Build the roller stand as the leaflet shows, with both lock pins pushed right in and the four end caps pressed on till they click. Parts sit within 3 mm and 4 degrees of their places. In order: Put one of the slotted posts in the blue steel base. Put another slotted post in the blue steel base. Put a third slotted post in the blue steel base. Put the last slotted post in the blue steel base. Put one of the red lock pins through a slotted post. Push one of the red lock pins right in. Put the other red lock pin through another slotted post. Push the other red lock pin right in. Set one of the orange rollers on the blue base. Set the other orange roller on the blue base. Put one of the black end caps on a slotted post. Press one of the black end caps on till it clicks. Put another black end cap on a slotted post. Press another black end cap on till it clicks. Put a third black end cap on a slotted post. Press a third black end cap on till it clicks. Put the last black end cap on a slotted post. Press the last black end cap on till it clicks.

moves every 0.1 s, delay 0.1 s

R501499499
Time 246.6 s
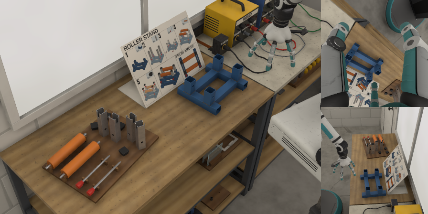C545 R611767592500600500414500449158t500410647i585472647m553573647r447573647l415472647e631634521

Ri502499499l498499499
Ri510497495l490497495
Ri519494489l481494489
Ri518494489l482494489
Ri516495489l484495489
Ri512496490l488496490
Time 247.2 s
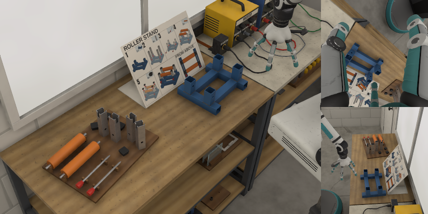C545 R611767592500600500414500449158t500410647i602467637m553573647r447573647l398467637e631634521

hold
Ri505499496l495499496
Ri502499498l498499498
R493501500500504500500t500504500m498497500r502497500
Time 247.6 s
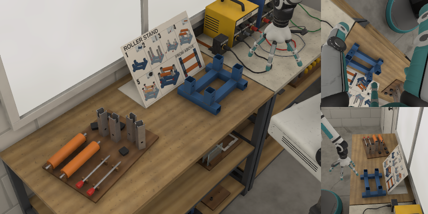C545 R611767592500600500414500449158t500410647i612464629m553573647r447573647l388464629e631634521

R481505501500511499500t500507500m496494500r504494500
R467509502500518498500t500510500m494492500r506492500
R457512504501524498500t500511500m494491500r506491500
R452513504501527498500t500509500m494491500r506491500
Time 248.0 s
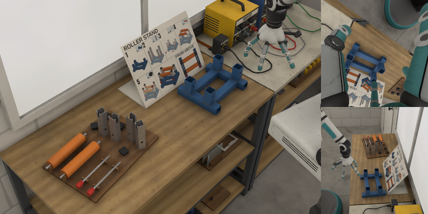C545 R601770593502600500406502467147t500419647i612463629m548566647r452566647l388463629e624637525

R450513504500528498500t500507500m494491500r506491500
R449513504500528498500t500505500m493491500r507491500
R450514504501528499500t500505500m493491500r507491500
R450514505501528499500t500506500m493491500r507491500
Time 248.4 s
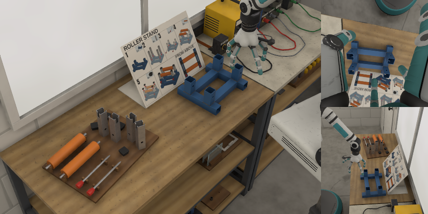C545 R579776596506600498401506508123t500428647i612463629m540555647r460555647l388463629e612646532

R450513505501529498500t500507500m493491500r507491500
R449513505502529498500t500508500m493491500r507491500
R449514504503528498500t500508500m493491500r507491500
R450514504503528498500t500509500m493490500r507490500
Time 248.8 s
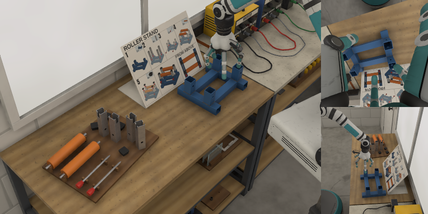C545 R560781599509600497411509544103t500435647i612463629m533546647r467546647l388463629e602654537

R451514505502528498500t500509500m493490500r507490500
R452513505502527498500t500508500m493490500r507490500
R455512504502525498500t500509500m493490500r507490500
R463510503502521499500t500510500m493491500r507491500
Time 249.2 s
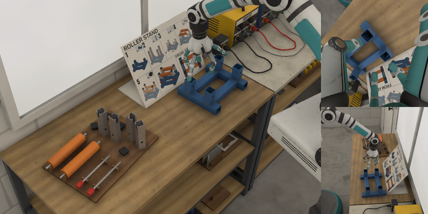C545 R535788601512599496440511579075t500447647i612463629m524534647r476534647l388463629e586674541

R473507502502516499500t500511500m496495500r504495500
R485503501501510500500t500511499m497496499r503496499
R495500500t500511499
R501499500t500502499m499498499r501498499
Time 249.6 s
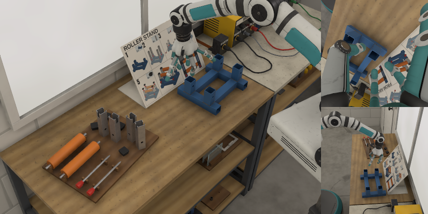C545 R525791602513599495458510590055t500460647i612463629m519527647r481527647l388463629e582682542

Rt500508497i499501501m495492497r505492497l501501501
Rt500501500i501500500m500500501r500500501l499500500
Rt500503501m501501501r499501501
Rt500501502
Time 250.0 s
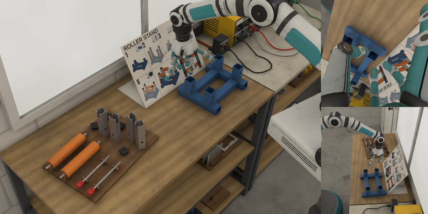C545 R525791603513599495458510590045t500466645i613463629m517523646r483523646l387463629e582682542

R503498500m501501500r499501500
Rt500509497i497501503m495493497r505493497l503501503
R502498500t500501500i499500501m500501500r500501500l501500501
hold
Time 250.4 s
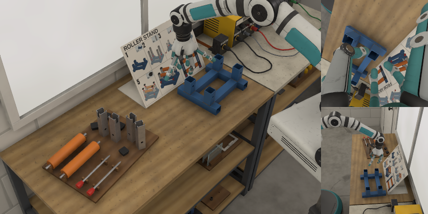C545 R525791603513599495458510590041t500470645i613463629m517523646r483523646l387463629e582682542

hold
B500501501
B503507504
B507518511
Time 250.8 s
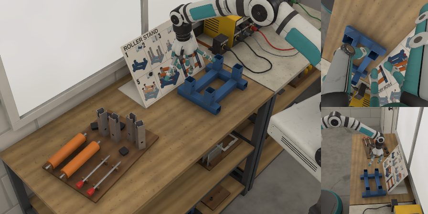C545 R525791603513599495458510590048t500468647i612463630m518526647r482526647l388463630e582682542

B512531518
B516542524
B519550529
B521556533
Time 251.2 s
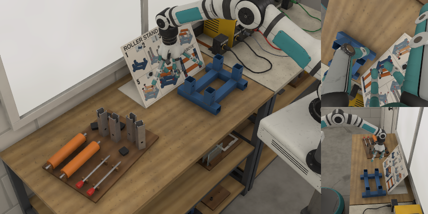C545 R507791595513599496453510588048t500468647i612463630m518526647r482526647l388463630e566682536

B522560536
B522560536
B521558535
B519553532
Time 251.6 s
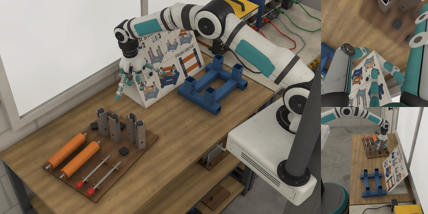C545 R463791571514599497443510582048t500468647i612463630m518526647r482526647l388463630e526682518

B516546527
B513536521
B510524515
B505511508
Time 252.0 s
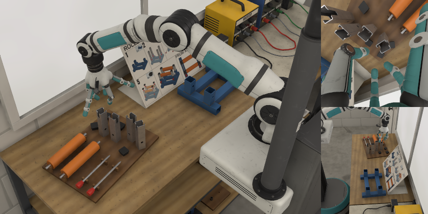C545 R438791553514599499437510577048t500468647i612463630m518526647r482526647l388463630e507681507

hold
hold
hold
hold
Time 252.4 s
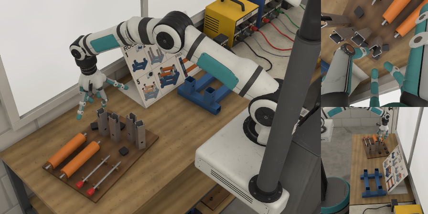C545 R436791552513599498437510577048t500468647i612463630m518526647r482526647l388463630e506681506

hold
hold
hold
R503505502
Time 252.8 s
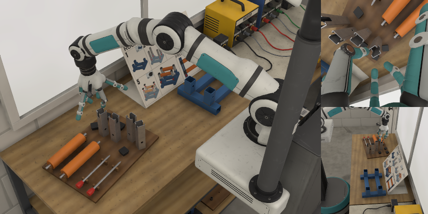C545 R435791551514599498437510577048t500468647i612463630m518526647r482526647l388463630e506682506

R502511503
R502512503500501500500
R502509503
hold
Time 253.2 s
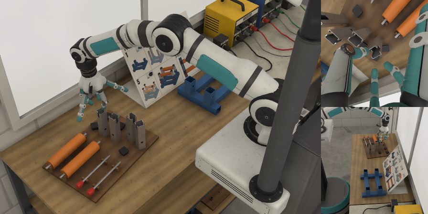C545 R436795552514599498437510577048t500468647i612463630m518526647r482526647l388463630e505684507

hold
hold
hold
R503510498501499500500
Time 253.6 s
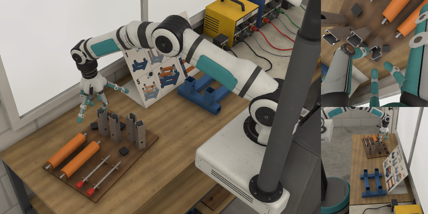C545 R436796553514599498437510577048t500468647i612463630m518526647r482526647l388463630e505685508

R504521496
R504524496500499500500
R502520499
R502511500
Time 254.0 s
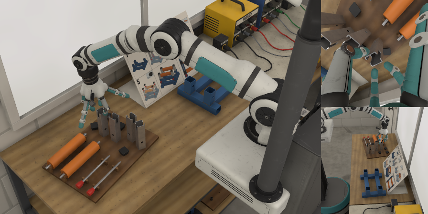C545 R437803551514599499437510577048t500468647i612463630m518526647r482526647l388463630e504689508

hold
hold
hold
hold
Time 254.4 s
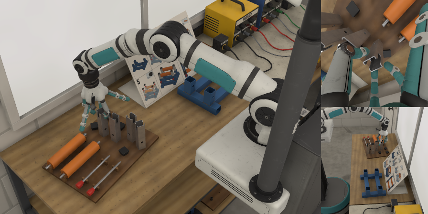C545 R437806551514599499436510577048t500468647i612463630m518526647r482526647l388463630e503690508

Rt500503500m498497500r502497500
Rt500505500m497496500r503496500
Rt500505500m497496500r503496500
Rt500505500m497496500r503496500
Rt500505500m497496500r503496500
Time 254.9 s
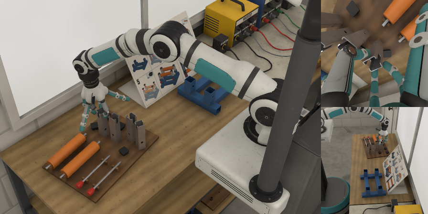C545 R437806551514599499436510577039t500472647i612463630m516523647r484522647l388463630e503690508

Rt500505500m497496500r503496500
Rt500501500m497495500r503495500
Rt500504498m498497498r502497498
Rt500510495i498501502m496493496r504493496l502501502
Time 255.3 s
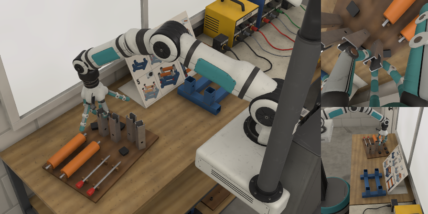C545 R437806551514599499436510577033t500474648i612463630m514520648r486519647l388463630e503690508

Rt500517491i495502505m493490493r506490493l505502505
R503491501t500518491i493503506m493489493r507489493l507503506
R505478502i493502506m494488493l507502506
R514469509i494502505m495488494r506488494l506502505
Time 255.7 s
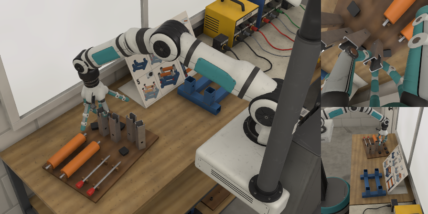C545 R437803552514599499436510577030t500476646i606466635m512519646r488519646l394466635e504687508

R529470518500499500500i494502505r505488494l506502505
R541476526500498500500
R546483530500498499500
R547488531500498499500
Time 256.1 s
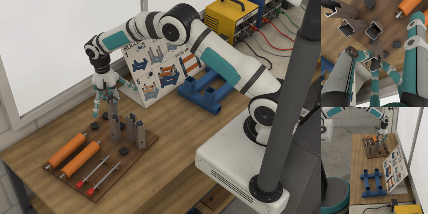C545 R452793561514599500435509575030t500476646i601467639m512519646r488519646l399467639e513674511

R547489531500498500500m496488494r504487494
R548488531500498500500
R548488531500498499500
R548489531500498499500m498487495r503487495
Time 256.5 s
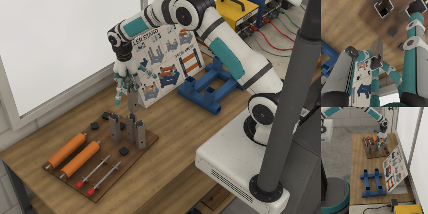C545 R470789573514599500433509573022t500480645i600467640m510516644r490516644l400467640e521668515

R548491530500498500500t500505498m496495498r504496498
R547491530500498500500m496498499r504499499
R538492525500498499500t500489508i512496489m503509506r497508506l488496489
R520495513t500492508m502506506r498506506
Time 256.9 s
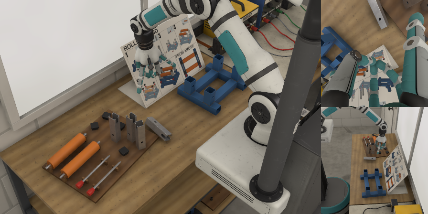C545 R491785586514599500430510571005t500490640i602467639m507508641r493508642l398467639e533662521

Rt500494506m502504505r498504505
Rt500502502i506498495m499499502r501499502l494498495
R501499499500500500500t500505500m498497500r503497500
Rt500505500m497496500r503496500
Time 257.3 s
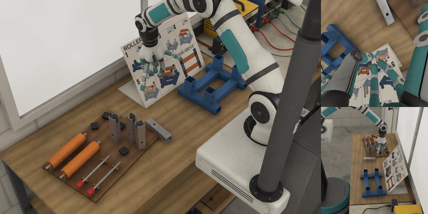C545 R493785587514599500430510571014t500485647i613463629m509512647r491512647l387463629e533662522

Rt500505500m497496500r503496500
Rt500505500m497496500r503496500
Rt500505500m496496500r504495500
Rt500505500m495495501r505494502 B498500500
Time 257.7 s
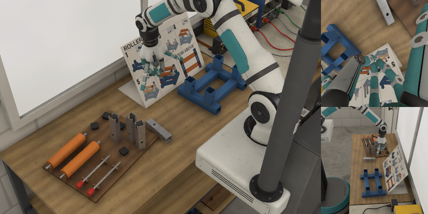C545 R493785587514599500430510571003t500492647i613463629m507508647r493508648l387463629e534662522

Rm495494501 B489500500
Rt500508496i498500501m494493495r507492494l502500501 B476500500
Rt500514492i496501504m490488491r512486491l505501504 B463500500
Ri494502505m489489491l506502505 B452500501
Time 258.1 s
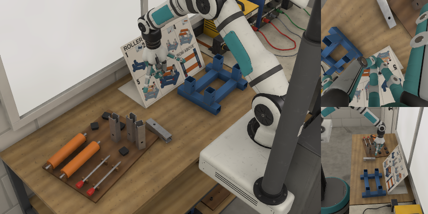C545 R499785581515599500430510571000t500495647i611464631m506505649r494505650l389464631e540661515

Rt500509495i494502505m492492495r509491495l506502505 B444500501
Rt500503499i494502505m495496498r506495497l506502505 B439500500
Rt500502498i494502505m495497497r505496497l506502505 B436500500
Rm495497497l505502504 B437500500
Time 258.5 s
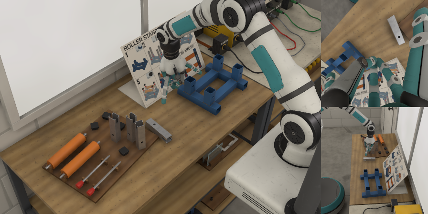C545 R517785563514599500430510571000t500495647i605466636m507505650r494505651l396466636e558662497

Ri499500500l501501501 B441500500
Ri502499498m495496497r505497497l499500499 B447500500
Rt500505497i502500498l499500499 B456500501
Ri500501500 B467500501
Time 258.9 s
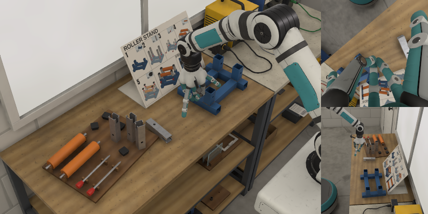C545 R533785546514599500430510571000t500493647i604466636m507505649r494503650l397467637e574662481

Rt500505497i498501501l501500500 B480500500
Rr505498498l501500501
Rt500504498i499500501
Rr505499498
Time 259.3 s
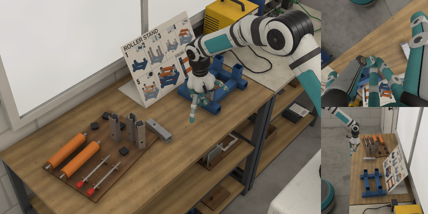C545 R537785542514599500430510571000t500493647i602467638m507504649r495503650l398467638e578662477

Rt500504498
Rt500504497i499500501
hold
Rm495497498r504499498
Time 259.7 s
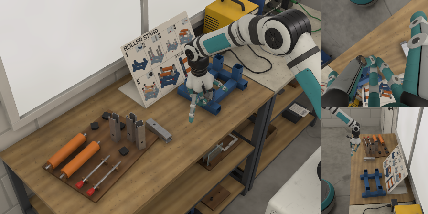C545 R537785543514599500430510571000t500493647i602467638m507504649r495503650l398467638e577662477

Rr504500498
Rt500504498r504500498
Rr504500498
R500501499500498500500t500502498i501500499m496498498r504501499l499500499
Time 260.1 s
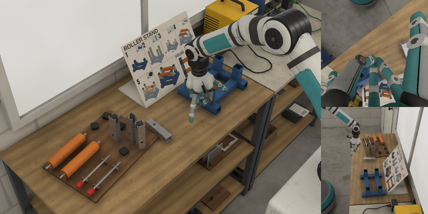C545 R537785543514599500430510571000t500492647i602467638m507504649r495503650l398467638e577662477

R495507500500492501500t500494499i504499497m501505499r499508500l496499497
R488514500500484502500t500482500i509497493m508515500r493516500l492497493
R483520500500477503500t500481499i510497491m508515497r489521497l490497492
R480524500500473504500t500482500m511517500r488520498
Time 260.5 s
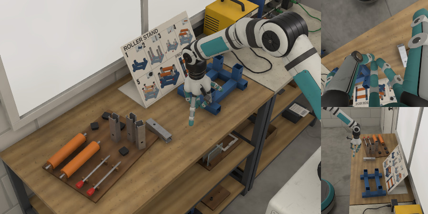C545 R533789543512599502419509558013t500482646i607465634m510510649r493510649l393465634e576664478

R479526500499472504500m507511499r491513498
R478526500500471504500t500496500i502499498r495506499
R478526500500471504500i502499498m501502499
R478526501501471504500t500501501
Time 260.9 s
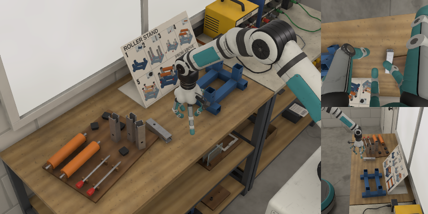C545 R522802543505600505401504514045t500469646i609465633m518523647r482525647l387464629e570674480

R478527501502471503500i504499496r500499500
R478527500503470503500m499500500
R478526500503470503500t500501500
R478525501503471503500i502499498r501499500
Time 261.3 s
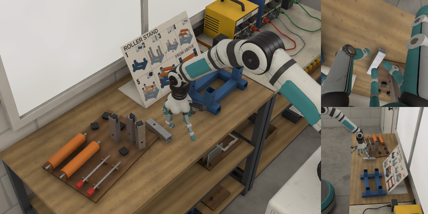C545 R511814544498600509405501470043t500470647i609465633m517523647r482525647l387464629e565684482

R480524501503473503500
R482521500503476502500t500501500r501499500
R487516500503482502500i504499496
R492511500502488502500
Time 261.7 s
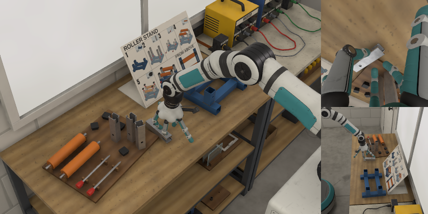C545 R503824545492599511421500439042t500471647i609465633m517523647r483524647l387464629e561694483

R497504500501494501500
R500500500
hold
hold
R501507500t500498500m501501500r499501500
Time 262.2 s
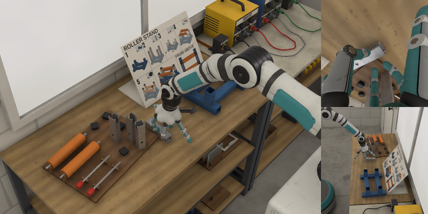C545 R502825545491599512424500435041t500472647i609465633m517523647r483523647l387464629e561695483

R501514499
R501517499499500501500
R501515499
R502513500
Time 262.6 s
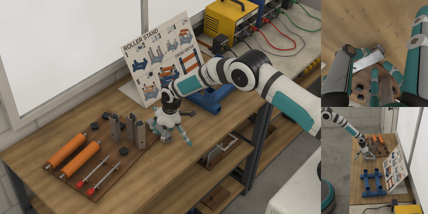C545 R502831545490599511424499435044t500470647i609465633m518524647r483524647l387464629e560701484

R502511499
R501506500
hold
hold
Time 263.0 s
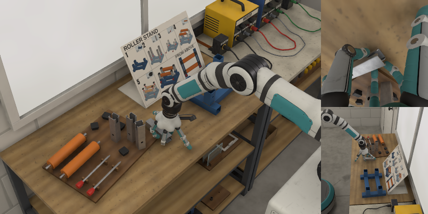C545 R502835545490599511424499435044t500470647i609465633m518524647r483524646l387464629e560703484

Rt500502500m498498500r500499500
Rt500506500m496496500r502496500
Rm496496500
Rt500506500m497495500
Rt500506500m497495500r503496501
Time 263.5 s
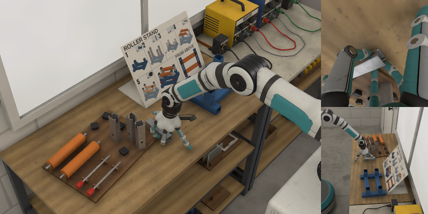C545 R502835545490599511424499435036t500475647i609465633m515521647r484521646l387464629e560703484

Rt500503500m497495500r503496501
Rt500500499m498497499r501498500
Rt500511494i502499498m494492495r505493495l501500501
Rt500522488i499500500m490486490r510486490l504501503
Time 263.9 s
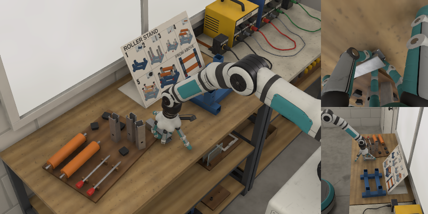C545 R502835545490599511424499435031t500476647i609465633m513518647r486519648l387464629e560703484

Rt500529482i497501503m487481486r513480485l507502506
Ri495502504m489481487
Rt500525484i495501503m490480487r511479486l506502505
R501497500t500524485i496501503m491479487r510478486l506502505
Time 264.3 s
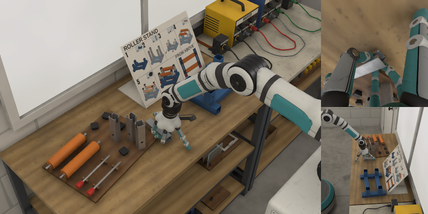C545 R502835545490599511424499435025t500481645i605466636m509518646r489519646l393465634e560703484

R501488500i494502504l506502505
R501478500i494502504l506502504
R501472500i496502503m492479487r509478486l503501502
R501471500i496501502m492478487r509477486
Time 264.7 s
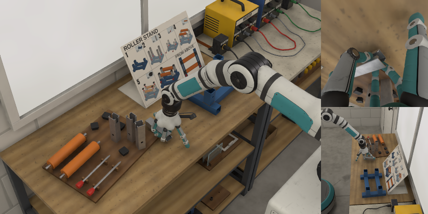C545 R502830545490599511424499435025t500481645i598468641m509517646r489519646l401468640e561697483

R501471500l503501502
R501471500
R501471500i497501501m493478487r508477486
R501471500i497501502r508476486
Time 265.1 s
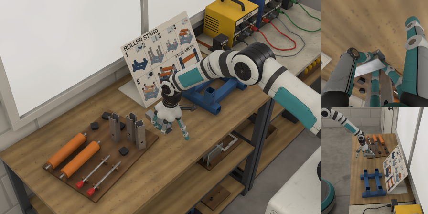C545 R502818545490599511424499435025t500481645i595469643m509517646r489519646l403469642e562688482

R502472500i496502502
R501472500
R501475500
R501479500i498500500m494478487r507476485
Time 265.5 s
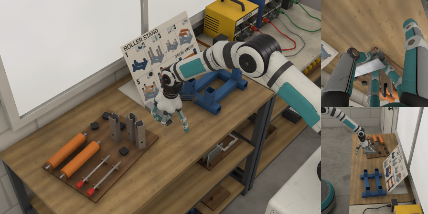C545 R502807545490599511424499435025t500481645i590471645m509517646r489519646l404469642e564681480

R502487500
hold
Rm495477487r506476485
hold
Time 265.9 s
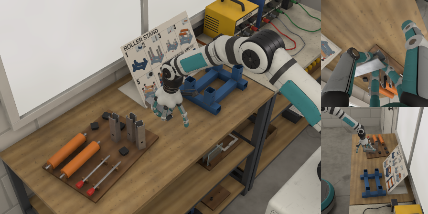C545 R502803545490599510424499435025t500481645i589471645m509517646r489519646l404469642e565679479

R501498500
R502496501500502502500t500523486m496477488
R504495502498504503500
R508492505496507505500
R510489508494510507500m497478488r505475486
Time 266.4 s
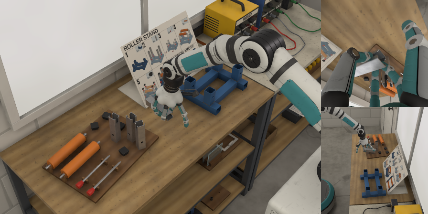C545 R503802545488599509421496438025t500480645i589471645m509517646r489519646l404469642e566678480

R513485512491514510500
R516482514489517513500
R519480516487520515500
R521479517486522516500
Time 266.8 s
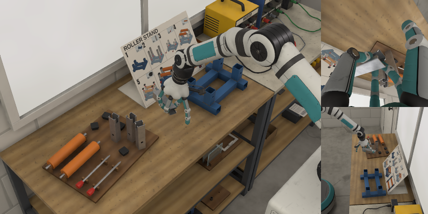C545 R507797549476597501413479455025t500480645i589471645m509517646r489518646l404469642e572675483

R521480518485523517500m498478488r504475485
R521481517485524517500
R521482517485524517500m499477489
R521483517485523516500
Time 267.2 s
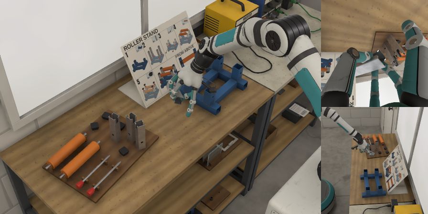C545 R516788557449586494414449498025t500480646i589471645m509517645r488518646l404469642e586671490

R521486517485523516500
R520487517485523517500m500477489
R520489516486524517500
R520490515486524517500
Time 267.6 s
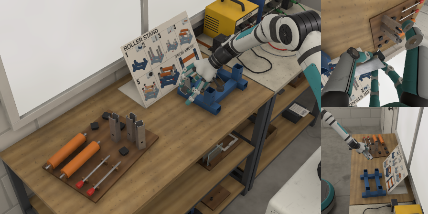C545 R523782564430572497432435534024t500480646i589471645m509516646r488518646l404469642e594671493

R520492515485523517500m502477489r503476486
R520494515485523517500
R520496515485523516500
R519497515486524516500
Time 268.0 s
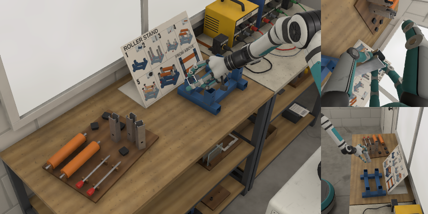C545 R531779571416553510467434567024t500479646i589471645m509516646r488518646l404469642e601672496

R518498515486524516500
R519500515485523516500
R519502515485523517500t499524485m503477489r503475486
R518503514486524517500
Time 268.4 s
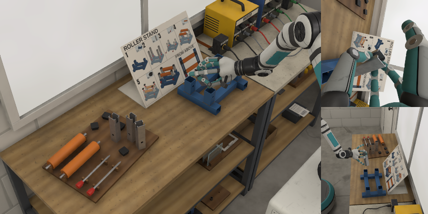C545 R540778579412534534514450586024t500479646i589471645m509516646r488518646l404469642e606675499

R517503514486524516500
R517504514486523516500t499524485m504477489r502475486
R516504513487521515500
R514503511488519513500
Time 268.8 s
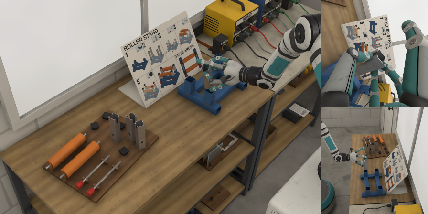C545 R547780586420524554548473583025t500479646i589471645m509516646r488517646l404469642e607677500

R511502509490516510500
R509502506493512508500t499524485m505477489
R506501504495508505500
R504500502497505503500
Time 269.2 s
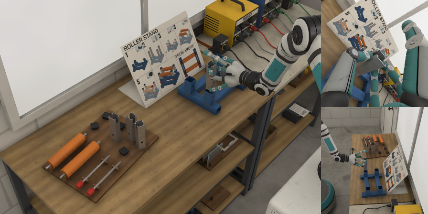C545 R552782591431521570571496571025t500479646i589471645m510516646r488517646l404469642e605679500

R502499500499503502500
hold
Rt499525485m505477489r501476486
R500498499
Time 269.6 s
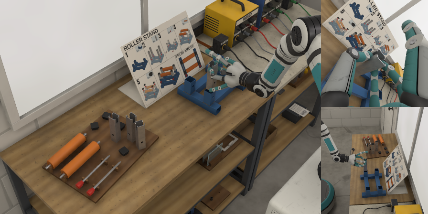C545 R553782591433521572573499568025t500479646i589471645m510516646r488517646l404469642e605679500

hold
hold
R500498498
R499498498
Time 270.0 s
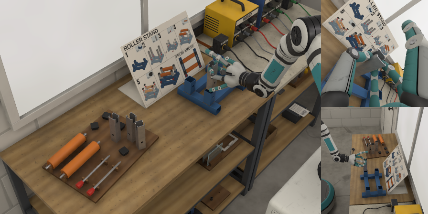C545 R553782591433521572573499568025t500479646i589471645m511516646r488517645l404469642e604679500

hold
Rt499525485m505477490r500475487
hold
hold
R502502499502498502500
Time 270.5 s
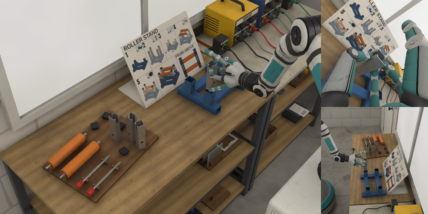C545 R553782591433521572573499568025t500479646i589471645m511516646r488517645l404469642e604679500

R503506499503497503500
R503509499502498503500
R502507500
R501507499
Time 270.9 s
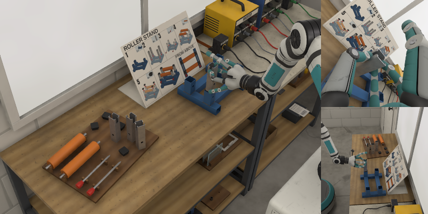C545 R553785591431516570571499570025t500479646i589471645m511516646r488517645l404469642e605683502

R500507498
R500504498
R500500499
Rt499525485m506477490r499475486
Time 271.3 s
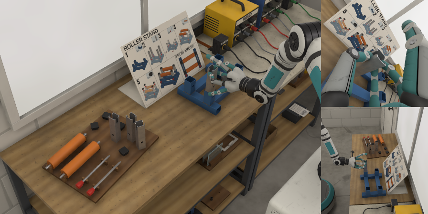C545 R553788591431516570571499570025t500479646i589471645m512515646r488517645l404469642e605686503

hold
R501500499
R501508499
R501516498
R500521498
R500520499
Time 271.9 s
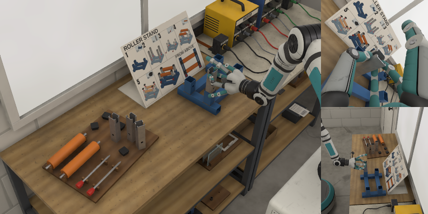C545 R553792591431516570571499570025t500479646i589471645m512515646r488517645l404469642e605689504

R500519499
R501516499
R501513498
R501509498
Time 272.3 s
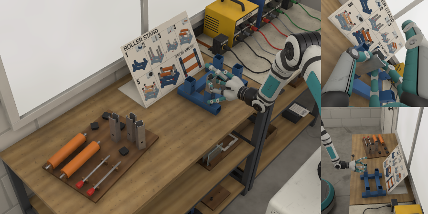C545 R553801591431516570571499570025t500479646i589471645m512515646r488517645l404469642e605698506

hold
hold
hold
R500499499t500513493m503488495r501487494
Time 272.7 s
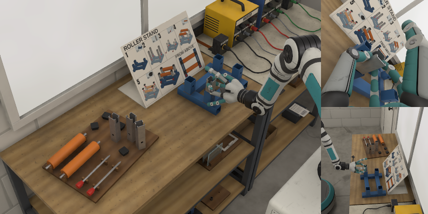C545 R553803591431516570571499570025t500479646i589471645m512515646r488517645l404469642e605700506

Rt500501500m499500500r500499500
Rt500499500m500501500r499500500
Rm501501500r499500500
Rt500500499m502501500r499500499
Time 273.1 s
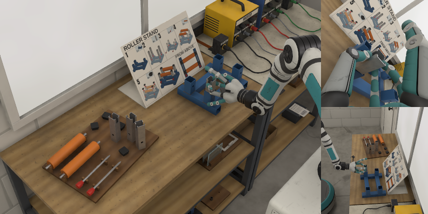C545 R553803591431516570571499570028t500476647i589471645m512517646r488519646l404469642e605700506

Rt500499500i502500499m502501500r498500500l499500499
Rt500495500i504499498m505505500r496504500l497499498
Rt500491500i514496493m508510500r493508500l491497493
Rt500490499i514495492m506508500r493508500l489496492
Rt500496500i517495489r496504501l490496492
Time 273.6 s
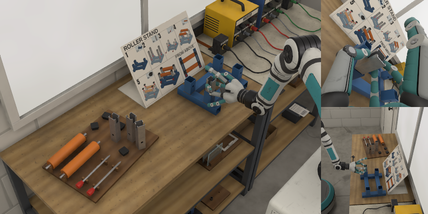C545 R553803591431516570571499570046t500468646i600467640m518524646r482525646l398467638e605700506

Ri512496491r499501501l491497492
Ri509497493l494498494
Rl495499496
Rm499500500
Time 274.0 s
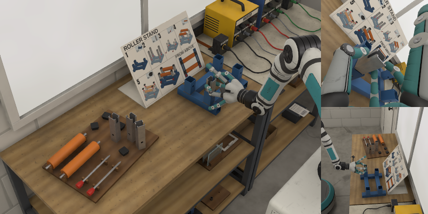C545 R553803591431516570571499570049t500468646i611464631m519526646r481526647l390464631e605700506

R503492497i501500499
R507480493
R509468489i502500498
R510462485
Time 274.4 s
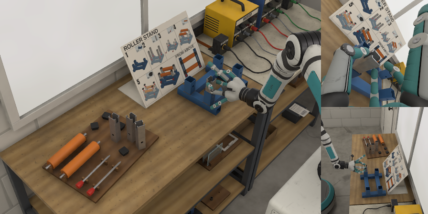C545 R555796589431516570571499570048t500468646i611464631m519526646r481526647l387464629e606692505

R501467478497497501500i503499497
R484480468490492502500
R471491461486487503500
R465497458484486503500
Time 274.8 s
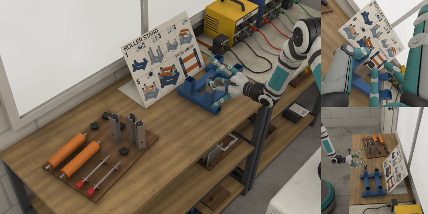C545 R552787579426521563566508575048t500468646i611464631m519526646r481526647l387464629e606681501

R465499457484486503500
R466498456484485503500
R469499454483485502500
R472499453483486499500
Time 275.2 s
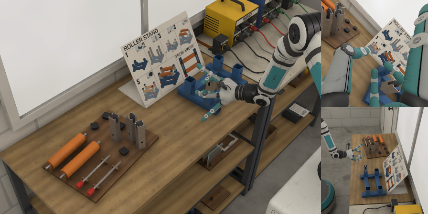C545 R535787558412531537547532583048t500468646i612464630m519526646r481526647l387464629e600673496

R475500451483487497500
R475499450483486497500
R478499449482486496500
R481499449483487493500
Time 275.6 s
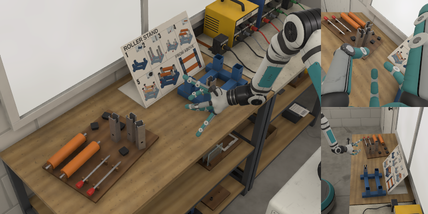C545 R523787536409541511533551579048t500468646i612464630m519526646r481526647l387464629e595668491

R484500447483487491500
R487501446483487490500
R491501446484487488500
R494502445484487485500
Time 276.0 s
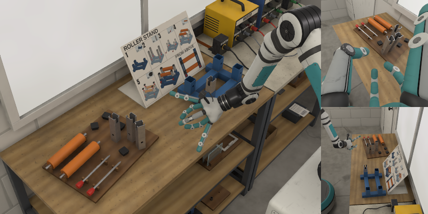C545 R517788513417553483528565570048t500468646i612464630m518526646r481526647l387464629e589662485

R497502445485487482500
R501503445486487479500
R504504449489488475500
R507505456494490472500
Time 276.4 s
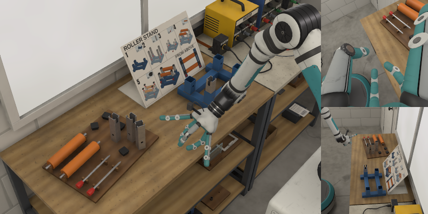C545 R517790491436566460534570562048t500468646i612464630m518526646r481526647l387464629e584658478

R508506466500492470500
R507506477505494469500
R502504491511497471500
R495502503517500475500
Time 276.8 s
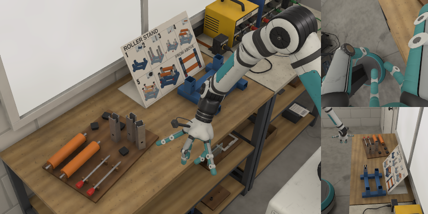C545 R520793478474586457555550567048t500468646i612464630m518526646r481526647l387464629e576654468

R486499512521503481500
R476496519524504487500
R472493520523505492500
R475493517518504496500
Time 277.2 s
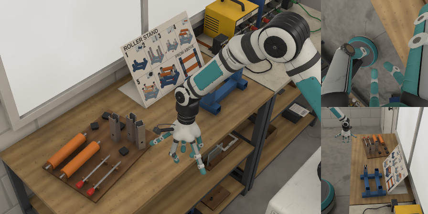C545 R512793486498599489568509573048t500468646i612464630m518526646r481526647l387464629e568653456

R483494512512503499500
R493497506506501500500
R499499502502500500500
hold
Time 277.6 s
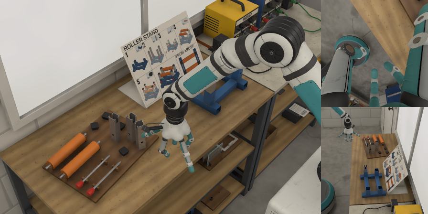C545 R507792490500600500570500572048t500468646i612464630m518526646r481526647l387464629e566653454

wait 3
R502499500
R503499501
hold
hold
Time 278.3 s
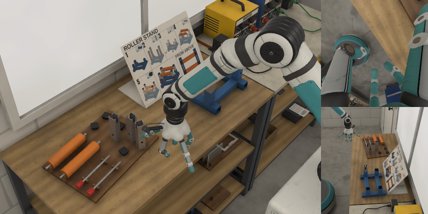C545 R508792490500600500570500572048t500468646i612464630m518526646r481526647l387464629e566653454

hold
B501500500
B506499500
R501500500 B514498500
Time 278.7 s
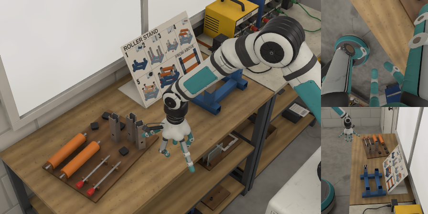C545 R507792490500600500570500572048t500468646i612464630m518526646r481526647l387464629e565653455

B522497500
B529496500
B535495499
B540494499
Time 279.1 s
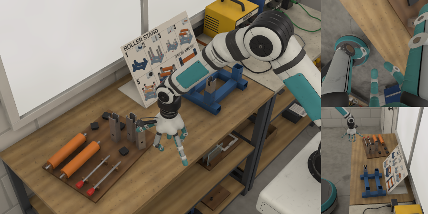C545 R500792500500600500570500572048t500468646i612464630m518526646r481526647l387464629e558653464

B543493500
B546493500
B549493499
B550493499
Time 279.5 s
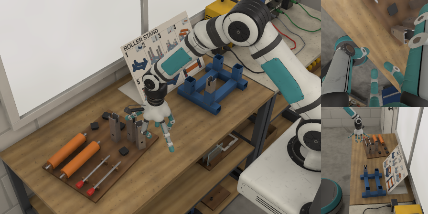C545 R489792516500600500570500572048t500468646i612464630m518526646r481526647l387464629e547653481

B548493500
B546493500
B543493500
B539494500
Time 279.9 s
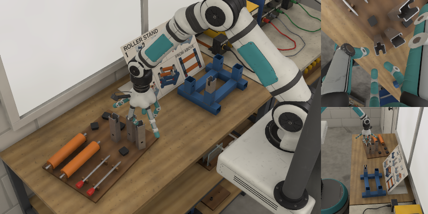C545 R477792533500600500570500572048t500468646i612464630m518526646r481526647l387464629e535653497

B533495499
B526496499
B519497500
B512499500
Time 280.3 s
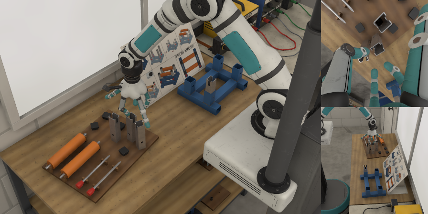C545 R470792543500600500570500571048t500468646i612464630m518526646r481526647l387464629e528653506

hold
hold
hold
hold
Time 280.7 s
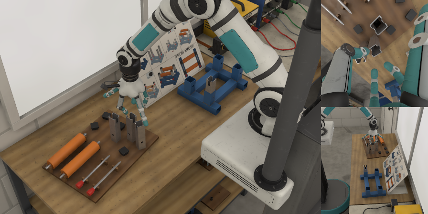C545 R469792543500600500570500571048t500468646i612464630m518526646r481526647l387464629e527653507

hold
hold
hold
hold
R500508500
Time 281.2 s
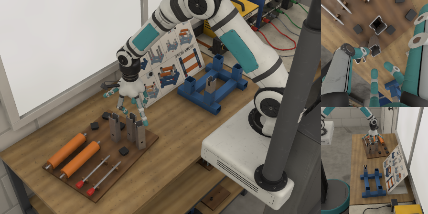C545 R469792544500600500570500571048t500468646i612464630m518526646r481526647l387464629e527653507

R498516501
R499513501
hold
hold
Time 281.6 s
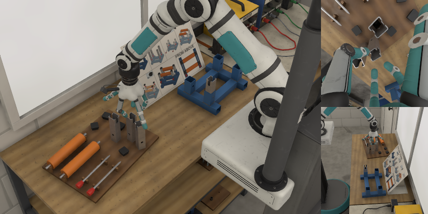C545 R468797544500600500570500571048t500468646i612464630m518526646r481526647l387464629e525656509

hold
hold
hold
R500499501
hold
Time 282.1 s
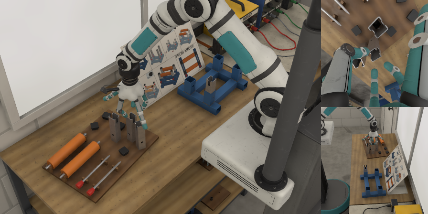C545 R468797544500600500570500571048t500468646i612464630m518526646r481526647l387464629e525656509

hold
hold
R503508499500499500500
R503517499
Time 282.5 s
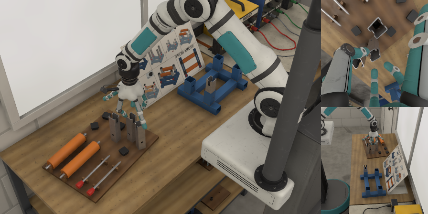C545 R468798544500600500570500572048t500468646i612464630m518526646r481526647l387464629e524657509

R503521500
R502517500
R502510500
hold
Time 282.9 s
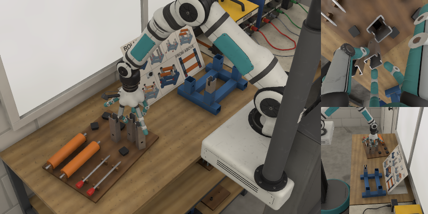C545 R468805544500600500569500572048t500468646i612464630m518526646r481526647l387464629e521662511

hold
hold
Rt500503500i501500499m499498500r502497500
Rt500505500m498497500r503496500
Rr503496500
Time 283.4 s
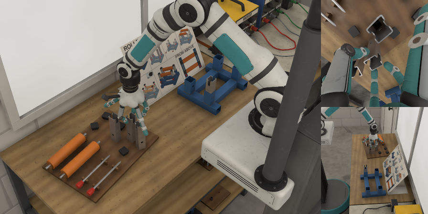C545 R468805544500600500569500572044t500470646i611464631m518525646r482524647l387464629e521662511

Rt500505500m498497500r503496500
Rt500505500i502499498m498497500r503496500
Rt500505500m498497500r503496500
Rt500501500m498497500r503496500
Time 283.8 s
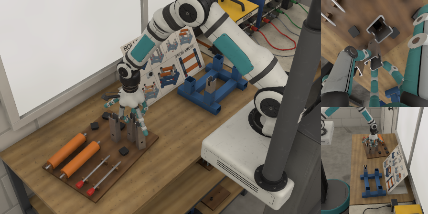C545 R468805544500600500569500572035t500475647i612464630m515521646r485521647l387464629e521662511

Rt500499499m498496500r500500499
Rt500499499m497496500r500500499
Rm497496500
Rt500505499m499498499r503496499
Rt500512495i498501502m497495496r506491496l503501502
Rt500518491i495502505m494490493r509487493l506502505
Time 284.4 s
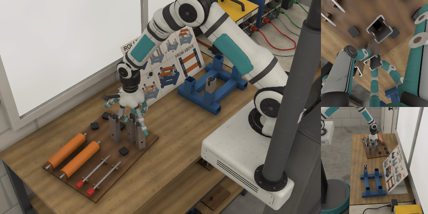C545 R468805544500600500569500572032t500474647i612464630m513519647r486519646l387464629e521662511

Ri492502507m493489493l506502505
R502491500t500516492i492502506l506502505
R502478501i493502505m494489494l506502505
R507466507500503501500i495502504m495489494r506487493l506502505
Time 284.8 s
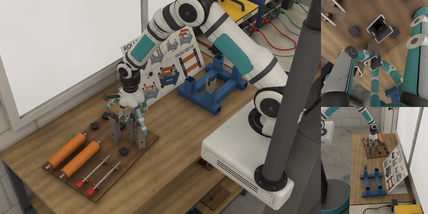C545 R468804544500600500569500572030t500476646i604466637m512518645r488519646l394466635e523659510

R516461516500509501500i494502504l506502504
R525465525500517500500i494502504l507502504
R532476533500523500500i497501502r505487494
R536485538500526500500i497501502l506502503
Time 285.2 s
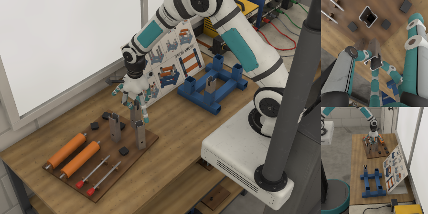C545 R476789552499600500581500559029t500476646i597468641m512518645r489518646l402468641e533650511

R538489540500526500500m496489495l506502503
R538490540500526500500r505487493l506502503
R538490540500526500500
R538490540501526500500
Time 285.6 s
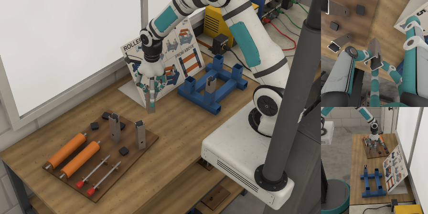C545 R492785568499600500597501523029t500475646i596469643m512518645r488518646l409470644e542648518

R538490539501526500500
R538490539501526500500
R537490540500526500500r504486494l501500501
R537490539500525500500
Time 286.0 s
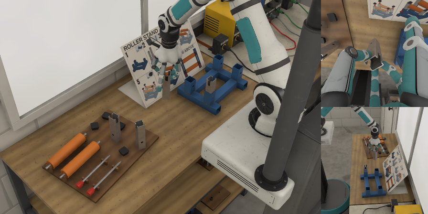C545 R508781585499600501599502484029t500475646i595469643m512518645r488518646l410471644e551648524

R538490540500525501500
R537490538501525501500m497489495r504486493
R535491536501525500500
R529494530500520500500
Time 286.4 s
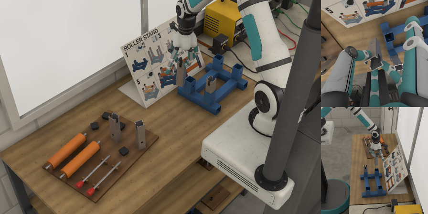C545 R522778600498600501588503453029t500475646i595469643m512518645r488518646l410471645e557649528

R520500521500514500500
R512502511501508500500
R505501504
hold
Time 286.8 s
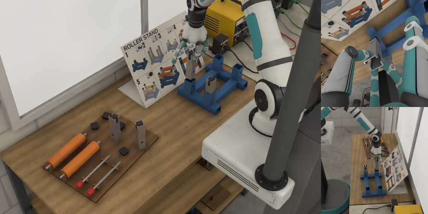C545 R532778610498600502575503434029t500475646i595469643m512518645r488518646l411471645e561652533

Rm498489495r503486493
hold
hold
hold
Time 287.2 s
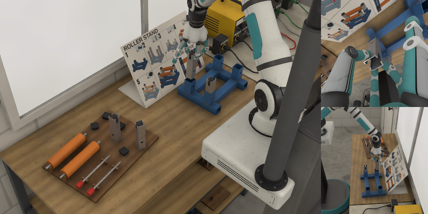C545 R532778610498600502575503434029t500475646i595469643m513518645r488517646l411471645e560652533

R500498498
hold
hold
Rm499488495r503485493
R501499499
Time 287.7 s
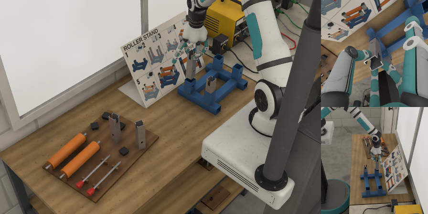C545 R532778609498600502575503434029t500475646i595469643m513518645r488517646l411471645e560652533

hold
R500503499498501500500
R500507499497501499500
R500510499
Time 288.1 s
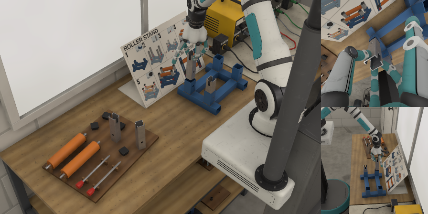C545 R532779609498600500574502433029t500475646i595469643m513517645r488517646l411471645e560653533

R500509499
R501509499r502485493
R501511499
R501518499
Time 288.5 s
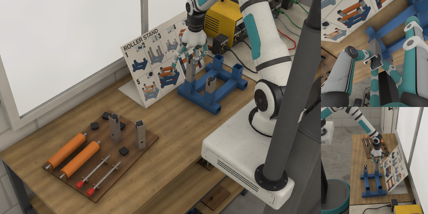C545 R532784609499600499574500433029t500475646i595469643m513517645r488517646l411471645e559655536

R501524499
R501525499
R501522499
R501517499
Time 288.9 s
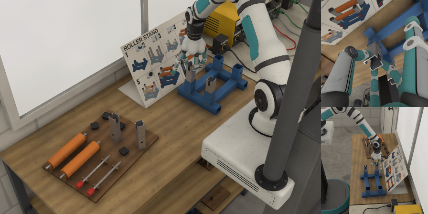C545 R532796609499600499574500433029t500475647i595469643m513517645r488517646l411471645e558662541

R501512499m500489496r501484493
R501505499
hold
hold
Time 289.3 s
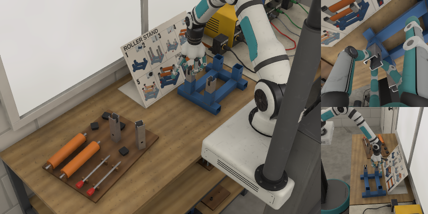C545 R532799609499600500574501433029t500475647i595469643m513517645r488517646l411471645e557664542

hold
R500500499t500509496m500494498r502492497
Rt500499500m500499500r500499500
Rm500501500r499500500
Rm501501500r499501500
Rt500500499
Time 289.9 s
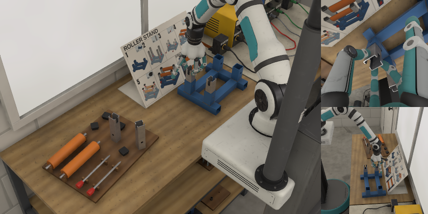C545 R532799609499600500574501433032t500472647i595469643m513518646r487518646l411471645e557664542

Rt500499500m502501500r499501500
Rt500495500i501500499m504504500r496504500l498500499
Rt500493500i509497494m506508500r493508500l488496493
Rt500495500i510497493m504506501r494507500l484495490
Rt500499500i510497492l483494488
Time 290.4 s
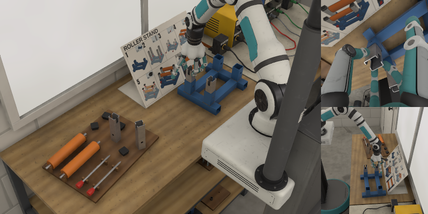C545 R532799609499600499574501433041t500468647i597469642m516522646r484521646l408470644e557664542

R500492498t500502500i506498495r499502501l488496491
R497480496i505498495l491497493
R488477489500494500500i506498495l494498495
R475484477500484500500i504499497
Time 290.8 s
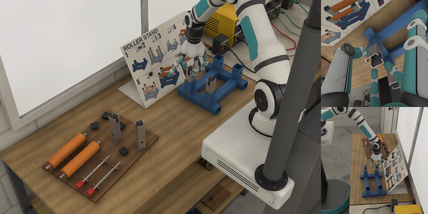C545 R530794608499600500575501434048t500468647i604466637m519525647r481526647l389464631e557660539

R464492469500478500500i504499496
R460497465500476500500i504499497
R460499465500475500500i504499497
R461499465500475500500
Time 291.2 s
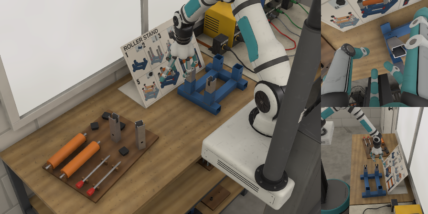C545 R517792598499600500590500457048t500468647i606466635m519525647r481526647l389464631e551657533

R461498465500476501500l498499498
R461499464500477501500i504498496
R461499464500476500500
R460499465500476500500l499500499
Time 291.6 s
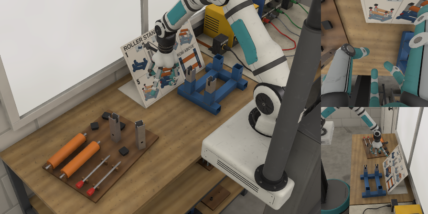C545 R497792581500600500600500496048t500468647i611464631m519525647r481526647l387463629e540655524

R460499466500476501500i501500499
R461500465500476501500
R461499465500476500500
R461499465500476500500
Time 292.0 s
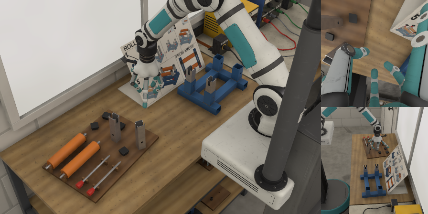C545 R481792568500600500596500528048t500468647i613463629m519525647r481526647l387463629e534656519

R461499466499476500500
R461499466499476500500
R462500467500477501500
R465501468500478501500
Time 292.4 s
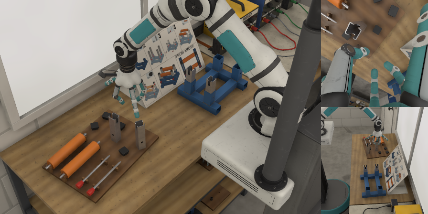C545 R461792552501600500577499564048t500468647i613464629m519525647r481526647l387463629e523659510

R473505475500482501500
R485512486499490501500
R495513494
R500507499500500500500
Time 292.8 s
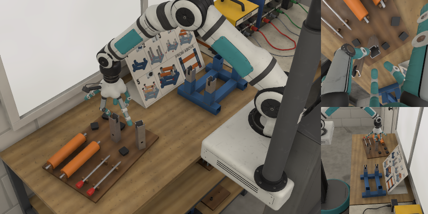C545 R451796543500600500562500579048t500468647i613464629m519525647r481526647l387463629e517664508

hold
hold
hold
R501499500
R501499501
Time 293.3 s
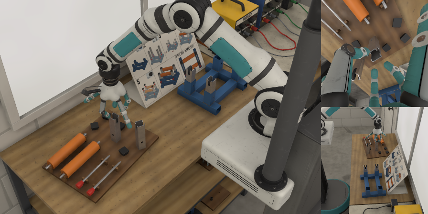C545 R451797543500600500562500579048t500468647i613464629m519525647r481526647l387463629e517664508

hold
hold
hold
R503508500
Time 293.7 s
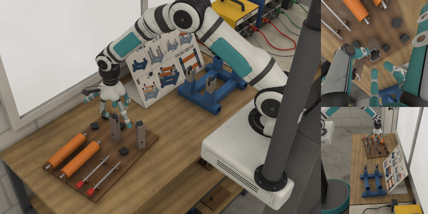C545 R451797543500600500562500578048t500468647i613464629m519525647r481526647l387463629e517665508

R504518500500499501500
R503521500
R502517500
R501509500
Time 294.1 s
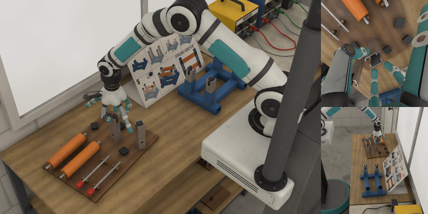C545 R451804543500600500561500579048t500468647i613464629m519525647r481526647l387463629e515668509

hold
hold
hold
Rt500504500m498497500r503496500
Rt500505500m497496500r504495500
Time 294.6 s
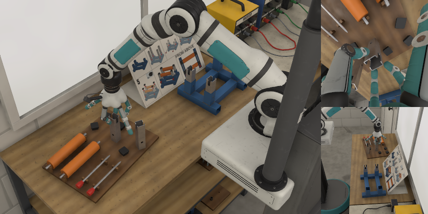C545 R451805543500600500561500579047t500469647i613464629m519525647r481526647l387463629e514669510

Rt500505500m497496500
Rt500505500m497496500r504495500
Rt500505500m497496500r504495500
Rt500505500m497496500r504495500
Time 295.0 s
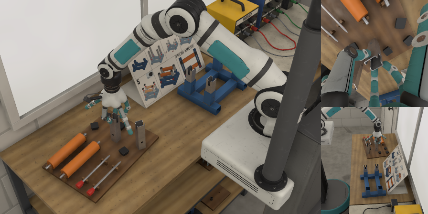C545 R451805543500600500561500579035t500475647i613464629m515521647r486520647l387463629e514669510

Rt500500499m498498500r501498499
Rt500507496i498500501m497495497r503494496l502501502
Rt500513493i494502505m494491495r506490494l505502505
Rt500519491i494502505m492488493r508487493l506502505
R502491500i494502505l506502505
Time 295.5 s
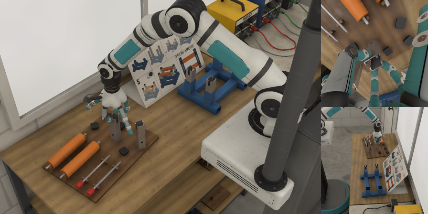C545 R451806543500600500561500579031t500475646i609464632m513519646r487519646l389464631e514670510

R502478500i494502505m494489493l506502505
R501463500t500516492i494502505r506487493l506502505
R502451500i494502504m495488494l506502505
R501445500i494502504l506502504
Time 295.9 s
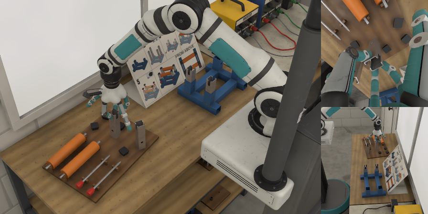C545 R451798543500600500561500579030t500476646i604466637m512519646r488519647l395466636e517664508

R501444500i494502504
R504446503i493502504r505486493l502500501
R508447507i493502504m496488494l504501502
R518455516499496500500l505501503
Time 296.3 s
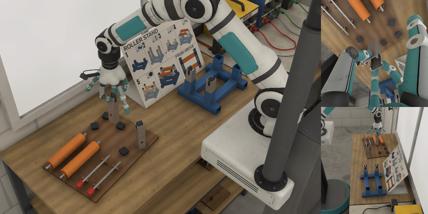C545 R452772544499600500561500579030t500476646i595469642m512519646r488519647l401468640e528650503

R528467526499489500500i495502502
R536481534500485499500l504501502
R539492538500484499500
R541498539500485499500
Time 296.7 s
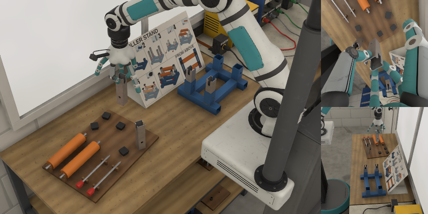C545 R462760554499600500550501587030t500476646i590471645m513519646r488519646l406469643e535645505

R541499539500485500500r504486493l502501501
R541498538500485500500
R541498538500485499500m497487494l502501501
R541499539500485499500
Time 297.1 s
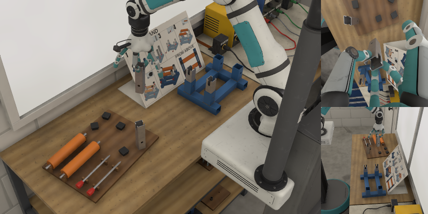C545 R482760572500600499527501596030t500476647i589471645m513519646r488518646l409470644e544644512

R540499539500485500500
R541499538500485500500
R541498538500485500500
R540498539500485499500
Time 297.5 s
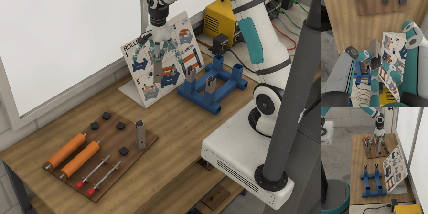C545 R497760586500600499507501600030t500476647i589471645m513518646r488518646l409471645e549644517

R540498539500485499500t500517491m497488494r503486493l502500500
R540499538500485500500
R541499538500485500500
R540498538501485500500
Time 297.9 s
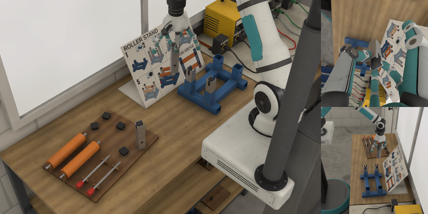C545 R514760603501600498484502599030t500476647i589471645m513518646r488518646l411471645e555647525

R540498538501485500500m498488495
R540498538500485500500
R540499538500485500500r502486494
R540499537500485499500
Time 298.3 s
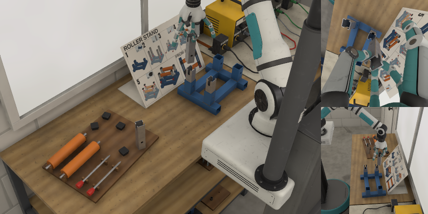C545 R532760619501600498463502593030t500476647i589471645m513518646r488518646l412471645e561652533

R540499537500485499500
R539498538500485500500
R540498538500485500500m499487495r502485494
R539502536501485500500
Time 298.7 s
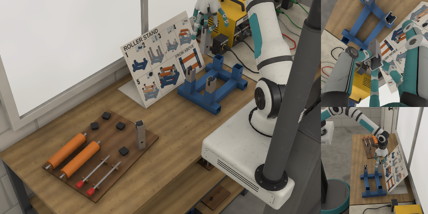C545 R551760637501600497440503580030t500476647i589471645m513518646r487518646l412471645e569665546

R536510534501484500500
R529520528500487500500
R520531518500493499500
R511533509
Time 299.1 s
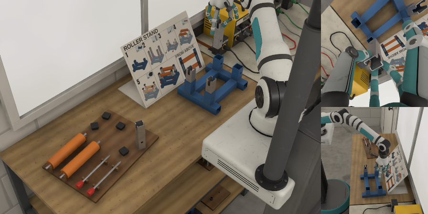C545 R565767651502600497425503567030t500476647i589471645m513518646r487518646l412471645e574680555

R504528502
R501517499
R500507498
hold
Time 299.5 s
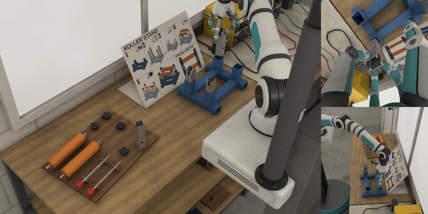C545 R568778652502600497425504566030t500476647i589471645m513518646r487518646l412471645e575685557

hold
Rm500487495r501485494
hold
R499498498
R499497497
R499497497
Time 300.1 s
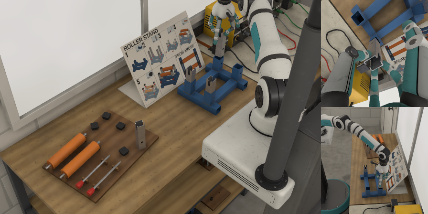C545 R567778652502600498425503566030t500475647i589471645m513518646r487518647l412471645e574685557

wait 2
R500498498
hold
R500502497501501501500
R500507497502501501500t500518490m500488495r500485494
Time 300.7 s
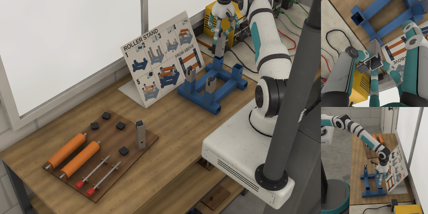C545 R567778652502600498425503566030t500475647i589471645m513518646r487518647l412471645e575684556

R500509497
R500508498501500500500
R500509498
R500511498
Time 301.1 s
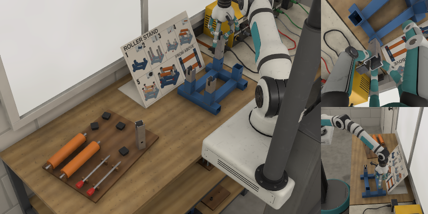C545 R567783652502600500426501567030t500475647i589471645m513518646r487517647l412471645e575685557

R500517498
R500523499
R500525499t500519490m501488496r500485494
R500522499
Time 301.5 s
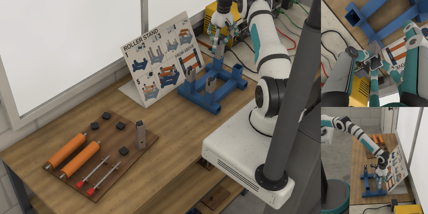C545 R567790652502600500426501567030t500475647i589471645m513518646r487517647l412471645e574689558

R500516498
R500511498
R500505498
hold
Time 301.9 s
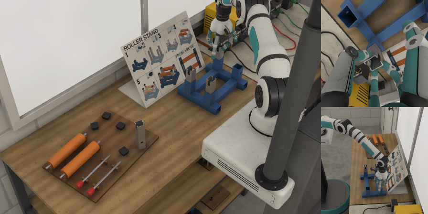C545 R567798652502600500426501567030t500475647i589471645m513518646r487518647l412471645e574694559

R500499498
hold
Rt500515492m499492496r502490495
Rt500506498m501496499r500495499
Rt500499500m501500500r499500500
Rm501500500r499500500
R500500498m501501500r499501500
Rt500500499m501501500
Rt500498500i503499499m503503500r497503500l497499499
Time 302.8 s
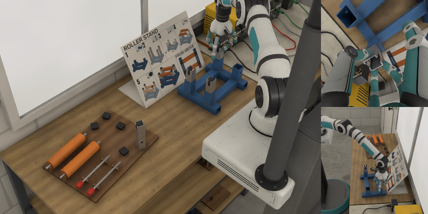C545 R567799652502600500426501567033t500473647i589471645m514519646r486519647l412471645e574694559

Rt500494499i509497496m505506500r494507499l491497496
Rt500493499i513496493m505506500r494508499l484495491
Rt500496500i513496492r496505500l484495490
R500497499t500499500i512496491m501502500r499502500l487496491
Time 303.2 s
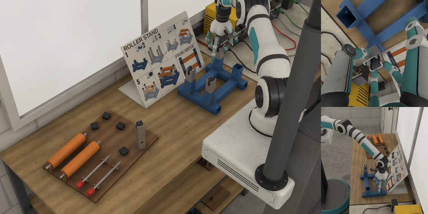C545 R567799652502600500426501567047t500467646i599468640m518525646r481525646l401467640e574694559

R499486498i511496491l490497492
R497473495t500501500i509497493
R489468483500501500500l496499496
R480471470500503500500
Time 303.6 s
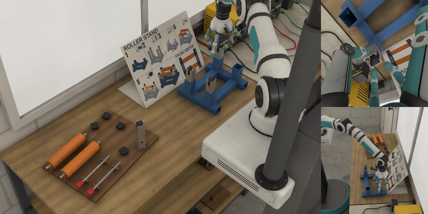C545 R566794651502600500426501567049t500467646i610464632m519526646r481526646l390464631e574690558

R473481461500504500500
R469492456500504500500l499500499
R468499454500504500500
R467499455500505500500
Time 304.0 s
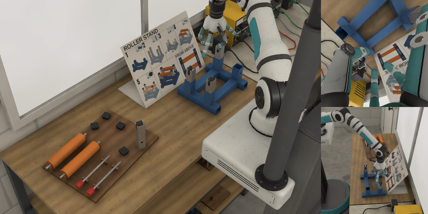C545 R554786634502600500430501571048t500468646i613464629m519526646r481526646l388463629e567668548

R468499455499505500500
R468499454499504501500
R468499454499504501500
R468498454500504500500
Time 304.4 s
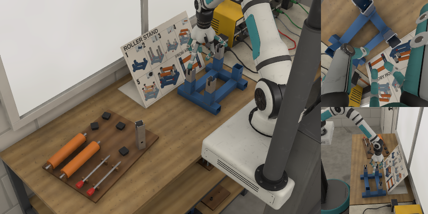C545 R539787616501600500435501576048t500468646i613464629m519526646r481526646l388463629e561658539

R468498455500504500500
R468499455499504501500
R468499455499504501500
R469499455500504500500
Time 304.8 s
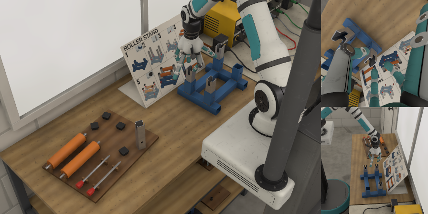C545 R524786597501600500440501580048t500468646i613464629m519526646r481526646l388463629e554652529

R468499455500504500500
R468499455499504501500
R469499455499505501500
R469499455500505501500
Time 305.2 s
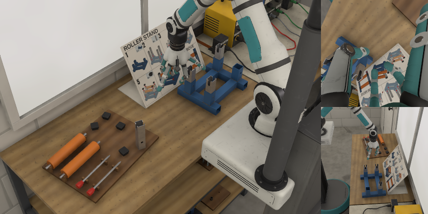C545 R510786578501600500445500583048t500468646i613464630m519526646r481526646l388463629e548647520

R469500455500504501500
R469499456499504501500
R469499456499504501500
R469499455499504500500
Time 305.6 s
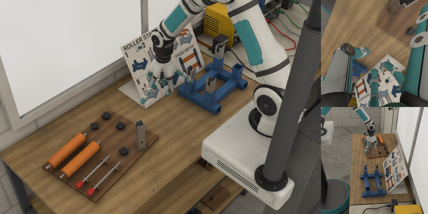C545 R495786559501600500451500587048t500468646i613464630m519526646r481526646l388463629e541645512

R469499456500504500500
R469500457500504501500
R472508461499504501500
R477517467499503501500
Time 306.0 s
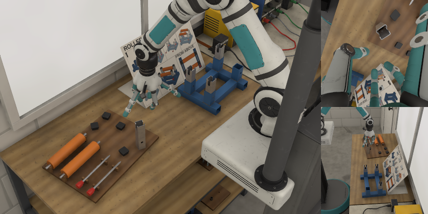C545 R483786543501600501455500589048t500468646i613464630m519526646r481526646l388463629e536645505

R487522479
R495521491
R501514499
R502505500
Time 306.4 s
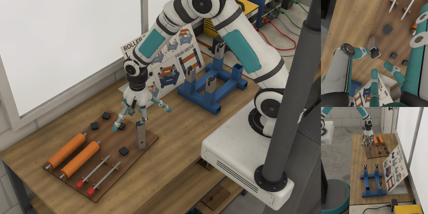C545 R475795533501600500458500591048t500468646i613464630m519526646r481526646l388463629e528650503

hold
hold
hold
hold
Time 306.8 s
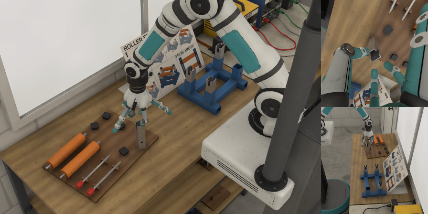C545 R475796533500600500458500591048t500468646i613464630m519526646r481526646l388463629e528651504

R502499501
R503499502
hold
hold
R501501500
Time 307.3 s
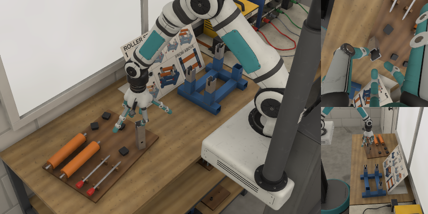C545 R476796534500600500458500591048t500468646i613464630m519526646r481526646l388463629e528651504

R502509500500501500500
R502518501
R502520501
R501517500
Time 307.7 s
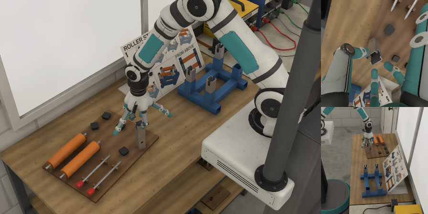C545 R476802534500600500458500591048t500468646i613464630m519526646r481526646l388463629e526653505

R501509500
hold
R502499500
hold
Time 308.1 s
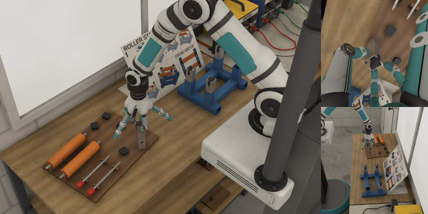C545 R476805534500600500458500591048t500468646i613464630m519526646r481526646l388463629e523656507

Rt500501500m499499500
Rt500505500m497497500r502497500
hold
Rt500505500m498496500r502497500
Rt500505500m498496500r502497500
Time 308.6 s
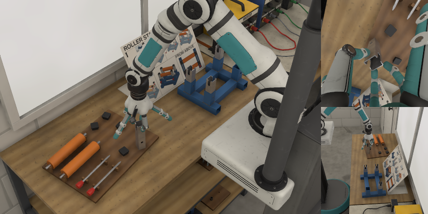C545 R476806534500600500458500591042t500472646i613464630m517523646r482524646l388463629e523656507

Rt500505500m498496500r502497500
Rt500505500m497496500r502497500
Rt500499500m500501500r503497500
Rr503496501
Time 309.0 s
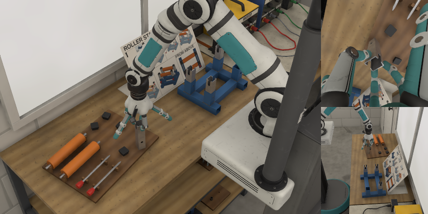C545 R476805534500600500458500591035t500475647i613464630m515521647r485521647l388463629e523656507

Rt500505498m498496498r501498499
Rt500513495i498501502m494492496r503495497l503501503
Rt500519491i494502505m491487494r506491494l505502505
R501497500i493502506m492488493r507489493l506502505
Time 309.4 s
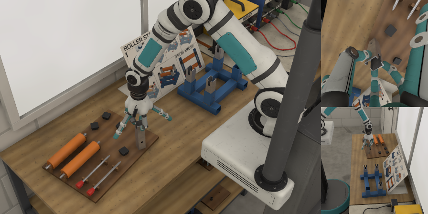C545 R476806534500600500458500591032t500477647i612464630m514520646r486521646l388464630e523656507

R501485500i494502505m493487494r506488494l506502505
R501470500i494502505m494486493l506502505
R502456500i494502505l506502505
R502448500i494502504r505489495l506502504
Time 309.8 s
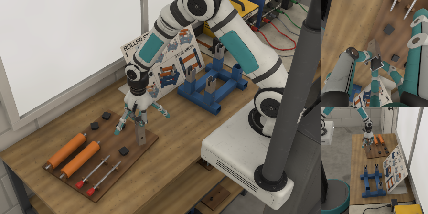C545 R476795534500600500458500591031t500477646i604467637m513520646r487520646l396466637e529650504

R501444500i495501503r504489494l506502504
R502444501m495486493l507502504
R506446505i496501503r504488494l507502504
R513450512i495502503l507502504
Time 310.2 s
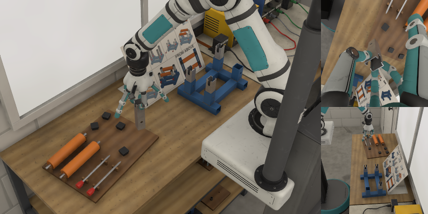C545 R477772534500600500458500591031t500477646i598468641m513520646r487520645l404469642e541639497

R525462523500498500500
R535476531500495499500i500500499l504501502
R540489536499495499500i499500500r503488495
R541495538500495499500i498501501m496486494
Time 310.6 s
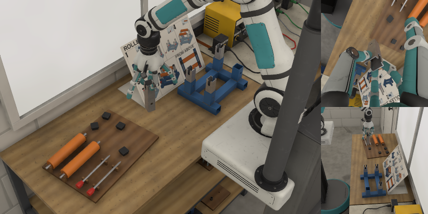C545 R490760546500600500454500589031t500477646i595469642m513520646r487520645l409470644e552634497

R542499539500496499500i495502502l502501501
R542499538500496500500
R542499538500496500500
R542498538501495499500
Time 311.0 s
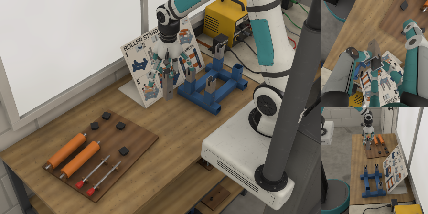C545 R506760560500600499449501586031t500477646i590471644m513520646r486520646l410471645e557633500

R542499539501495499500i499500501m496485493
R542499539500496499500
R542499538500496499500
R542498538500496500500
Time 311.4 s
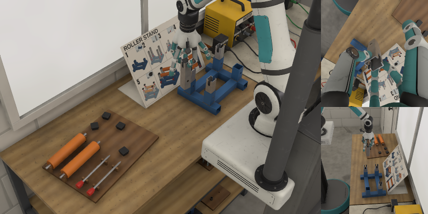C545 R526760578501600499443502582031t500477646i589471645m513519646r487519646l411471645e563635508

R542499538501496500500
R542499538501496499500m497485493r502488495
R541499538500495499500
R541499538500495499500
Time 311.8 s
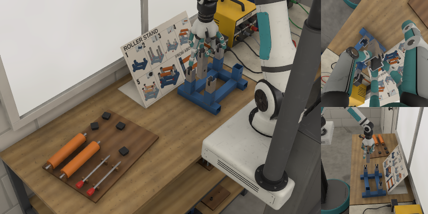C545 R544760595501600498437502578031t500477646i589471645m513519646r487519646l411471645e568638517

R541498538501496499500
R541498537501496500500
R541498537500496500500
R542499537500496499500
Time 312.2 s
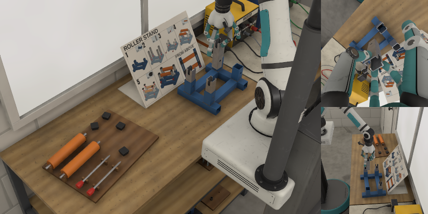C545 R562760611501600498432502574031t500477646i589471645m513519646r486519646l411471645e574644526

R541499538500496499500m498484493r501488495
R540500537501495499500
R539506535501495500500
R536513531500495500500
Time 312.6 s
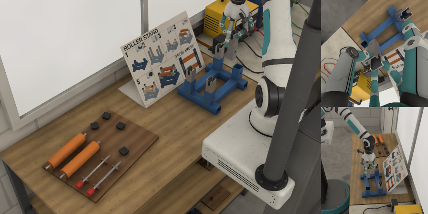C545 R579762627501600498427502569031t500477647i589471645m514519646r486519645l411471645e581653537

R527525523
R516533514
R507532506
R502524500
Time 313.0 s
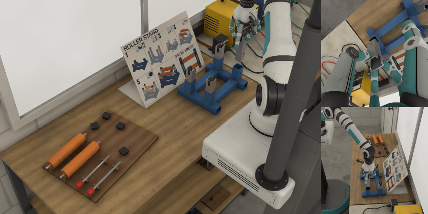C545 R588775634501600497426503567031t500476647i589471645m514519646r487519645l411471645e584663546

R500512498r500488495
hold
hold
hold
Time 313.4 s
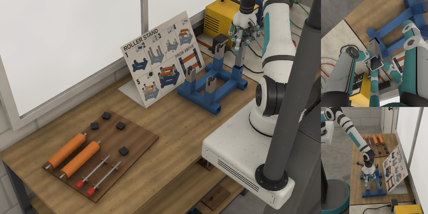C545 R588778634502600498426503567031t500476647i589471645m514518646r486519645l411471645e584665547

hold
hold
R499498498
R499497497
Rm498484493r499488496
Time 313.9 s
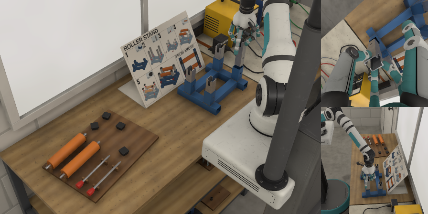C545 R588778634502600498426503567031t500476647i589471645m514518646r486519645l411471645e584665547

hold
R500499498
hold
R500500498
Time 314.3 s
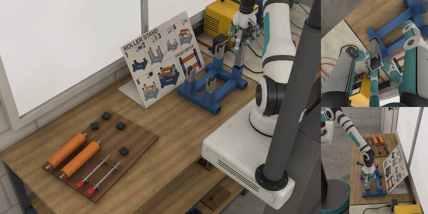C545 R588778634502600498426503567031t500476647i589471645m514518646r486518646l411471645e584664547

R500504498500500501500
R500508498
R501509499
R500509499
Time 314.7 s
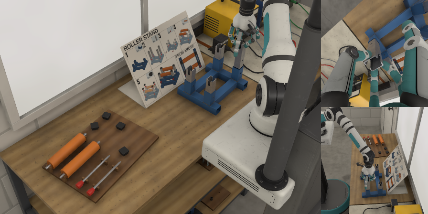C545 R588781634501600498426502567031t500476647i589471645m513518646r486518646l411471645e584666547

R500510498
R500513498
R500520498
R500524499t500518491m500484493r499489496
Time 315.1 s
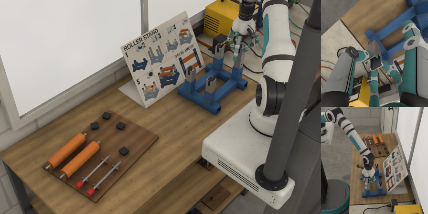C545 R588787634501600498426502567031t500476647i589471645m513518646r486518646l411471645e584668549

R500524499
R500519499
R500514498
R500509498
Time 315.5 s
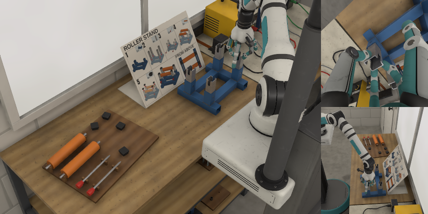C545 R588798634501600498426502567031t500476647i589471645m514518646r486518645l411471645e584675553

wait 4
R500500498t500515492m497490495r501493497
Rt500506497m500495498r499497499
Rt500499500m501500500r499500500
Rm501500500r499500500
Rt500499500m501500500r499500500
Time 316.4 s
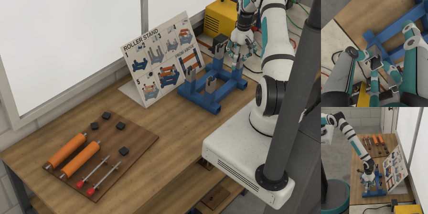C545 R588799634501600498426502567034t500474647i589471645m514519646r486520646l411471645e584676553

Rm501501500r499501500
Rt500498500m502502500r498502500
Rt500493499i507498496m505506500r495506500l493498496
Ri513496492m505507500r495507500l487496492
Rt500496500i513496492m503505501r497505501l484495490
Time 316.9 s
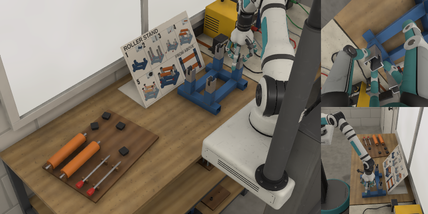C545 R588800633501600498426502567045t500468647i594470643m518524646r482524646l406470643e584676553

R500497499i513496492r499502501l487496492
R499486498t500501500i510497493l490497493
R496473495i509497493l492497493
R486468484i507498494
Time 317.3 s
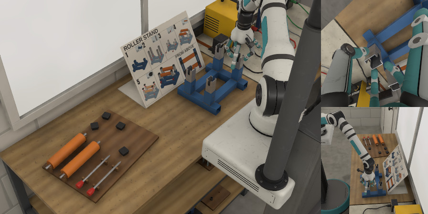C545 R587794633501600498426502567049t500468647i608465634m519526647r481526647l391465633e584672551

R475472472500499500500
R467483463l498499498
R463493459
R462498457500499501500
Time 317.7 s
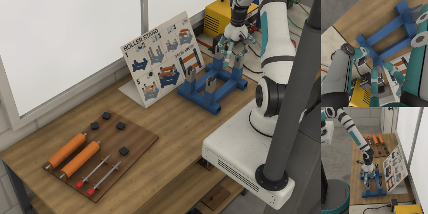C545 R576787621501600498425502566049t500468647i612464630m519526647r481526647l388463630e580661544

R462499457
R462499457
R461499458
R461499458500499500500
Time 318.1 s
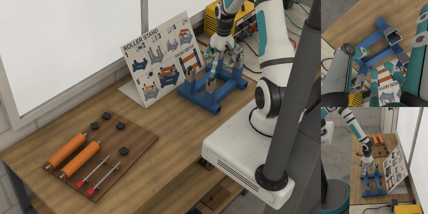C545 R556787602500600499425501566049t500468647i612464630m519526647r481526647l388463629e570650533

R462499458
R463499457
R462499458499499501500
R462499458
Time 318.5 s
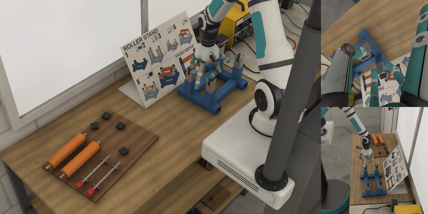C545 R539787584501600499424501565049t500468647i612464630m519526647r481526647l388463629e562645525

R462499458
R463499458500499500500
R463499458
R462499458500499501500
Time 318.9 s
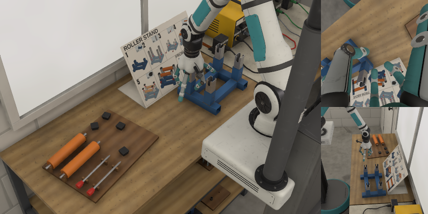C545 R524787569501600499423501564049t500468647i612464630m519526647r481526647l388463629e556642518

R462499459
R463499459499499501500
R463500459
R463500458
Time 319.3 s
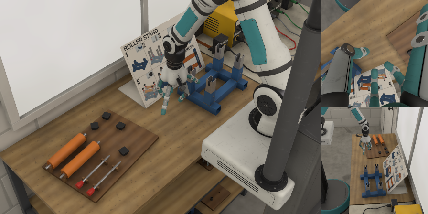C545 R507787552501600499422501563049t500468647i612464630m519526647r481526647l388463629e549641510

R463499458500499501500
R463499459
R463499459
R462499459499499500500
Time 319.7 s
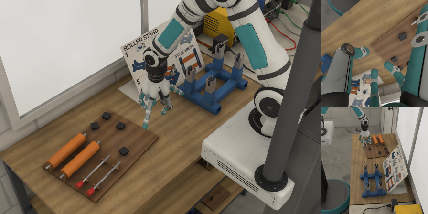C545 R488787532501600500422500562049t500468647i612464630m519526647r481526647l388463629e539641500

R462499459
R463499459
R464499459
R463499459500499501500
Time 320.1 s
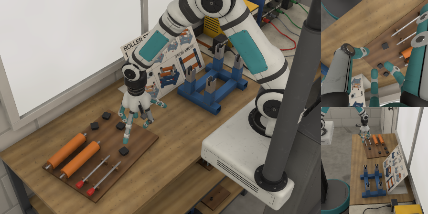C545 R473787517501600500421501562049t500468647i612464630m519526647r481526647l388463629e533643494

R463499459
R463499459499499501500
R463499459499499501500
R463499459
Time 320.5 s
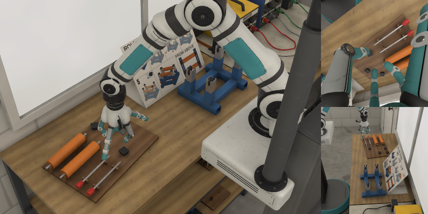C545 R454787497501600500420501561049t500468647i612464630m519526647r481526647l388463629e522649484

R463499459500499501500
R463502459
R465507461
R472519468
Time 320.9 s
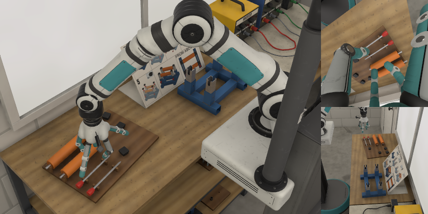C545 R439788482501600500420500560049t500468647i612464630m519526647r481526647l388463629e516655478

R480531477
R490540488499499501500
R497543496
R501544499
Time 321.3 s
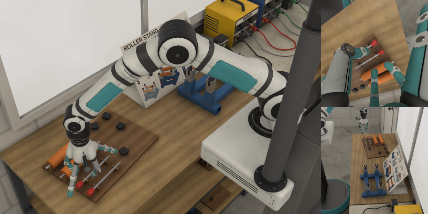C545 R431802474501600500419501559049t500468647i612464630m519526647r481526647l388463629e506667474

R502543500
R502536500
R501527500
R501514500
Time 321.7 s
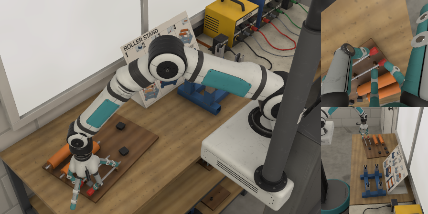C545 R431820473500600500419501559049t500468647i612464630m519526647r481526647l388463629e499681474

hold
hold
hold
hold
R502499501
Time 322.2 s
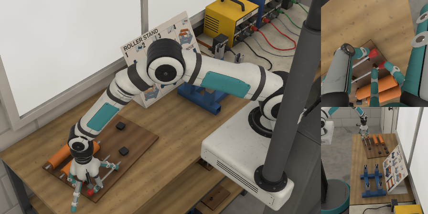C545 R431822473500600500419500559049t500468647i612464630m519526647r481526647l388463629e499682474

R503499502
hold
hold
hold
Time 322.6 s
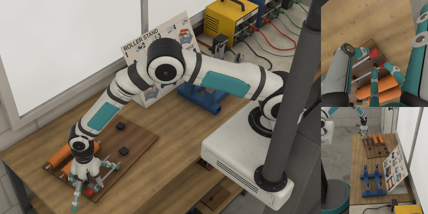C545 R431822474500600500419500559049t500468647i612464630m519526647r481526647l388463629e499682474

R501510500501500500500t500503500m498497500r502498500
R502521500t500502499m499498499r501499499
R502524499t500507498i498500502m496494498r504495498l502501502
R501519500t500502500i500500499m498498500r501498500l499500500
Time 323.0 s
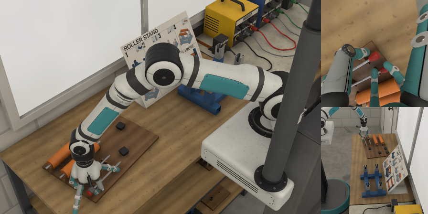C545 R432828474500600500419500559044t500470646i612464630m518524646r482525646l388463629e498686474

R502511500t500502499i499500500m498498499r501498499l500500501
Rt500507497i498501502m496494497r504494497l504501504
Rt500498501i502499498m500501501r499501501l500500499
Rt500503499i503499497m498497499r502498499l501500500
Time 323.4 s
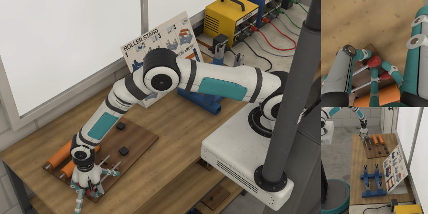C545 R431832474500600500419500559033t500476644i609465633m515520644r485520644l389464631e496690474

Rt500495502i504499496m502503502r498503502l497499497
Rt500501501i503499497m499499501r501499501
Rt500501502m499498502
Rm498497501r502498501
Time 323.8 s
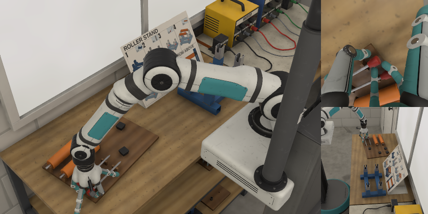C545 R431832474500600500419500559035t500474646i610464632m515520647r484521646l390464632e496690474

Rt500504500m497496500r502497500
Rt500505500m496495499r503496500
Rt500505500m496495500r503496500
Rt500505500m497496500r503496500
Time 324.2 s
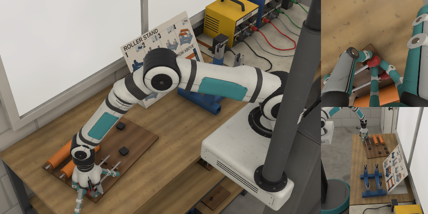C545 R431832474500600500419500559026t500479647i610464632m512516647r487518647l389464631e496690474

Rt500505500m500500499r503496500
Rt500505500m501500499r503496500
Rt500499500r503496500
Rt500505497i502499498m496494497r503496497
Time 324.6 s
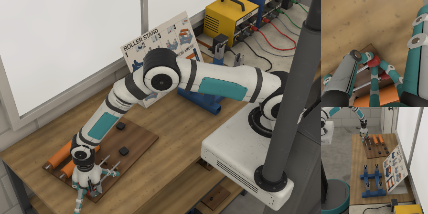C545 R432832474500600500419500559022t500482647i610464632m512517647r489515647l389464631e496690473

Rt500514492i499500500m491487493r507490493l501500501
Rt500518490i496501503m489485491r508488491l504502504
R501496500i494502505m491487492l507502506
R501481500i495502504l508503506
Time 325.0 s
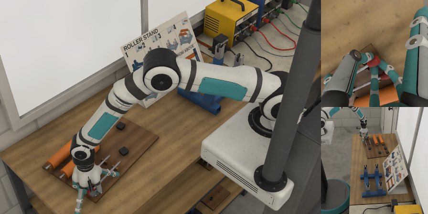C545 R431832474500600500419500559018t500483646i605466636m509515646r490514646l391465633e496690474

R501464500t500517490i497501502r508488492l507502505
R501448500t500518489i498501501m493486492r509487491
R502439500t500519488m492485491r509486490l506502504
R503436501t500521486m491483490r510484489l506502504
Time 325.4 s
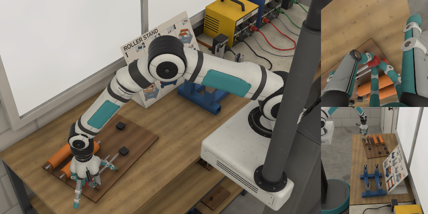C545 R431812474499600500419499559017t500484646i597469642m509514646r491514646l400467639e502675473

R506438503t500522485i503499498m491483489r510483488l506502504
R516444510500497500500
R528452518500494501500t500522486
R540468526499492501500
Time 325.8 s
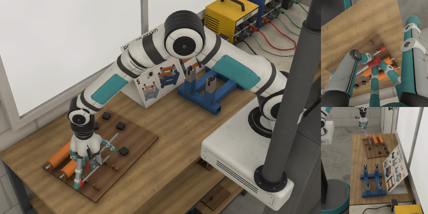C545 R438789478498600500417498556017t500484646i597469642m509514646r491514646l405469643e514656475

R549483531499490502500
R554493534499489502500
R556497535499489502500
R556499536499489503500m492482489r509482488
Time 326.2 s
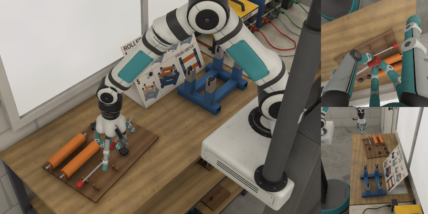C545 R460784491495600498409496542017t500484646i597469642m509514646r491514646l405469643e528644482

R556499536500489503500
R556499535500489502500
R557499535499489502500
R556499536499489502500
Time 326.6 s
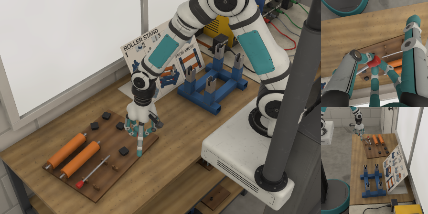C545 R484784506491599495404492527017t500484646i597469642m509514646r491514646l405469643e542637489

R555499536500489503500
R556500535500489503500m492482489r508482488
R557500536500488502500
R556499536499488502500
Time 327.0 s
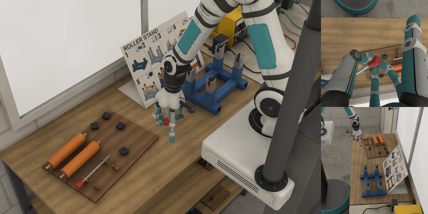C545 R504784519487599492402488513017t500484646i597469642m509514646r491514646l406469643e551633494

R555499535499489502500
R556500536500489502500
R556500537500489503500
R556500536501489503500m493482490r507481488
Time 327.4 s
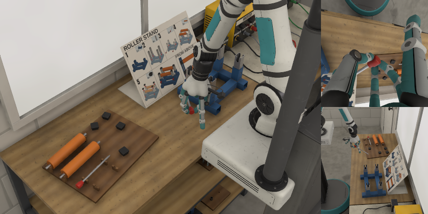C545 R531784535483598488402483495017t500484646i598468642m509514646r491514646l406469643e565632503

R556500535501489503500
R556500536501489503500
R556500537501489503500
R556500537501489503500
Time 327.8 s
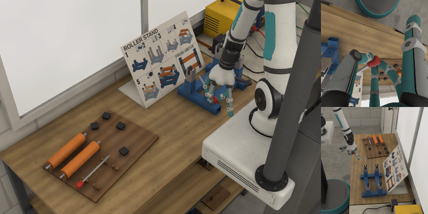C545 R552784548480597486404478481017t500484646i598468642m509514646r491514646l406469643e573633508

R555500537501489503500
R555499537501489504500
R556499537501489504500
R556500536501489503500
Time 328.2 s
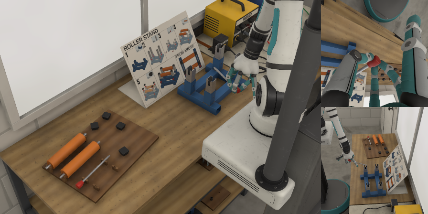C545 R579784564475596484411471464017t500484646i598468642m509514646r491514646l406469643e588639520

R555500536501489503500
R555500536501489503500m494481489r507481488
R556500536501489504500
R555500536501489504500
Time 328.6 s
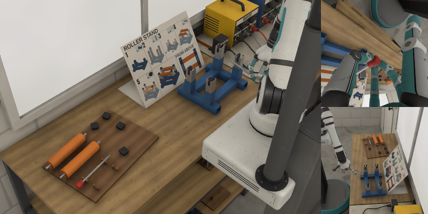C545 R603784579472594481420466450017t500484646i598468642m509514646r491513646l406469643e600648529

R554502535502489504500
R551510532502490503500
R546521528501491503500
R533536521500494502500
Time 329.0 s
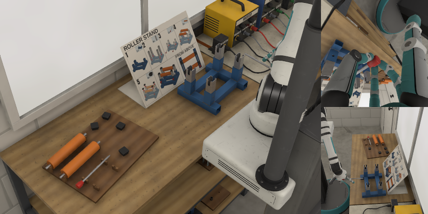C545 R625789593470593478431463438017t500483646i598468642m509514646r491513646l406469643e612662538

R520548513501496501500
R508556505
R501557501
R496546502t500523485m495482490r506481488
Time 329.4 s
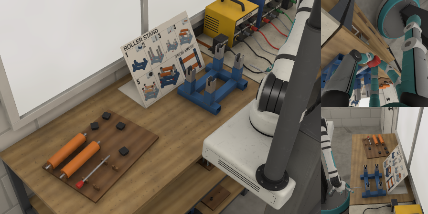C545 R631809596469592476434461436017t500483646i598468642m509514646r491513646l406469643e617677545

R493531504
R495514502
R497504500
hold
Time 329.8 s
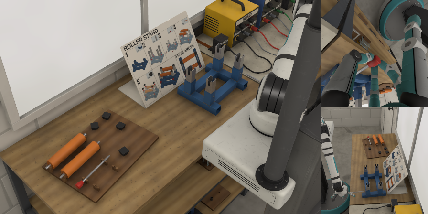C545 R629820598470592477434462436017t500483646i598468642m509514646r491513646l406469643e618688550

hold
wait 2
R499499498
hold
hold
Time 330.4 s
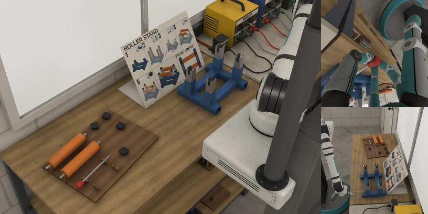C545 R629820598470593477433462436017t500483646i598468642m509514646r491513646l406469643e618687549

hold
R496498503499501499500
R492497506
R490497507m496482490r505481488
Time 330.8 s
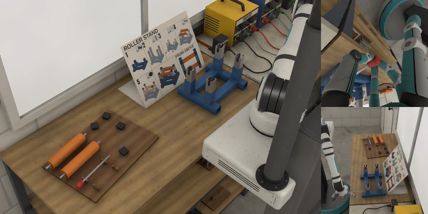C545 R628820599470593477433462436017t500483646i598468642m509514646r491513646l406469643e618687550

R490498507
R491498507500500500500
R492499506
R494498505
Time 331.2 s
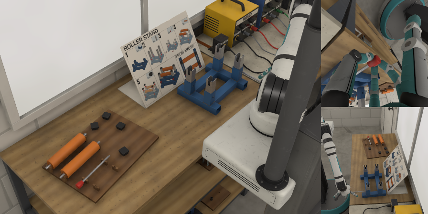C545 R625820602471593476432462437017t500483646i598468642m510513646r491513645l406469643e615688551

R496499502500500500500
R497499501
Rt500523484r504482489
R498498500
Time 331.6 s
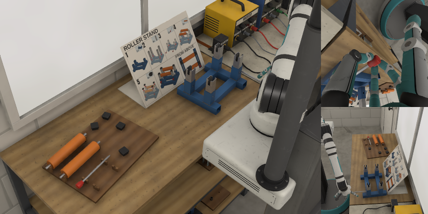C545 R624820603471593476432462437017t500483646i598468642m510513646r491513645l406469643e614689552

R501499498
R503499496500499500500
R504498496499495498500
R504498498498492497500
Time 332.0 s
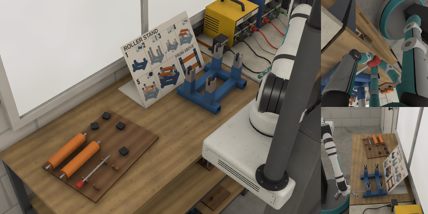C545 R624820602472593475433462436017t500483646i598468642m510513646r491512645l406469643e615689552

R502498499498494498500
hold
hold
hold
hold
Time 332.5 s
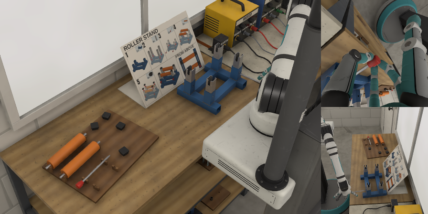C545 R625819602476593471436462433017t500483646i598468642m510513646r491512645l406469643e614690552

R499501500501502501500
R498503500502503502500
R498502499502502501500
hold
Rt500524484m496483491r504482490
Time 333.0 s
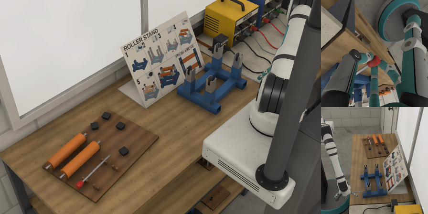C545 R625821602474593473435463434017t500483646i598468642m510513646r491512645l406469643e614690552

hold
R500498500
R500497500500501500500
R500497501499501500500
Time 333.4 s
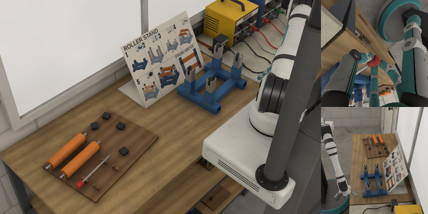C545 R625820602474593474435463434017t500483646i598468642m510513646r490513645l406469643e614690552

hold
hold
R498498500
R496498502
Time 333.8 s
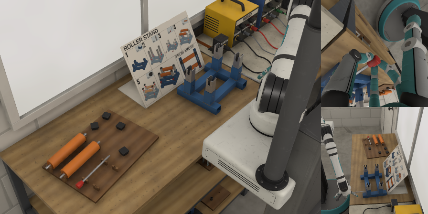C545 R625820603474593473434462435017t500483646i598468642m510513646r490512645l406469643e614690552

hold
R498499500
hold
hold
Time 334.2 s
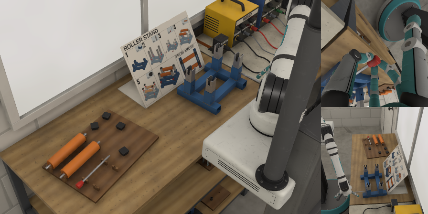C545 R624820604474593473435462435017t500483646i598468642m510513646r490512645l406469643e613690553

R496499502
R491499506500501499500
R488499508
R488499509
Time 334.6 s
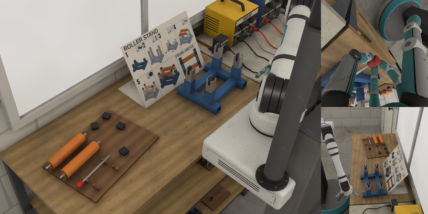C545 R621820606474593473434463435017t500483646i598468642m510513646r490512645l406469643e611691554

R486499510
R483499512
R480499514
R479498515
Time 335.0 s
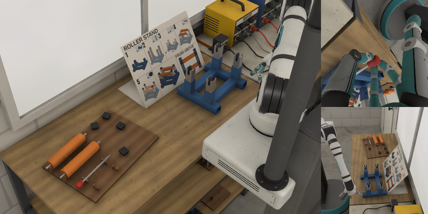C545 R616820610474593473434463435017t500483646i598468642m510513646r490512645l406469643e609693555

R480498515
R481499515
R484499512
R487499509
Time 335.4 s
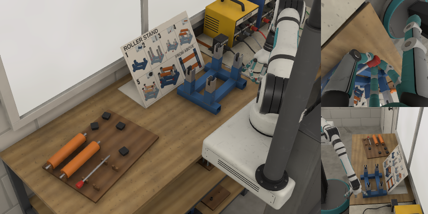C545 R607820617474593473434463435017t500483646i598468642m510513646r490512645l406469643e604697557

R490498507
R491498506
R491499506
R491499506
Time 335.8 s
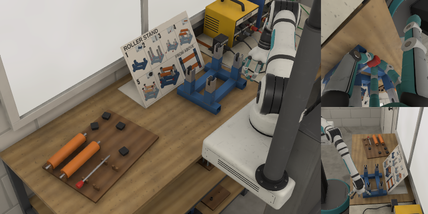C545 R602820622474593473434463435017t500483646i598468642m510513646r490512645l406469643e600701559

R494499504
hold
hold
Rt500525483m497483492r503482490
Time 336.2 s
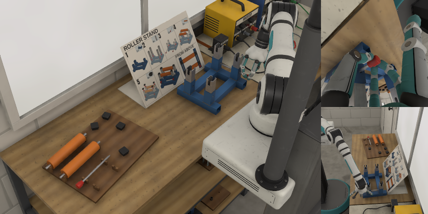C545 R600820623474593473434463435017t500483646i598468642m510513646r490512645l406469643e600702559

Rt500519488m496489494r503486493
Rt500507497i501500500m499496498r501495498
Rt500499500m500500499r500500499
Rm501500500r500500499
Rt500499500m501500500r499500500
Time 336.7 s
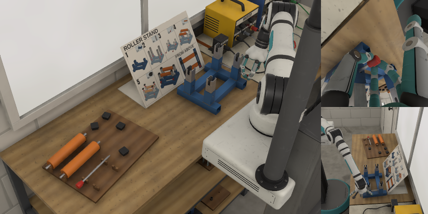C545 R600820623474593473434463435020t500481647i598469642m510514646r490514646l406469643e600702559

Rt500500499i499500501m501501500r499501500
Rt500498499i500500501m503503500r498502500l499500499
Rt500494499i505498496m505506500r495506500l493498496
Rt500491500i508497494m506507501r495507501l489497493
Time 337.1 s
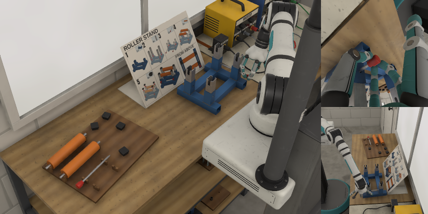C545 R600820623474593473434463435022t500480646i598468641m511515646r489515646l406469643e600702559

Rt500494500i512496491m504506500l486495490
Rm502503500r497504501l490497492
Ri506498495l493497494
R501499497i504499497l496499497
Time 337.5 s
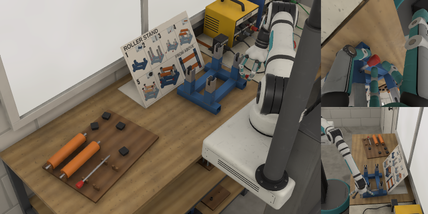C545 R600820623474593473434463435038t500472646i606466635m516522646r484521646l393465635e600702559

R508498491i504499497l496499496
R516498486501500501500
R521501488503498503500i504499496
R522504493505496505500i503499497
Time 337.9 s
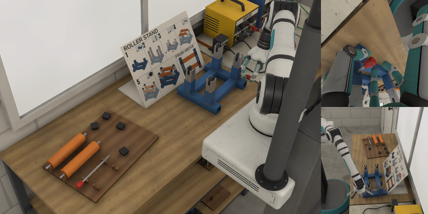C545 R605820620473593474434463435039t500472646i610465632m516522646r483522647l388464630e603699558

R517505502506494507500
R510506509507494508500i504498496
R499504511
R490501511502499502500i503499497
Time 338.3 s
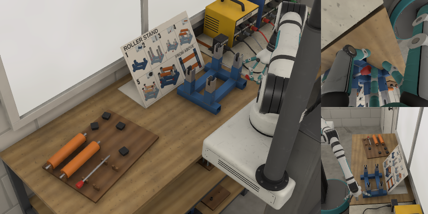C545 R610823622466592480443463427039t500472646i611464631m516522646r484522647l387464629e608703557

R487499509i501500499
R489499507
R492498506
R493499504i502499498
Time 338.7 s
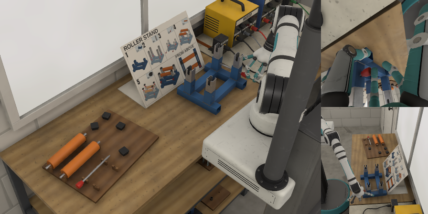C545 R606823626466592480444463426039t500472646i611464631m516522646r484522647l387464629e605706558

R496499502
Rr499500500
Ri501500499
hold
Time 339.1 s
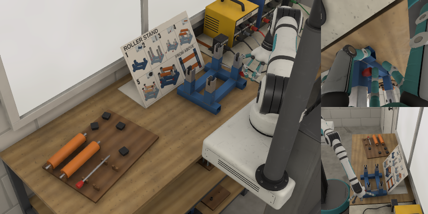C545 R605823627465592480444463426039t500472646i613463629m516522646r486523646l387464629e605707559

R501497498r497500501
R507489493r496500501
R513477488
R511461489r499500500
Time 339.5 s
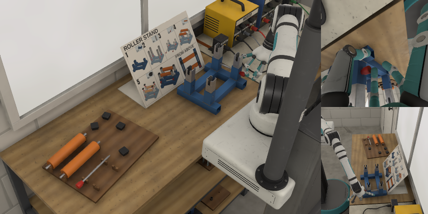C545 R607818625465592480444463426040t500472646i613463629m516522646r483522647l387464629e606701557

R504448493r501500500
R494445491499501499500
R484450486499502499500
R471464476499506498500
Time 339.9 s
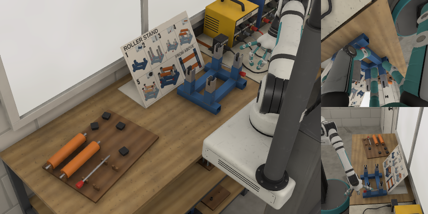C545 R605797621466592481442464427039t500472646i613463629m516522646r483523647l387464629e604681552

R460478468498510496500
R455490463498511496500
R455496463498510496500
R455499462498510496500
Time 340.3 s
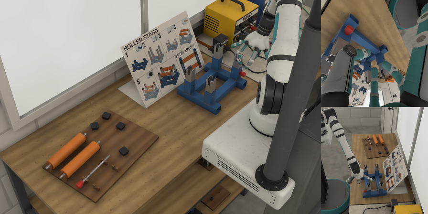C545 R587792608469594484430466438039t500472646i613463629m516522646r483523647l387464629e594663544

R453499462498510496500
R453499461498510496500
R453498461499510496500
R453498462499511496500
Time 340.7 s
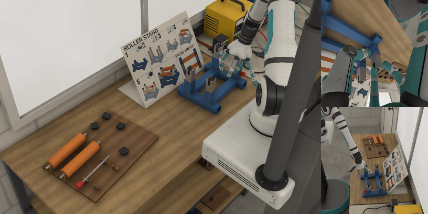C545 R569792594472595486420469448039t500472646i613463629m516522646r483523647l387464629e586655539

R453499462498511497500
R454499462498510497500
R454499462498510496500
R454499462499511496500
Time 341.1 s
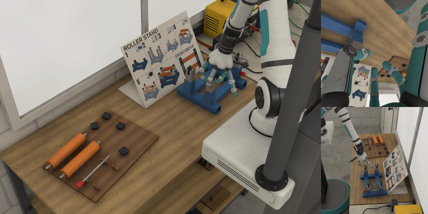C545 R546792577477596488410474464039t500472646i613463629m516522646r483523647l387464629e571646529

R453499462499511497500
R454498462498510497500
R454499462498510496500
R454499462499510496500
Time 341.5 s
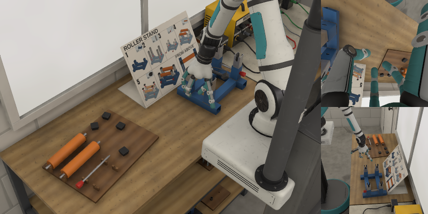C545 R528792563480597489405478478039t500472646i613463629m516522646r483523647l387464629e562643523

R454499462499511497500
R455499463499511498500
R456499464499511498500
R456499464500511498500
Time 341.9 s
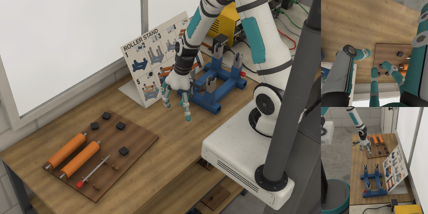C545 R505792546484598492401484495039t500472646i613463629m516522646r483523647l387464629e548642512

R454499464500511498500
R454499463500511498500
R454499463500511498500
R455499463500511498500
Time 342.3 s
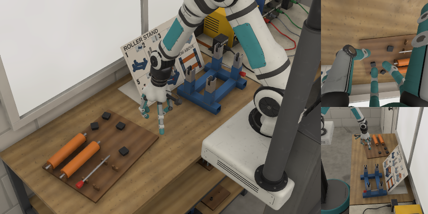C545 R484792530487599495401488512039t500472646i613463629m516522646r483523647l387464629e537643503

R454498463500511497500
R454498463500511497500
R454499463500511498500
R455499463500511498500
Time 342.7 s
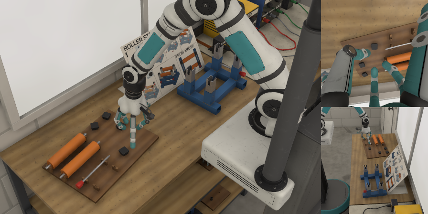C545 R466792517491600497404492525039t500472646i613463629m516522646r483523647l387464629e529646497

R455499463500511498500
R455499463500512498500
R454499463500512498500
R454499463500511498500
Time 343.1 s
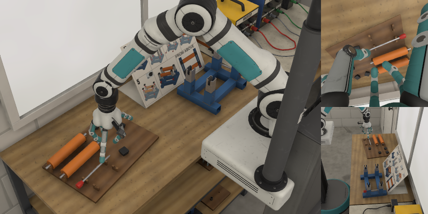C545 R443792500496600499410496543039t500472646i613463629m516522646r483523647l387464629e516656486

R455500464500511498500
R459507467500510498500
R465517471500509498500
R475530478500507499500
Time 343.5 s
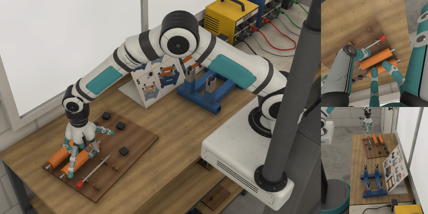C545 R425796486500600500418500557039t500472646i613463629m516522646r483523647l387464629e505670479

R484538487
R493543494
R499544498
R502538500500500501500
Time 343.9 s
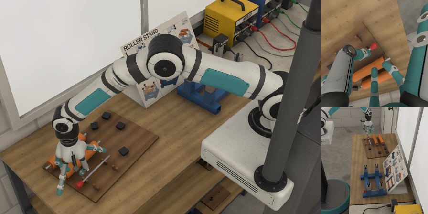C545 R420814482501600500419500559039t500472646i613463629m516522646r483523647l387464629e498685478

R502528500
R501515500
hold
hold
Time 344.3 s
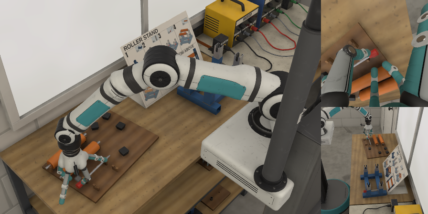C545 R420822482500600500419500559039t500472646i613463629m516522646r483523647l387464629e496691478

hold
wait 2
R502499501
R503498501
R503498501
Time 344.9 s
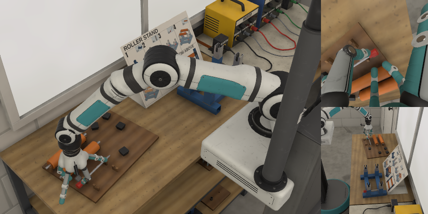C545 R420822482500600500419500559039t500472646i613463629m516522646r483523647l387464629e496691478

hold
hold
hold
R501510500
R501521500
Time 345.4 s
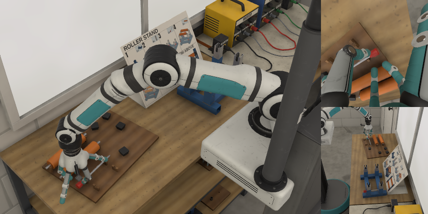C545 R420822482500600500419500559039t500472646i613463629m516522646r483523647l387464629e496692478

R502524500
R501519500
R502511499
hold
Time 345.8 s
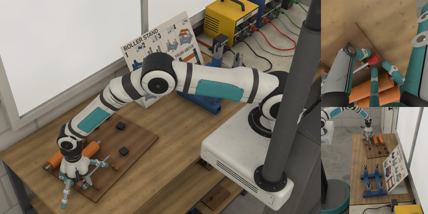C545 R420832482500600500419500559039t500472646i613463629m516522646r483523647l387464629e495699478

hold
hold
Rt500501501m499499501r502498500
Rt500504501m497497501r503496500
Rt500504500m497496500
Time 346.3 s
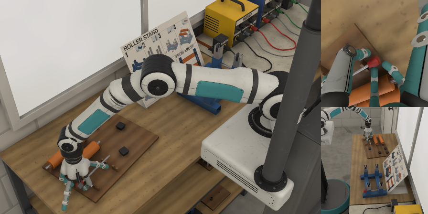C545 R420832482500600500419500559038t500473647i613463629m516522647r484522647l387464629e495699478

Rt500506500m496495500r503495500
Rt500506500m496495500r504495500
Rt500505500m497495500r504495500
Rt500506500m496495500r504495500
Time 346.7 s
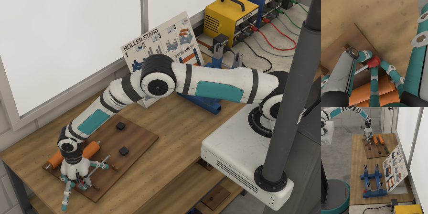C545 R420832482500600500419500559027t500478647i613463629m512518647r487517647l387464629e495699478

Rt500506499m499498499r504495499
Rt500501500m498498499r502498499
Rt500509494i497501503m494491494r506492494l503501502
Rt500517489i494502505m489485490r510486490l506502505
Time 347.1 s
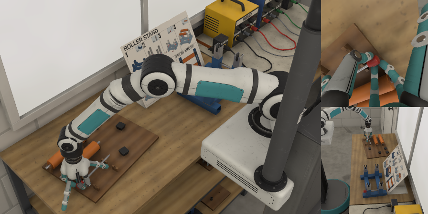C545 R420832482500600500419500559021t500482648i613463629m511516648r489515648l387464629e495699478

Rt500523485m487481486r513481486l506502505
R501496500i494502505m488482487l506502505
R501484500i494502505m490482488l506502505
R503470501i494502505l506502505
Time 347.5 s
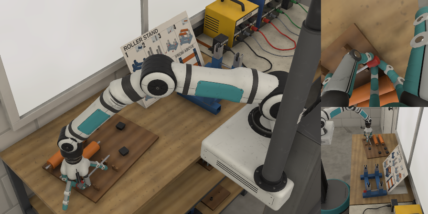C545 R420831482500600500419500559017t500483646i607466634m508514646r490514647l394466634e495697478

R507458503i494502504l506502504
R515453506i494502504m491483489r511482487l506502504
R528460512499495501500i493502504l507502504
R541473519499489501500i493502504r510482487l507502504
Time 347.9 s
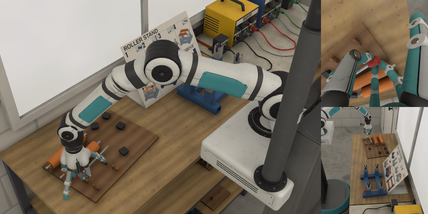C545 R424814484499600500419499558017t500483646i599468640m509514646r492514646l401468640e501678479

R549487522499487502500i494502504l507502504
R552495523499487502500i494502503l506502503
R553499523500488502500m491483489r509481488l505502503
R552499524500488502500
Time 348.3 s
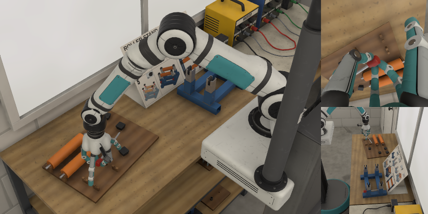C545 R445809493496600498409497542017t500483646i592470644m509513646r492514646l408470644e510664485

R553499523500488501500i498501501
R553499523500488501500
R553499523499488502500
R552499524499488502500
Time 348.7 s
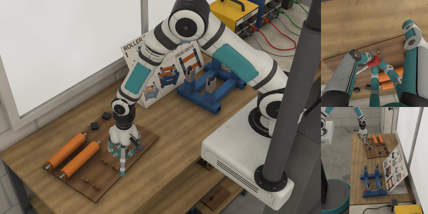C545 R464809501494600497404495528017t500483646i590471645m509513646r491514646l411471645e516657490

R551499523500488502500
R550499522500488502500
R549499521500488501500m492483489r508481487
R546499520500489501500
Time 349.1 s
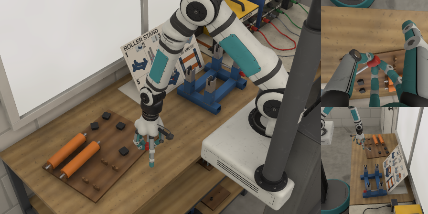C545 R486809510491599494401491511017t500483646i589471645m509513646r491514646l411471645e525651499

R544500519500490502500
R543500519500490502500
R543500518500490502500
R543500518501490502500
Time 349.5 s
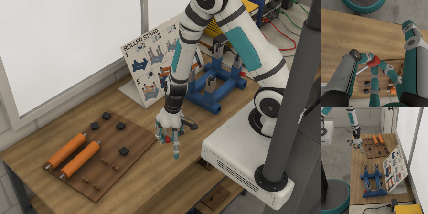C545 R505809518489599492401489496017t500483646i589471645m509513646r491513646l411471645e533649508

R543500518501490502500
R545500519501489502500m493483490r507480488
R549500521501488503500
R552500523501488503500
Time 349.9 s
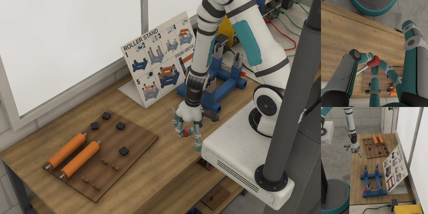C545 R525809527486599491403485479017t500483646i589471645m509513646r491513646l411471645e548647520

R553500523501488503500
R553500523502488503500
R553500522502487502500
R552500522501487502500
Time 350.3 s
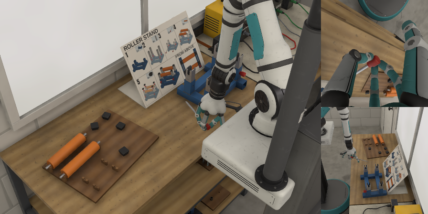C545 R548809537483598490409480463017t500483646i589472645m509513646r491513646l411471645e566647529

R552500523501488502500
R552500524501488503500
R552500524501488503500
R552500523501487502500
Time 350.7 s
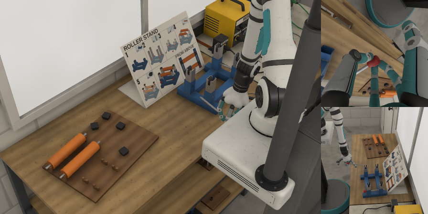C545 R570809546480597487419476447017t500483646i589472645m509513646r491513646l411471645e585649533

R552499523501487502500t500523485m494482490r506479487
R546506521501489502500
R536519517501492501500
R520526512500495500500
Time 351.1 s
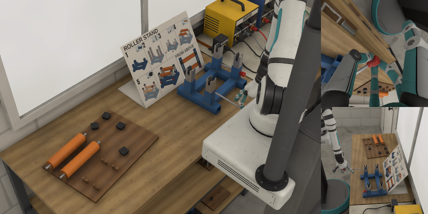C545 R591811555478596485430474434017t500483646i589472645m509513646r491513646l411471645e599655537

R504523508500497499500
R496515505
hold
R499500500
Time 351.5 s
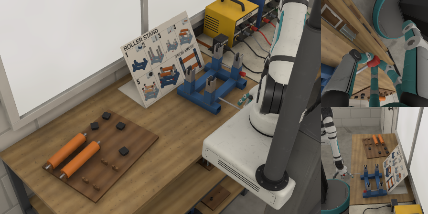C545 R594820558479596484432473432017t500483646i589472645m509513646r491513646l411471645e600661542

hold
hold
hold
Rm495482490
R499500498
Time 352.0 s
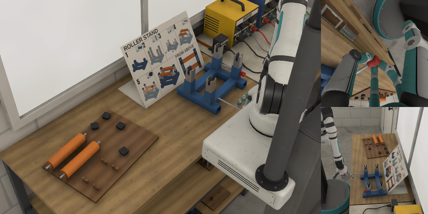C545 R593820558479597484432474431017t500483646i589472645m509513646r491513646l411471645e600661542

hold
R499500498
hold
hold
R495499502
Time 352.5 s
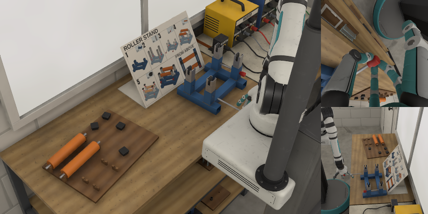C545 R593820558479597484432474431017t500483646i589472645m509513646r491513646l411471645e600662542

R490499505499499500500m496483491
R489499506
R490499506
R491499506
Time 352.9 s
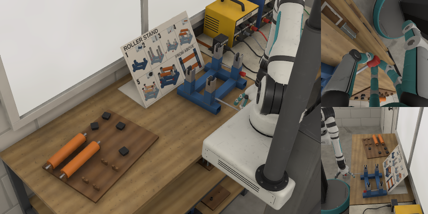C545 R589820560480596483433473431017t500483646i589472645m509513646r491513646l411471645e596662543

R492499506
R495499503
hold
R500499499
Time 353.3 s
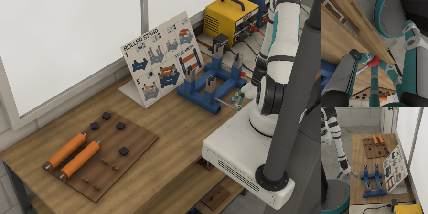C545 R587820562480596483432474431017t500483646i589472645m509513646r491513646l411471645e594662544

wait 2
Rt500523484r505479487
R496499503
R488498509500500499500
R480498515
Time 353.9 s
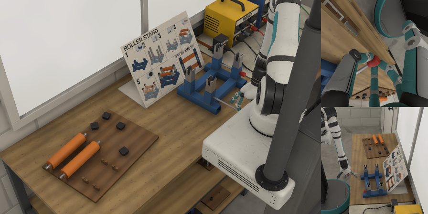C545 R585820563480596483432474431017t500483646i589472645m509513646r490512646l411471645e592663545

R476498519
R475499520
R475499520
R478499517t500524484m497483492r505480488
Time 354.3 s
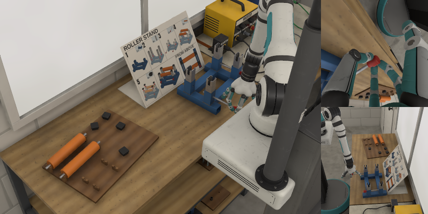C545 R575820572481597483432474431017t500483646i589472645m509513646r490512646l411471645e585665547

R482499514
R486499511
R489499509501500500500
R490499508
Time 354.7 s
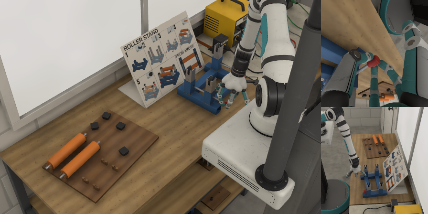C545 R569820578481597483432474431017t500483646i589472645m509513646r490512646l411471645e581666548

R489499507
R491499505
R496498503
hold
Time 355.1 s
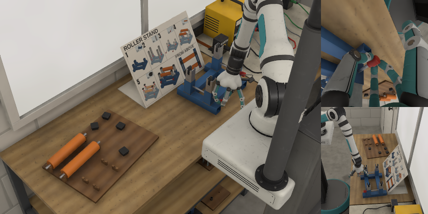C545 R564820581481597483432475431017t500483646i589472645m509513646r490512646l411471645e578667548

R501499499
hold
hold
Rt500519489m497487494r504485492
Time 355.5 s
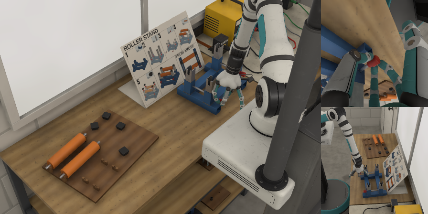C545 R564820581481597483432475431017t500483646i589472645m509513646r490512646l411471645e578667548

Rt500507497m499495498r501495498
Rt500499500m501500500r499500500
Rm501500500
Rt500500499m501501500r499501500
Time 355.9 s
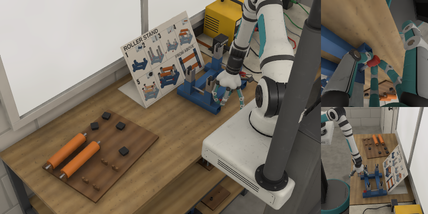C545 R564820581481597483432475431020t500481647i589472645m510514647r490513647l411471645e578667548

Rt500500499
Rt500498499m502502499r498502499
Rt500493499i508497496m505507499r495507499l492497496
Rt500490500i513495492m507509500r495508500l487495492
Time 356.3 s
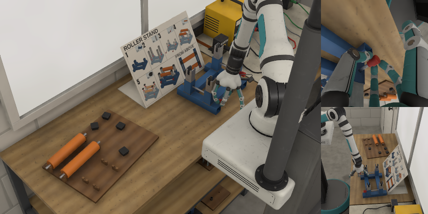C545 R564820581481597483432475431023t500479646i589471645m511515646r489515646l411471645e578667548

Rt500493501i518494488m505507501l482494488
Rt500498501i515495489l485495489
Ri511496492l489496491
R501499498i507498494l493498494
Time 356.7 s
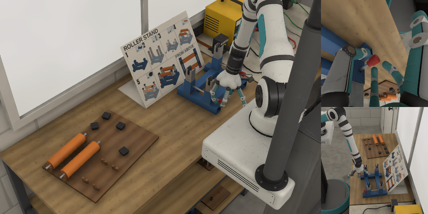C545 R564820581481597483432475431040t500471647i607465634m516523647r484522647l393465634e578667548

R508499492
R516499486i502499498
R522500488502498502500
R522503493503496504500
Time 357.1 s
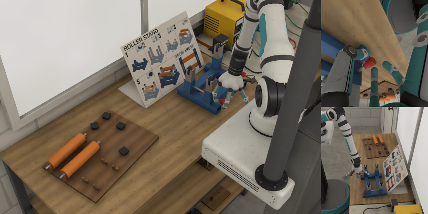C545 R568820578480597484433475431040t500472647i612464630m516523647r484522647l388464630e582666548

R519504502504495506500
R511504510504495505500
R500502513503497503500
R490500512
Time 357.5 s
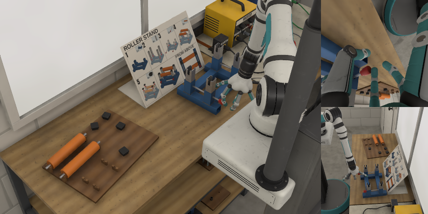C545 R575822580475596487439474425040t500472647i613463629m516523647r484522647l388464630e587668549

R487499509501500501500r499500500
R490500507501500501500r498500500
R493500505
R494499504
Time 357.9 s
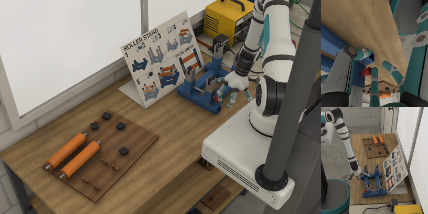C545 R570822584473596488440474424040t500472647i613463629m516523647r484523647l388464630e585669550

R496499502
Rr499500500
hold
Rr497500501
R501497498t500498500m501501500r496501501
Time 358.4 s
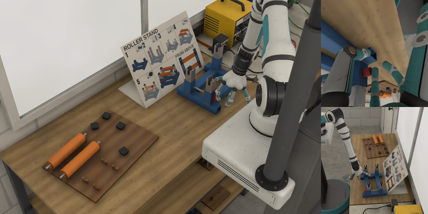C545 R569822585473596488440474424039t500472647i613463629m516523647r486523646l388464630e584670550

R507489493t500495500m503504500r493504501
R513478488t500492500m505507500r490508501
R511463489t500491500m506508500r493509500
R502452492r497506500
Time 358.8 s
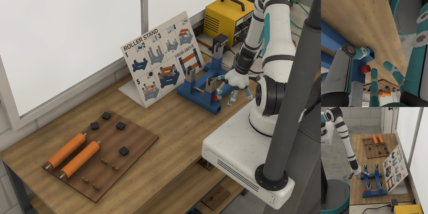C545 R571818583473596489440474424048t500468647i613463629m519526647r480526647l388464630e586665547

R484456489499504499500
R467468483499509498500
R455483478498512497500
R450493475498514496500
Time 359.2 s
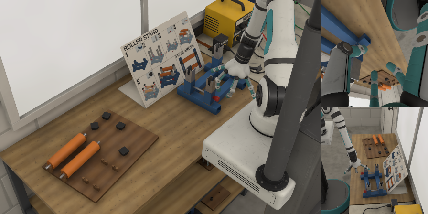C545 R566801578474596490435475428062t500461647i613463629m523531647r477531647l388464630e582651536

R449499474498514496500
R449499474498514497500
R449499474498514497500
R449499474498514497500
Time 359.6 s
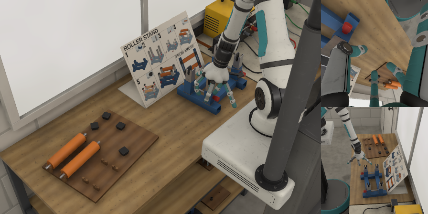C545 R541799567479597492418478447062t500461647i613463629m523532647r477532647l388464630e565646528

R449499475498514497500
R450499475498515497500
R450499475498515497500
R450499475498514497500
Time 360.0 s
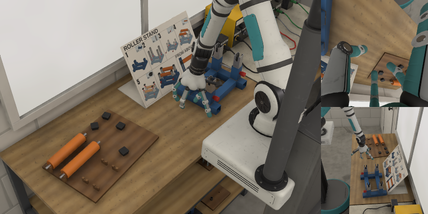C545 R521799558482598494409481463062t500461647i613463629m523532647r477532647l388464630e554646523

R449498475498514497500
R449498475498514497500
R450499475498515498500
R450499475499515498500
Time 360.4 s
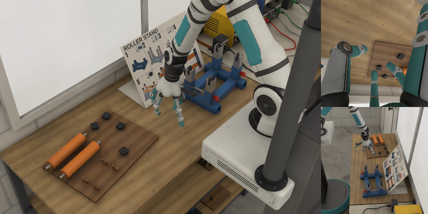C545 R496799547487599495402486486062t500461647i613463629m523532647r477532647l388464630e538649514

R450499475500515498500
R450499475500515498500
R450499475500515498500
R450499476500515498500
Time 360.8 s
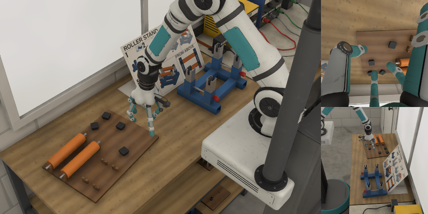C545 R477799538490599497401490505062t500461647i613463629m523532647r477532647l388464630e530652508

R450499476499514498500
R450499475499514498500
R450499475500515498500
R450498475500515498500
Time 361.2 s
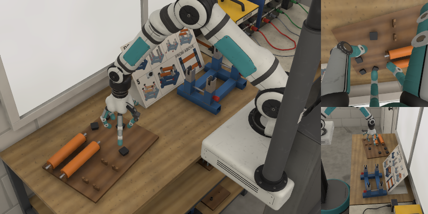C545 R454799528493600498404494527062t500461647i613463629m523532647r477532647l388464630e519659502

R451498475500515498500
R451500476500514498500
R453507477500515497500
R457516479500515498500
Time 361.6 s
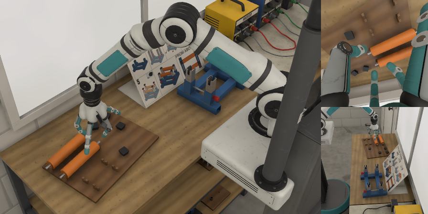C545 R432799518498600500412498547062t500461647i613463629m523532647r477532647l388464630e508670495

R470528485500510499500
R483535491
R494533497
R499525499
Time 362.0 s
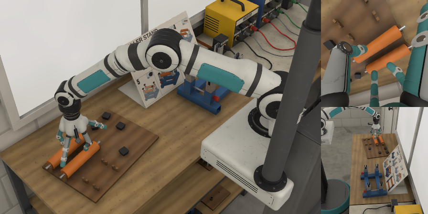C545 R417812511501600500420501560062t500461647i613463629m523532647r477532647l388464630e498692492

R501513500
hold
R501499500
hold
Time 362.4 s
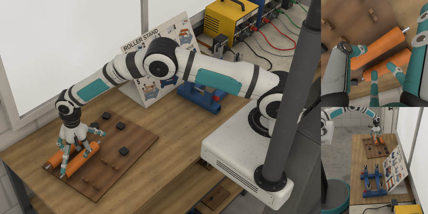C545 R417818511500600500420500559062t500461647i613463629m523532647r477532647l388464630e498694493

R502501500
R503508501
R503516501
R502520501
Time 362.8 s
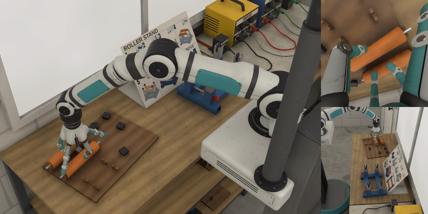C545 R417820511500600500420500559062t500461647i613463629m523532647r477532647l388464630e497695493

R502519501
R502517500
R502514500
R501508500
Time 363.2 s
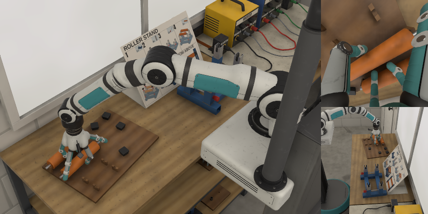C545 R418829511500600500420500559062t500461647i613463629m523532647r477532647l388464630e496704493

hold
hold
R502498500
hold
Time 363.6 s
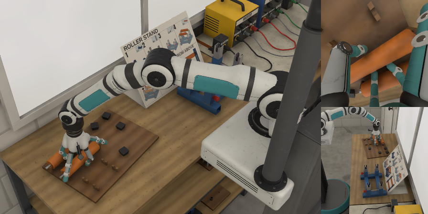C545 R417830511500600500420500559062t500461647i613463629m523531647r477532647l388464630e496704493

Rt500502500m498498500r502498500
Rt500505500m496496500r504496500
Rt500505500r504495500
Rt500505500m497495500r503495500
Rt500505500m497495500r503495500
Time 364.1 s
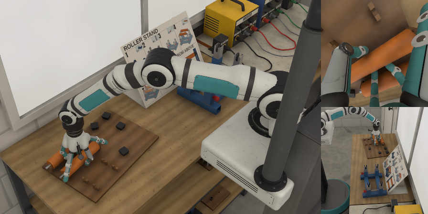C545 R418830511500600500420500559053t500466647i613463629m520528647r480528647l388464630e496704493

Rt500505500m497495500r503495500
Rt500505500m497495500r504495500
Rt500500499m496495500r504495500
Rt500506498m497496498r503496498
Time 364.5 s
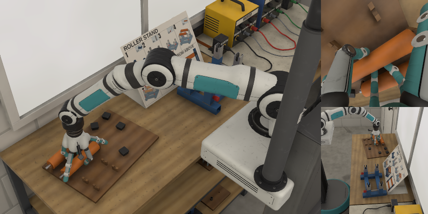C545 R418830511500600500420500559044t500469647i613463629m518524647r482524647l388464630e496704493

Rt500514493i496502504m493491494r507490494l503501503
Rt500522490i494502505m490486491r510485491l505501504
Rt500523488i494502505m490484490r510484490l506502505
R501496500i494502505m491484492l506502505
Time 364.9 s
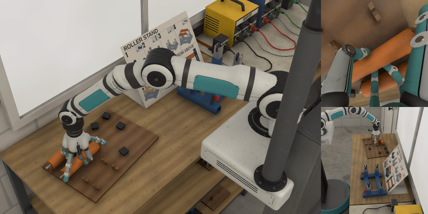C545 R418830511500600500420500559040t500471646i609465633m515523646r485523646l391465632e496704493

R501484500t500522489i494502505r509484491l506502505
R501469500i494502505l506502504
R501454500i494502504m492484492r508484492l506502504
R502445500i494502504l506502504
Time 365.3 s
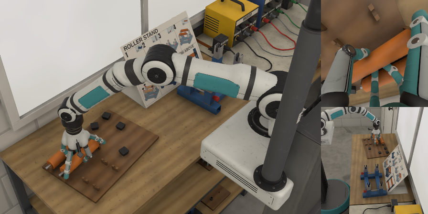C545 R417825511500600500420500559039t500471646i603466638m515522646r485522646l397467637e497699493

R501441500l507502504
R503442502i495502503l507502504
R510446509500500500500r507483491l507502504
R519453517i496501502m493483491l506502503
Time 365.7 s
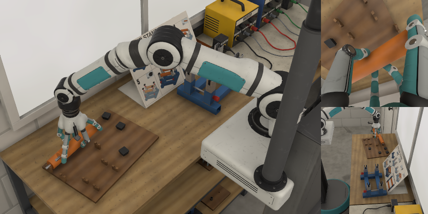C545 R418799512500600500419500559039t500471646i596469642m515522646r485522646l406469642e503678492

R530468527501500501500
R538482535501501501500i497501502
R542492539501501501500
R542496539501501501500
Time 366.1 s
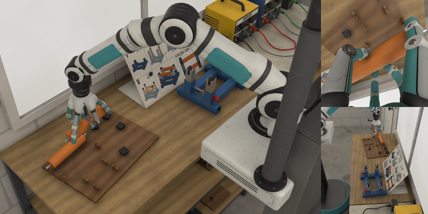C545 R431788524498600501420498560039t500471646i594469643m515522646r485522646l408470643e513664498

R542498539501501501500i499501501r506483492
R542498539501500501500
R542497539502500501500
R542497538502501501500i500500499m494483492r506482492
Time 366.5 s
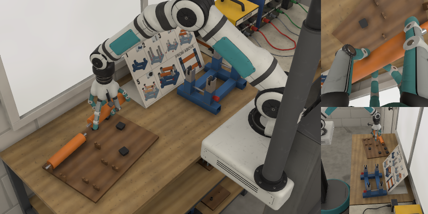C545 R449788541496600503420495560039t500471646i595469643m515522646r485522646l408470643e522657505

R542498538501501502500
R542498539501501502500
R542498539502501501500i496502502r505482491
R542498539502501501500i495502503
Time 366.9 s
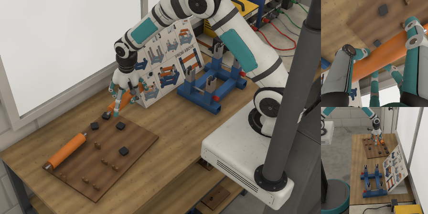C545 R465788555493600504421492561039t500471646i594469642m516522646r485522646l408470643e529654510

R542498539
R542497539501501501500
R542498539502501501500
R543498538502501501500
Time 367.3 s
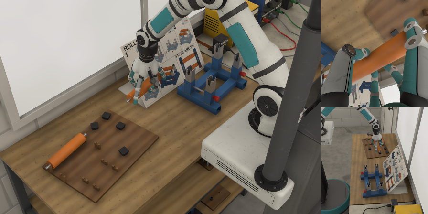C545 R485788574491599507422489562039t500471646i592469644m516522646r485522646l408470643e540651519

R542498539501500502500
R542498539501500502500m495482492r504481492
R542498539502501501500
R542498538502501501500
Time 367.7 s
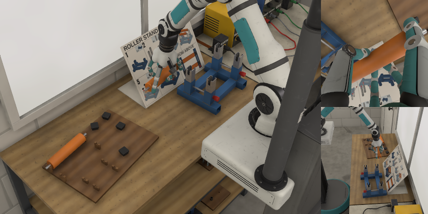C545 R503788590489599508423486562040t500470646i592469644m516522646r484522646l408469643e549651527

R542498538501501501500
R542498538501501501500
R541498539502501501500
R541498538502501501500
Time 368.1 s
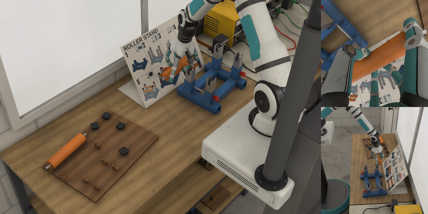C545 R519788604487599510424484563040t500470646i592469644m516522646r484522646l408469643e556653532

R542498538502501502500
R542498538
R540498537501501501500
R536500533501501501500
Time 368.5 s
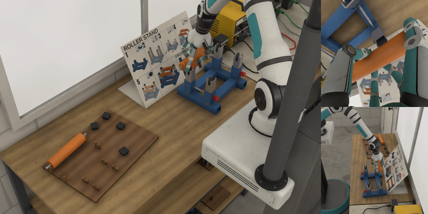C545 R537788621485598512425481563040t500470646i592469644m516522646r484522646l408469643e565658540

R525506523
R514512512i498502501m496482492r503481491
R505509503501500500500
hold
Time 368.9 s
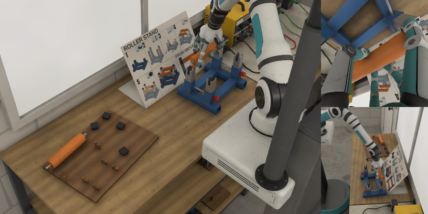C545 R548792632484598512425480563040t500470646i592469644m516522646r484522646l408469643e571665546

hold
R500497498i496502502m497482492
hold
hold
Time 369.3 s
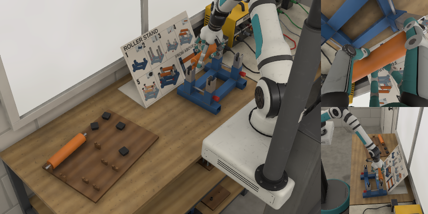C545 R548792632484598513426479563040t500470646i592469644m516522646r484522646l408469643e571665546

R499503498
R498508497
R499510497
R500509498
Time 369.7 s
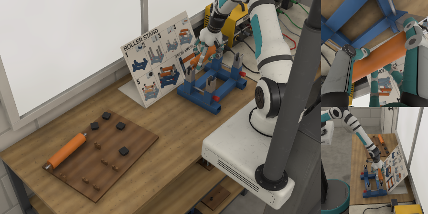C545 R548796631484598513425479563040t500470646i592469644m516522646r484522646l408469643e570667547

R500510499
R500510499
R501511498
R501511498m498482492r502481491
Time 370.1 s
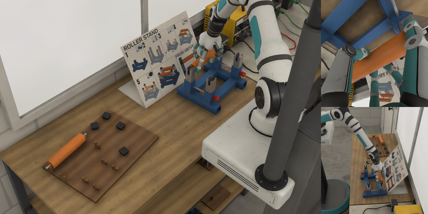C545 R548800631484598513425479563040t500470646i592469644m516522646r484522646l408469643e570669549

hold
R500500499
hold
hold
R500500499t500517492i498502501m496489495r505488495
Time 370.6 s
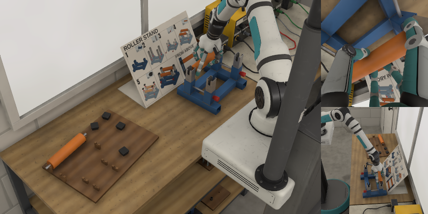C545 R548803631484598513426479563040t500470646i592469644m516522646r484522646l408469643e570671550

Rt500506498i499501500m500495499r500495499l501501500
Rt500499500i499500500m501500500r499500500l501500500
Ri500500501m501500500r499500500l500499500
Rt500499500i499500501m501500500l500500501
Ri499501501m501500500r499500500
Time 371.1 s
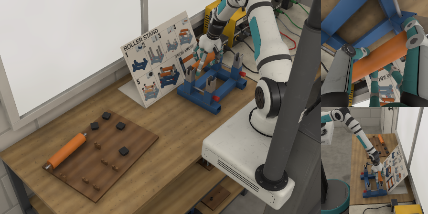C545 R548803631484598513425479563043t500468647i593468643m516523647r484523647l408468643e570671550

Rt500498500i500501500m502502500r497502500
Rt500493500i504500498m506507500r494507500l496500498
Rt500492499i512498493m507509499r493509499l488498493
Rt500495500i512498492m505506500r496506500l487498492
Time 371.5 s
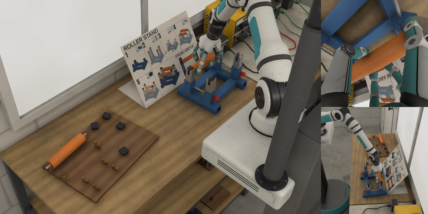C545 R548803631484598513425479563048t500466647i593468643m518525647r481525647l407468643e570672550

Rt500499500i513496491l486497490
Rt500501500i510497492l490497492
R501496499i508497493l492497493
R501485499t500501500
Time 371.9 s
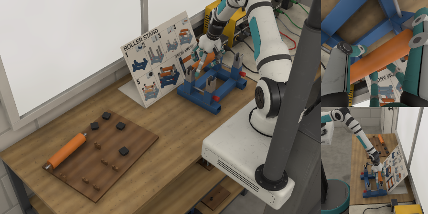C545 R548803631484598513425479563062t500461647i608465633m523531646r477531647l392465633e570672550

R499472497
R490464491
R480464482
R468476474500499500500
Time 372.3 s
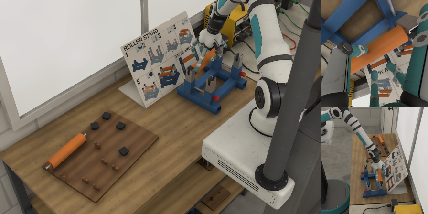C545 R545792629484598514426479563061t500462647i612463629m523531646r477531647l387463629e568662544

R460491468
R457499465
R457499465
R458499465499499500500
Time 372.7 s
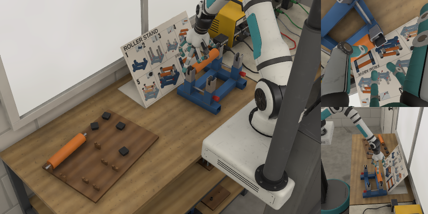C545 R528788616484598513425479563061t500462647i612463629m523531646r477531647l387463629e560656536

R458498465
R458499465
R458499466500499501500
R458499466
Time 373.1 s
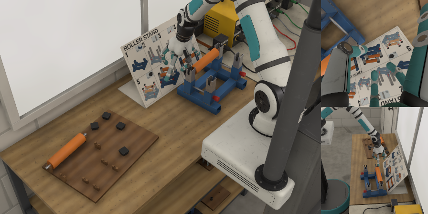C545 R509788602484598513424479562061t500462647i612463629m523531646r477531647l387463629e551653530

R458499465
R458499465500499500500
R458499466
R458499466
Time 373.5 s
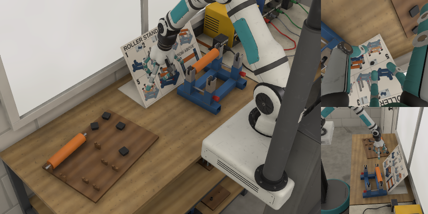C545 R490788588484598513424479561061t500462647i612463629m523531646r477531647l387463629e542653523

R458499466
R458499466500499501500
R459499466
R459499466
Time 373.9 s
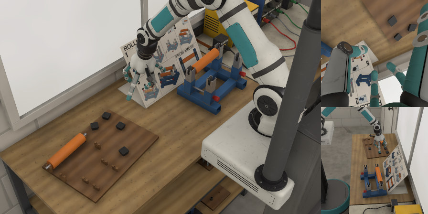C545 R471788574484598513423479561061t500462647i612463629m523531646r477531647l387463629e533654516

R458499466499499500500
R458499466
R459499466500499500500
R459498466
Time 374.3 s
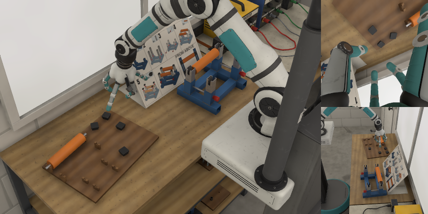C545 R452788560484598512423480560061t500462647i612463629m523531646r477531647l387463629e524658510

R459499466500499501500
R459499467
R459499467
R458498467
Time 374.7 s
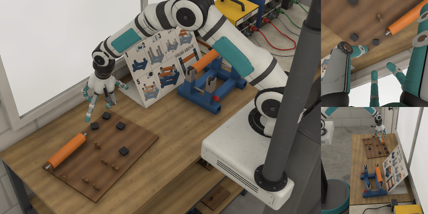C545 R436788547484598513422479559061t500462647i612463629m523531646r477531647l387463629e517662505

R459499466500499501500
R459500466
R460502467500499500500
R464511470
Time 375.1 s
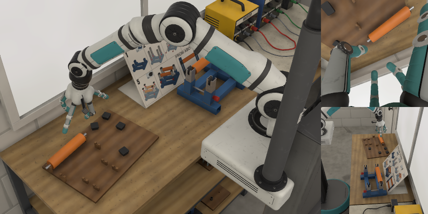C545 R417788533483598513422479559061t500462647i612463629m523531646r477531647l387463629e509671498

R470522475500499501500
R481533484
R491539492
R498542498
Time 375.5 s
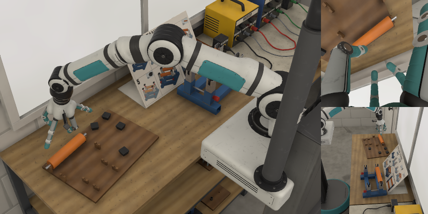C545 R403799522484598513421480558061t500462647i612463629m523531646r477531647l387463629e499689493

R500540499
R502533500
R502524500
R502513500
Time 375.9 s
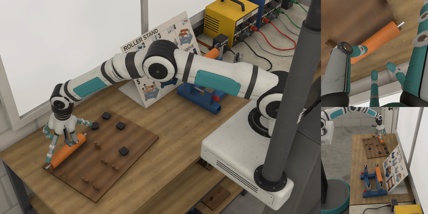C545 R402815522484598513421479558061t500462647i612463629m523531646r477531647l387463629e497700494

hold
hold
hold
hold
hold
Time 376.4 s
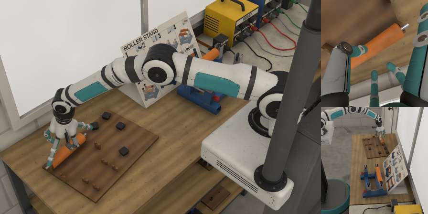C545 R402818522483598513421479558061t500462647i612463629m523531646r477531647l387463629e497701494

R502497502
R503497502
hold
hold
hold
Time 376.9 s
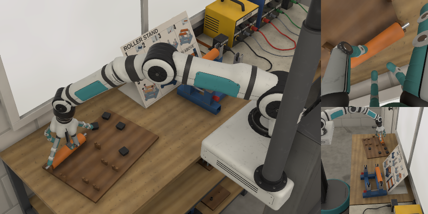C545 R402817523483598513421479558061t500462647i612463629m523531646r477531647l387463629e497700494

R501508500t500499500
R501518499
R502522499
R502520500
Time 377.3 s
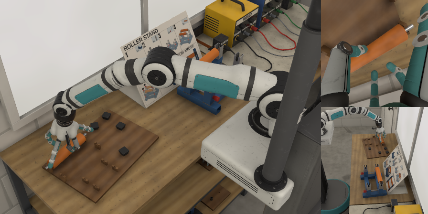C545 R402823522483598512421479558061t500461647i612463629m523531646r477531647l387463629e496704494

R502517500
R501514500
R502508500
hold
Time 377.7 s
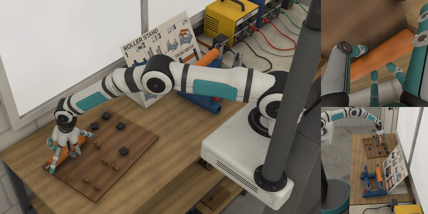C545 R402830522483598513421479558062t500461647i612463629m523531646r477531647l387463629e496712494

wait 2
Rt500502500m499499500r501499500
Rt500505500m497496500r503496500
Rt500505500
Rt500505500m497496500r503496500
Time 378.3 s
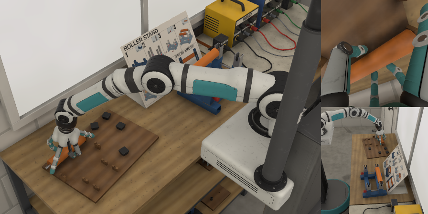C545 R402830522483598513421479558057t500464647i612463629m522529647r479529647l387463629e496712494

Rt500505500m497496500r503496500
Rt500505500m497496500r503496500
Rt500505500m497496500r503496500
Rt500500499m497496500r503496500
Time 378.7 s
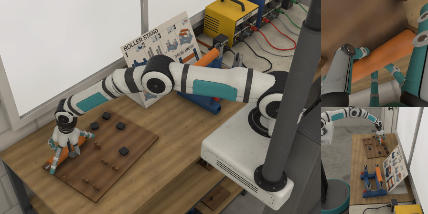C545 R403830522483598513421479558046t500469647i612463629m518525647r482525647l387463629e496712494

Rm499498500r501498500
Rt500510496i498501502m496495497r504494497l502501502
Rt500519493i495502505m493489494r508489494l506502505
Rt500524489i494502505m489485491r511485491
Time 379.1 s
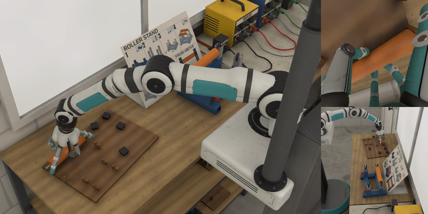C545 R402830522483598513421479558042t500470646i612464630m517523646r483523647l388464630e496712494

R501496500i494502505m490485492r510485491l506502505
R501484500i494502505r509484491l506502505
R501468500i494502505m491484492l506502505
R501453500i494502504r508484492l506502504
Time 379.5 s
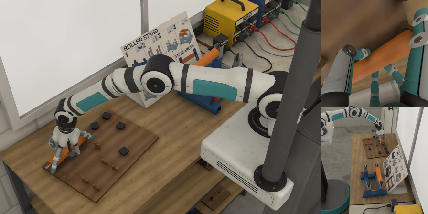C545 R403829522483598513421479558040t500472646i606466635m515523646r485523646l394466635e496710494

R502445500i494502504m492484492l506502504
R502441500i495502503l506502504
R503442501i494502504l507502504
R512446506499500499500i494502503r508484492l507502504
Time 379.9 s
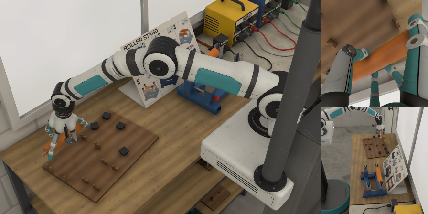C545 R403805522483598513421479558040t500472646i598468641m515523646r485523646l402468641e500688493

R522452513
R536467521i497501501l504501502
R545482525500501500500i496501502m493484492
R550493528
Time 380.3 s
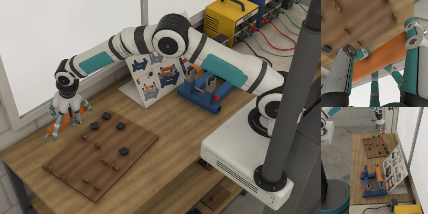C545 R414789529483598512421479558040t500472646i593470643m515523646r485523646l407469644e509670497

R550496528i496501502r507483492l503502501
R550498528500501499500
R550498528
R551498528
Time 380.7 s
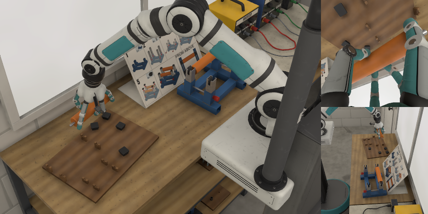C545 R435788540483598512422479559040t500472646i591470644m516523646r485523646l409470644e518659502

R551498528
R550498528500501500500
R550498528m494483492r506483492
R550497528
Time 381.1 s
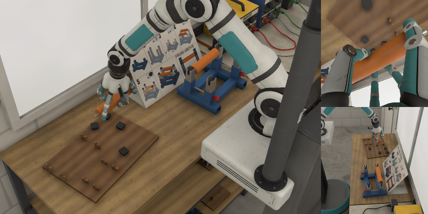C545 R456788552483598512422479559040t500472646i591469644m516523646r485523646l409470644e529652508

R550497528500501499500
R550498528
R550498528
R551498528500501500500
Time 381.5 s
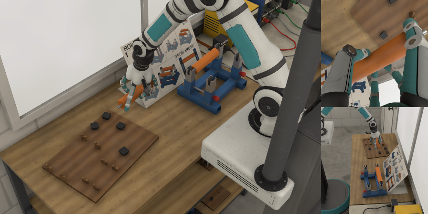C545 R477788563484598512423480560040t500472646i591469644m516523646r484523646l409470644e539648513

R551498528
R551498528
R550498528500501499500
R550499528m494482492r505482492
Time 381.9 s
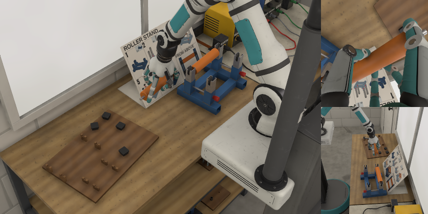C545 R496788574483598512423479561040t500472646i591469644m516523646r484523646l409470644e546646517

R550498528
R550498528500501500500
R550498527
R550498527
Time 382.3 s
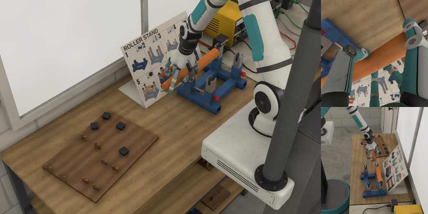C545 R518788586484598512424480562040t500472646i591469644m516523646r484523646l409470643e556645523

R550498528501501499500
R549499528
R549499528500501500500
R550498527500501500500
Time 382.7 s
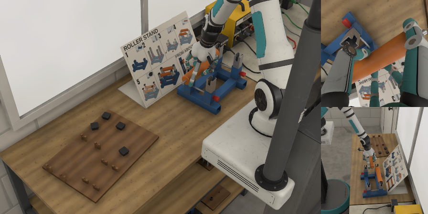C545 R539788597484598513424480562040t500472646i591469644m516523646r484523646l408470643e566646528

R550497527m495482492r504482492
R547498526
R543500524501501499500
R530507516
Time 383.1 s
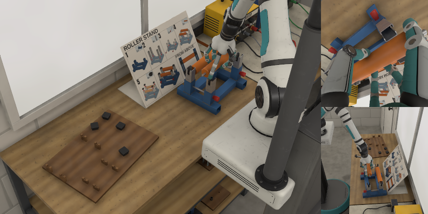C545 R562788610484598512425479563040t500471646i591469644m516522646r484522646l408470643e579651535

R517512508
R506510502
hold
R500498498500500500500
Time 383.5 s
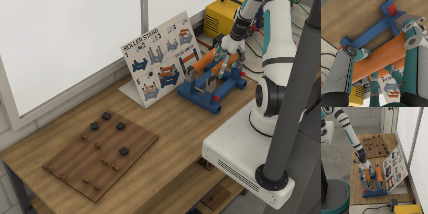C545 R569792614484598513425480563040t500471646i591469644m516522646r484522646l408470643e581654538

R500497498
hold
hold
Rm496482492
R499498498
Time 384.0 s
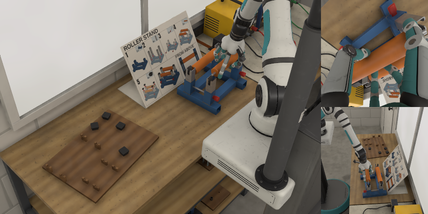C545 R569792614484598513425480563040t500471646i591469644m516522646r484522646l408470643e581654538

R499498497
hold
hold
hold
R500503499
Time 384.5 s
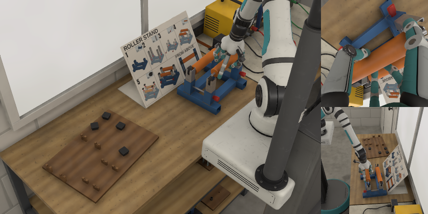C545 R569792613484598513425480563040t500471646i591469644m516522646r484522646l408470643e580654538

R500509500r503482493
R500511499
R500510499
R501510498
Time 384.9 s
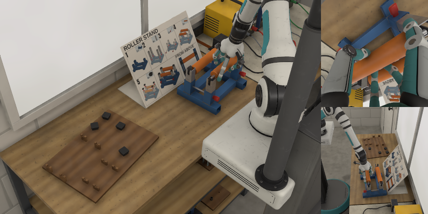C545 R569797614484598512425480563040t500471646i591469644m516522646r484522646l408470643e580657541

R501510498
R500511499
R500511499
R500506499
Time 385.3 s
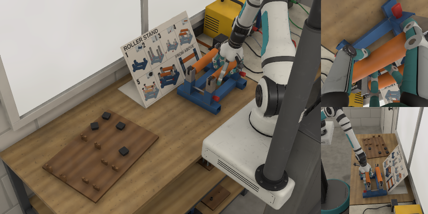C545 R569803614484598513425480563040t500471646i591469644m516522646r484522646l408469643e580660544

hold
Rm497481492
hold
R500500498t500517492m498486494r502486494l502501501
Rt500506498i499501500m499495499r501495499l501500500
Rt500499500i500501500m500501500r500501500l500501500
Ri500500501l500501500
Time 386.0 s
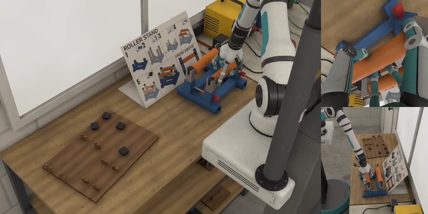C545 R569803614484598513425480563040t500471646i591469644m516523646r484523646l409469643e580661544

Rt500499500i500500501m501500500r499500500
R500500499i499500500m501500500r499500500
Rt500497500m503502500r497502500l501500501
Rt500493500i507499496m506506500r494506500l493498497
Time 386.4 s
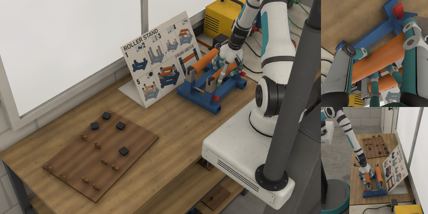C545 R569803614484598513425480563044t500469647i592469644m516524646r483524647l408469643e580661544

Rt500492500i513497492m506507500r494507500l485496491
Rt500495500i515497490m504505500r496505500l485496490
Ri513496491l487496491
Ri509497493l492497493
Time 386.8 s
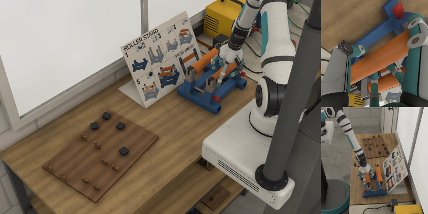C545 R569804614484598513425480563060t500462647i603466636m522531646r478531647l395466635e580661544

R501497499i506498495
R501485499i503499497l497499497
R499472497i502499498
R490464490501497500500i502499498
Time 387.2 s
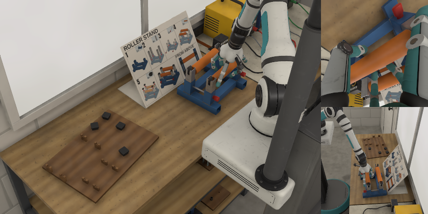C545 R569800614484598513425480563061t500462647i608465633m522531646r477531647l388463630e580657541

R480464482500493499500i504499496
R469476473500488498500
R462490466500485497500i504499496
R458498463501484497500
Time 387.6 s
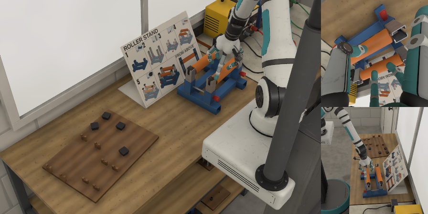C545 R558788605485598511417481553061t500462647i609465633m522531646r477531647l388463629e574648532

R458499464501484497500
R459499463500484497500
R459499463500484497500
R459499463500484497500
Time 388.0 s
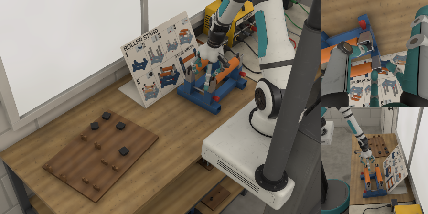C545 R540788590487599509406485532061t500462647i609465633m522531646r477531647l388463629e565644525

R459499463500484497500
R459499463501484497500
R459499463501484497500
R458499464500484498500
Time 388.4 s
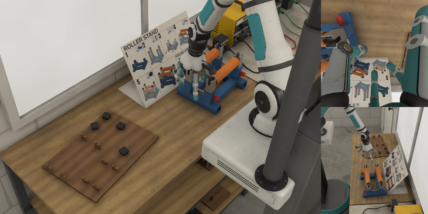C545 R522788575491599508401490509061t500462647i609465633m522531646r477531647l388463629e555642518

R459500464499484498500
R459500464499484498500
R459499464499484498500
R459499464499484498500
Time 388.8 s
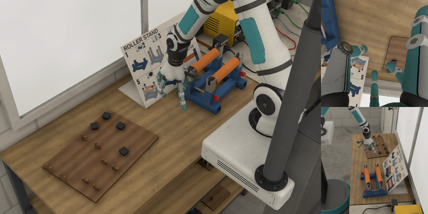C545 R505788562493600506401494488061t500462647i609465633m522531646r477531647l388463629e548642513

R459499464499484498500
R460499464498484498500
R459499464498484499500
R460499464499484499500
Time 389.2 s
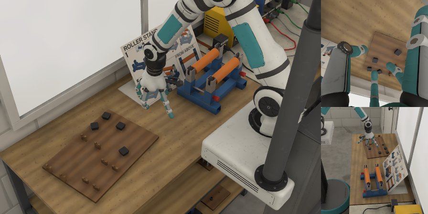C545 R485788545496600503408498462061t500462647i609465633m522531646r477531647l388463629e536645505

R460499464499483498500
R461504465499483498500
R463511467499483498500
R471522474499488499500
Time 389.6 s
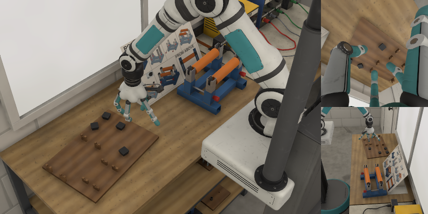C545 R467789530499600501420500440061t500462647i609465633m522531646r477531647l388463629e526651499

R480532483499493500500
R491540492
R498543497
R501543499
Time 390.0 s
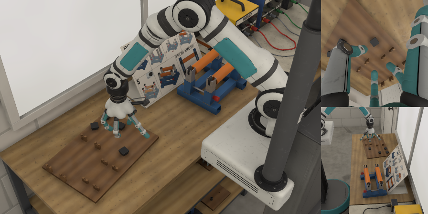C545 R459804523501600500426501433061t500462647i609465633m522531646r477531647l388463629e515662500

R502541500
R502534500
R502525500
R501512500
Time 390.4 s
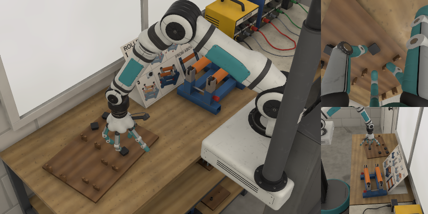C545 R459821523501600500426500433061t500462647i609465633m522531646r477531647l388463629e509673503

R502503500
hold
hold
hold
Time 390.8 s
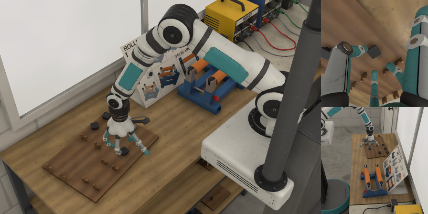C545 R459823523500600500426500433061t500462647i609465633m522531646r477531647l388463629e509673503

hold
R502499501
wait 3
R502509500t500504500i504499496m498497500r502497500
R502520500t500506500m497496500r503496500
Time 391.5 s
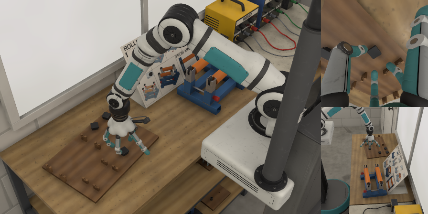C545 R459823524500600500426500433061t500462647i609465633m522531646r477531647l388463629e509673503

R502524500
R501519500t500501500m500499500r500499500
R502510499t500506498i503499497m497496499r503496499l501501502
Rt500501500i504499496m499499500r501499500l499500500
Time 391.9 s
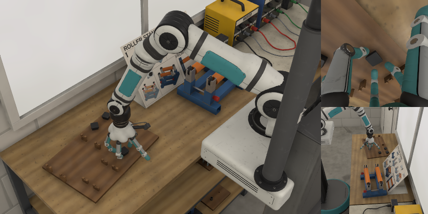C545 R459833523500600500426500433052t500467647i609465633m520528646r480528647l388463629e506681504

R501499500t500503499m499498499r502498499l500500501
Rt500498501i502499498m500500501r500500501l500500499
Rt500501500i504498496r500499500
Rt500504501m498497501r502497501l499500499
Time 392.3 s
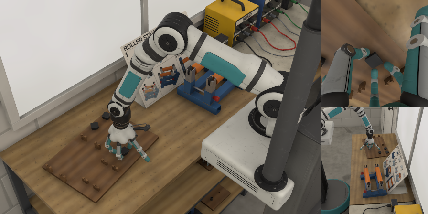C545 R459833523500600500426500433047t500469646i608465633m519526646r481526646l388464630e506681504

Rm497496500r503496500
Rt500505500m496495500r503496500
Rt500506500m496495500r504496500
Rt500506500m497496500r503496500
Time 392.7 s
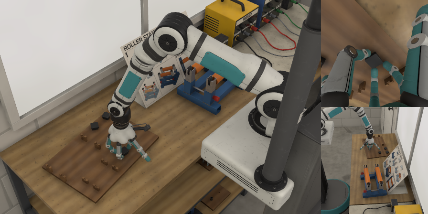C545 R459833523500600500426500433038t500474647i610464632m516522647r484522647l387463629e506681504

Rt500503500m496495500r503496500
Rt500503498m498497498r502497498
Rt500509495i501500499m495493496r504494496l504501504
Rt500514492i498501502m493490493r507490494l506502505
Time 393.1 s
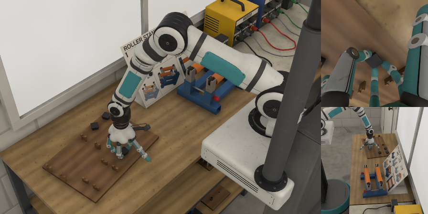C545 R459833523500600500426500433034t500476647i610464632m515520647r485520647l387463629e506681504

R502497500t500515492i495502505m492489493r507490494l506502505
R502485500i494502505m493489494l506502505
R501471500i494502505l506502505
R501457500i495502504m495489495r506490495l506502505
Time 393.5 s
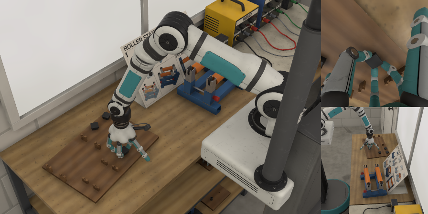C545 R459829523500600500426500433031t500477646i605466636m513520646r486520646l394466635e508676504

R502450501l506502504
R506447506l506502504
R511450513499502500500l506502504
R520461525499511500500i499500501r505489495l507502504
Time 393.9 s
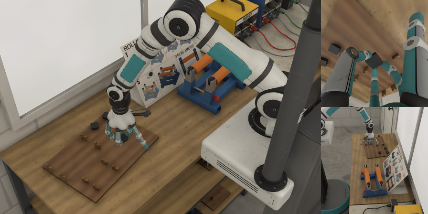C545 R461808525500600500426500433031t500477646i601467640m514520646r486520646l401468640e517660502

R528473535499519501500
R533483541499522501500
R534489543499521501500l503501501
R535493543499521501500
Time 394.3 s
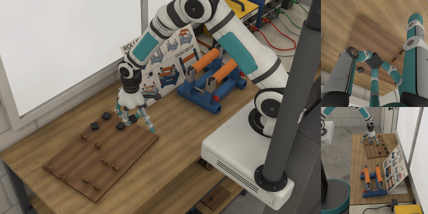C545 R471798538498600499413498452031t500477646i599468640m514520646r486520646l407470643e525654507

R535493543499520501500m495488494l503501501
R536493543499520501500
R535492544500520501500
R535493544500521501500
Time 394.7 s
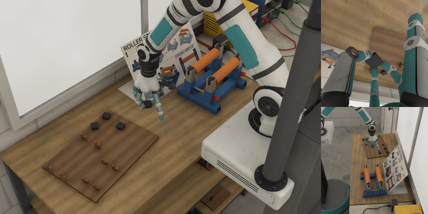C545 R486795556496600498402495480031t500477646i599468640m514520646r486520646l410471644e535652515

R535493543499520501500
R535493543498520501500
R535493543498520500500
R535493543499520500500
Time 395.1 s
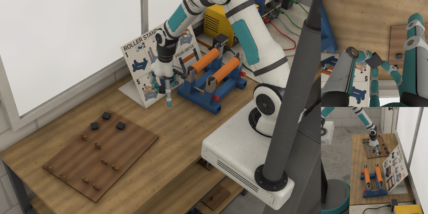C545 R502792576493600498401493514031t500477646i599468640m514520646r486520646l410471645e546652525

R535493543499520501500
R535492543499520501500
R535493543498520501500
R533493541498520501500
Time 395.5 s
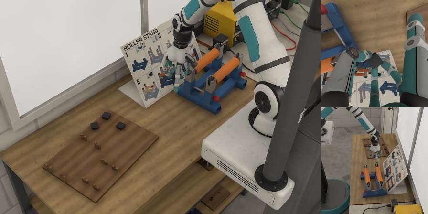C545 R517789595491600498410493543031t500477646i599468640m514520646r486520646l410471645e555655533

R530494538499518501500r504489495l501500501
R523499528499513500500
R515503518500509500500
R507503508
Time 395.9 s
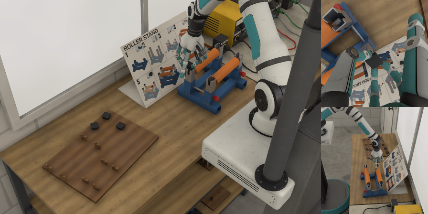C545 R529788609489599497423493563031t500477646i599468640m514520646r486520646l411471645e560659539

R503500502
hold
hold
hold
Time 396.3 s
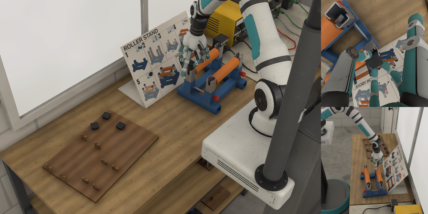C545 R530789611489599498424493565031t500477646i599468640m514520646r486520646l411471645e561659539

hold
R500499498
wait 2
R500500499
Rm496488494r504489495
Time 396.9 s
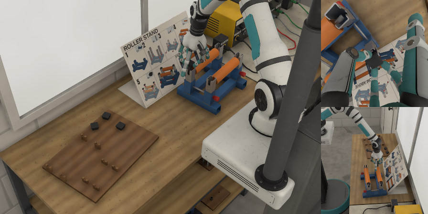C545 R530789610489599498424493565031t500477646i599468640m514520646r486520646l411471645e560659539

hold
R501501499499500500500
R502506500499501500500
R502509500
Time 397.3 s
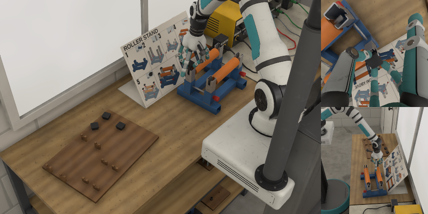C545 R530790610489599497424493565031t500477646i599468640m514519646r486519646l411471645e560660540

R501508500
R501504500500500500500
R502501500
R503501499
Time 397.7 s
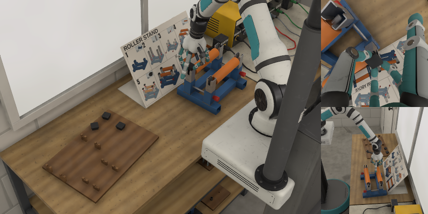C545 R530793611489599497425494565031t500477646i599468640m514519646r486519646l411471645e560661541

R504501499
R504501499
R502500499500500499500
R500501499500500497500
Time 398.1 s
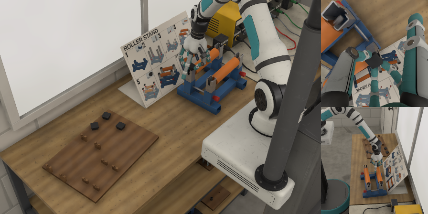C545 R531793611489599497425494565031t500477646i599468640m514519646r486519646l411471645e561661541

R498502498501500494500
R498502498501500493500
R498502499501500493500m496488495r503489495
R498501499501500494500
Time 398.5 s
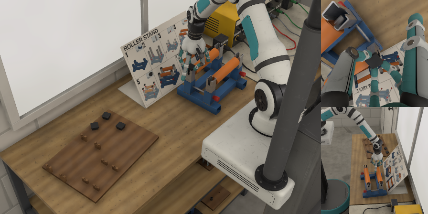C545 R531794611497600498424500565031t500477646i599468640m514519646r486519646l411471645e557663541

hold
hold
hold
Rt500508497m498494498r502494498
Rt500499500m500499500r500499500
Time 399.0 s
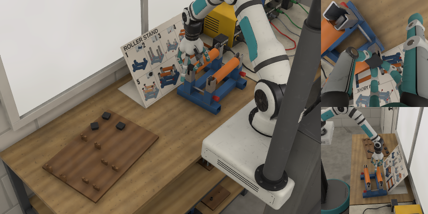C545 R530795611502600498424502565031t500477646i599468640m514519646r486519646l411471645e556663541

Rm500501500r500501500
Rm501501500r499501500
Rt500500499
Rm501501500r499501500
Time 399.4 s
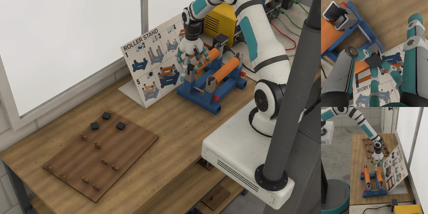C545 R530795611502600498424502565035t500475647i599468640m515521647r485521646l411471645e556663541

Rt500499499
hold
R500495500
R499487501500500501500i503499498l494498497
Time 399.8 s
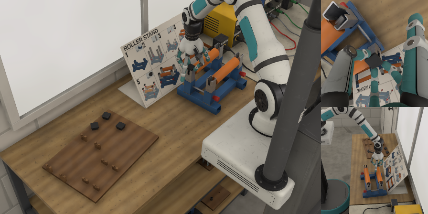C545 R530794611502600498424502565037t500474646i599468640m515521647r484521646l411471645e556663541

R494486505501500502500t500499501i507498494l487496492
R488492510m501501500l487496492
R488502509501500501500r500501500l487496491
R494509504i510497491l487496490
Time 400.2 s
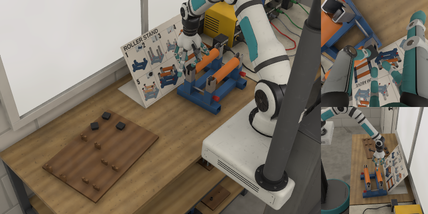C545 R527791614500600499424500565038t500473647i603467638m516522647r484521646l400467639e556663541

R501511500l491497493
R504516497l493498495
R503517498t500497502
Rt500494504i507498494
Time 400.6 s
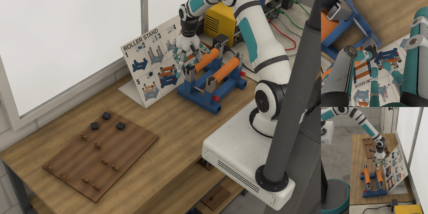C545 R527793614500600499424501565035t500479643i608465634m516522647r484522646l388464630e555665542

Rt500491505i504499496
Rt500490506
Rt500489507i503499497
Rt500488507i502499498
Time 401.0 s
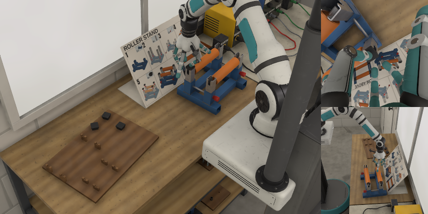C545 R527793614501600499424501565035t500478643i609465633m516522647r484522646l388464630e555665542

Rt500487508
R499508500t500480507i504499496m503504500r497504500
R497496500t500479507l499500499
R486491494501497502500t500481505
R472492483501492501500t500487503i502499498m501501500
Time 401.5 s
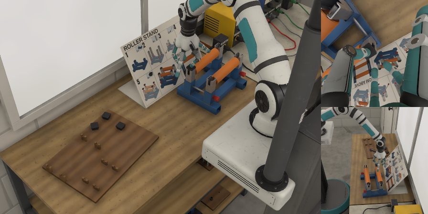C545 R525791614501600499424501565051t500462649i610465632m518525647r482525646l388464630e554664541

R460496475501488501500t500505498
R455501472501487501500t500511496
R454504471500487501500t500511496i504499496
R455506471500487500500t500506498
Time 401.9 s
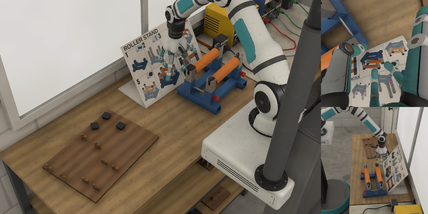C545 R507791605500600500414500551051t500464648i609465632m519526647r481526646l387464629e545663536

R455506472500486500500
R454506472500486500500
R454506472500487501500i504498496
R455506472500487501500
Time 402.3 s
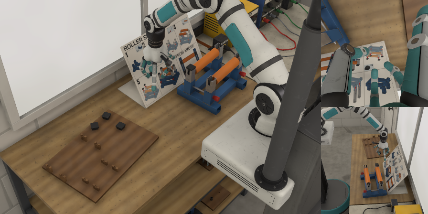C545 R487794593501600500406501533048t500468647i610465632m519526647r481526646l387464629e534666531

R455506472500487501500
R455507472500487500500i502499498
R455506473500487500500
R455506473500487501500
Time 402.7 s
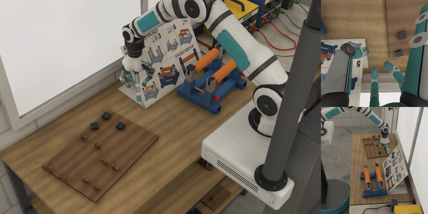C545 R469796583500600500401500516048t500468647i613463629m519526647r481526646l387464629e527670527

R455506473500487501500
R456506472500487501500
R456506472499487501500i499500500
R456507473499486501500
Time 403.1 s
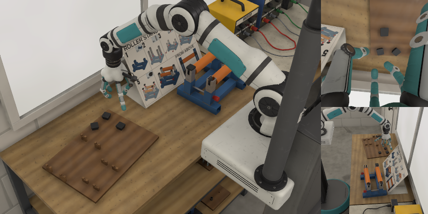C545 R446800570500600500400500494048t500468647i613463629m519526647r481526646l387464629e514681520

R459513475500487500500
R464522478500489500500
R474531484500492501500i501500500
R486537491i500500501
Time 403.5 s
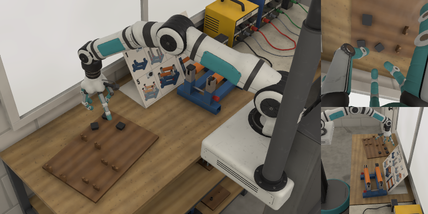C545 R429807560501600500403501477048t500468647i612463629m519526647r481526646l387464629e506698516

R494536496i500500501
R499530499500500501500
R501518500
R502507500i501500499
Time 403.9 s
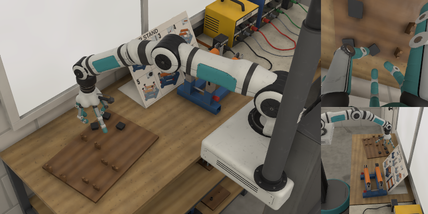C545 R426822559501600500403500474048t500468647i612463630m519526647r481526646l387464629e504710516

hold
hold
hold
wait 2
R503498501
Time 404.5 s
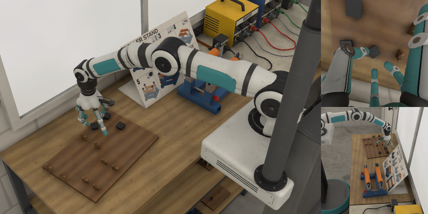C545 R426823559500600500403500475048t500468647i611464630m519526647r481526646l387464629e504710516

hold
hold
hold
R502510500
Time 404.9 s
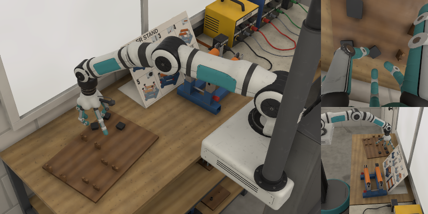C545 R426823559500600500403500475048t500468647i611464630m519526647r481526646l387464629e504710516

R502521499
R502525499501500500500
R501519500
R502510500
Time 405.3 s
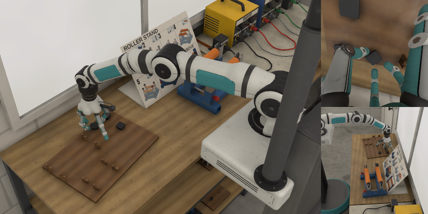C545 R426831559500600500403500475048t500468647i611464630m519526647r481526646l387464629e504717516

R502502500
hold
hold
Rt500504500m498497500r502497500
Rt500505500m497496500r502496500
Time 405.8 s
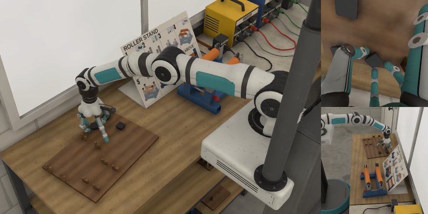C545 R426833559500600501403500475048t500468647i611464630m519526647r482526646l387464629e504719516

Rt500505500m497496500r502496500
Rt500505500m497496500r503496500
Rt500505500m497496500r503496500
Rt500505500m497496500r503496500
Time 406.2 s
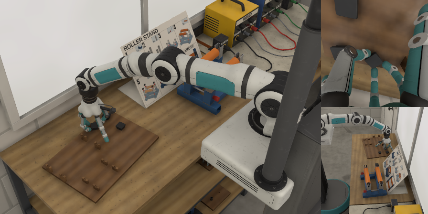C545 R426833559500600501403500475036t500475647i611464630m515521647r485521647l387464629e504719516

Rt500501500m497495500r503496500
Rt500504498i501500499m498497498r502498499l501500500
Rt500509495i499501501m495494496r504494496l504501504
Rt500515492i496502504m493491493r506491494l506502505
R501492500t500515492i494502505m493490494r507490494l506502505
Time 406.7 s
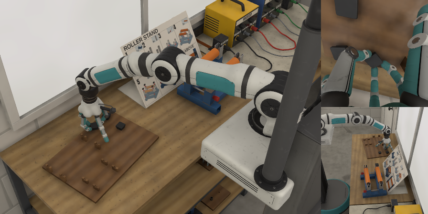C545 R426833559500600501403500475032t500476646i609465633m513520646r486520646l390464631e504719516

R501478500i493502505l506502505
R501462500t500514493i494502505r506490495l506502505
R502451500i494502504m495489495l506502504
R502445500i494502504l506502504
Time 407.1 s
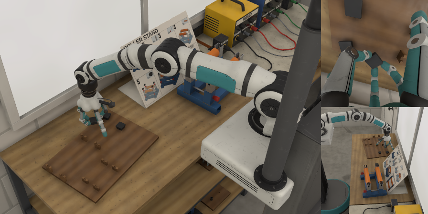C545 R426819559500600501403500475031t500477646i602467638m513519646r487520646l397467638e504706516

R502443500i496501503r505490495l507502504
R502443500i495501503l507502504
R502444499
R505445502i499500500l507502504
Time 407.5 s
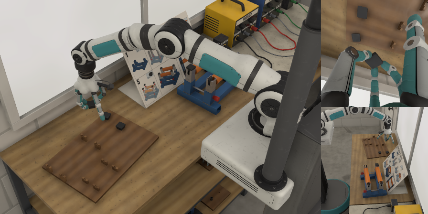C545 R426795559500600501403500475031t500477646i596469643m513519646r487520646l405469642e508688514

R510446506i499500500l506502503
R521454514499498500500i499501501
R534468522499495501500i497501502m495489495r504489495
R544483529500494501500
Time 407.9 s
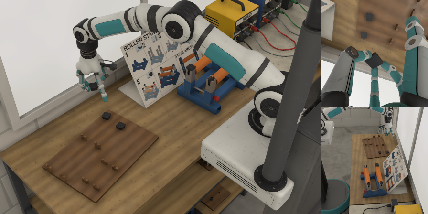C545 R432778563499600500404499473031t500477646i595469643m513519646r487520646l410471645e512677514

R547493532500494501500i499500500
R548498532500494500500
R548499532500494500500
R548499532501494501500i498501501
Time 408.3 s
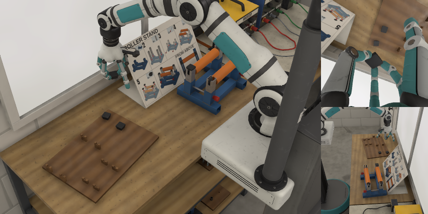C545 R455775578498600500407498463031t500477646i593470643m513519646r486519646l411471645e526664520

R548499532501494501500
R548499532500494501500
R548499532500494501500
R548499532500494501500
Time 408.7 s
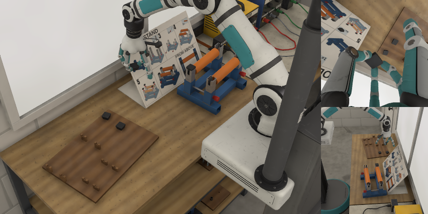C545 R475775591495600500411496454031t500477646i591470644m513519646r486519646l411471645e536659525

R548499532501494500500i499500500m496488495
R548499533501495500500
R547499532500495501500
R547499532500494501500i499500500
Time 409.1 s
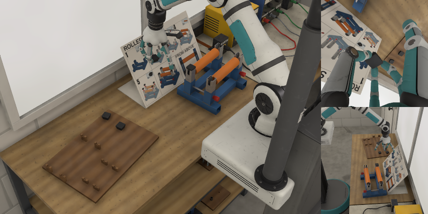C545 R495775605494600500415495447031t500477646i590471645m514519646r486519646l411471645e545658531

R548499532501494501500
R548499532501494501500
R547499532501494501500
R547499532501494501500
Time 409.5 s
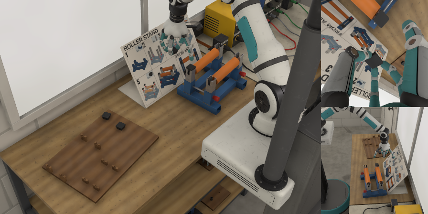C545 R516775618492600500421494439031t500477646i589471645m514519646r486519646l411471645e555660538

R547500531501495500500
R547499531501495500500
R547499531501494501500
R547499531501494501500
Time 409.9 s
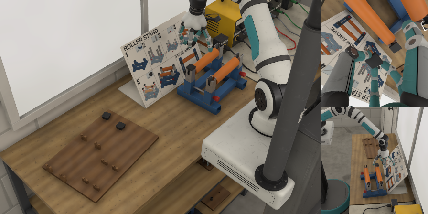C545 R536775632491600500426494433031t500477646i589471645m514519646r486519646l411471645e564664544

R547499532501494501500
R547500531501494501500
R547503531501494501500
R541510527501495501500
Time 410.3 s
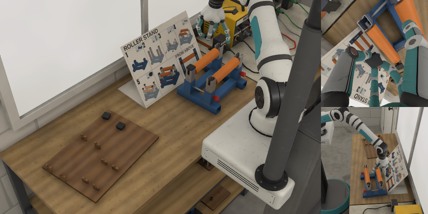C545 R556776645489599500433493426031t500477646i589471645m514519646r486519646l411471645e573673551

R532523521501496500500m496488494r503488495
R520529512501498500500
R509528504
R502518500
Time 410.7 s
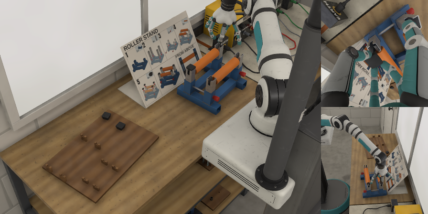C545 R566786651488599500436493424031t500476646i589471645m513519646r486519646l411471645e578684556

R500508499
hold
hold
hold
hold
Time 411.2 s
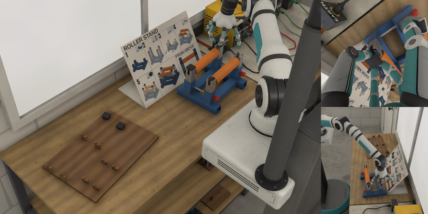C545 R566790652489599501436493424031t500476646i589471645m513519646r486519646l411471645e578687557

hold
R498498497
hold
Rm497488495r504489495
R500499498
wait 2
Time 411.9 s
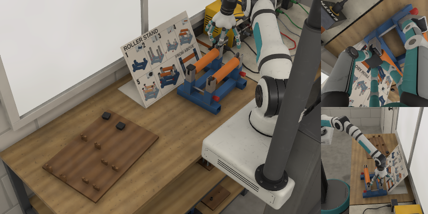C545 R566789651489599501435493424031t500476646i589471645m514519646r486519646l411471645e578686557

R500501499499500500500
R500506500498501499500
R500508500
R500506500
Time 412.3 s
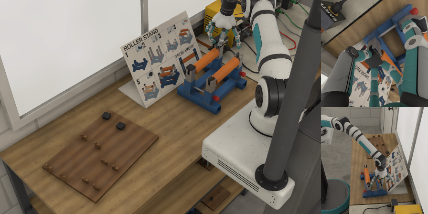C545 R566792651489599499435492425031t500476646i589471645m514519646r486519646l411471645e577690558

R501503498
R502500498
R503500499
R504500499
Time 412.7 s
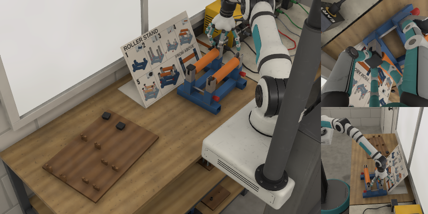C545 R566793652490599499435492425031t500476646i589471645m514519646r486519646l411471645e578690558

hold
R501499499500500499500
R499501498500500496500
R498501498501500494500
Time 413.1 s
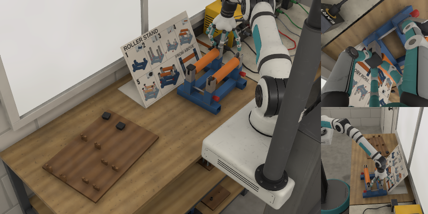C545 R567793652491600499435493425031t500476646i589471645m514519646r486519646l411471645e577691559

R497502498501500493500
R497501499501500493500
R498501498501500495500
hold
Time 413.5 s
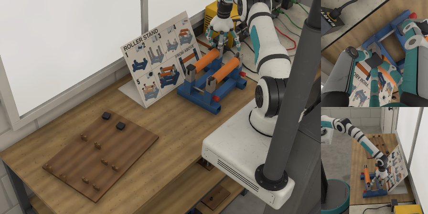C545 R566795652500600500434500425031t500476646i589471645m514519646r486519646l411471645e574691558

hold
Rt500513494m496489495r503490496
Rt500506498m499495498r501495498
Rt500499500m501500500r500501500
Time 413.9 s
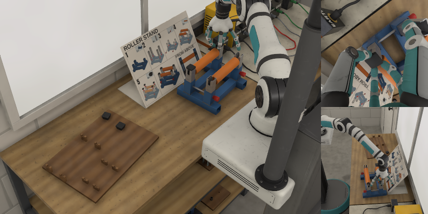C545 R566795652501600500434501425031t500476646i589471645m514519646r486519646l411471645e574691558

hold
Rt500500499m501501500r499501500
Rt500500499
Rt500499500m501501500r498501500
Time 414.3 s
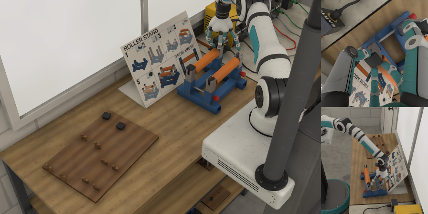C545 R566795652501600500434501425035t500474647i589471645m515520647r486520646l411471645e574691558

Rt500499500m501501500
R500498499
R499493498i502500499l498499499
R498485496i511496494m501501500l488496494
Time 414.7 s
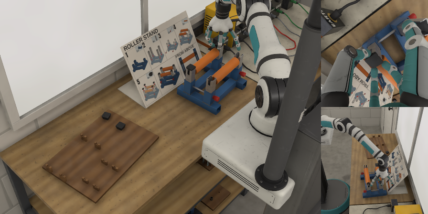C545 R566795652501600500434501425037t500473647i589471645m516521647r484521646l411471645e574690558

R494486490i516495491r500501500l487496492
R489494484499500501500i516495490l487496492
R490503486i512496491l489497492
R496508495i509497493l490497492
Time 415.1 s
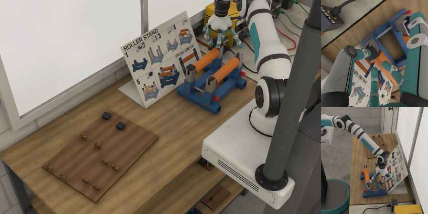C545 R563791648500600499434500425038t500473647i605466636m516522647r484522646l397467637e572684556

R501511500l492497493
R502515500t500498501
R501516498
Rt500493504
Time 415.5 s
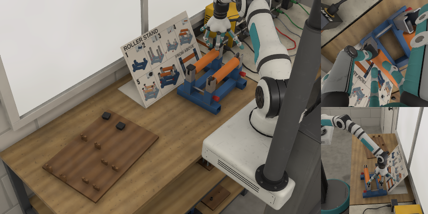C545 R563793648501600501434501425035t500478644i611464630m516522647r484522646l389464630e573686557

Rt500491505
R499513496498500501500t500489506
Rt500488507
Rt500487507
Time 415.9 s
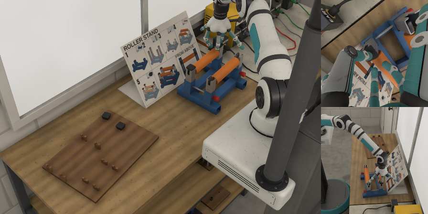C545 R563793648501600502434502425035t500479643i612464630m516522647r484522646l388463630e572686557

Rt500484507m501501500r499501500
R498504495t500479507i501500499m502504500r497504501
R496491494t500477507r497504500
R487486489498503501500t500479505m502503500
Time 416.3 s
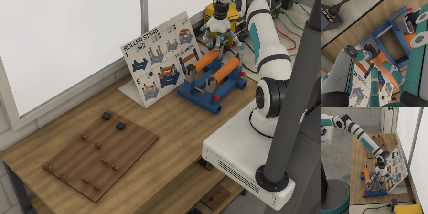C545 R563792648501600501434502425039t500475645i612464630m517523647r483523646l388463630e572685556

R474486481499508501500t500494501
R462490474500511501500t500508497
R455495470500513500500t500512497
R453498470500513500500t500510497
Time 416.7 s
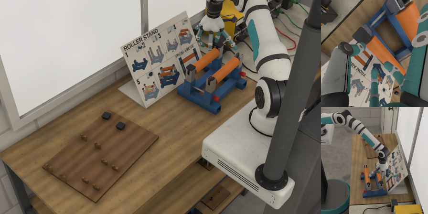C545 R550788640500600500425500433053t500461649i613463629m519526647r481526646l388463630e565675551

R453499470499513500500
R454499470499514500500
R454499470500514501500
R454499470500513501500
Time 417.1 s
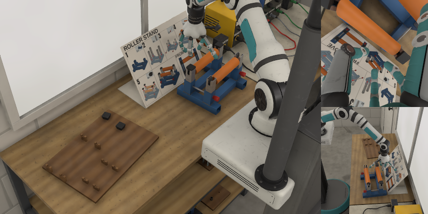C545 R532788629501600499415500448049t500467647i613463629m519526647r481526646l388463630e558671547

R454498470500513500500
R453499471500514500500
R453500471500514500500
R454499471500513501500
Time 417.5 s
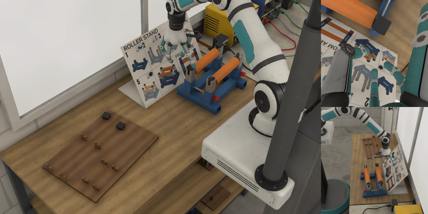C545 R508788616501600500405501469048t500468647i613463629m519526647r481526646l388463630e546668540

R454498470500513501500
R454499470500514501500
R454499471499514500500
R455499471499513500500
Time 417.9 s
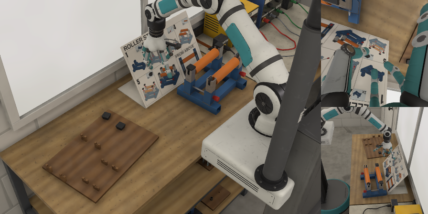C545 R490788605500600500401500486048t500468647i613463629m519526647r481526646l388463630e539668535

R455499471500513501500
R455500471500513501500
R454499471500514500500
R454499471500514500500
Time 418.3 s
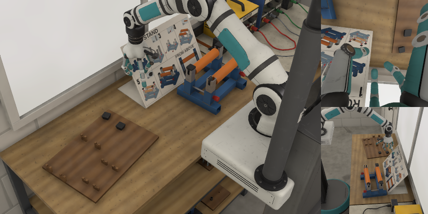C545 R467788592500600500400500509048t500468647i613463629m519526647r481526646l388463630e527672529

R455499471500513501500
R456503472500514501500
R457508473500515501500
R465519478500512501500
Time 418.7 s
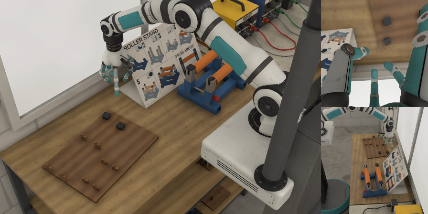C545 R450788582501600500404501527048t500468647i613463629m519526647r481526646l388463630e519677524

R476530484500506501500
R487539491500502501500
R495542497
R501543499
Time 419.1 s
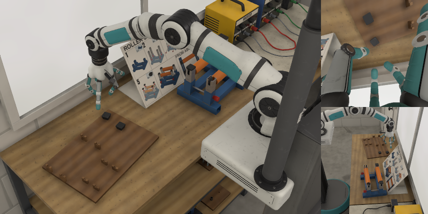C545 R437803574500600500408500538048t500468647i613464629m519526647r481526646l388463630e511694523

R502542500
R502536500
R501528500
R501516500
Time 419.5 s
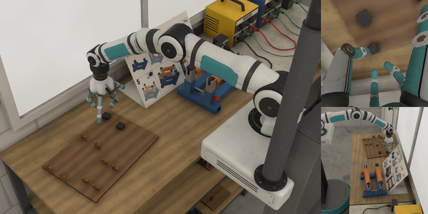C545 R437820574500600500407500538048t500468647i613464629m519526647r481526646l388463630e510706524

hold
R502499500
hold
hold
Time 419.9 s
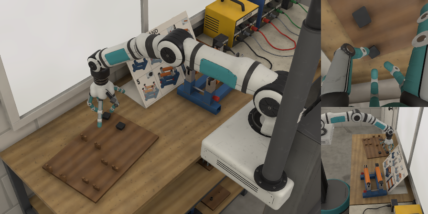C545 R437823574500600500407500538048t500468647i613464629m519526647r481526646l388463630e509708524

hold
hold
R503499501
hold
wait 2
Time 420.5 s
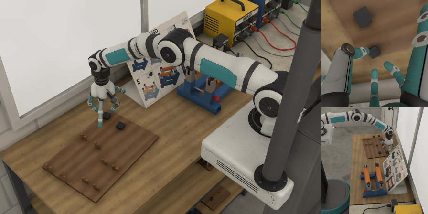C545 R437823575500600500407500538048t500468647i613464629m519526647r481526646l388463630e510707524

R502509500
R502520499
R502524499500499499500
R501519500
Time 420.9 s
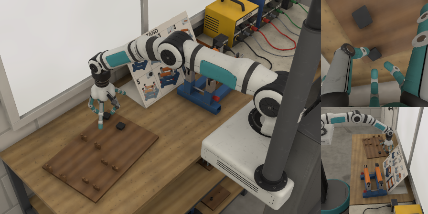C545 R438829575500600500407500538048t500468647i613464629m519526647r481526646l388463630e509714524

R501511500500500500500
hold
hold
hold
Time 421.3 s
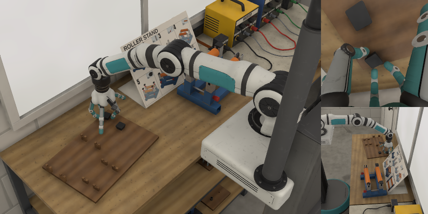C545 R437833575501600500407501537048t500468647i613464629m519526647r481526646l388463630e509718524

Rt500504500m498497500r502498500
Rt500506500m497496500r502497500
Rm497496500r502497500
Rt500506500m497496500r502497501
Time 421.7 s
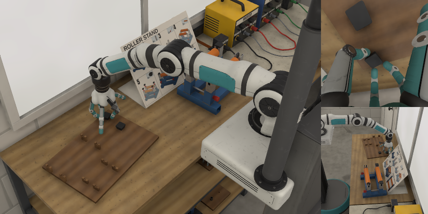C545 R437833575501600500407501537041t500473647i613464629m517523647r483524646l388463630e509718524

Rt500505500m497496500r502497501
Rt500506500m497496500r503496500
Rt500501500m499499500r504495500
Rr504495499
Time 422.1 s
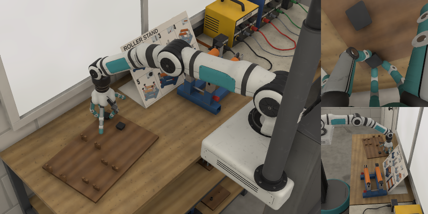C545 R437833575501600500407501537035t500476648i613463629m515521648r484521647l388463630e509718524

Rt500507497i499500501m496495497r503496498l500500501
Rt500513494i494502505m493491495r505493495l505502504
Rt500516492m493490494r505491494l506502505
Rt500512494i494502505m495492496r504492496l508503507
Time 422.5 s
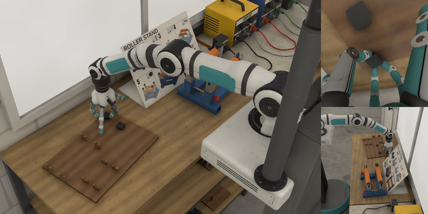C545 R437833575501600500407501537032t500477647i609465633m513520646r486520646l393465634e509718524

R502491500i494502505m496491496l505502504
R502479500i494502505l503501502
R501465500i494502504m497491496r504491496l502501501
R502454499i494502504
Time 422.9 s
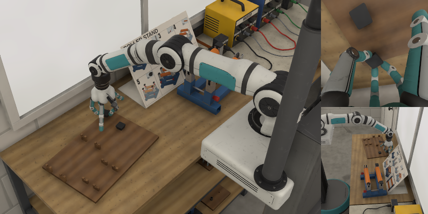C545 R437825575500600500407500537032t500477647i602467638m513520646r486521647l402468641e509710524

R503448500t500513494i494502504m496490496r504490496
R504446500i493502504m496489495r504489495l497499498
R512450502499501500500t500515493i493502504m495488495r505488495
R525456504499502501500t500515492m495488494r505488494
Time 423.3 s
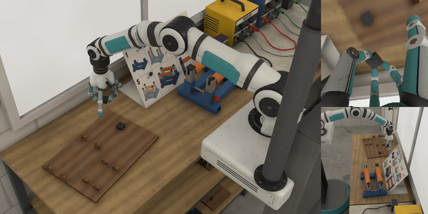C545 R438806575500600500407500537031t500477647i596469642m513520646r486520647l404469643e511696523

R538467507499503501500i495502502
R548479509499504501500
R553490510499504501500
R554494510500504501500
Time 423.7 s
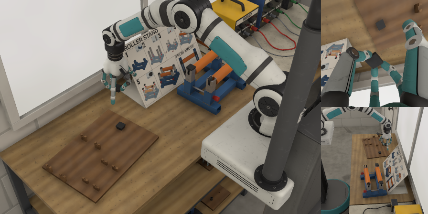C545 R455794577498600499409498542031t500477647i590471645m513519646r486520646l403469642e520676524

R554495509500504501500
R554495509499504501500
R554495509499505501500m496488495r504488495
R554495510499505501500
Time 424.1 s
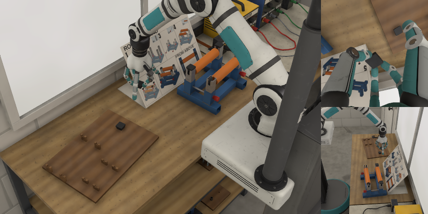C545 R478792581496600499412497548031t500477647i589471645m513519646r486520646l402469642e531663525

R554495509499504500500
R555496510500504500500
R555496510500504501500
R554495509499504501500
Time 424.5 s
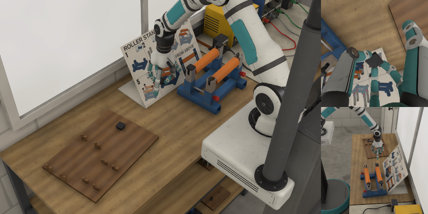C545 R504791585494600499416495554031t500477647i589471645m513519647r486520646l402469642e546654527

R553495509499504501500
R554496509499505501500m497487494r503488494
R554496509499505501500
R554495509499504501500
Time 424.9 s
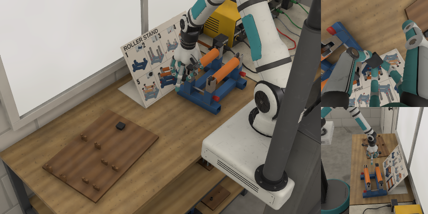C545 R524789588492600498419494559031t500477647i589471645m514519647r486520646l402469642e555650528

R552496509500504501500
R550496509500504500500
R541498507499503500500
R529503504499502500500
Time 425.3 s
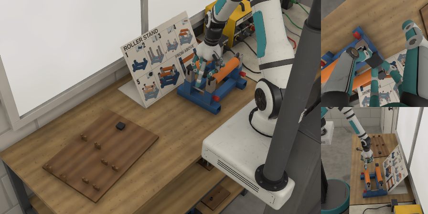C545 R545788592490599498423494563031t500477647i589471645m514518646r486519646l402469642e567647529

R516505502500502500500t500516492r502488496
R507503500
hold
hold
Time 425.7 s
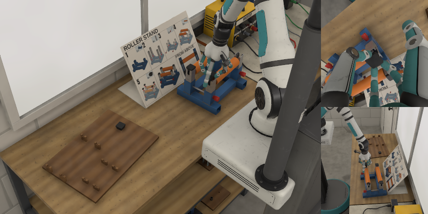C545 R551789593489599497424494565031t500477647i589471645m514518646r486519647l402469642e571648531

Rt500512494i499500501m499491497r500491496
hold
hold
R499499499t500513494r500491497
hold
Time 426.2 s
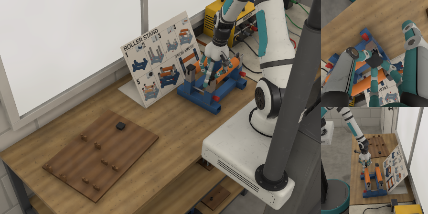C545 R551789593490599497424494565032t500476647i589471645m514519647r485519646l402469642e570648531

hold
hold
R501504499501501500500
R502509500502502500500
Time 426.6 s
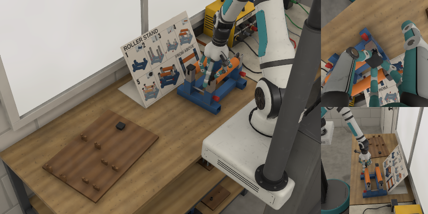C545 R551789593490599498424494565032t500476647i589471646m514519647r485519646l402469642e570648531

R501509500
R501506500
R502503499
R503501499
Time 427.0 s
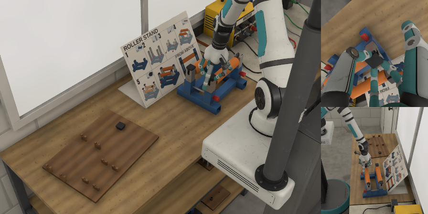C545 R551793593490599499425493566032t500476647i589471646m514519647r485519646l402469642e570649533

R504500499t500514493m498490496r501491497
R504500499t500516492m498489495r502490496
R502500499t500513494m499491497r501492497
R501501499500500498500
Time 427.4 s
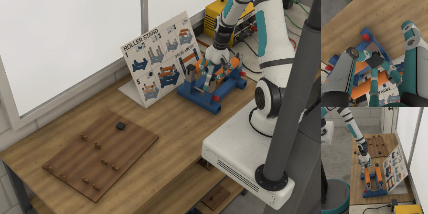C545 R552793593490599499425493566032t500477647i589471646m514519647r485519646l402469642e570650533

R500502499500500496500
R498502499501500494500t500513494m499490496r501491497
R497502499501500493500t500515493m498488495r502490496
R498502499501500493500t500513494m499490496r501492497
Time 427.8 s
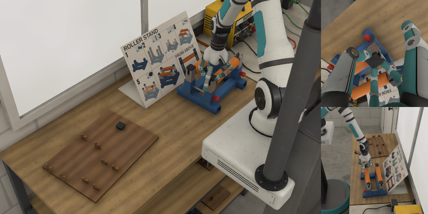C545 R552794593496600500425497566032t500477647i589471646m514519647r485520647l402469642e569650533

R499501499
hold
hold
Rt500510496m499493498r501493498l499499499
Rt500503498m500498499r500498499l499500500
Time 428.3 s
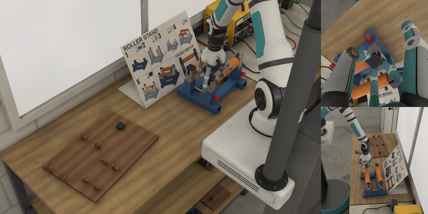C545 R551795593501600500425501566032t500477647i589471646m514519647r485520647l403469642e566651533

Rt500499500m501500500r500501500
Rm501500500r499501500
Rt500499500m501501500
Rr499501500l501500501
Rt500498500m502502500r498502500
Rt500498500m502502500
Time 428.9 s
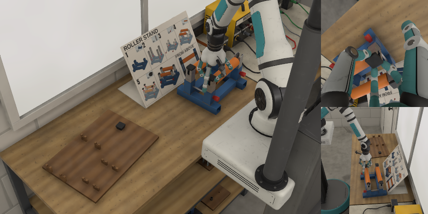C545 R551795593501600500425501566036t500474647i589471646m515521647r484521647l402469641e566651533

Rr499501500l499500500
Ri510497495l493498495
R500498499i513496492r501499500
R499491501i517495489l489496491
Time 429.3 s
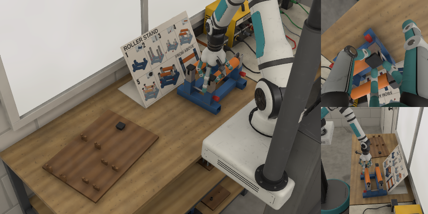C545 R551795593501600500425501566040t500472647i595469642m516523647r483523647l400468640e566651533

R497485503i515495489l492497494
R491488507i512496491
R487497510500500501500
R491506507i504499497l495498495
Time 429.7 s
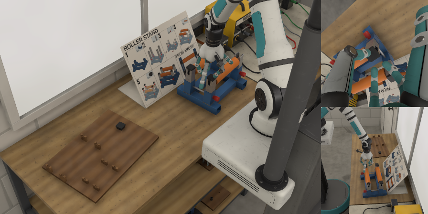C545 R548791596500600500425500566039t500472647i611464631m517523647r484522647l393465634e565650533

R498511502i502499498l495498495
R502514498t500499500
R502517497
R501516499t500495503i502499498
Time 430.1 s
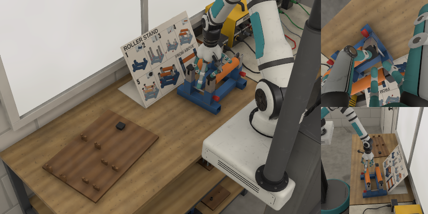C545 R548793596501600499425501567036t500477643i611464631m517523647r484522647l388464630e565652534

Rt500492505i503499497
R499514501t500490507
Rt500489507i501500499
Rt500488508i501500499
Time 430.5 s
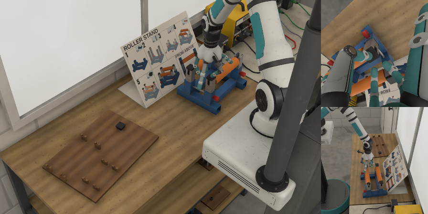C545 R548793596502600499425502567035t500478642i612464630m517523647r484522647l388463629e564652534

Rt500486508
R499512500t500483508m501502500r499503500
R496502501t500479508m502503500r497504500
R490492499501502502500t500479507
R475493491501510502500t500482504
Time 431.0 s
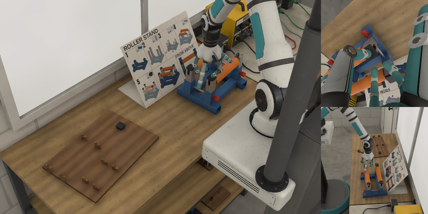C545 R547792596502600499425502566042t500471647i611464631m517524647r483524647l388463629e564652534

R461497482502518501500t500496500
R452504477501522501500t500509497
R450508477500523501500t500512496
R450510478500522501500
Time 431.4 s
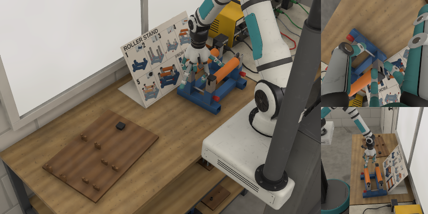C545 R529792590501600500446500584052t500461649i611464631m518525647r481526647l388463629e555652530

R450510477500522501500t500504498
R451510477500523501500
R451510477500523500500
R451510478500522500500
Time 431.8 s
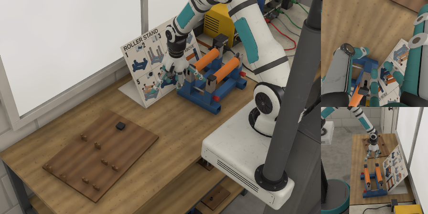C545 R507797581501600500477500597048t500467647i611464631m518525647r481526647l388463629e542656527

R450510478500522501500
R450510478500522501500
R451510478500523501500
R451510478500523501500
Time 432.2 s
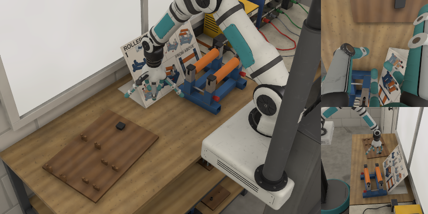C545 R485801572501600500509500600048t500468647i611464631m518525647r481526647l388463629e530663524

R451510478500522501500
R453514478500523501500
R456519480500523501500
R466527485500517501500
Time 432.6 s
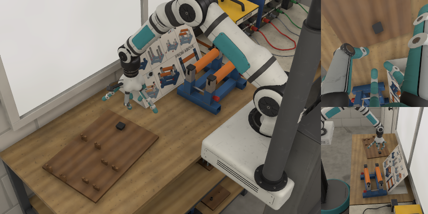C545 R466806564501600500538500592048t500468647i611464631m518525647r481526647l388463629e521670520

R478533490500509501500
R491532495
R498525498
R501513500
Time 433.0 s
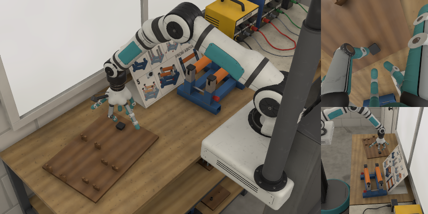C545 R455819559501600500553500585048t500468647i611464631m518525647r481526647l388463629e513683520

R501504500
hold
hold
hold
hold
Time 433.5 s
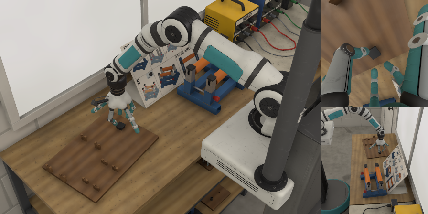C545 R454823559500600500553500585048t500468647i611464631m518525647r481526647l388463629e512685520

R502498501
R503498501
R502499501
hold
hold
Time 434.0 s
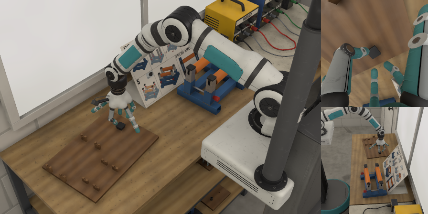C545 R455823560500600500553500585048t500468647i611464631m518525647r481526647l388463629e513685520

R502510499
R502520499500501500500
R502524499
R501520500
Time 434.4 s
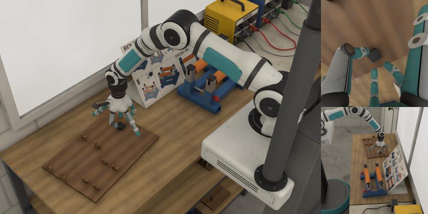C545 R455828559500600500554500584048t500468647i611464631m518525647r481526647l388463629e512689521

R502512500
hold
hold
hold
Rt500502500m498498500r502498500
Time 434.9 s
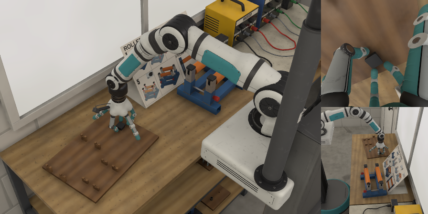C545 R455833560500600500554500584048t500468647i611464631m518525647r481526647l388463629e511693522

Rt500505500m497495500r504496500
Rm497495500
Rt500505500m497495500r503495500
Rt500505500m496495500r503495500
Rt500505500m496495500r503495500
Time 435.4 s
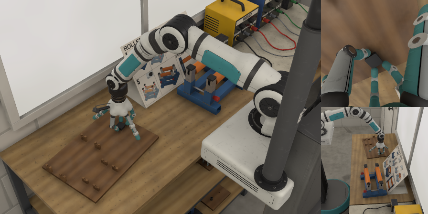C545 R455833560500600500554500584038t500472647i611464631m516521647r484522647l388463629e511693522

Rt500501500m499499499r504495499
Rt500503498m497496498r502497498
Rt500509495i499500501m495493495r505494495l504501504
Rt500515493i496501504m493489494r506491494l506502505
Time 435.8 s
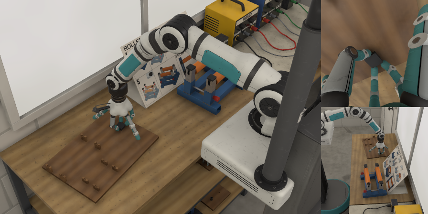C545 R455833560500600500554500584032t500474647i611464631m513519647r487519647l388463629e511693522

R501496500t500515493i493502506r506490494
R501485500i492502506l506502505
R501471500i494502505m496490495r504489495l506502505
R501458500i495502504l506502504
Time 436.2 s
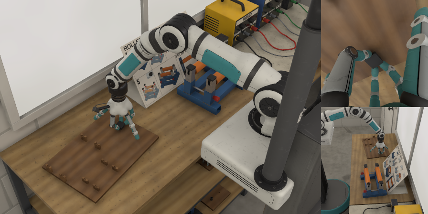C545 R455829560500600500554500584029t500476646i604466637m511517646r488519646l394465635e512688521

R502449500i495502504m497491496l506502504
R502445500i497501502l506502504
R503445501r504489495l506502504
R510448506500498500500m497490495r503489495l507502504
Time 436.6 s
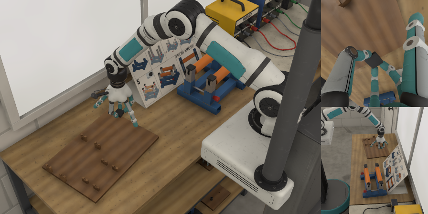C545 R455811560500600500554500584029t500475646i600468640m511517646r488519646l401467639e516676518

R520453512500496500500
R533467519500490500500m498490495l504502502
R543481525500485500500r503489495l504502502
R548492528500484501500
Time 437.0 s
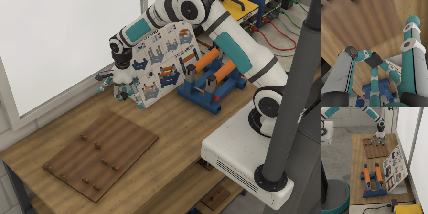C545 R463792564499600501547500588029t500475646i597469642m511517646r487518646l407469643e525662517

R549496529500485501500
R549498529500485501500
R549499528500485501500m499489496r502488495l501500501
R549498528500485501500
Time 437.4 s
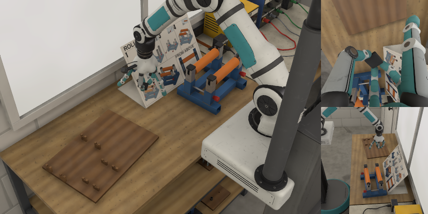C545 R486790577497600500523501597029t500475646i597469642m511517646r487518646l410471645e538655523

R549498528500485501500
R549498529500485501500
R549498529501485500500
R549498529501485500500
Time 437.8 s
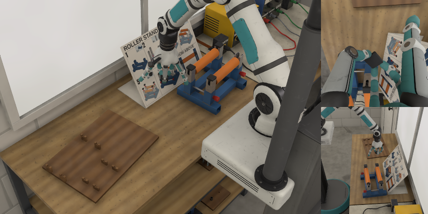C545 R507789589495600499500501600029t500475646i597469642m512517646r487518646l411471645e549654529

R548498528501485501500
R548499528501485501500
R549498528501485501500t500515492m500489495r501488495l499500499
R549498528501485501500
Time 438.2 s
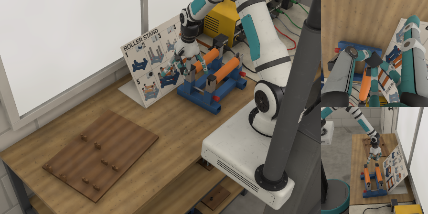C545 R528789601494600499478500598029t500475646i597469642m512517646r487518646l411471646e559654535

R548498528501485501500
R548498528501485501500m500489496l501500500
R548498528501485501500
R548498528502485501500
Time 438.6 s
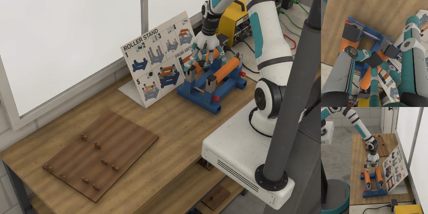C545 R548788613492600498457498590030t500475646i597469642m512517646r487518646l411471645e570658540

R548499527502485501500
R548498527501485501500
R548498527501485501500
R546498527502486501500
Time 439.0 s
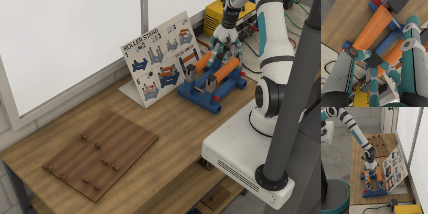C545 R569788625490599498438495578030t500475646i597469642m512517646r487518646l411471645e580664546

R543499524502487500500
R532502518501490500500
R520505511500494500500t500516492m501489497r500488496
R509504504501497500500
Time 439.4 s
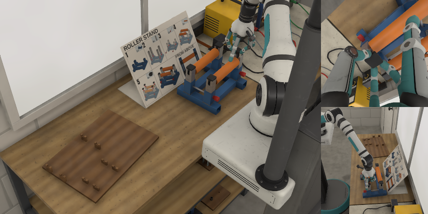C545 R585788633489599498426494567030t500475646i597469642m512517646r487518646l411471645e586670550

R503501500
hold
Rt500514493m502491496r499490496
Rt500512494m503493497r498492497
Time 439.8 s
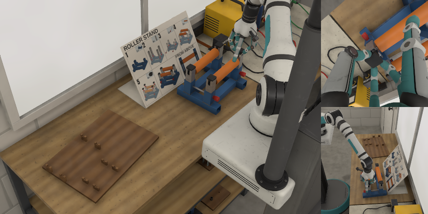C545 R587790635489599498424493565030t500475646i597469642m513517647r486518646l411471645e588672551

hold
R499498498m502493498
R498498497m497492497r502495498
Rt500506497m491490494r508500498
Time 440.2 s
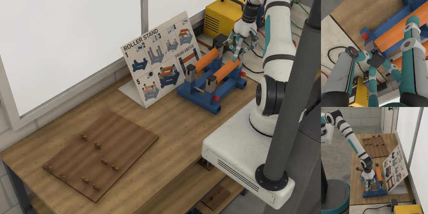C545 R587790635489599498424493565029t500479644i597469642m520518647r484512644l411471645e588671551

Rm488488493
hold
Rt500504498m487489493
R501500498500504502500
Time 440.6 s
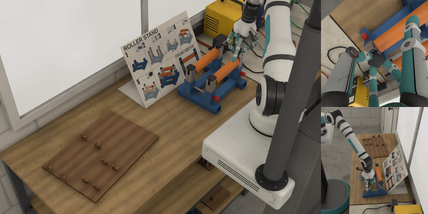C545 R586789635489599498424493565027t500480644i597468642m520518648r487512644l411471645e587671550

R504503498500512506500m486490493
R506505498500519509500
R507505498500522510500m485490493r506499498
R505505498500519509500t501506498m485489492r507499498
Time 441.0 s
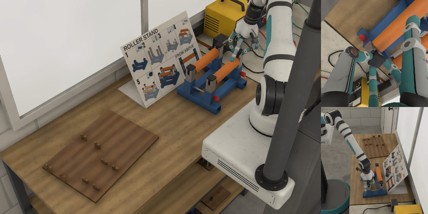C545 R588791634480598501440487579027t500480644i597468642m518519648r486511644l411471645e591672550

R503505498500512506500t501507497m484488491r509498497
R501504498500505503500m489488492r507498497
R502502499t501505498m494490495r504500500
R503500499r504500499
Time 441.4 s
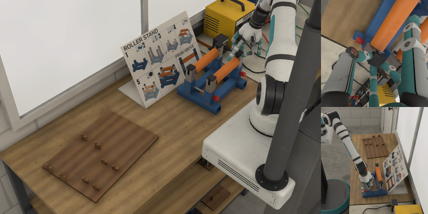C545 R589793634473596504454483587024t500479645i597468642m512519647r488511643l411471645e593672550

R503500499t501506497m494489494r504499498
R503500499t501508496m493487493r505497497
R502500498501500499500t501509495m492486492r506496496
R500501498501500497500t501509496m492485492r505496497
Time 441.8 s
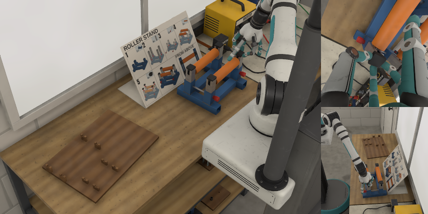C545 R590794635473596505454483587025t500479644i597468642m513520647r488511643l411471645e594672550

R498501498501500495500t501508496
R498502498501500493500t501508497
R497503498501500492500t501508497
R497503498501499494500t501507497m492484492
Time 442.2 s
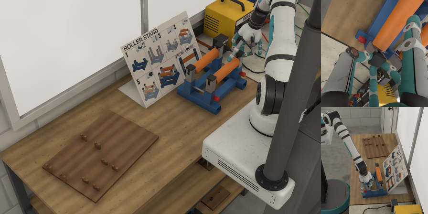C545 R590794635481598506453485587025t500480645i597468642m513520647r488511643l411471645e591671550

Rt501507497m493486493r504497498
R500499497500500499500t501508496m493485492
Rt501509496r504497498
Rt501509495r504497497
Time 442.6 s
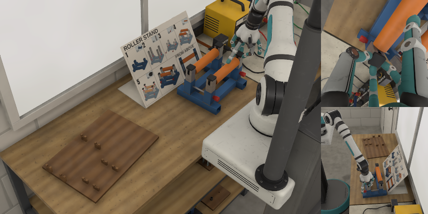C545 R589795635484599506452487587024t500479645i597468642m513520647r488510643l411471645e590671550

Rt501505497i501500499m496490495r502498498
Rt500501500i501500500m499498500r501500500
Rt500499500m500501500r500501500
Rr500501500
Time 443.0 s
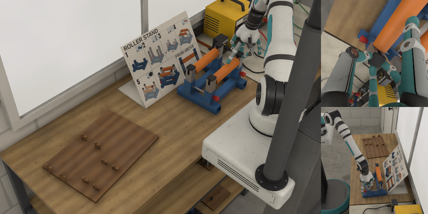C545 R589795634485599506452487587026t500479645i596469643m513521648r487511643l411471645e590671550

Rt500499500m501500499r500501500
Rt500498500i499500501r499501500
Rt500497500i500500501m502501499r498503500l498499499
Rm503501499r498503500
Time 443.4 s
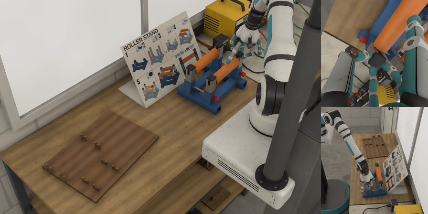C545 R589795634485599506452487587029t500477645i597468642m514523647r486512643l411471645e590671550

Rt500499500i501500499
Rr500501500
R500495499500500498500i502499499
R499488500499500495500m499500500
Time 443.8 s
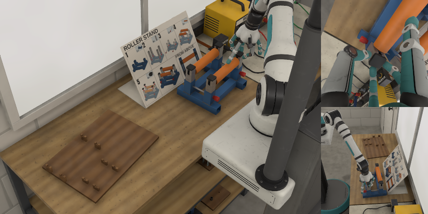C545 R589795634486599506452488587034t500475645i595469643m517524647r485515643l410470644e590671550

R496484502498500493500
R490489508497500492500t500499500i506498496m499499500r499502501l494498497
R487497511497500492500t500498501i508497494r499505502l488496493
R487502511498500493500i510497492r499506502l487496492
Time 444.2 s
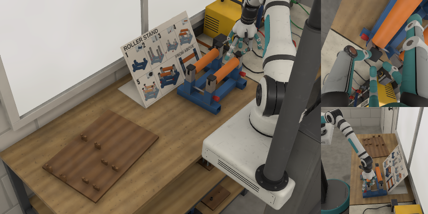C545 R586791638496600502451497587035t500475645i601467639m516524647r485516644l405469642e585672551

R491504507499500495500t500498501i508497493m500499500r499505502l487496491
R497507501i507498494r499504502l489497492
R500510497i507498494l492498494
R501514496t500497502i507498494l495498496
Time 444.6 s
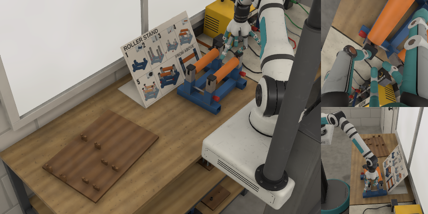C545 R584792640501600500451500587037t500476645i606465635m516523646r484521646l392465633e583675553

R501516497500500501500i506498494
R500515497t500493504i504499496
Rt500491506
Rt500489507i503499497
Rt500488507
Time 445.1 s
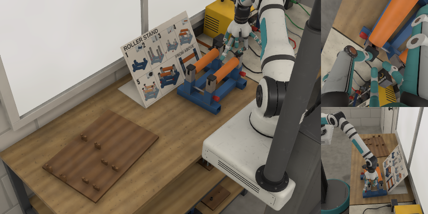C545 R585793639501600499451501587035t500479643i609465633m516523646r484522647l389463630e583677553

Rt500487507
Rt500486507
R499510498t500481507m502502500r499503500l499500499
R497499499t500476507i504499496m504505500r496506500
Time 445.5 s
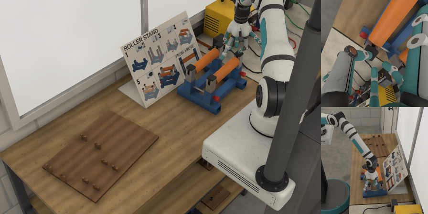C545 R585792639502600499451501587036t500477644i610464632m516523646r484522647l389463630e583676553

R493488493t500472505m506507500r495508500
R488479479t500471502m507509500r493509500
R483473466t500490498m507508500r494508500
R479475457t500505497
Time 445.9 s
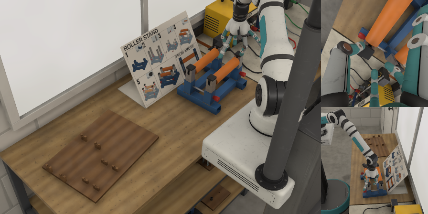C545 R580787635501600500451500587070t500446650i610464632m522530646r478530647l388463630e580665547

R477478455t500511497
R477480456t500509498
R478481456m500501500
R478481456t500502500
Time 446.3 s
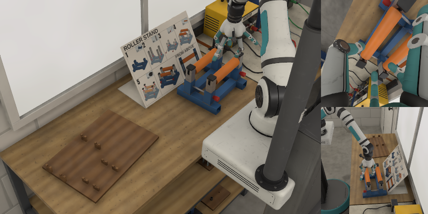C545 R570778616501600501451500587070t500456647i610464631m526534647r475534647l388463629e576650534

R477481456
R477481455
R478481456
R480482459
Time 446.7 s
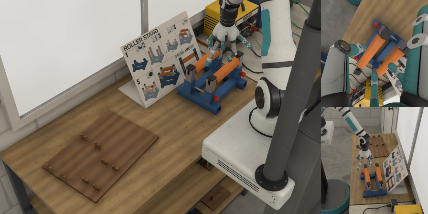C545 R560770598501600501451499587070t500457647i610464631m525535647r475534647l388463629e573639519

R483484465
R487488473
R492492482
R497496492
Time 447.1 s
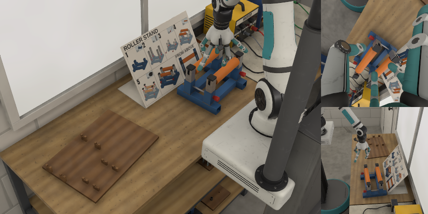C545 R553764584501600501451500587070t500457647i611464631m525535647r475534647l388463629e572634509

R500499498
hold
hold
hold
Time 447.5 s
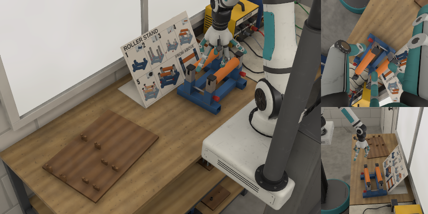C545 R552764583500600500451500587070t500457647i611464631m525535647r475534647l388463629e572634509

hold
hold
R502500500
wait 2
R501499499
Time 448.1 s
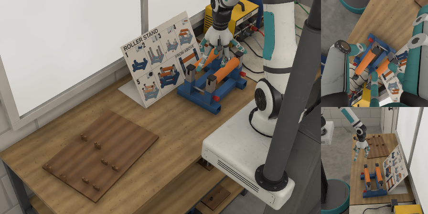C545 R552764583500600500451500587070t500457647i611464631m525535647r475534647l388463629e572634509

hold
hold
hold
hold
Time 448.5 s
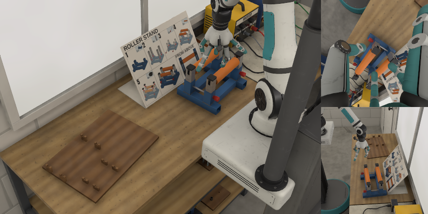C545 R552764583500600500451500587070t500457647i611464631m525535647r475534647l388463629e572634509

hold
hold
hold
hold
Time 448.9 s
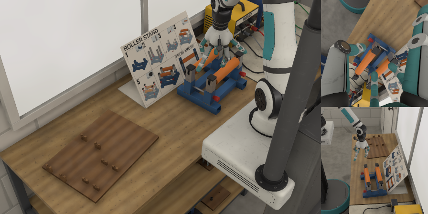C545 R552764583500600500451500587070t500457647i611464631m525535647r475534647l388463629e572634509

done
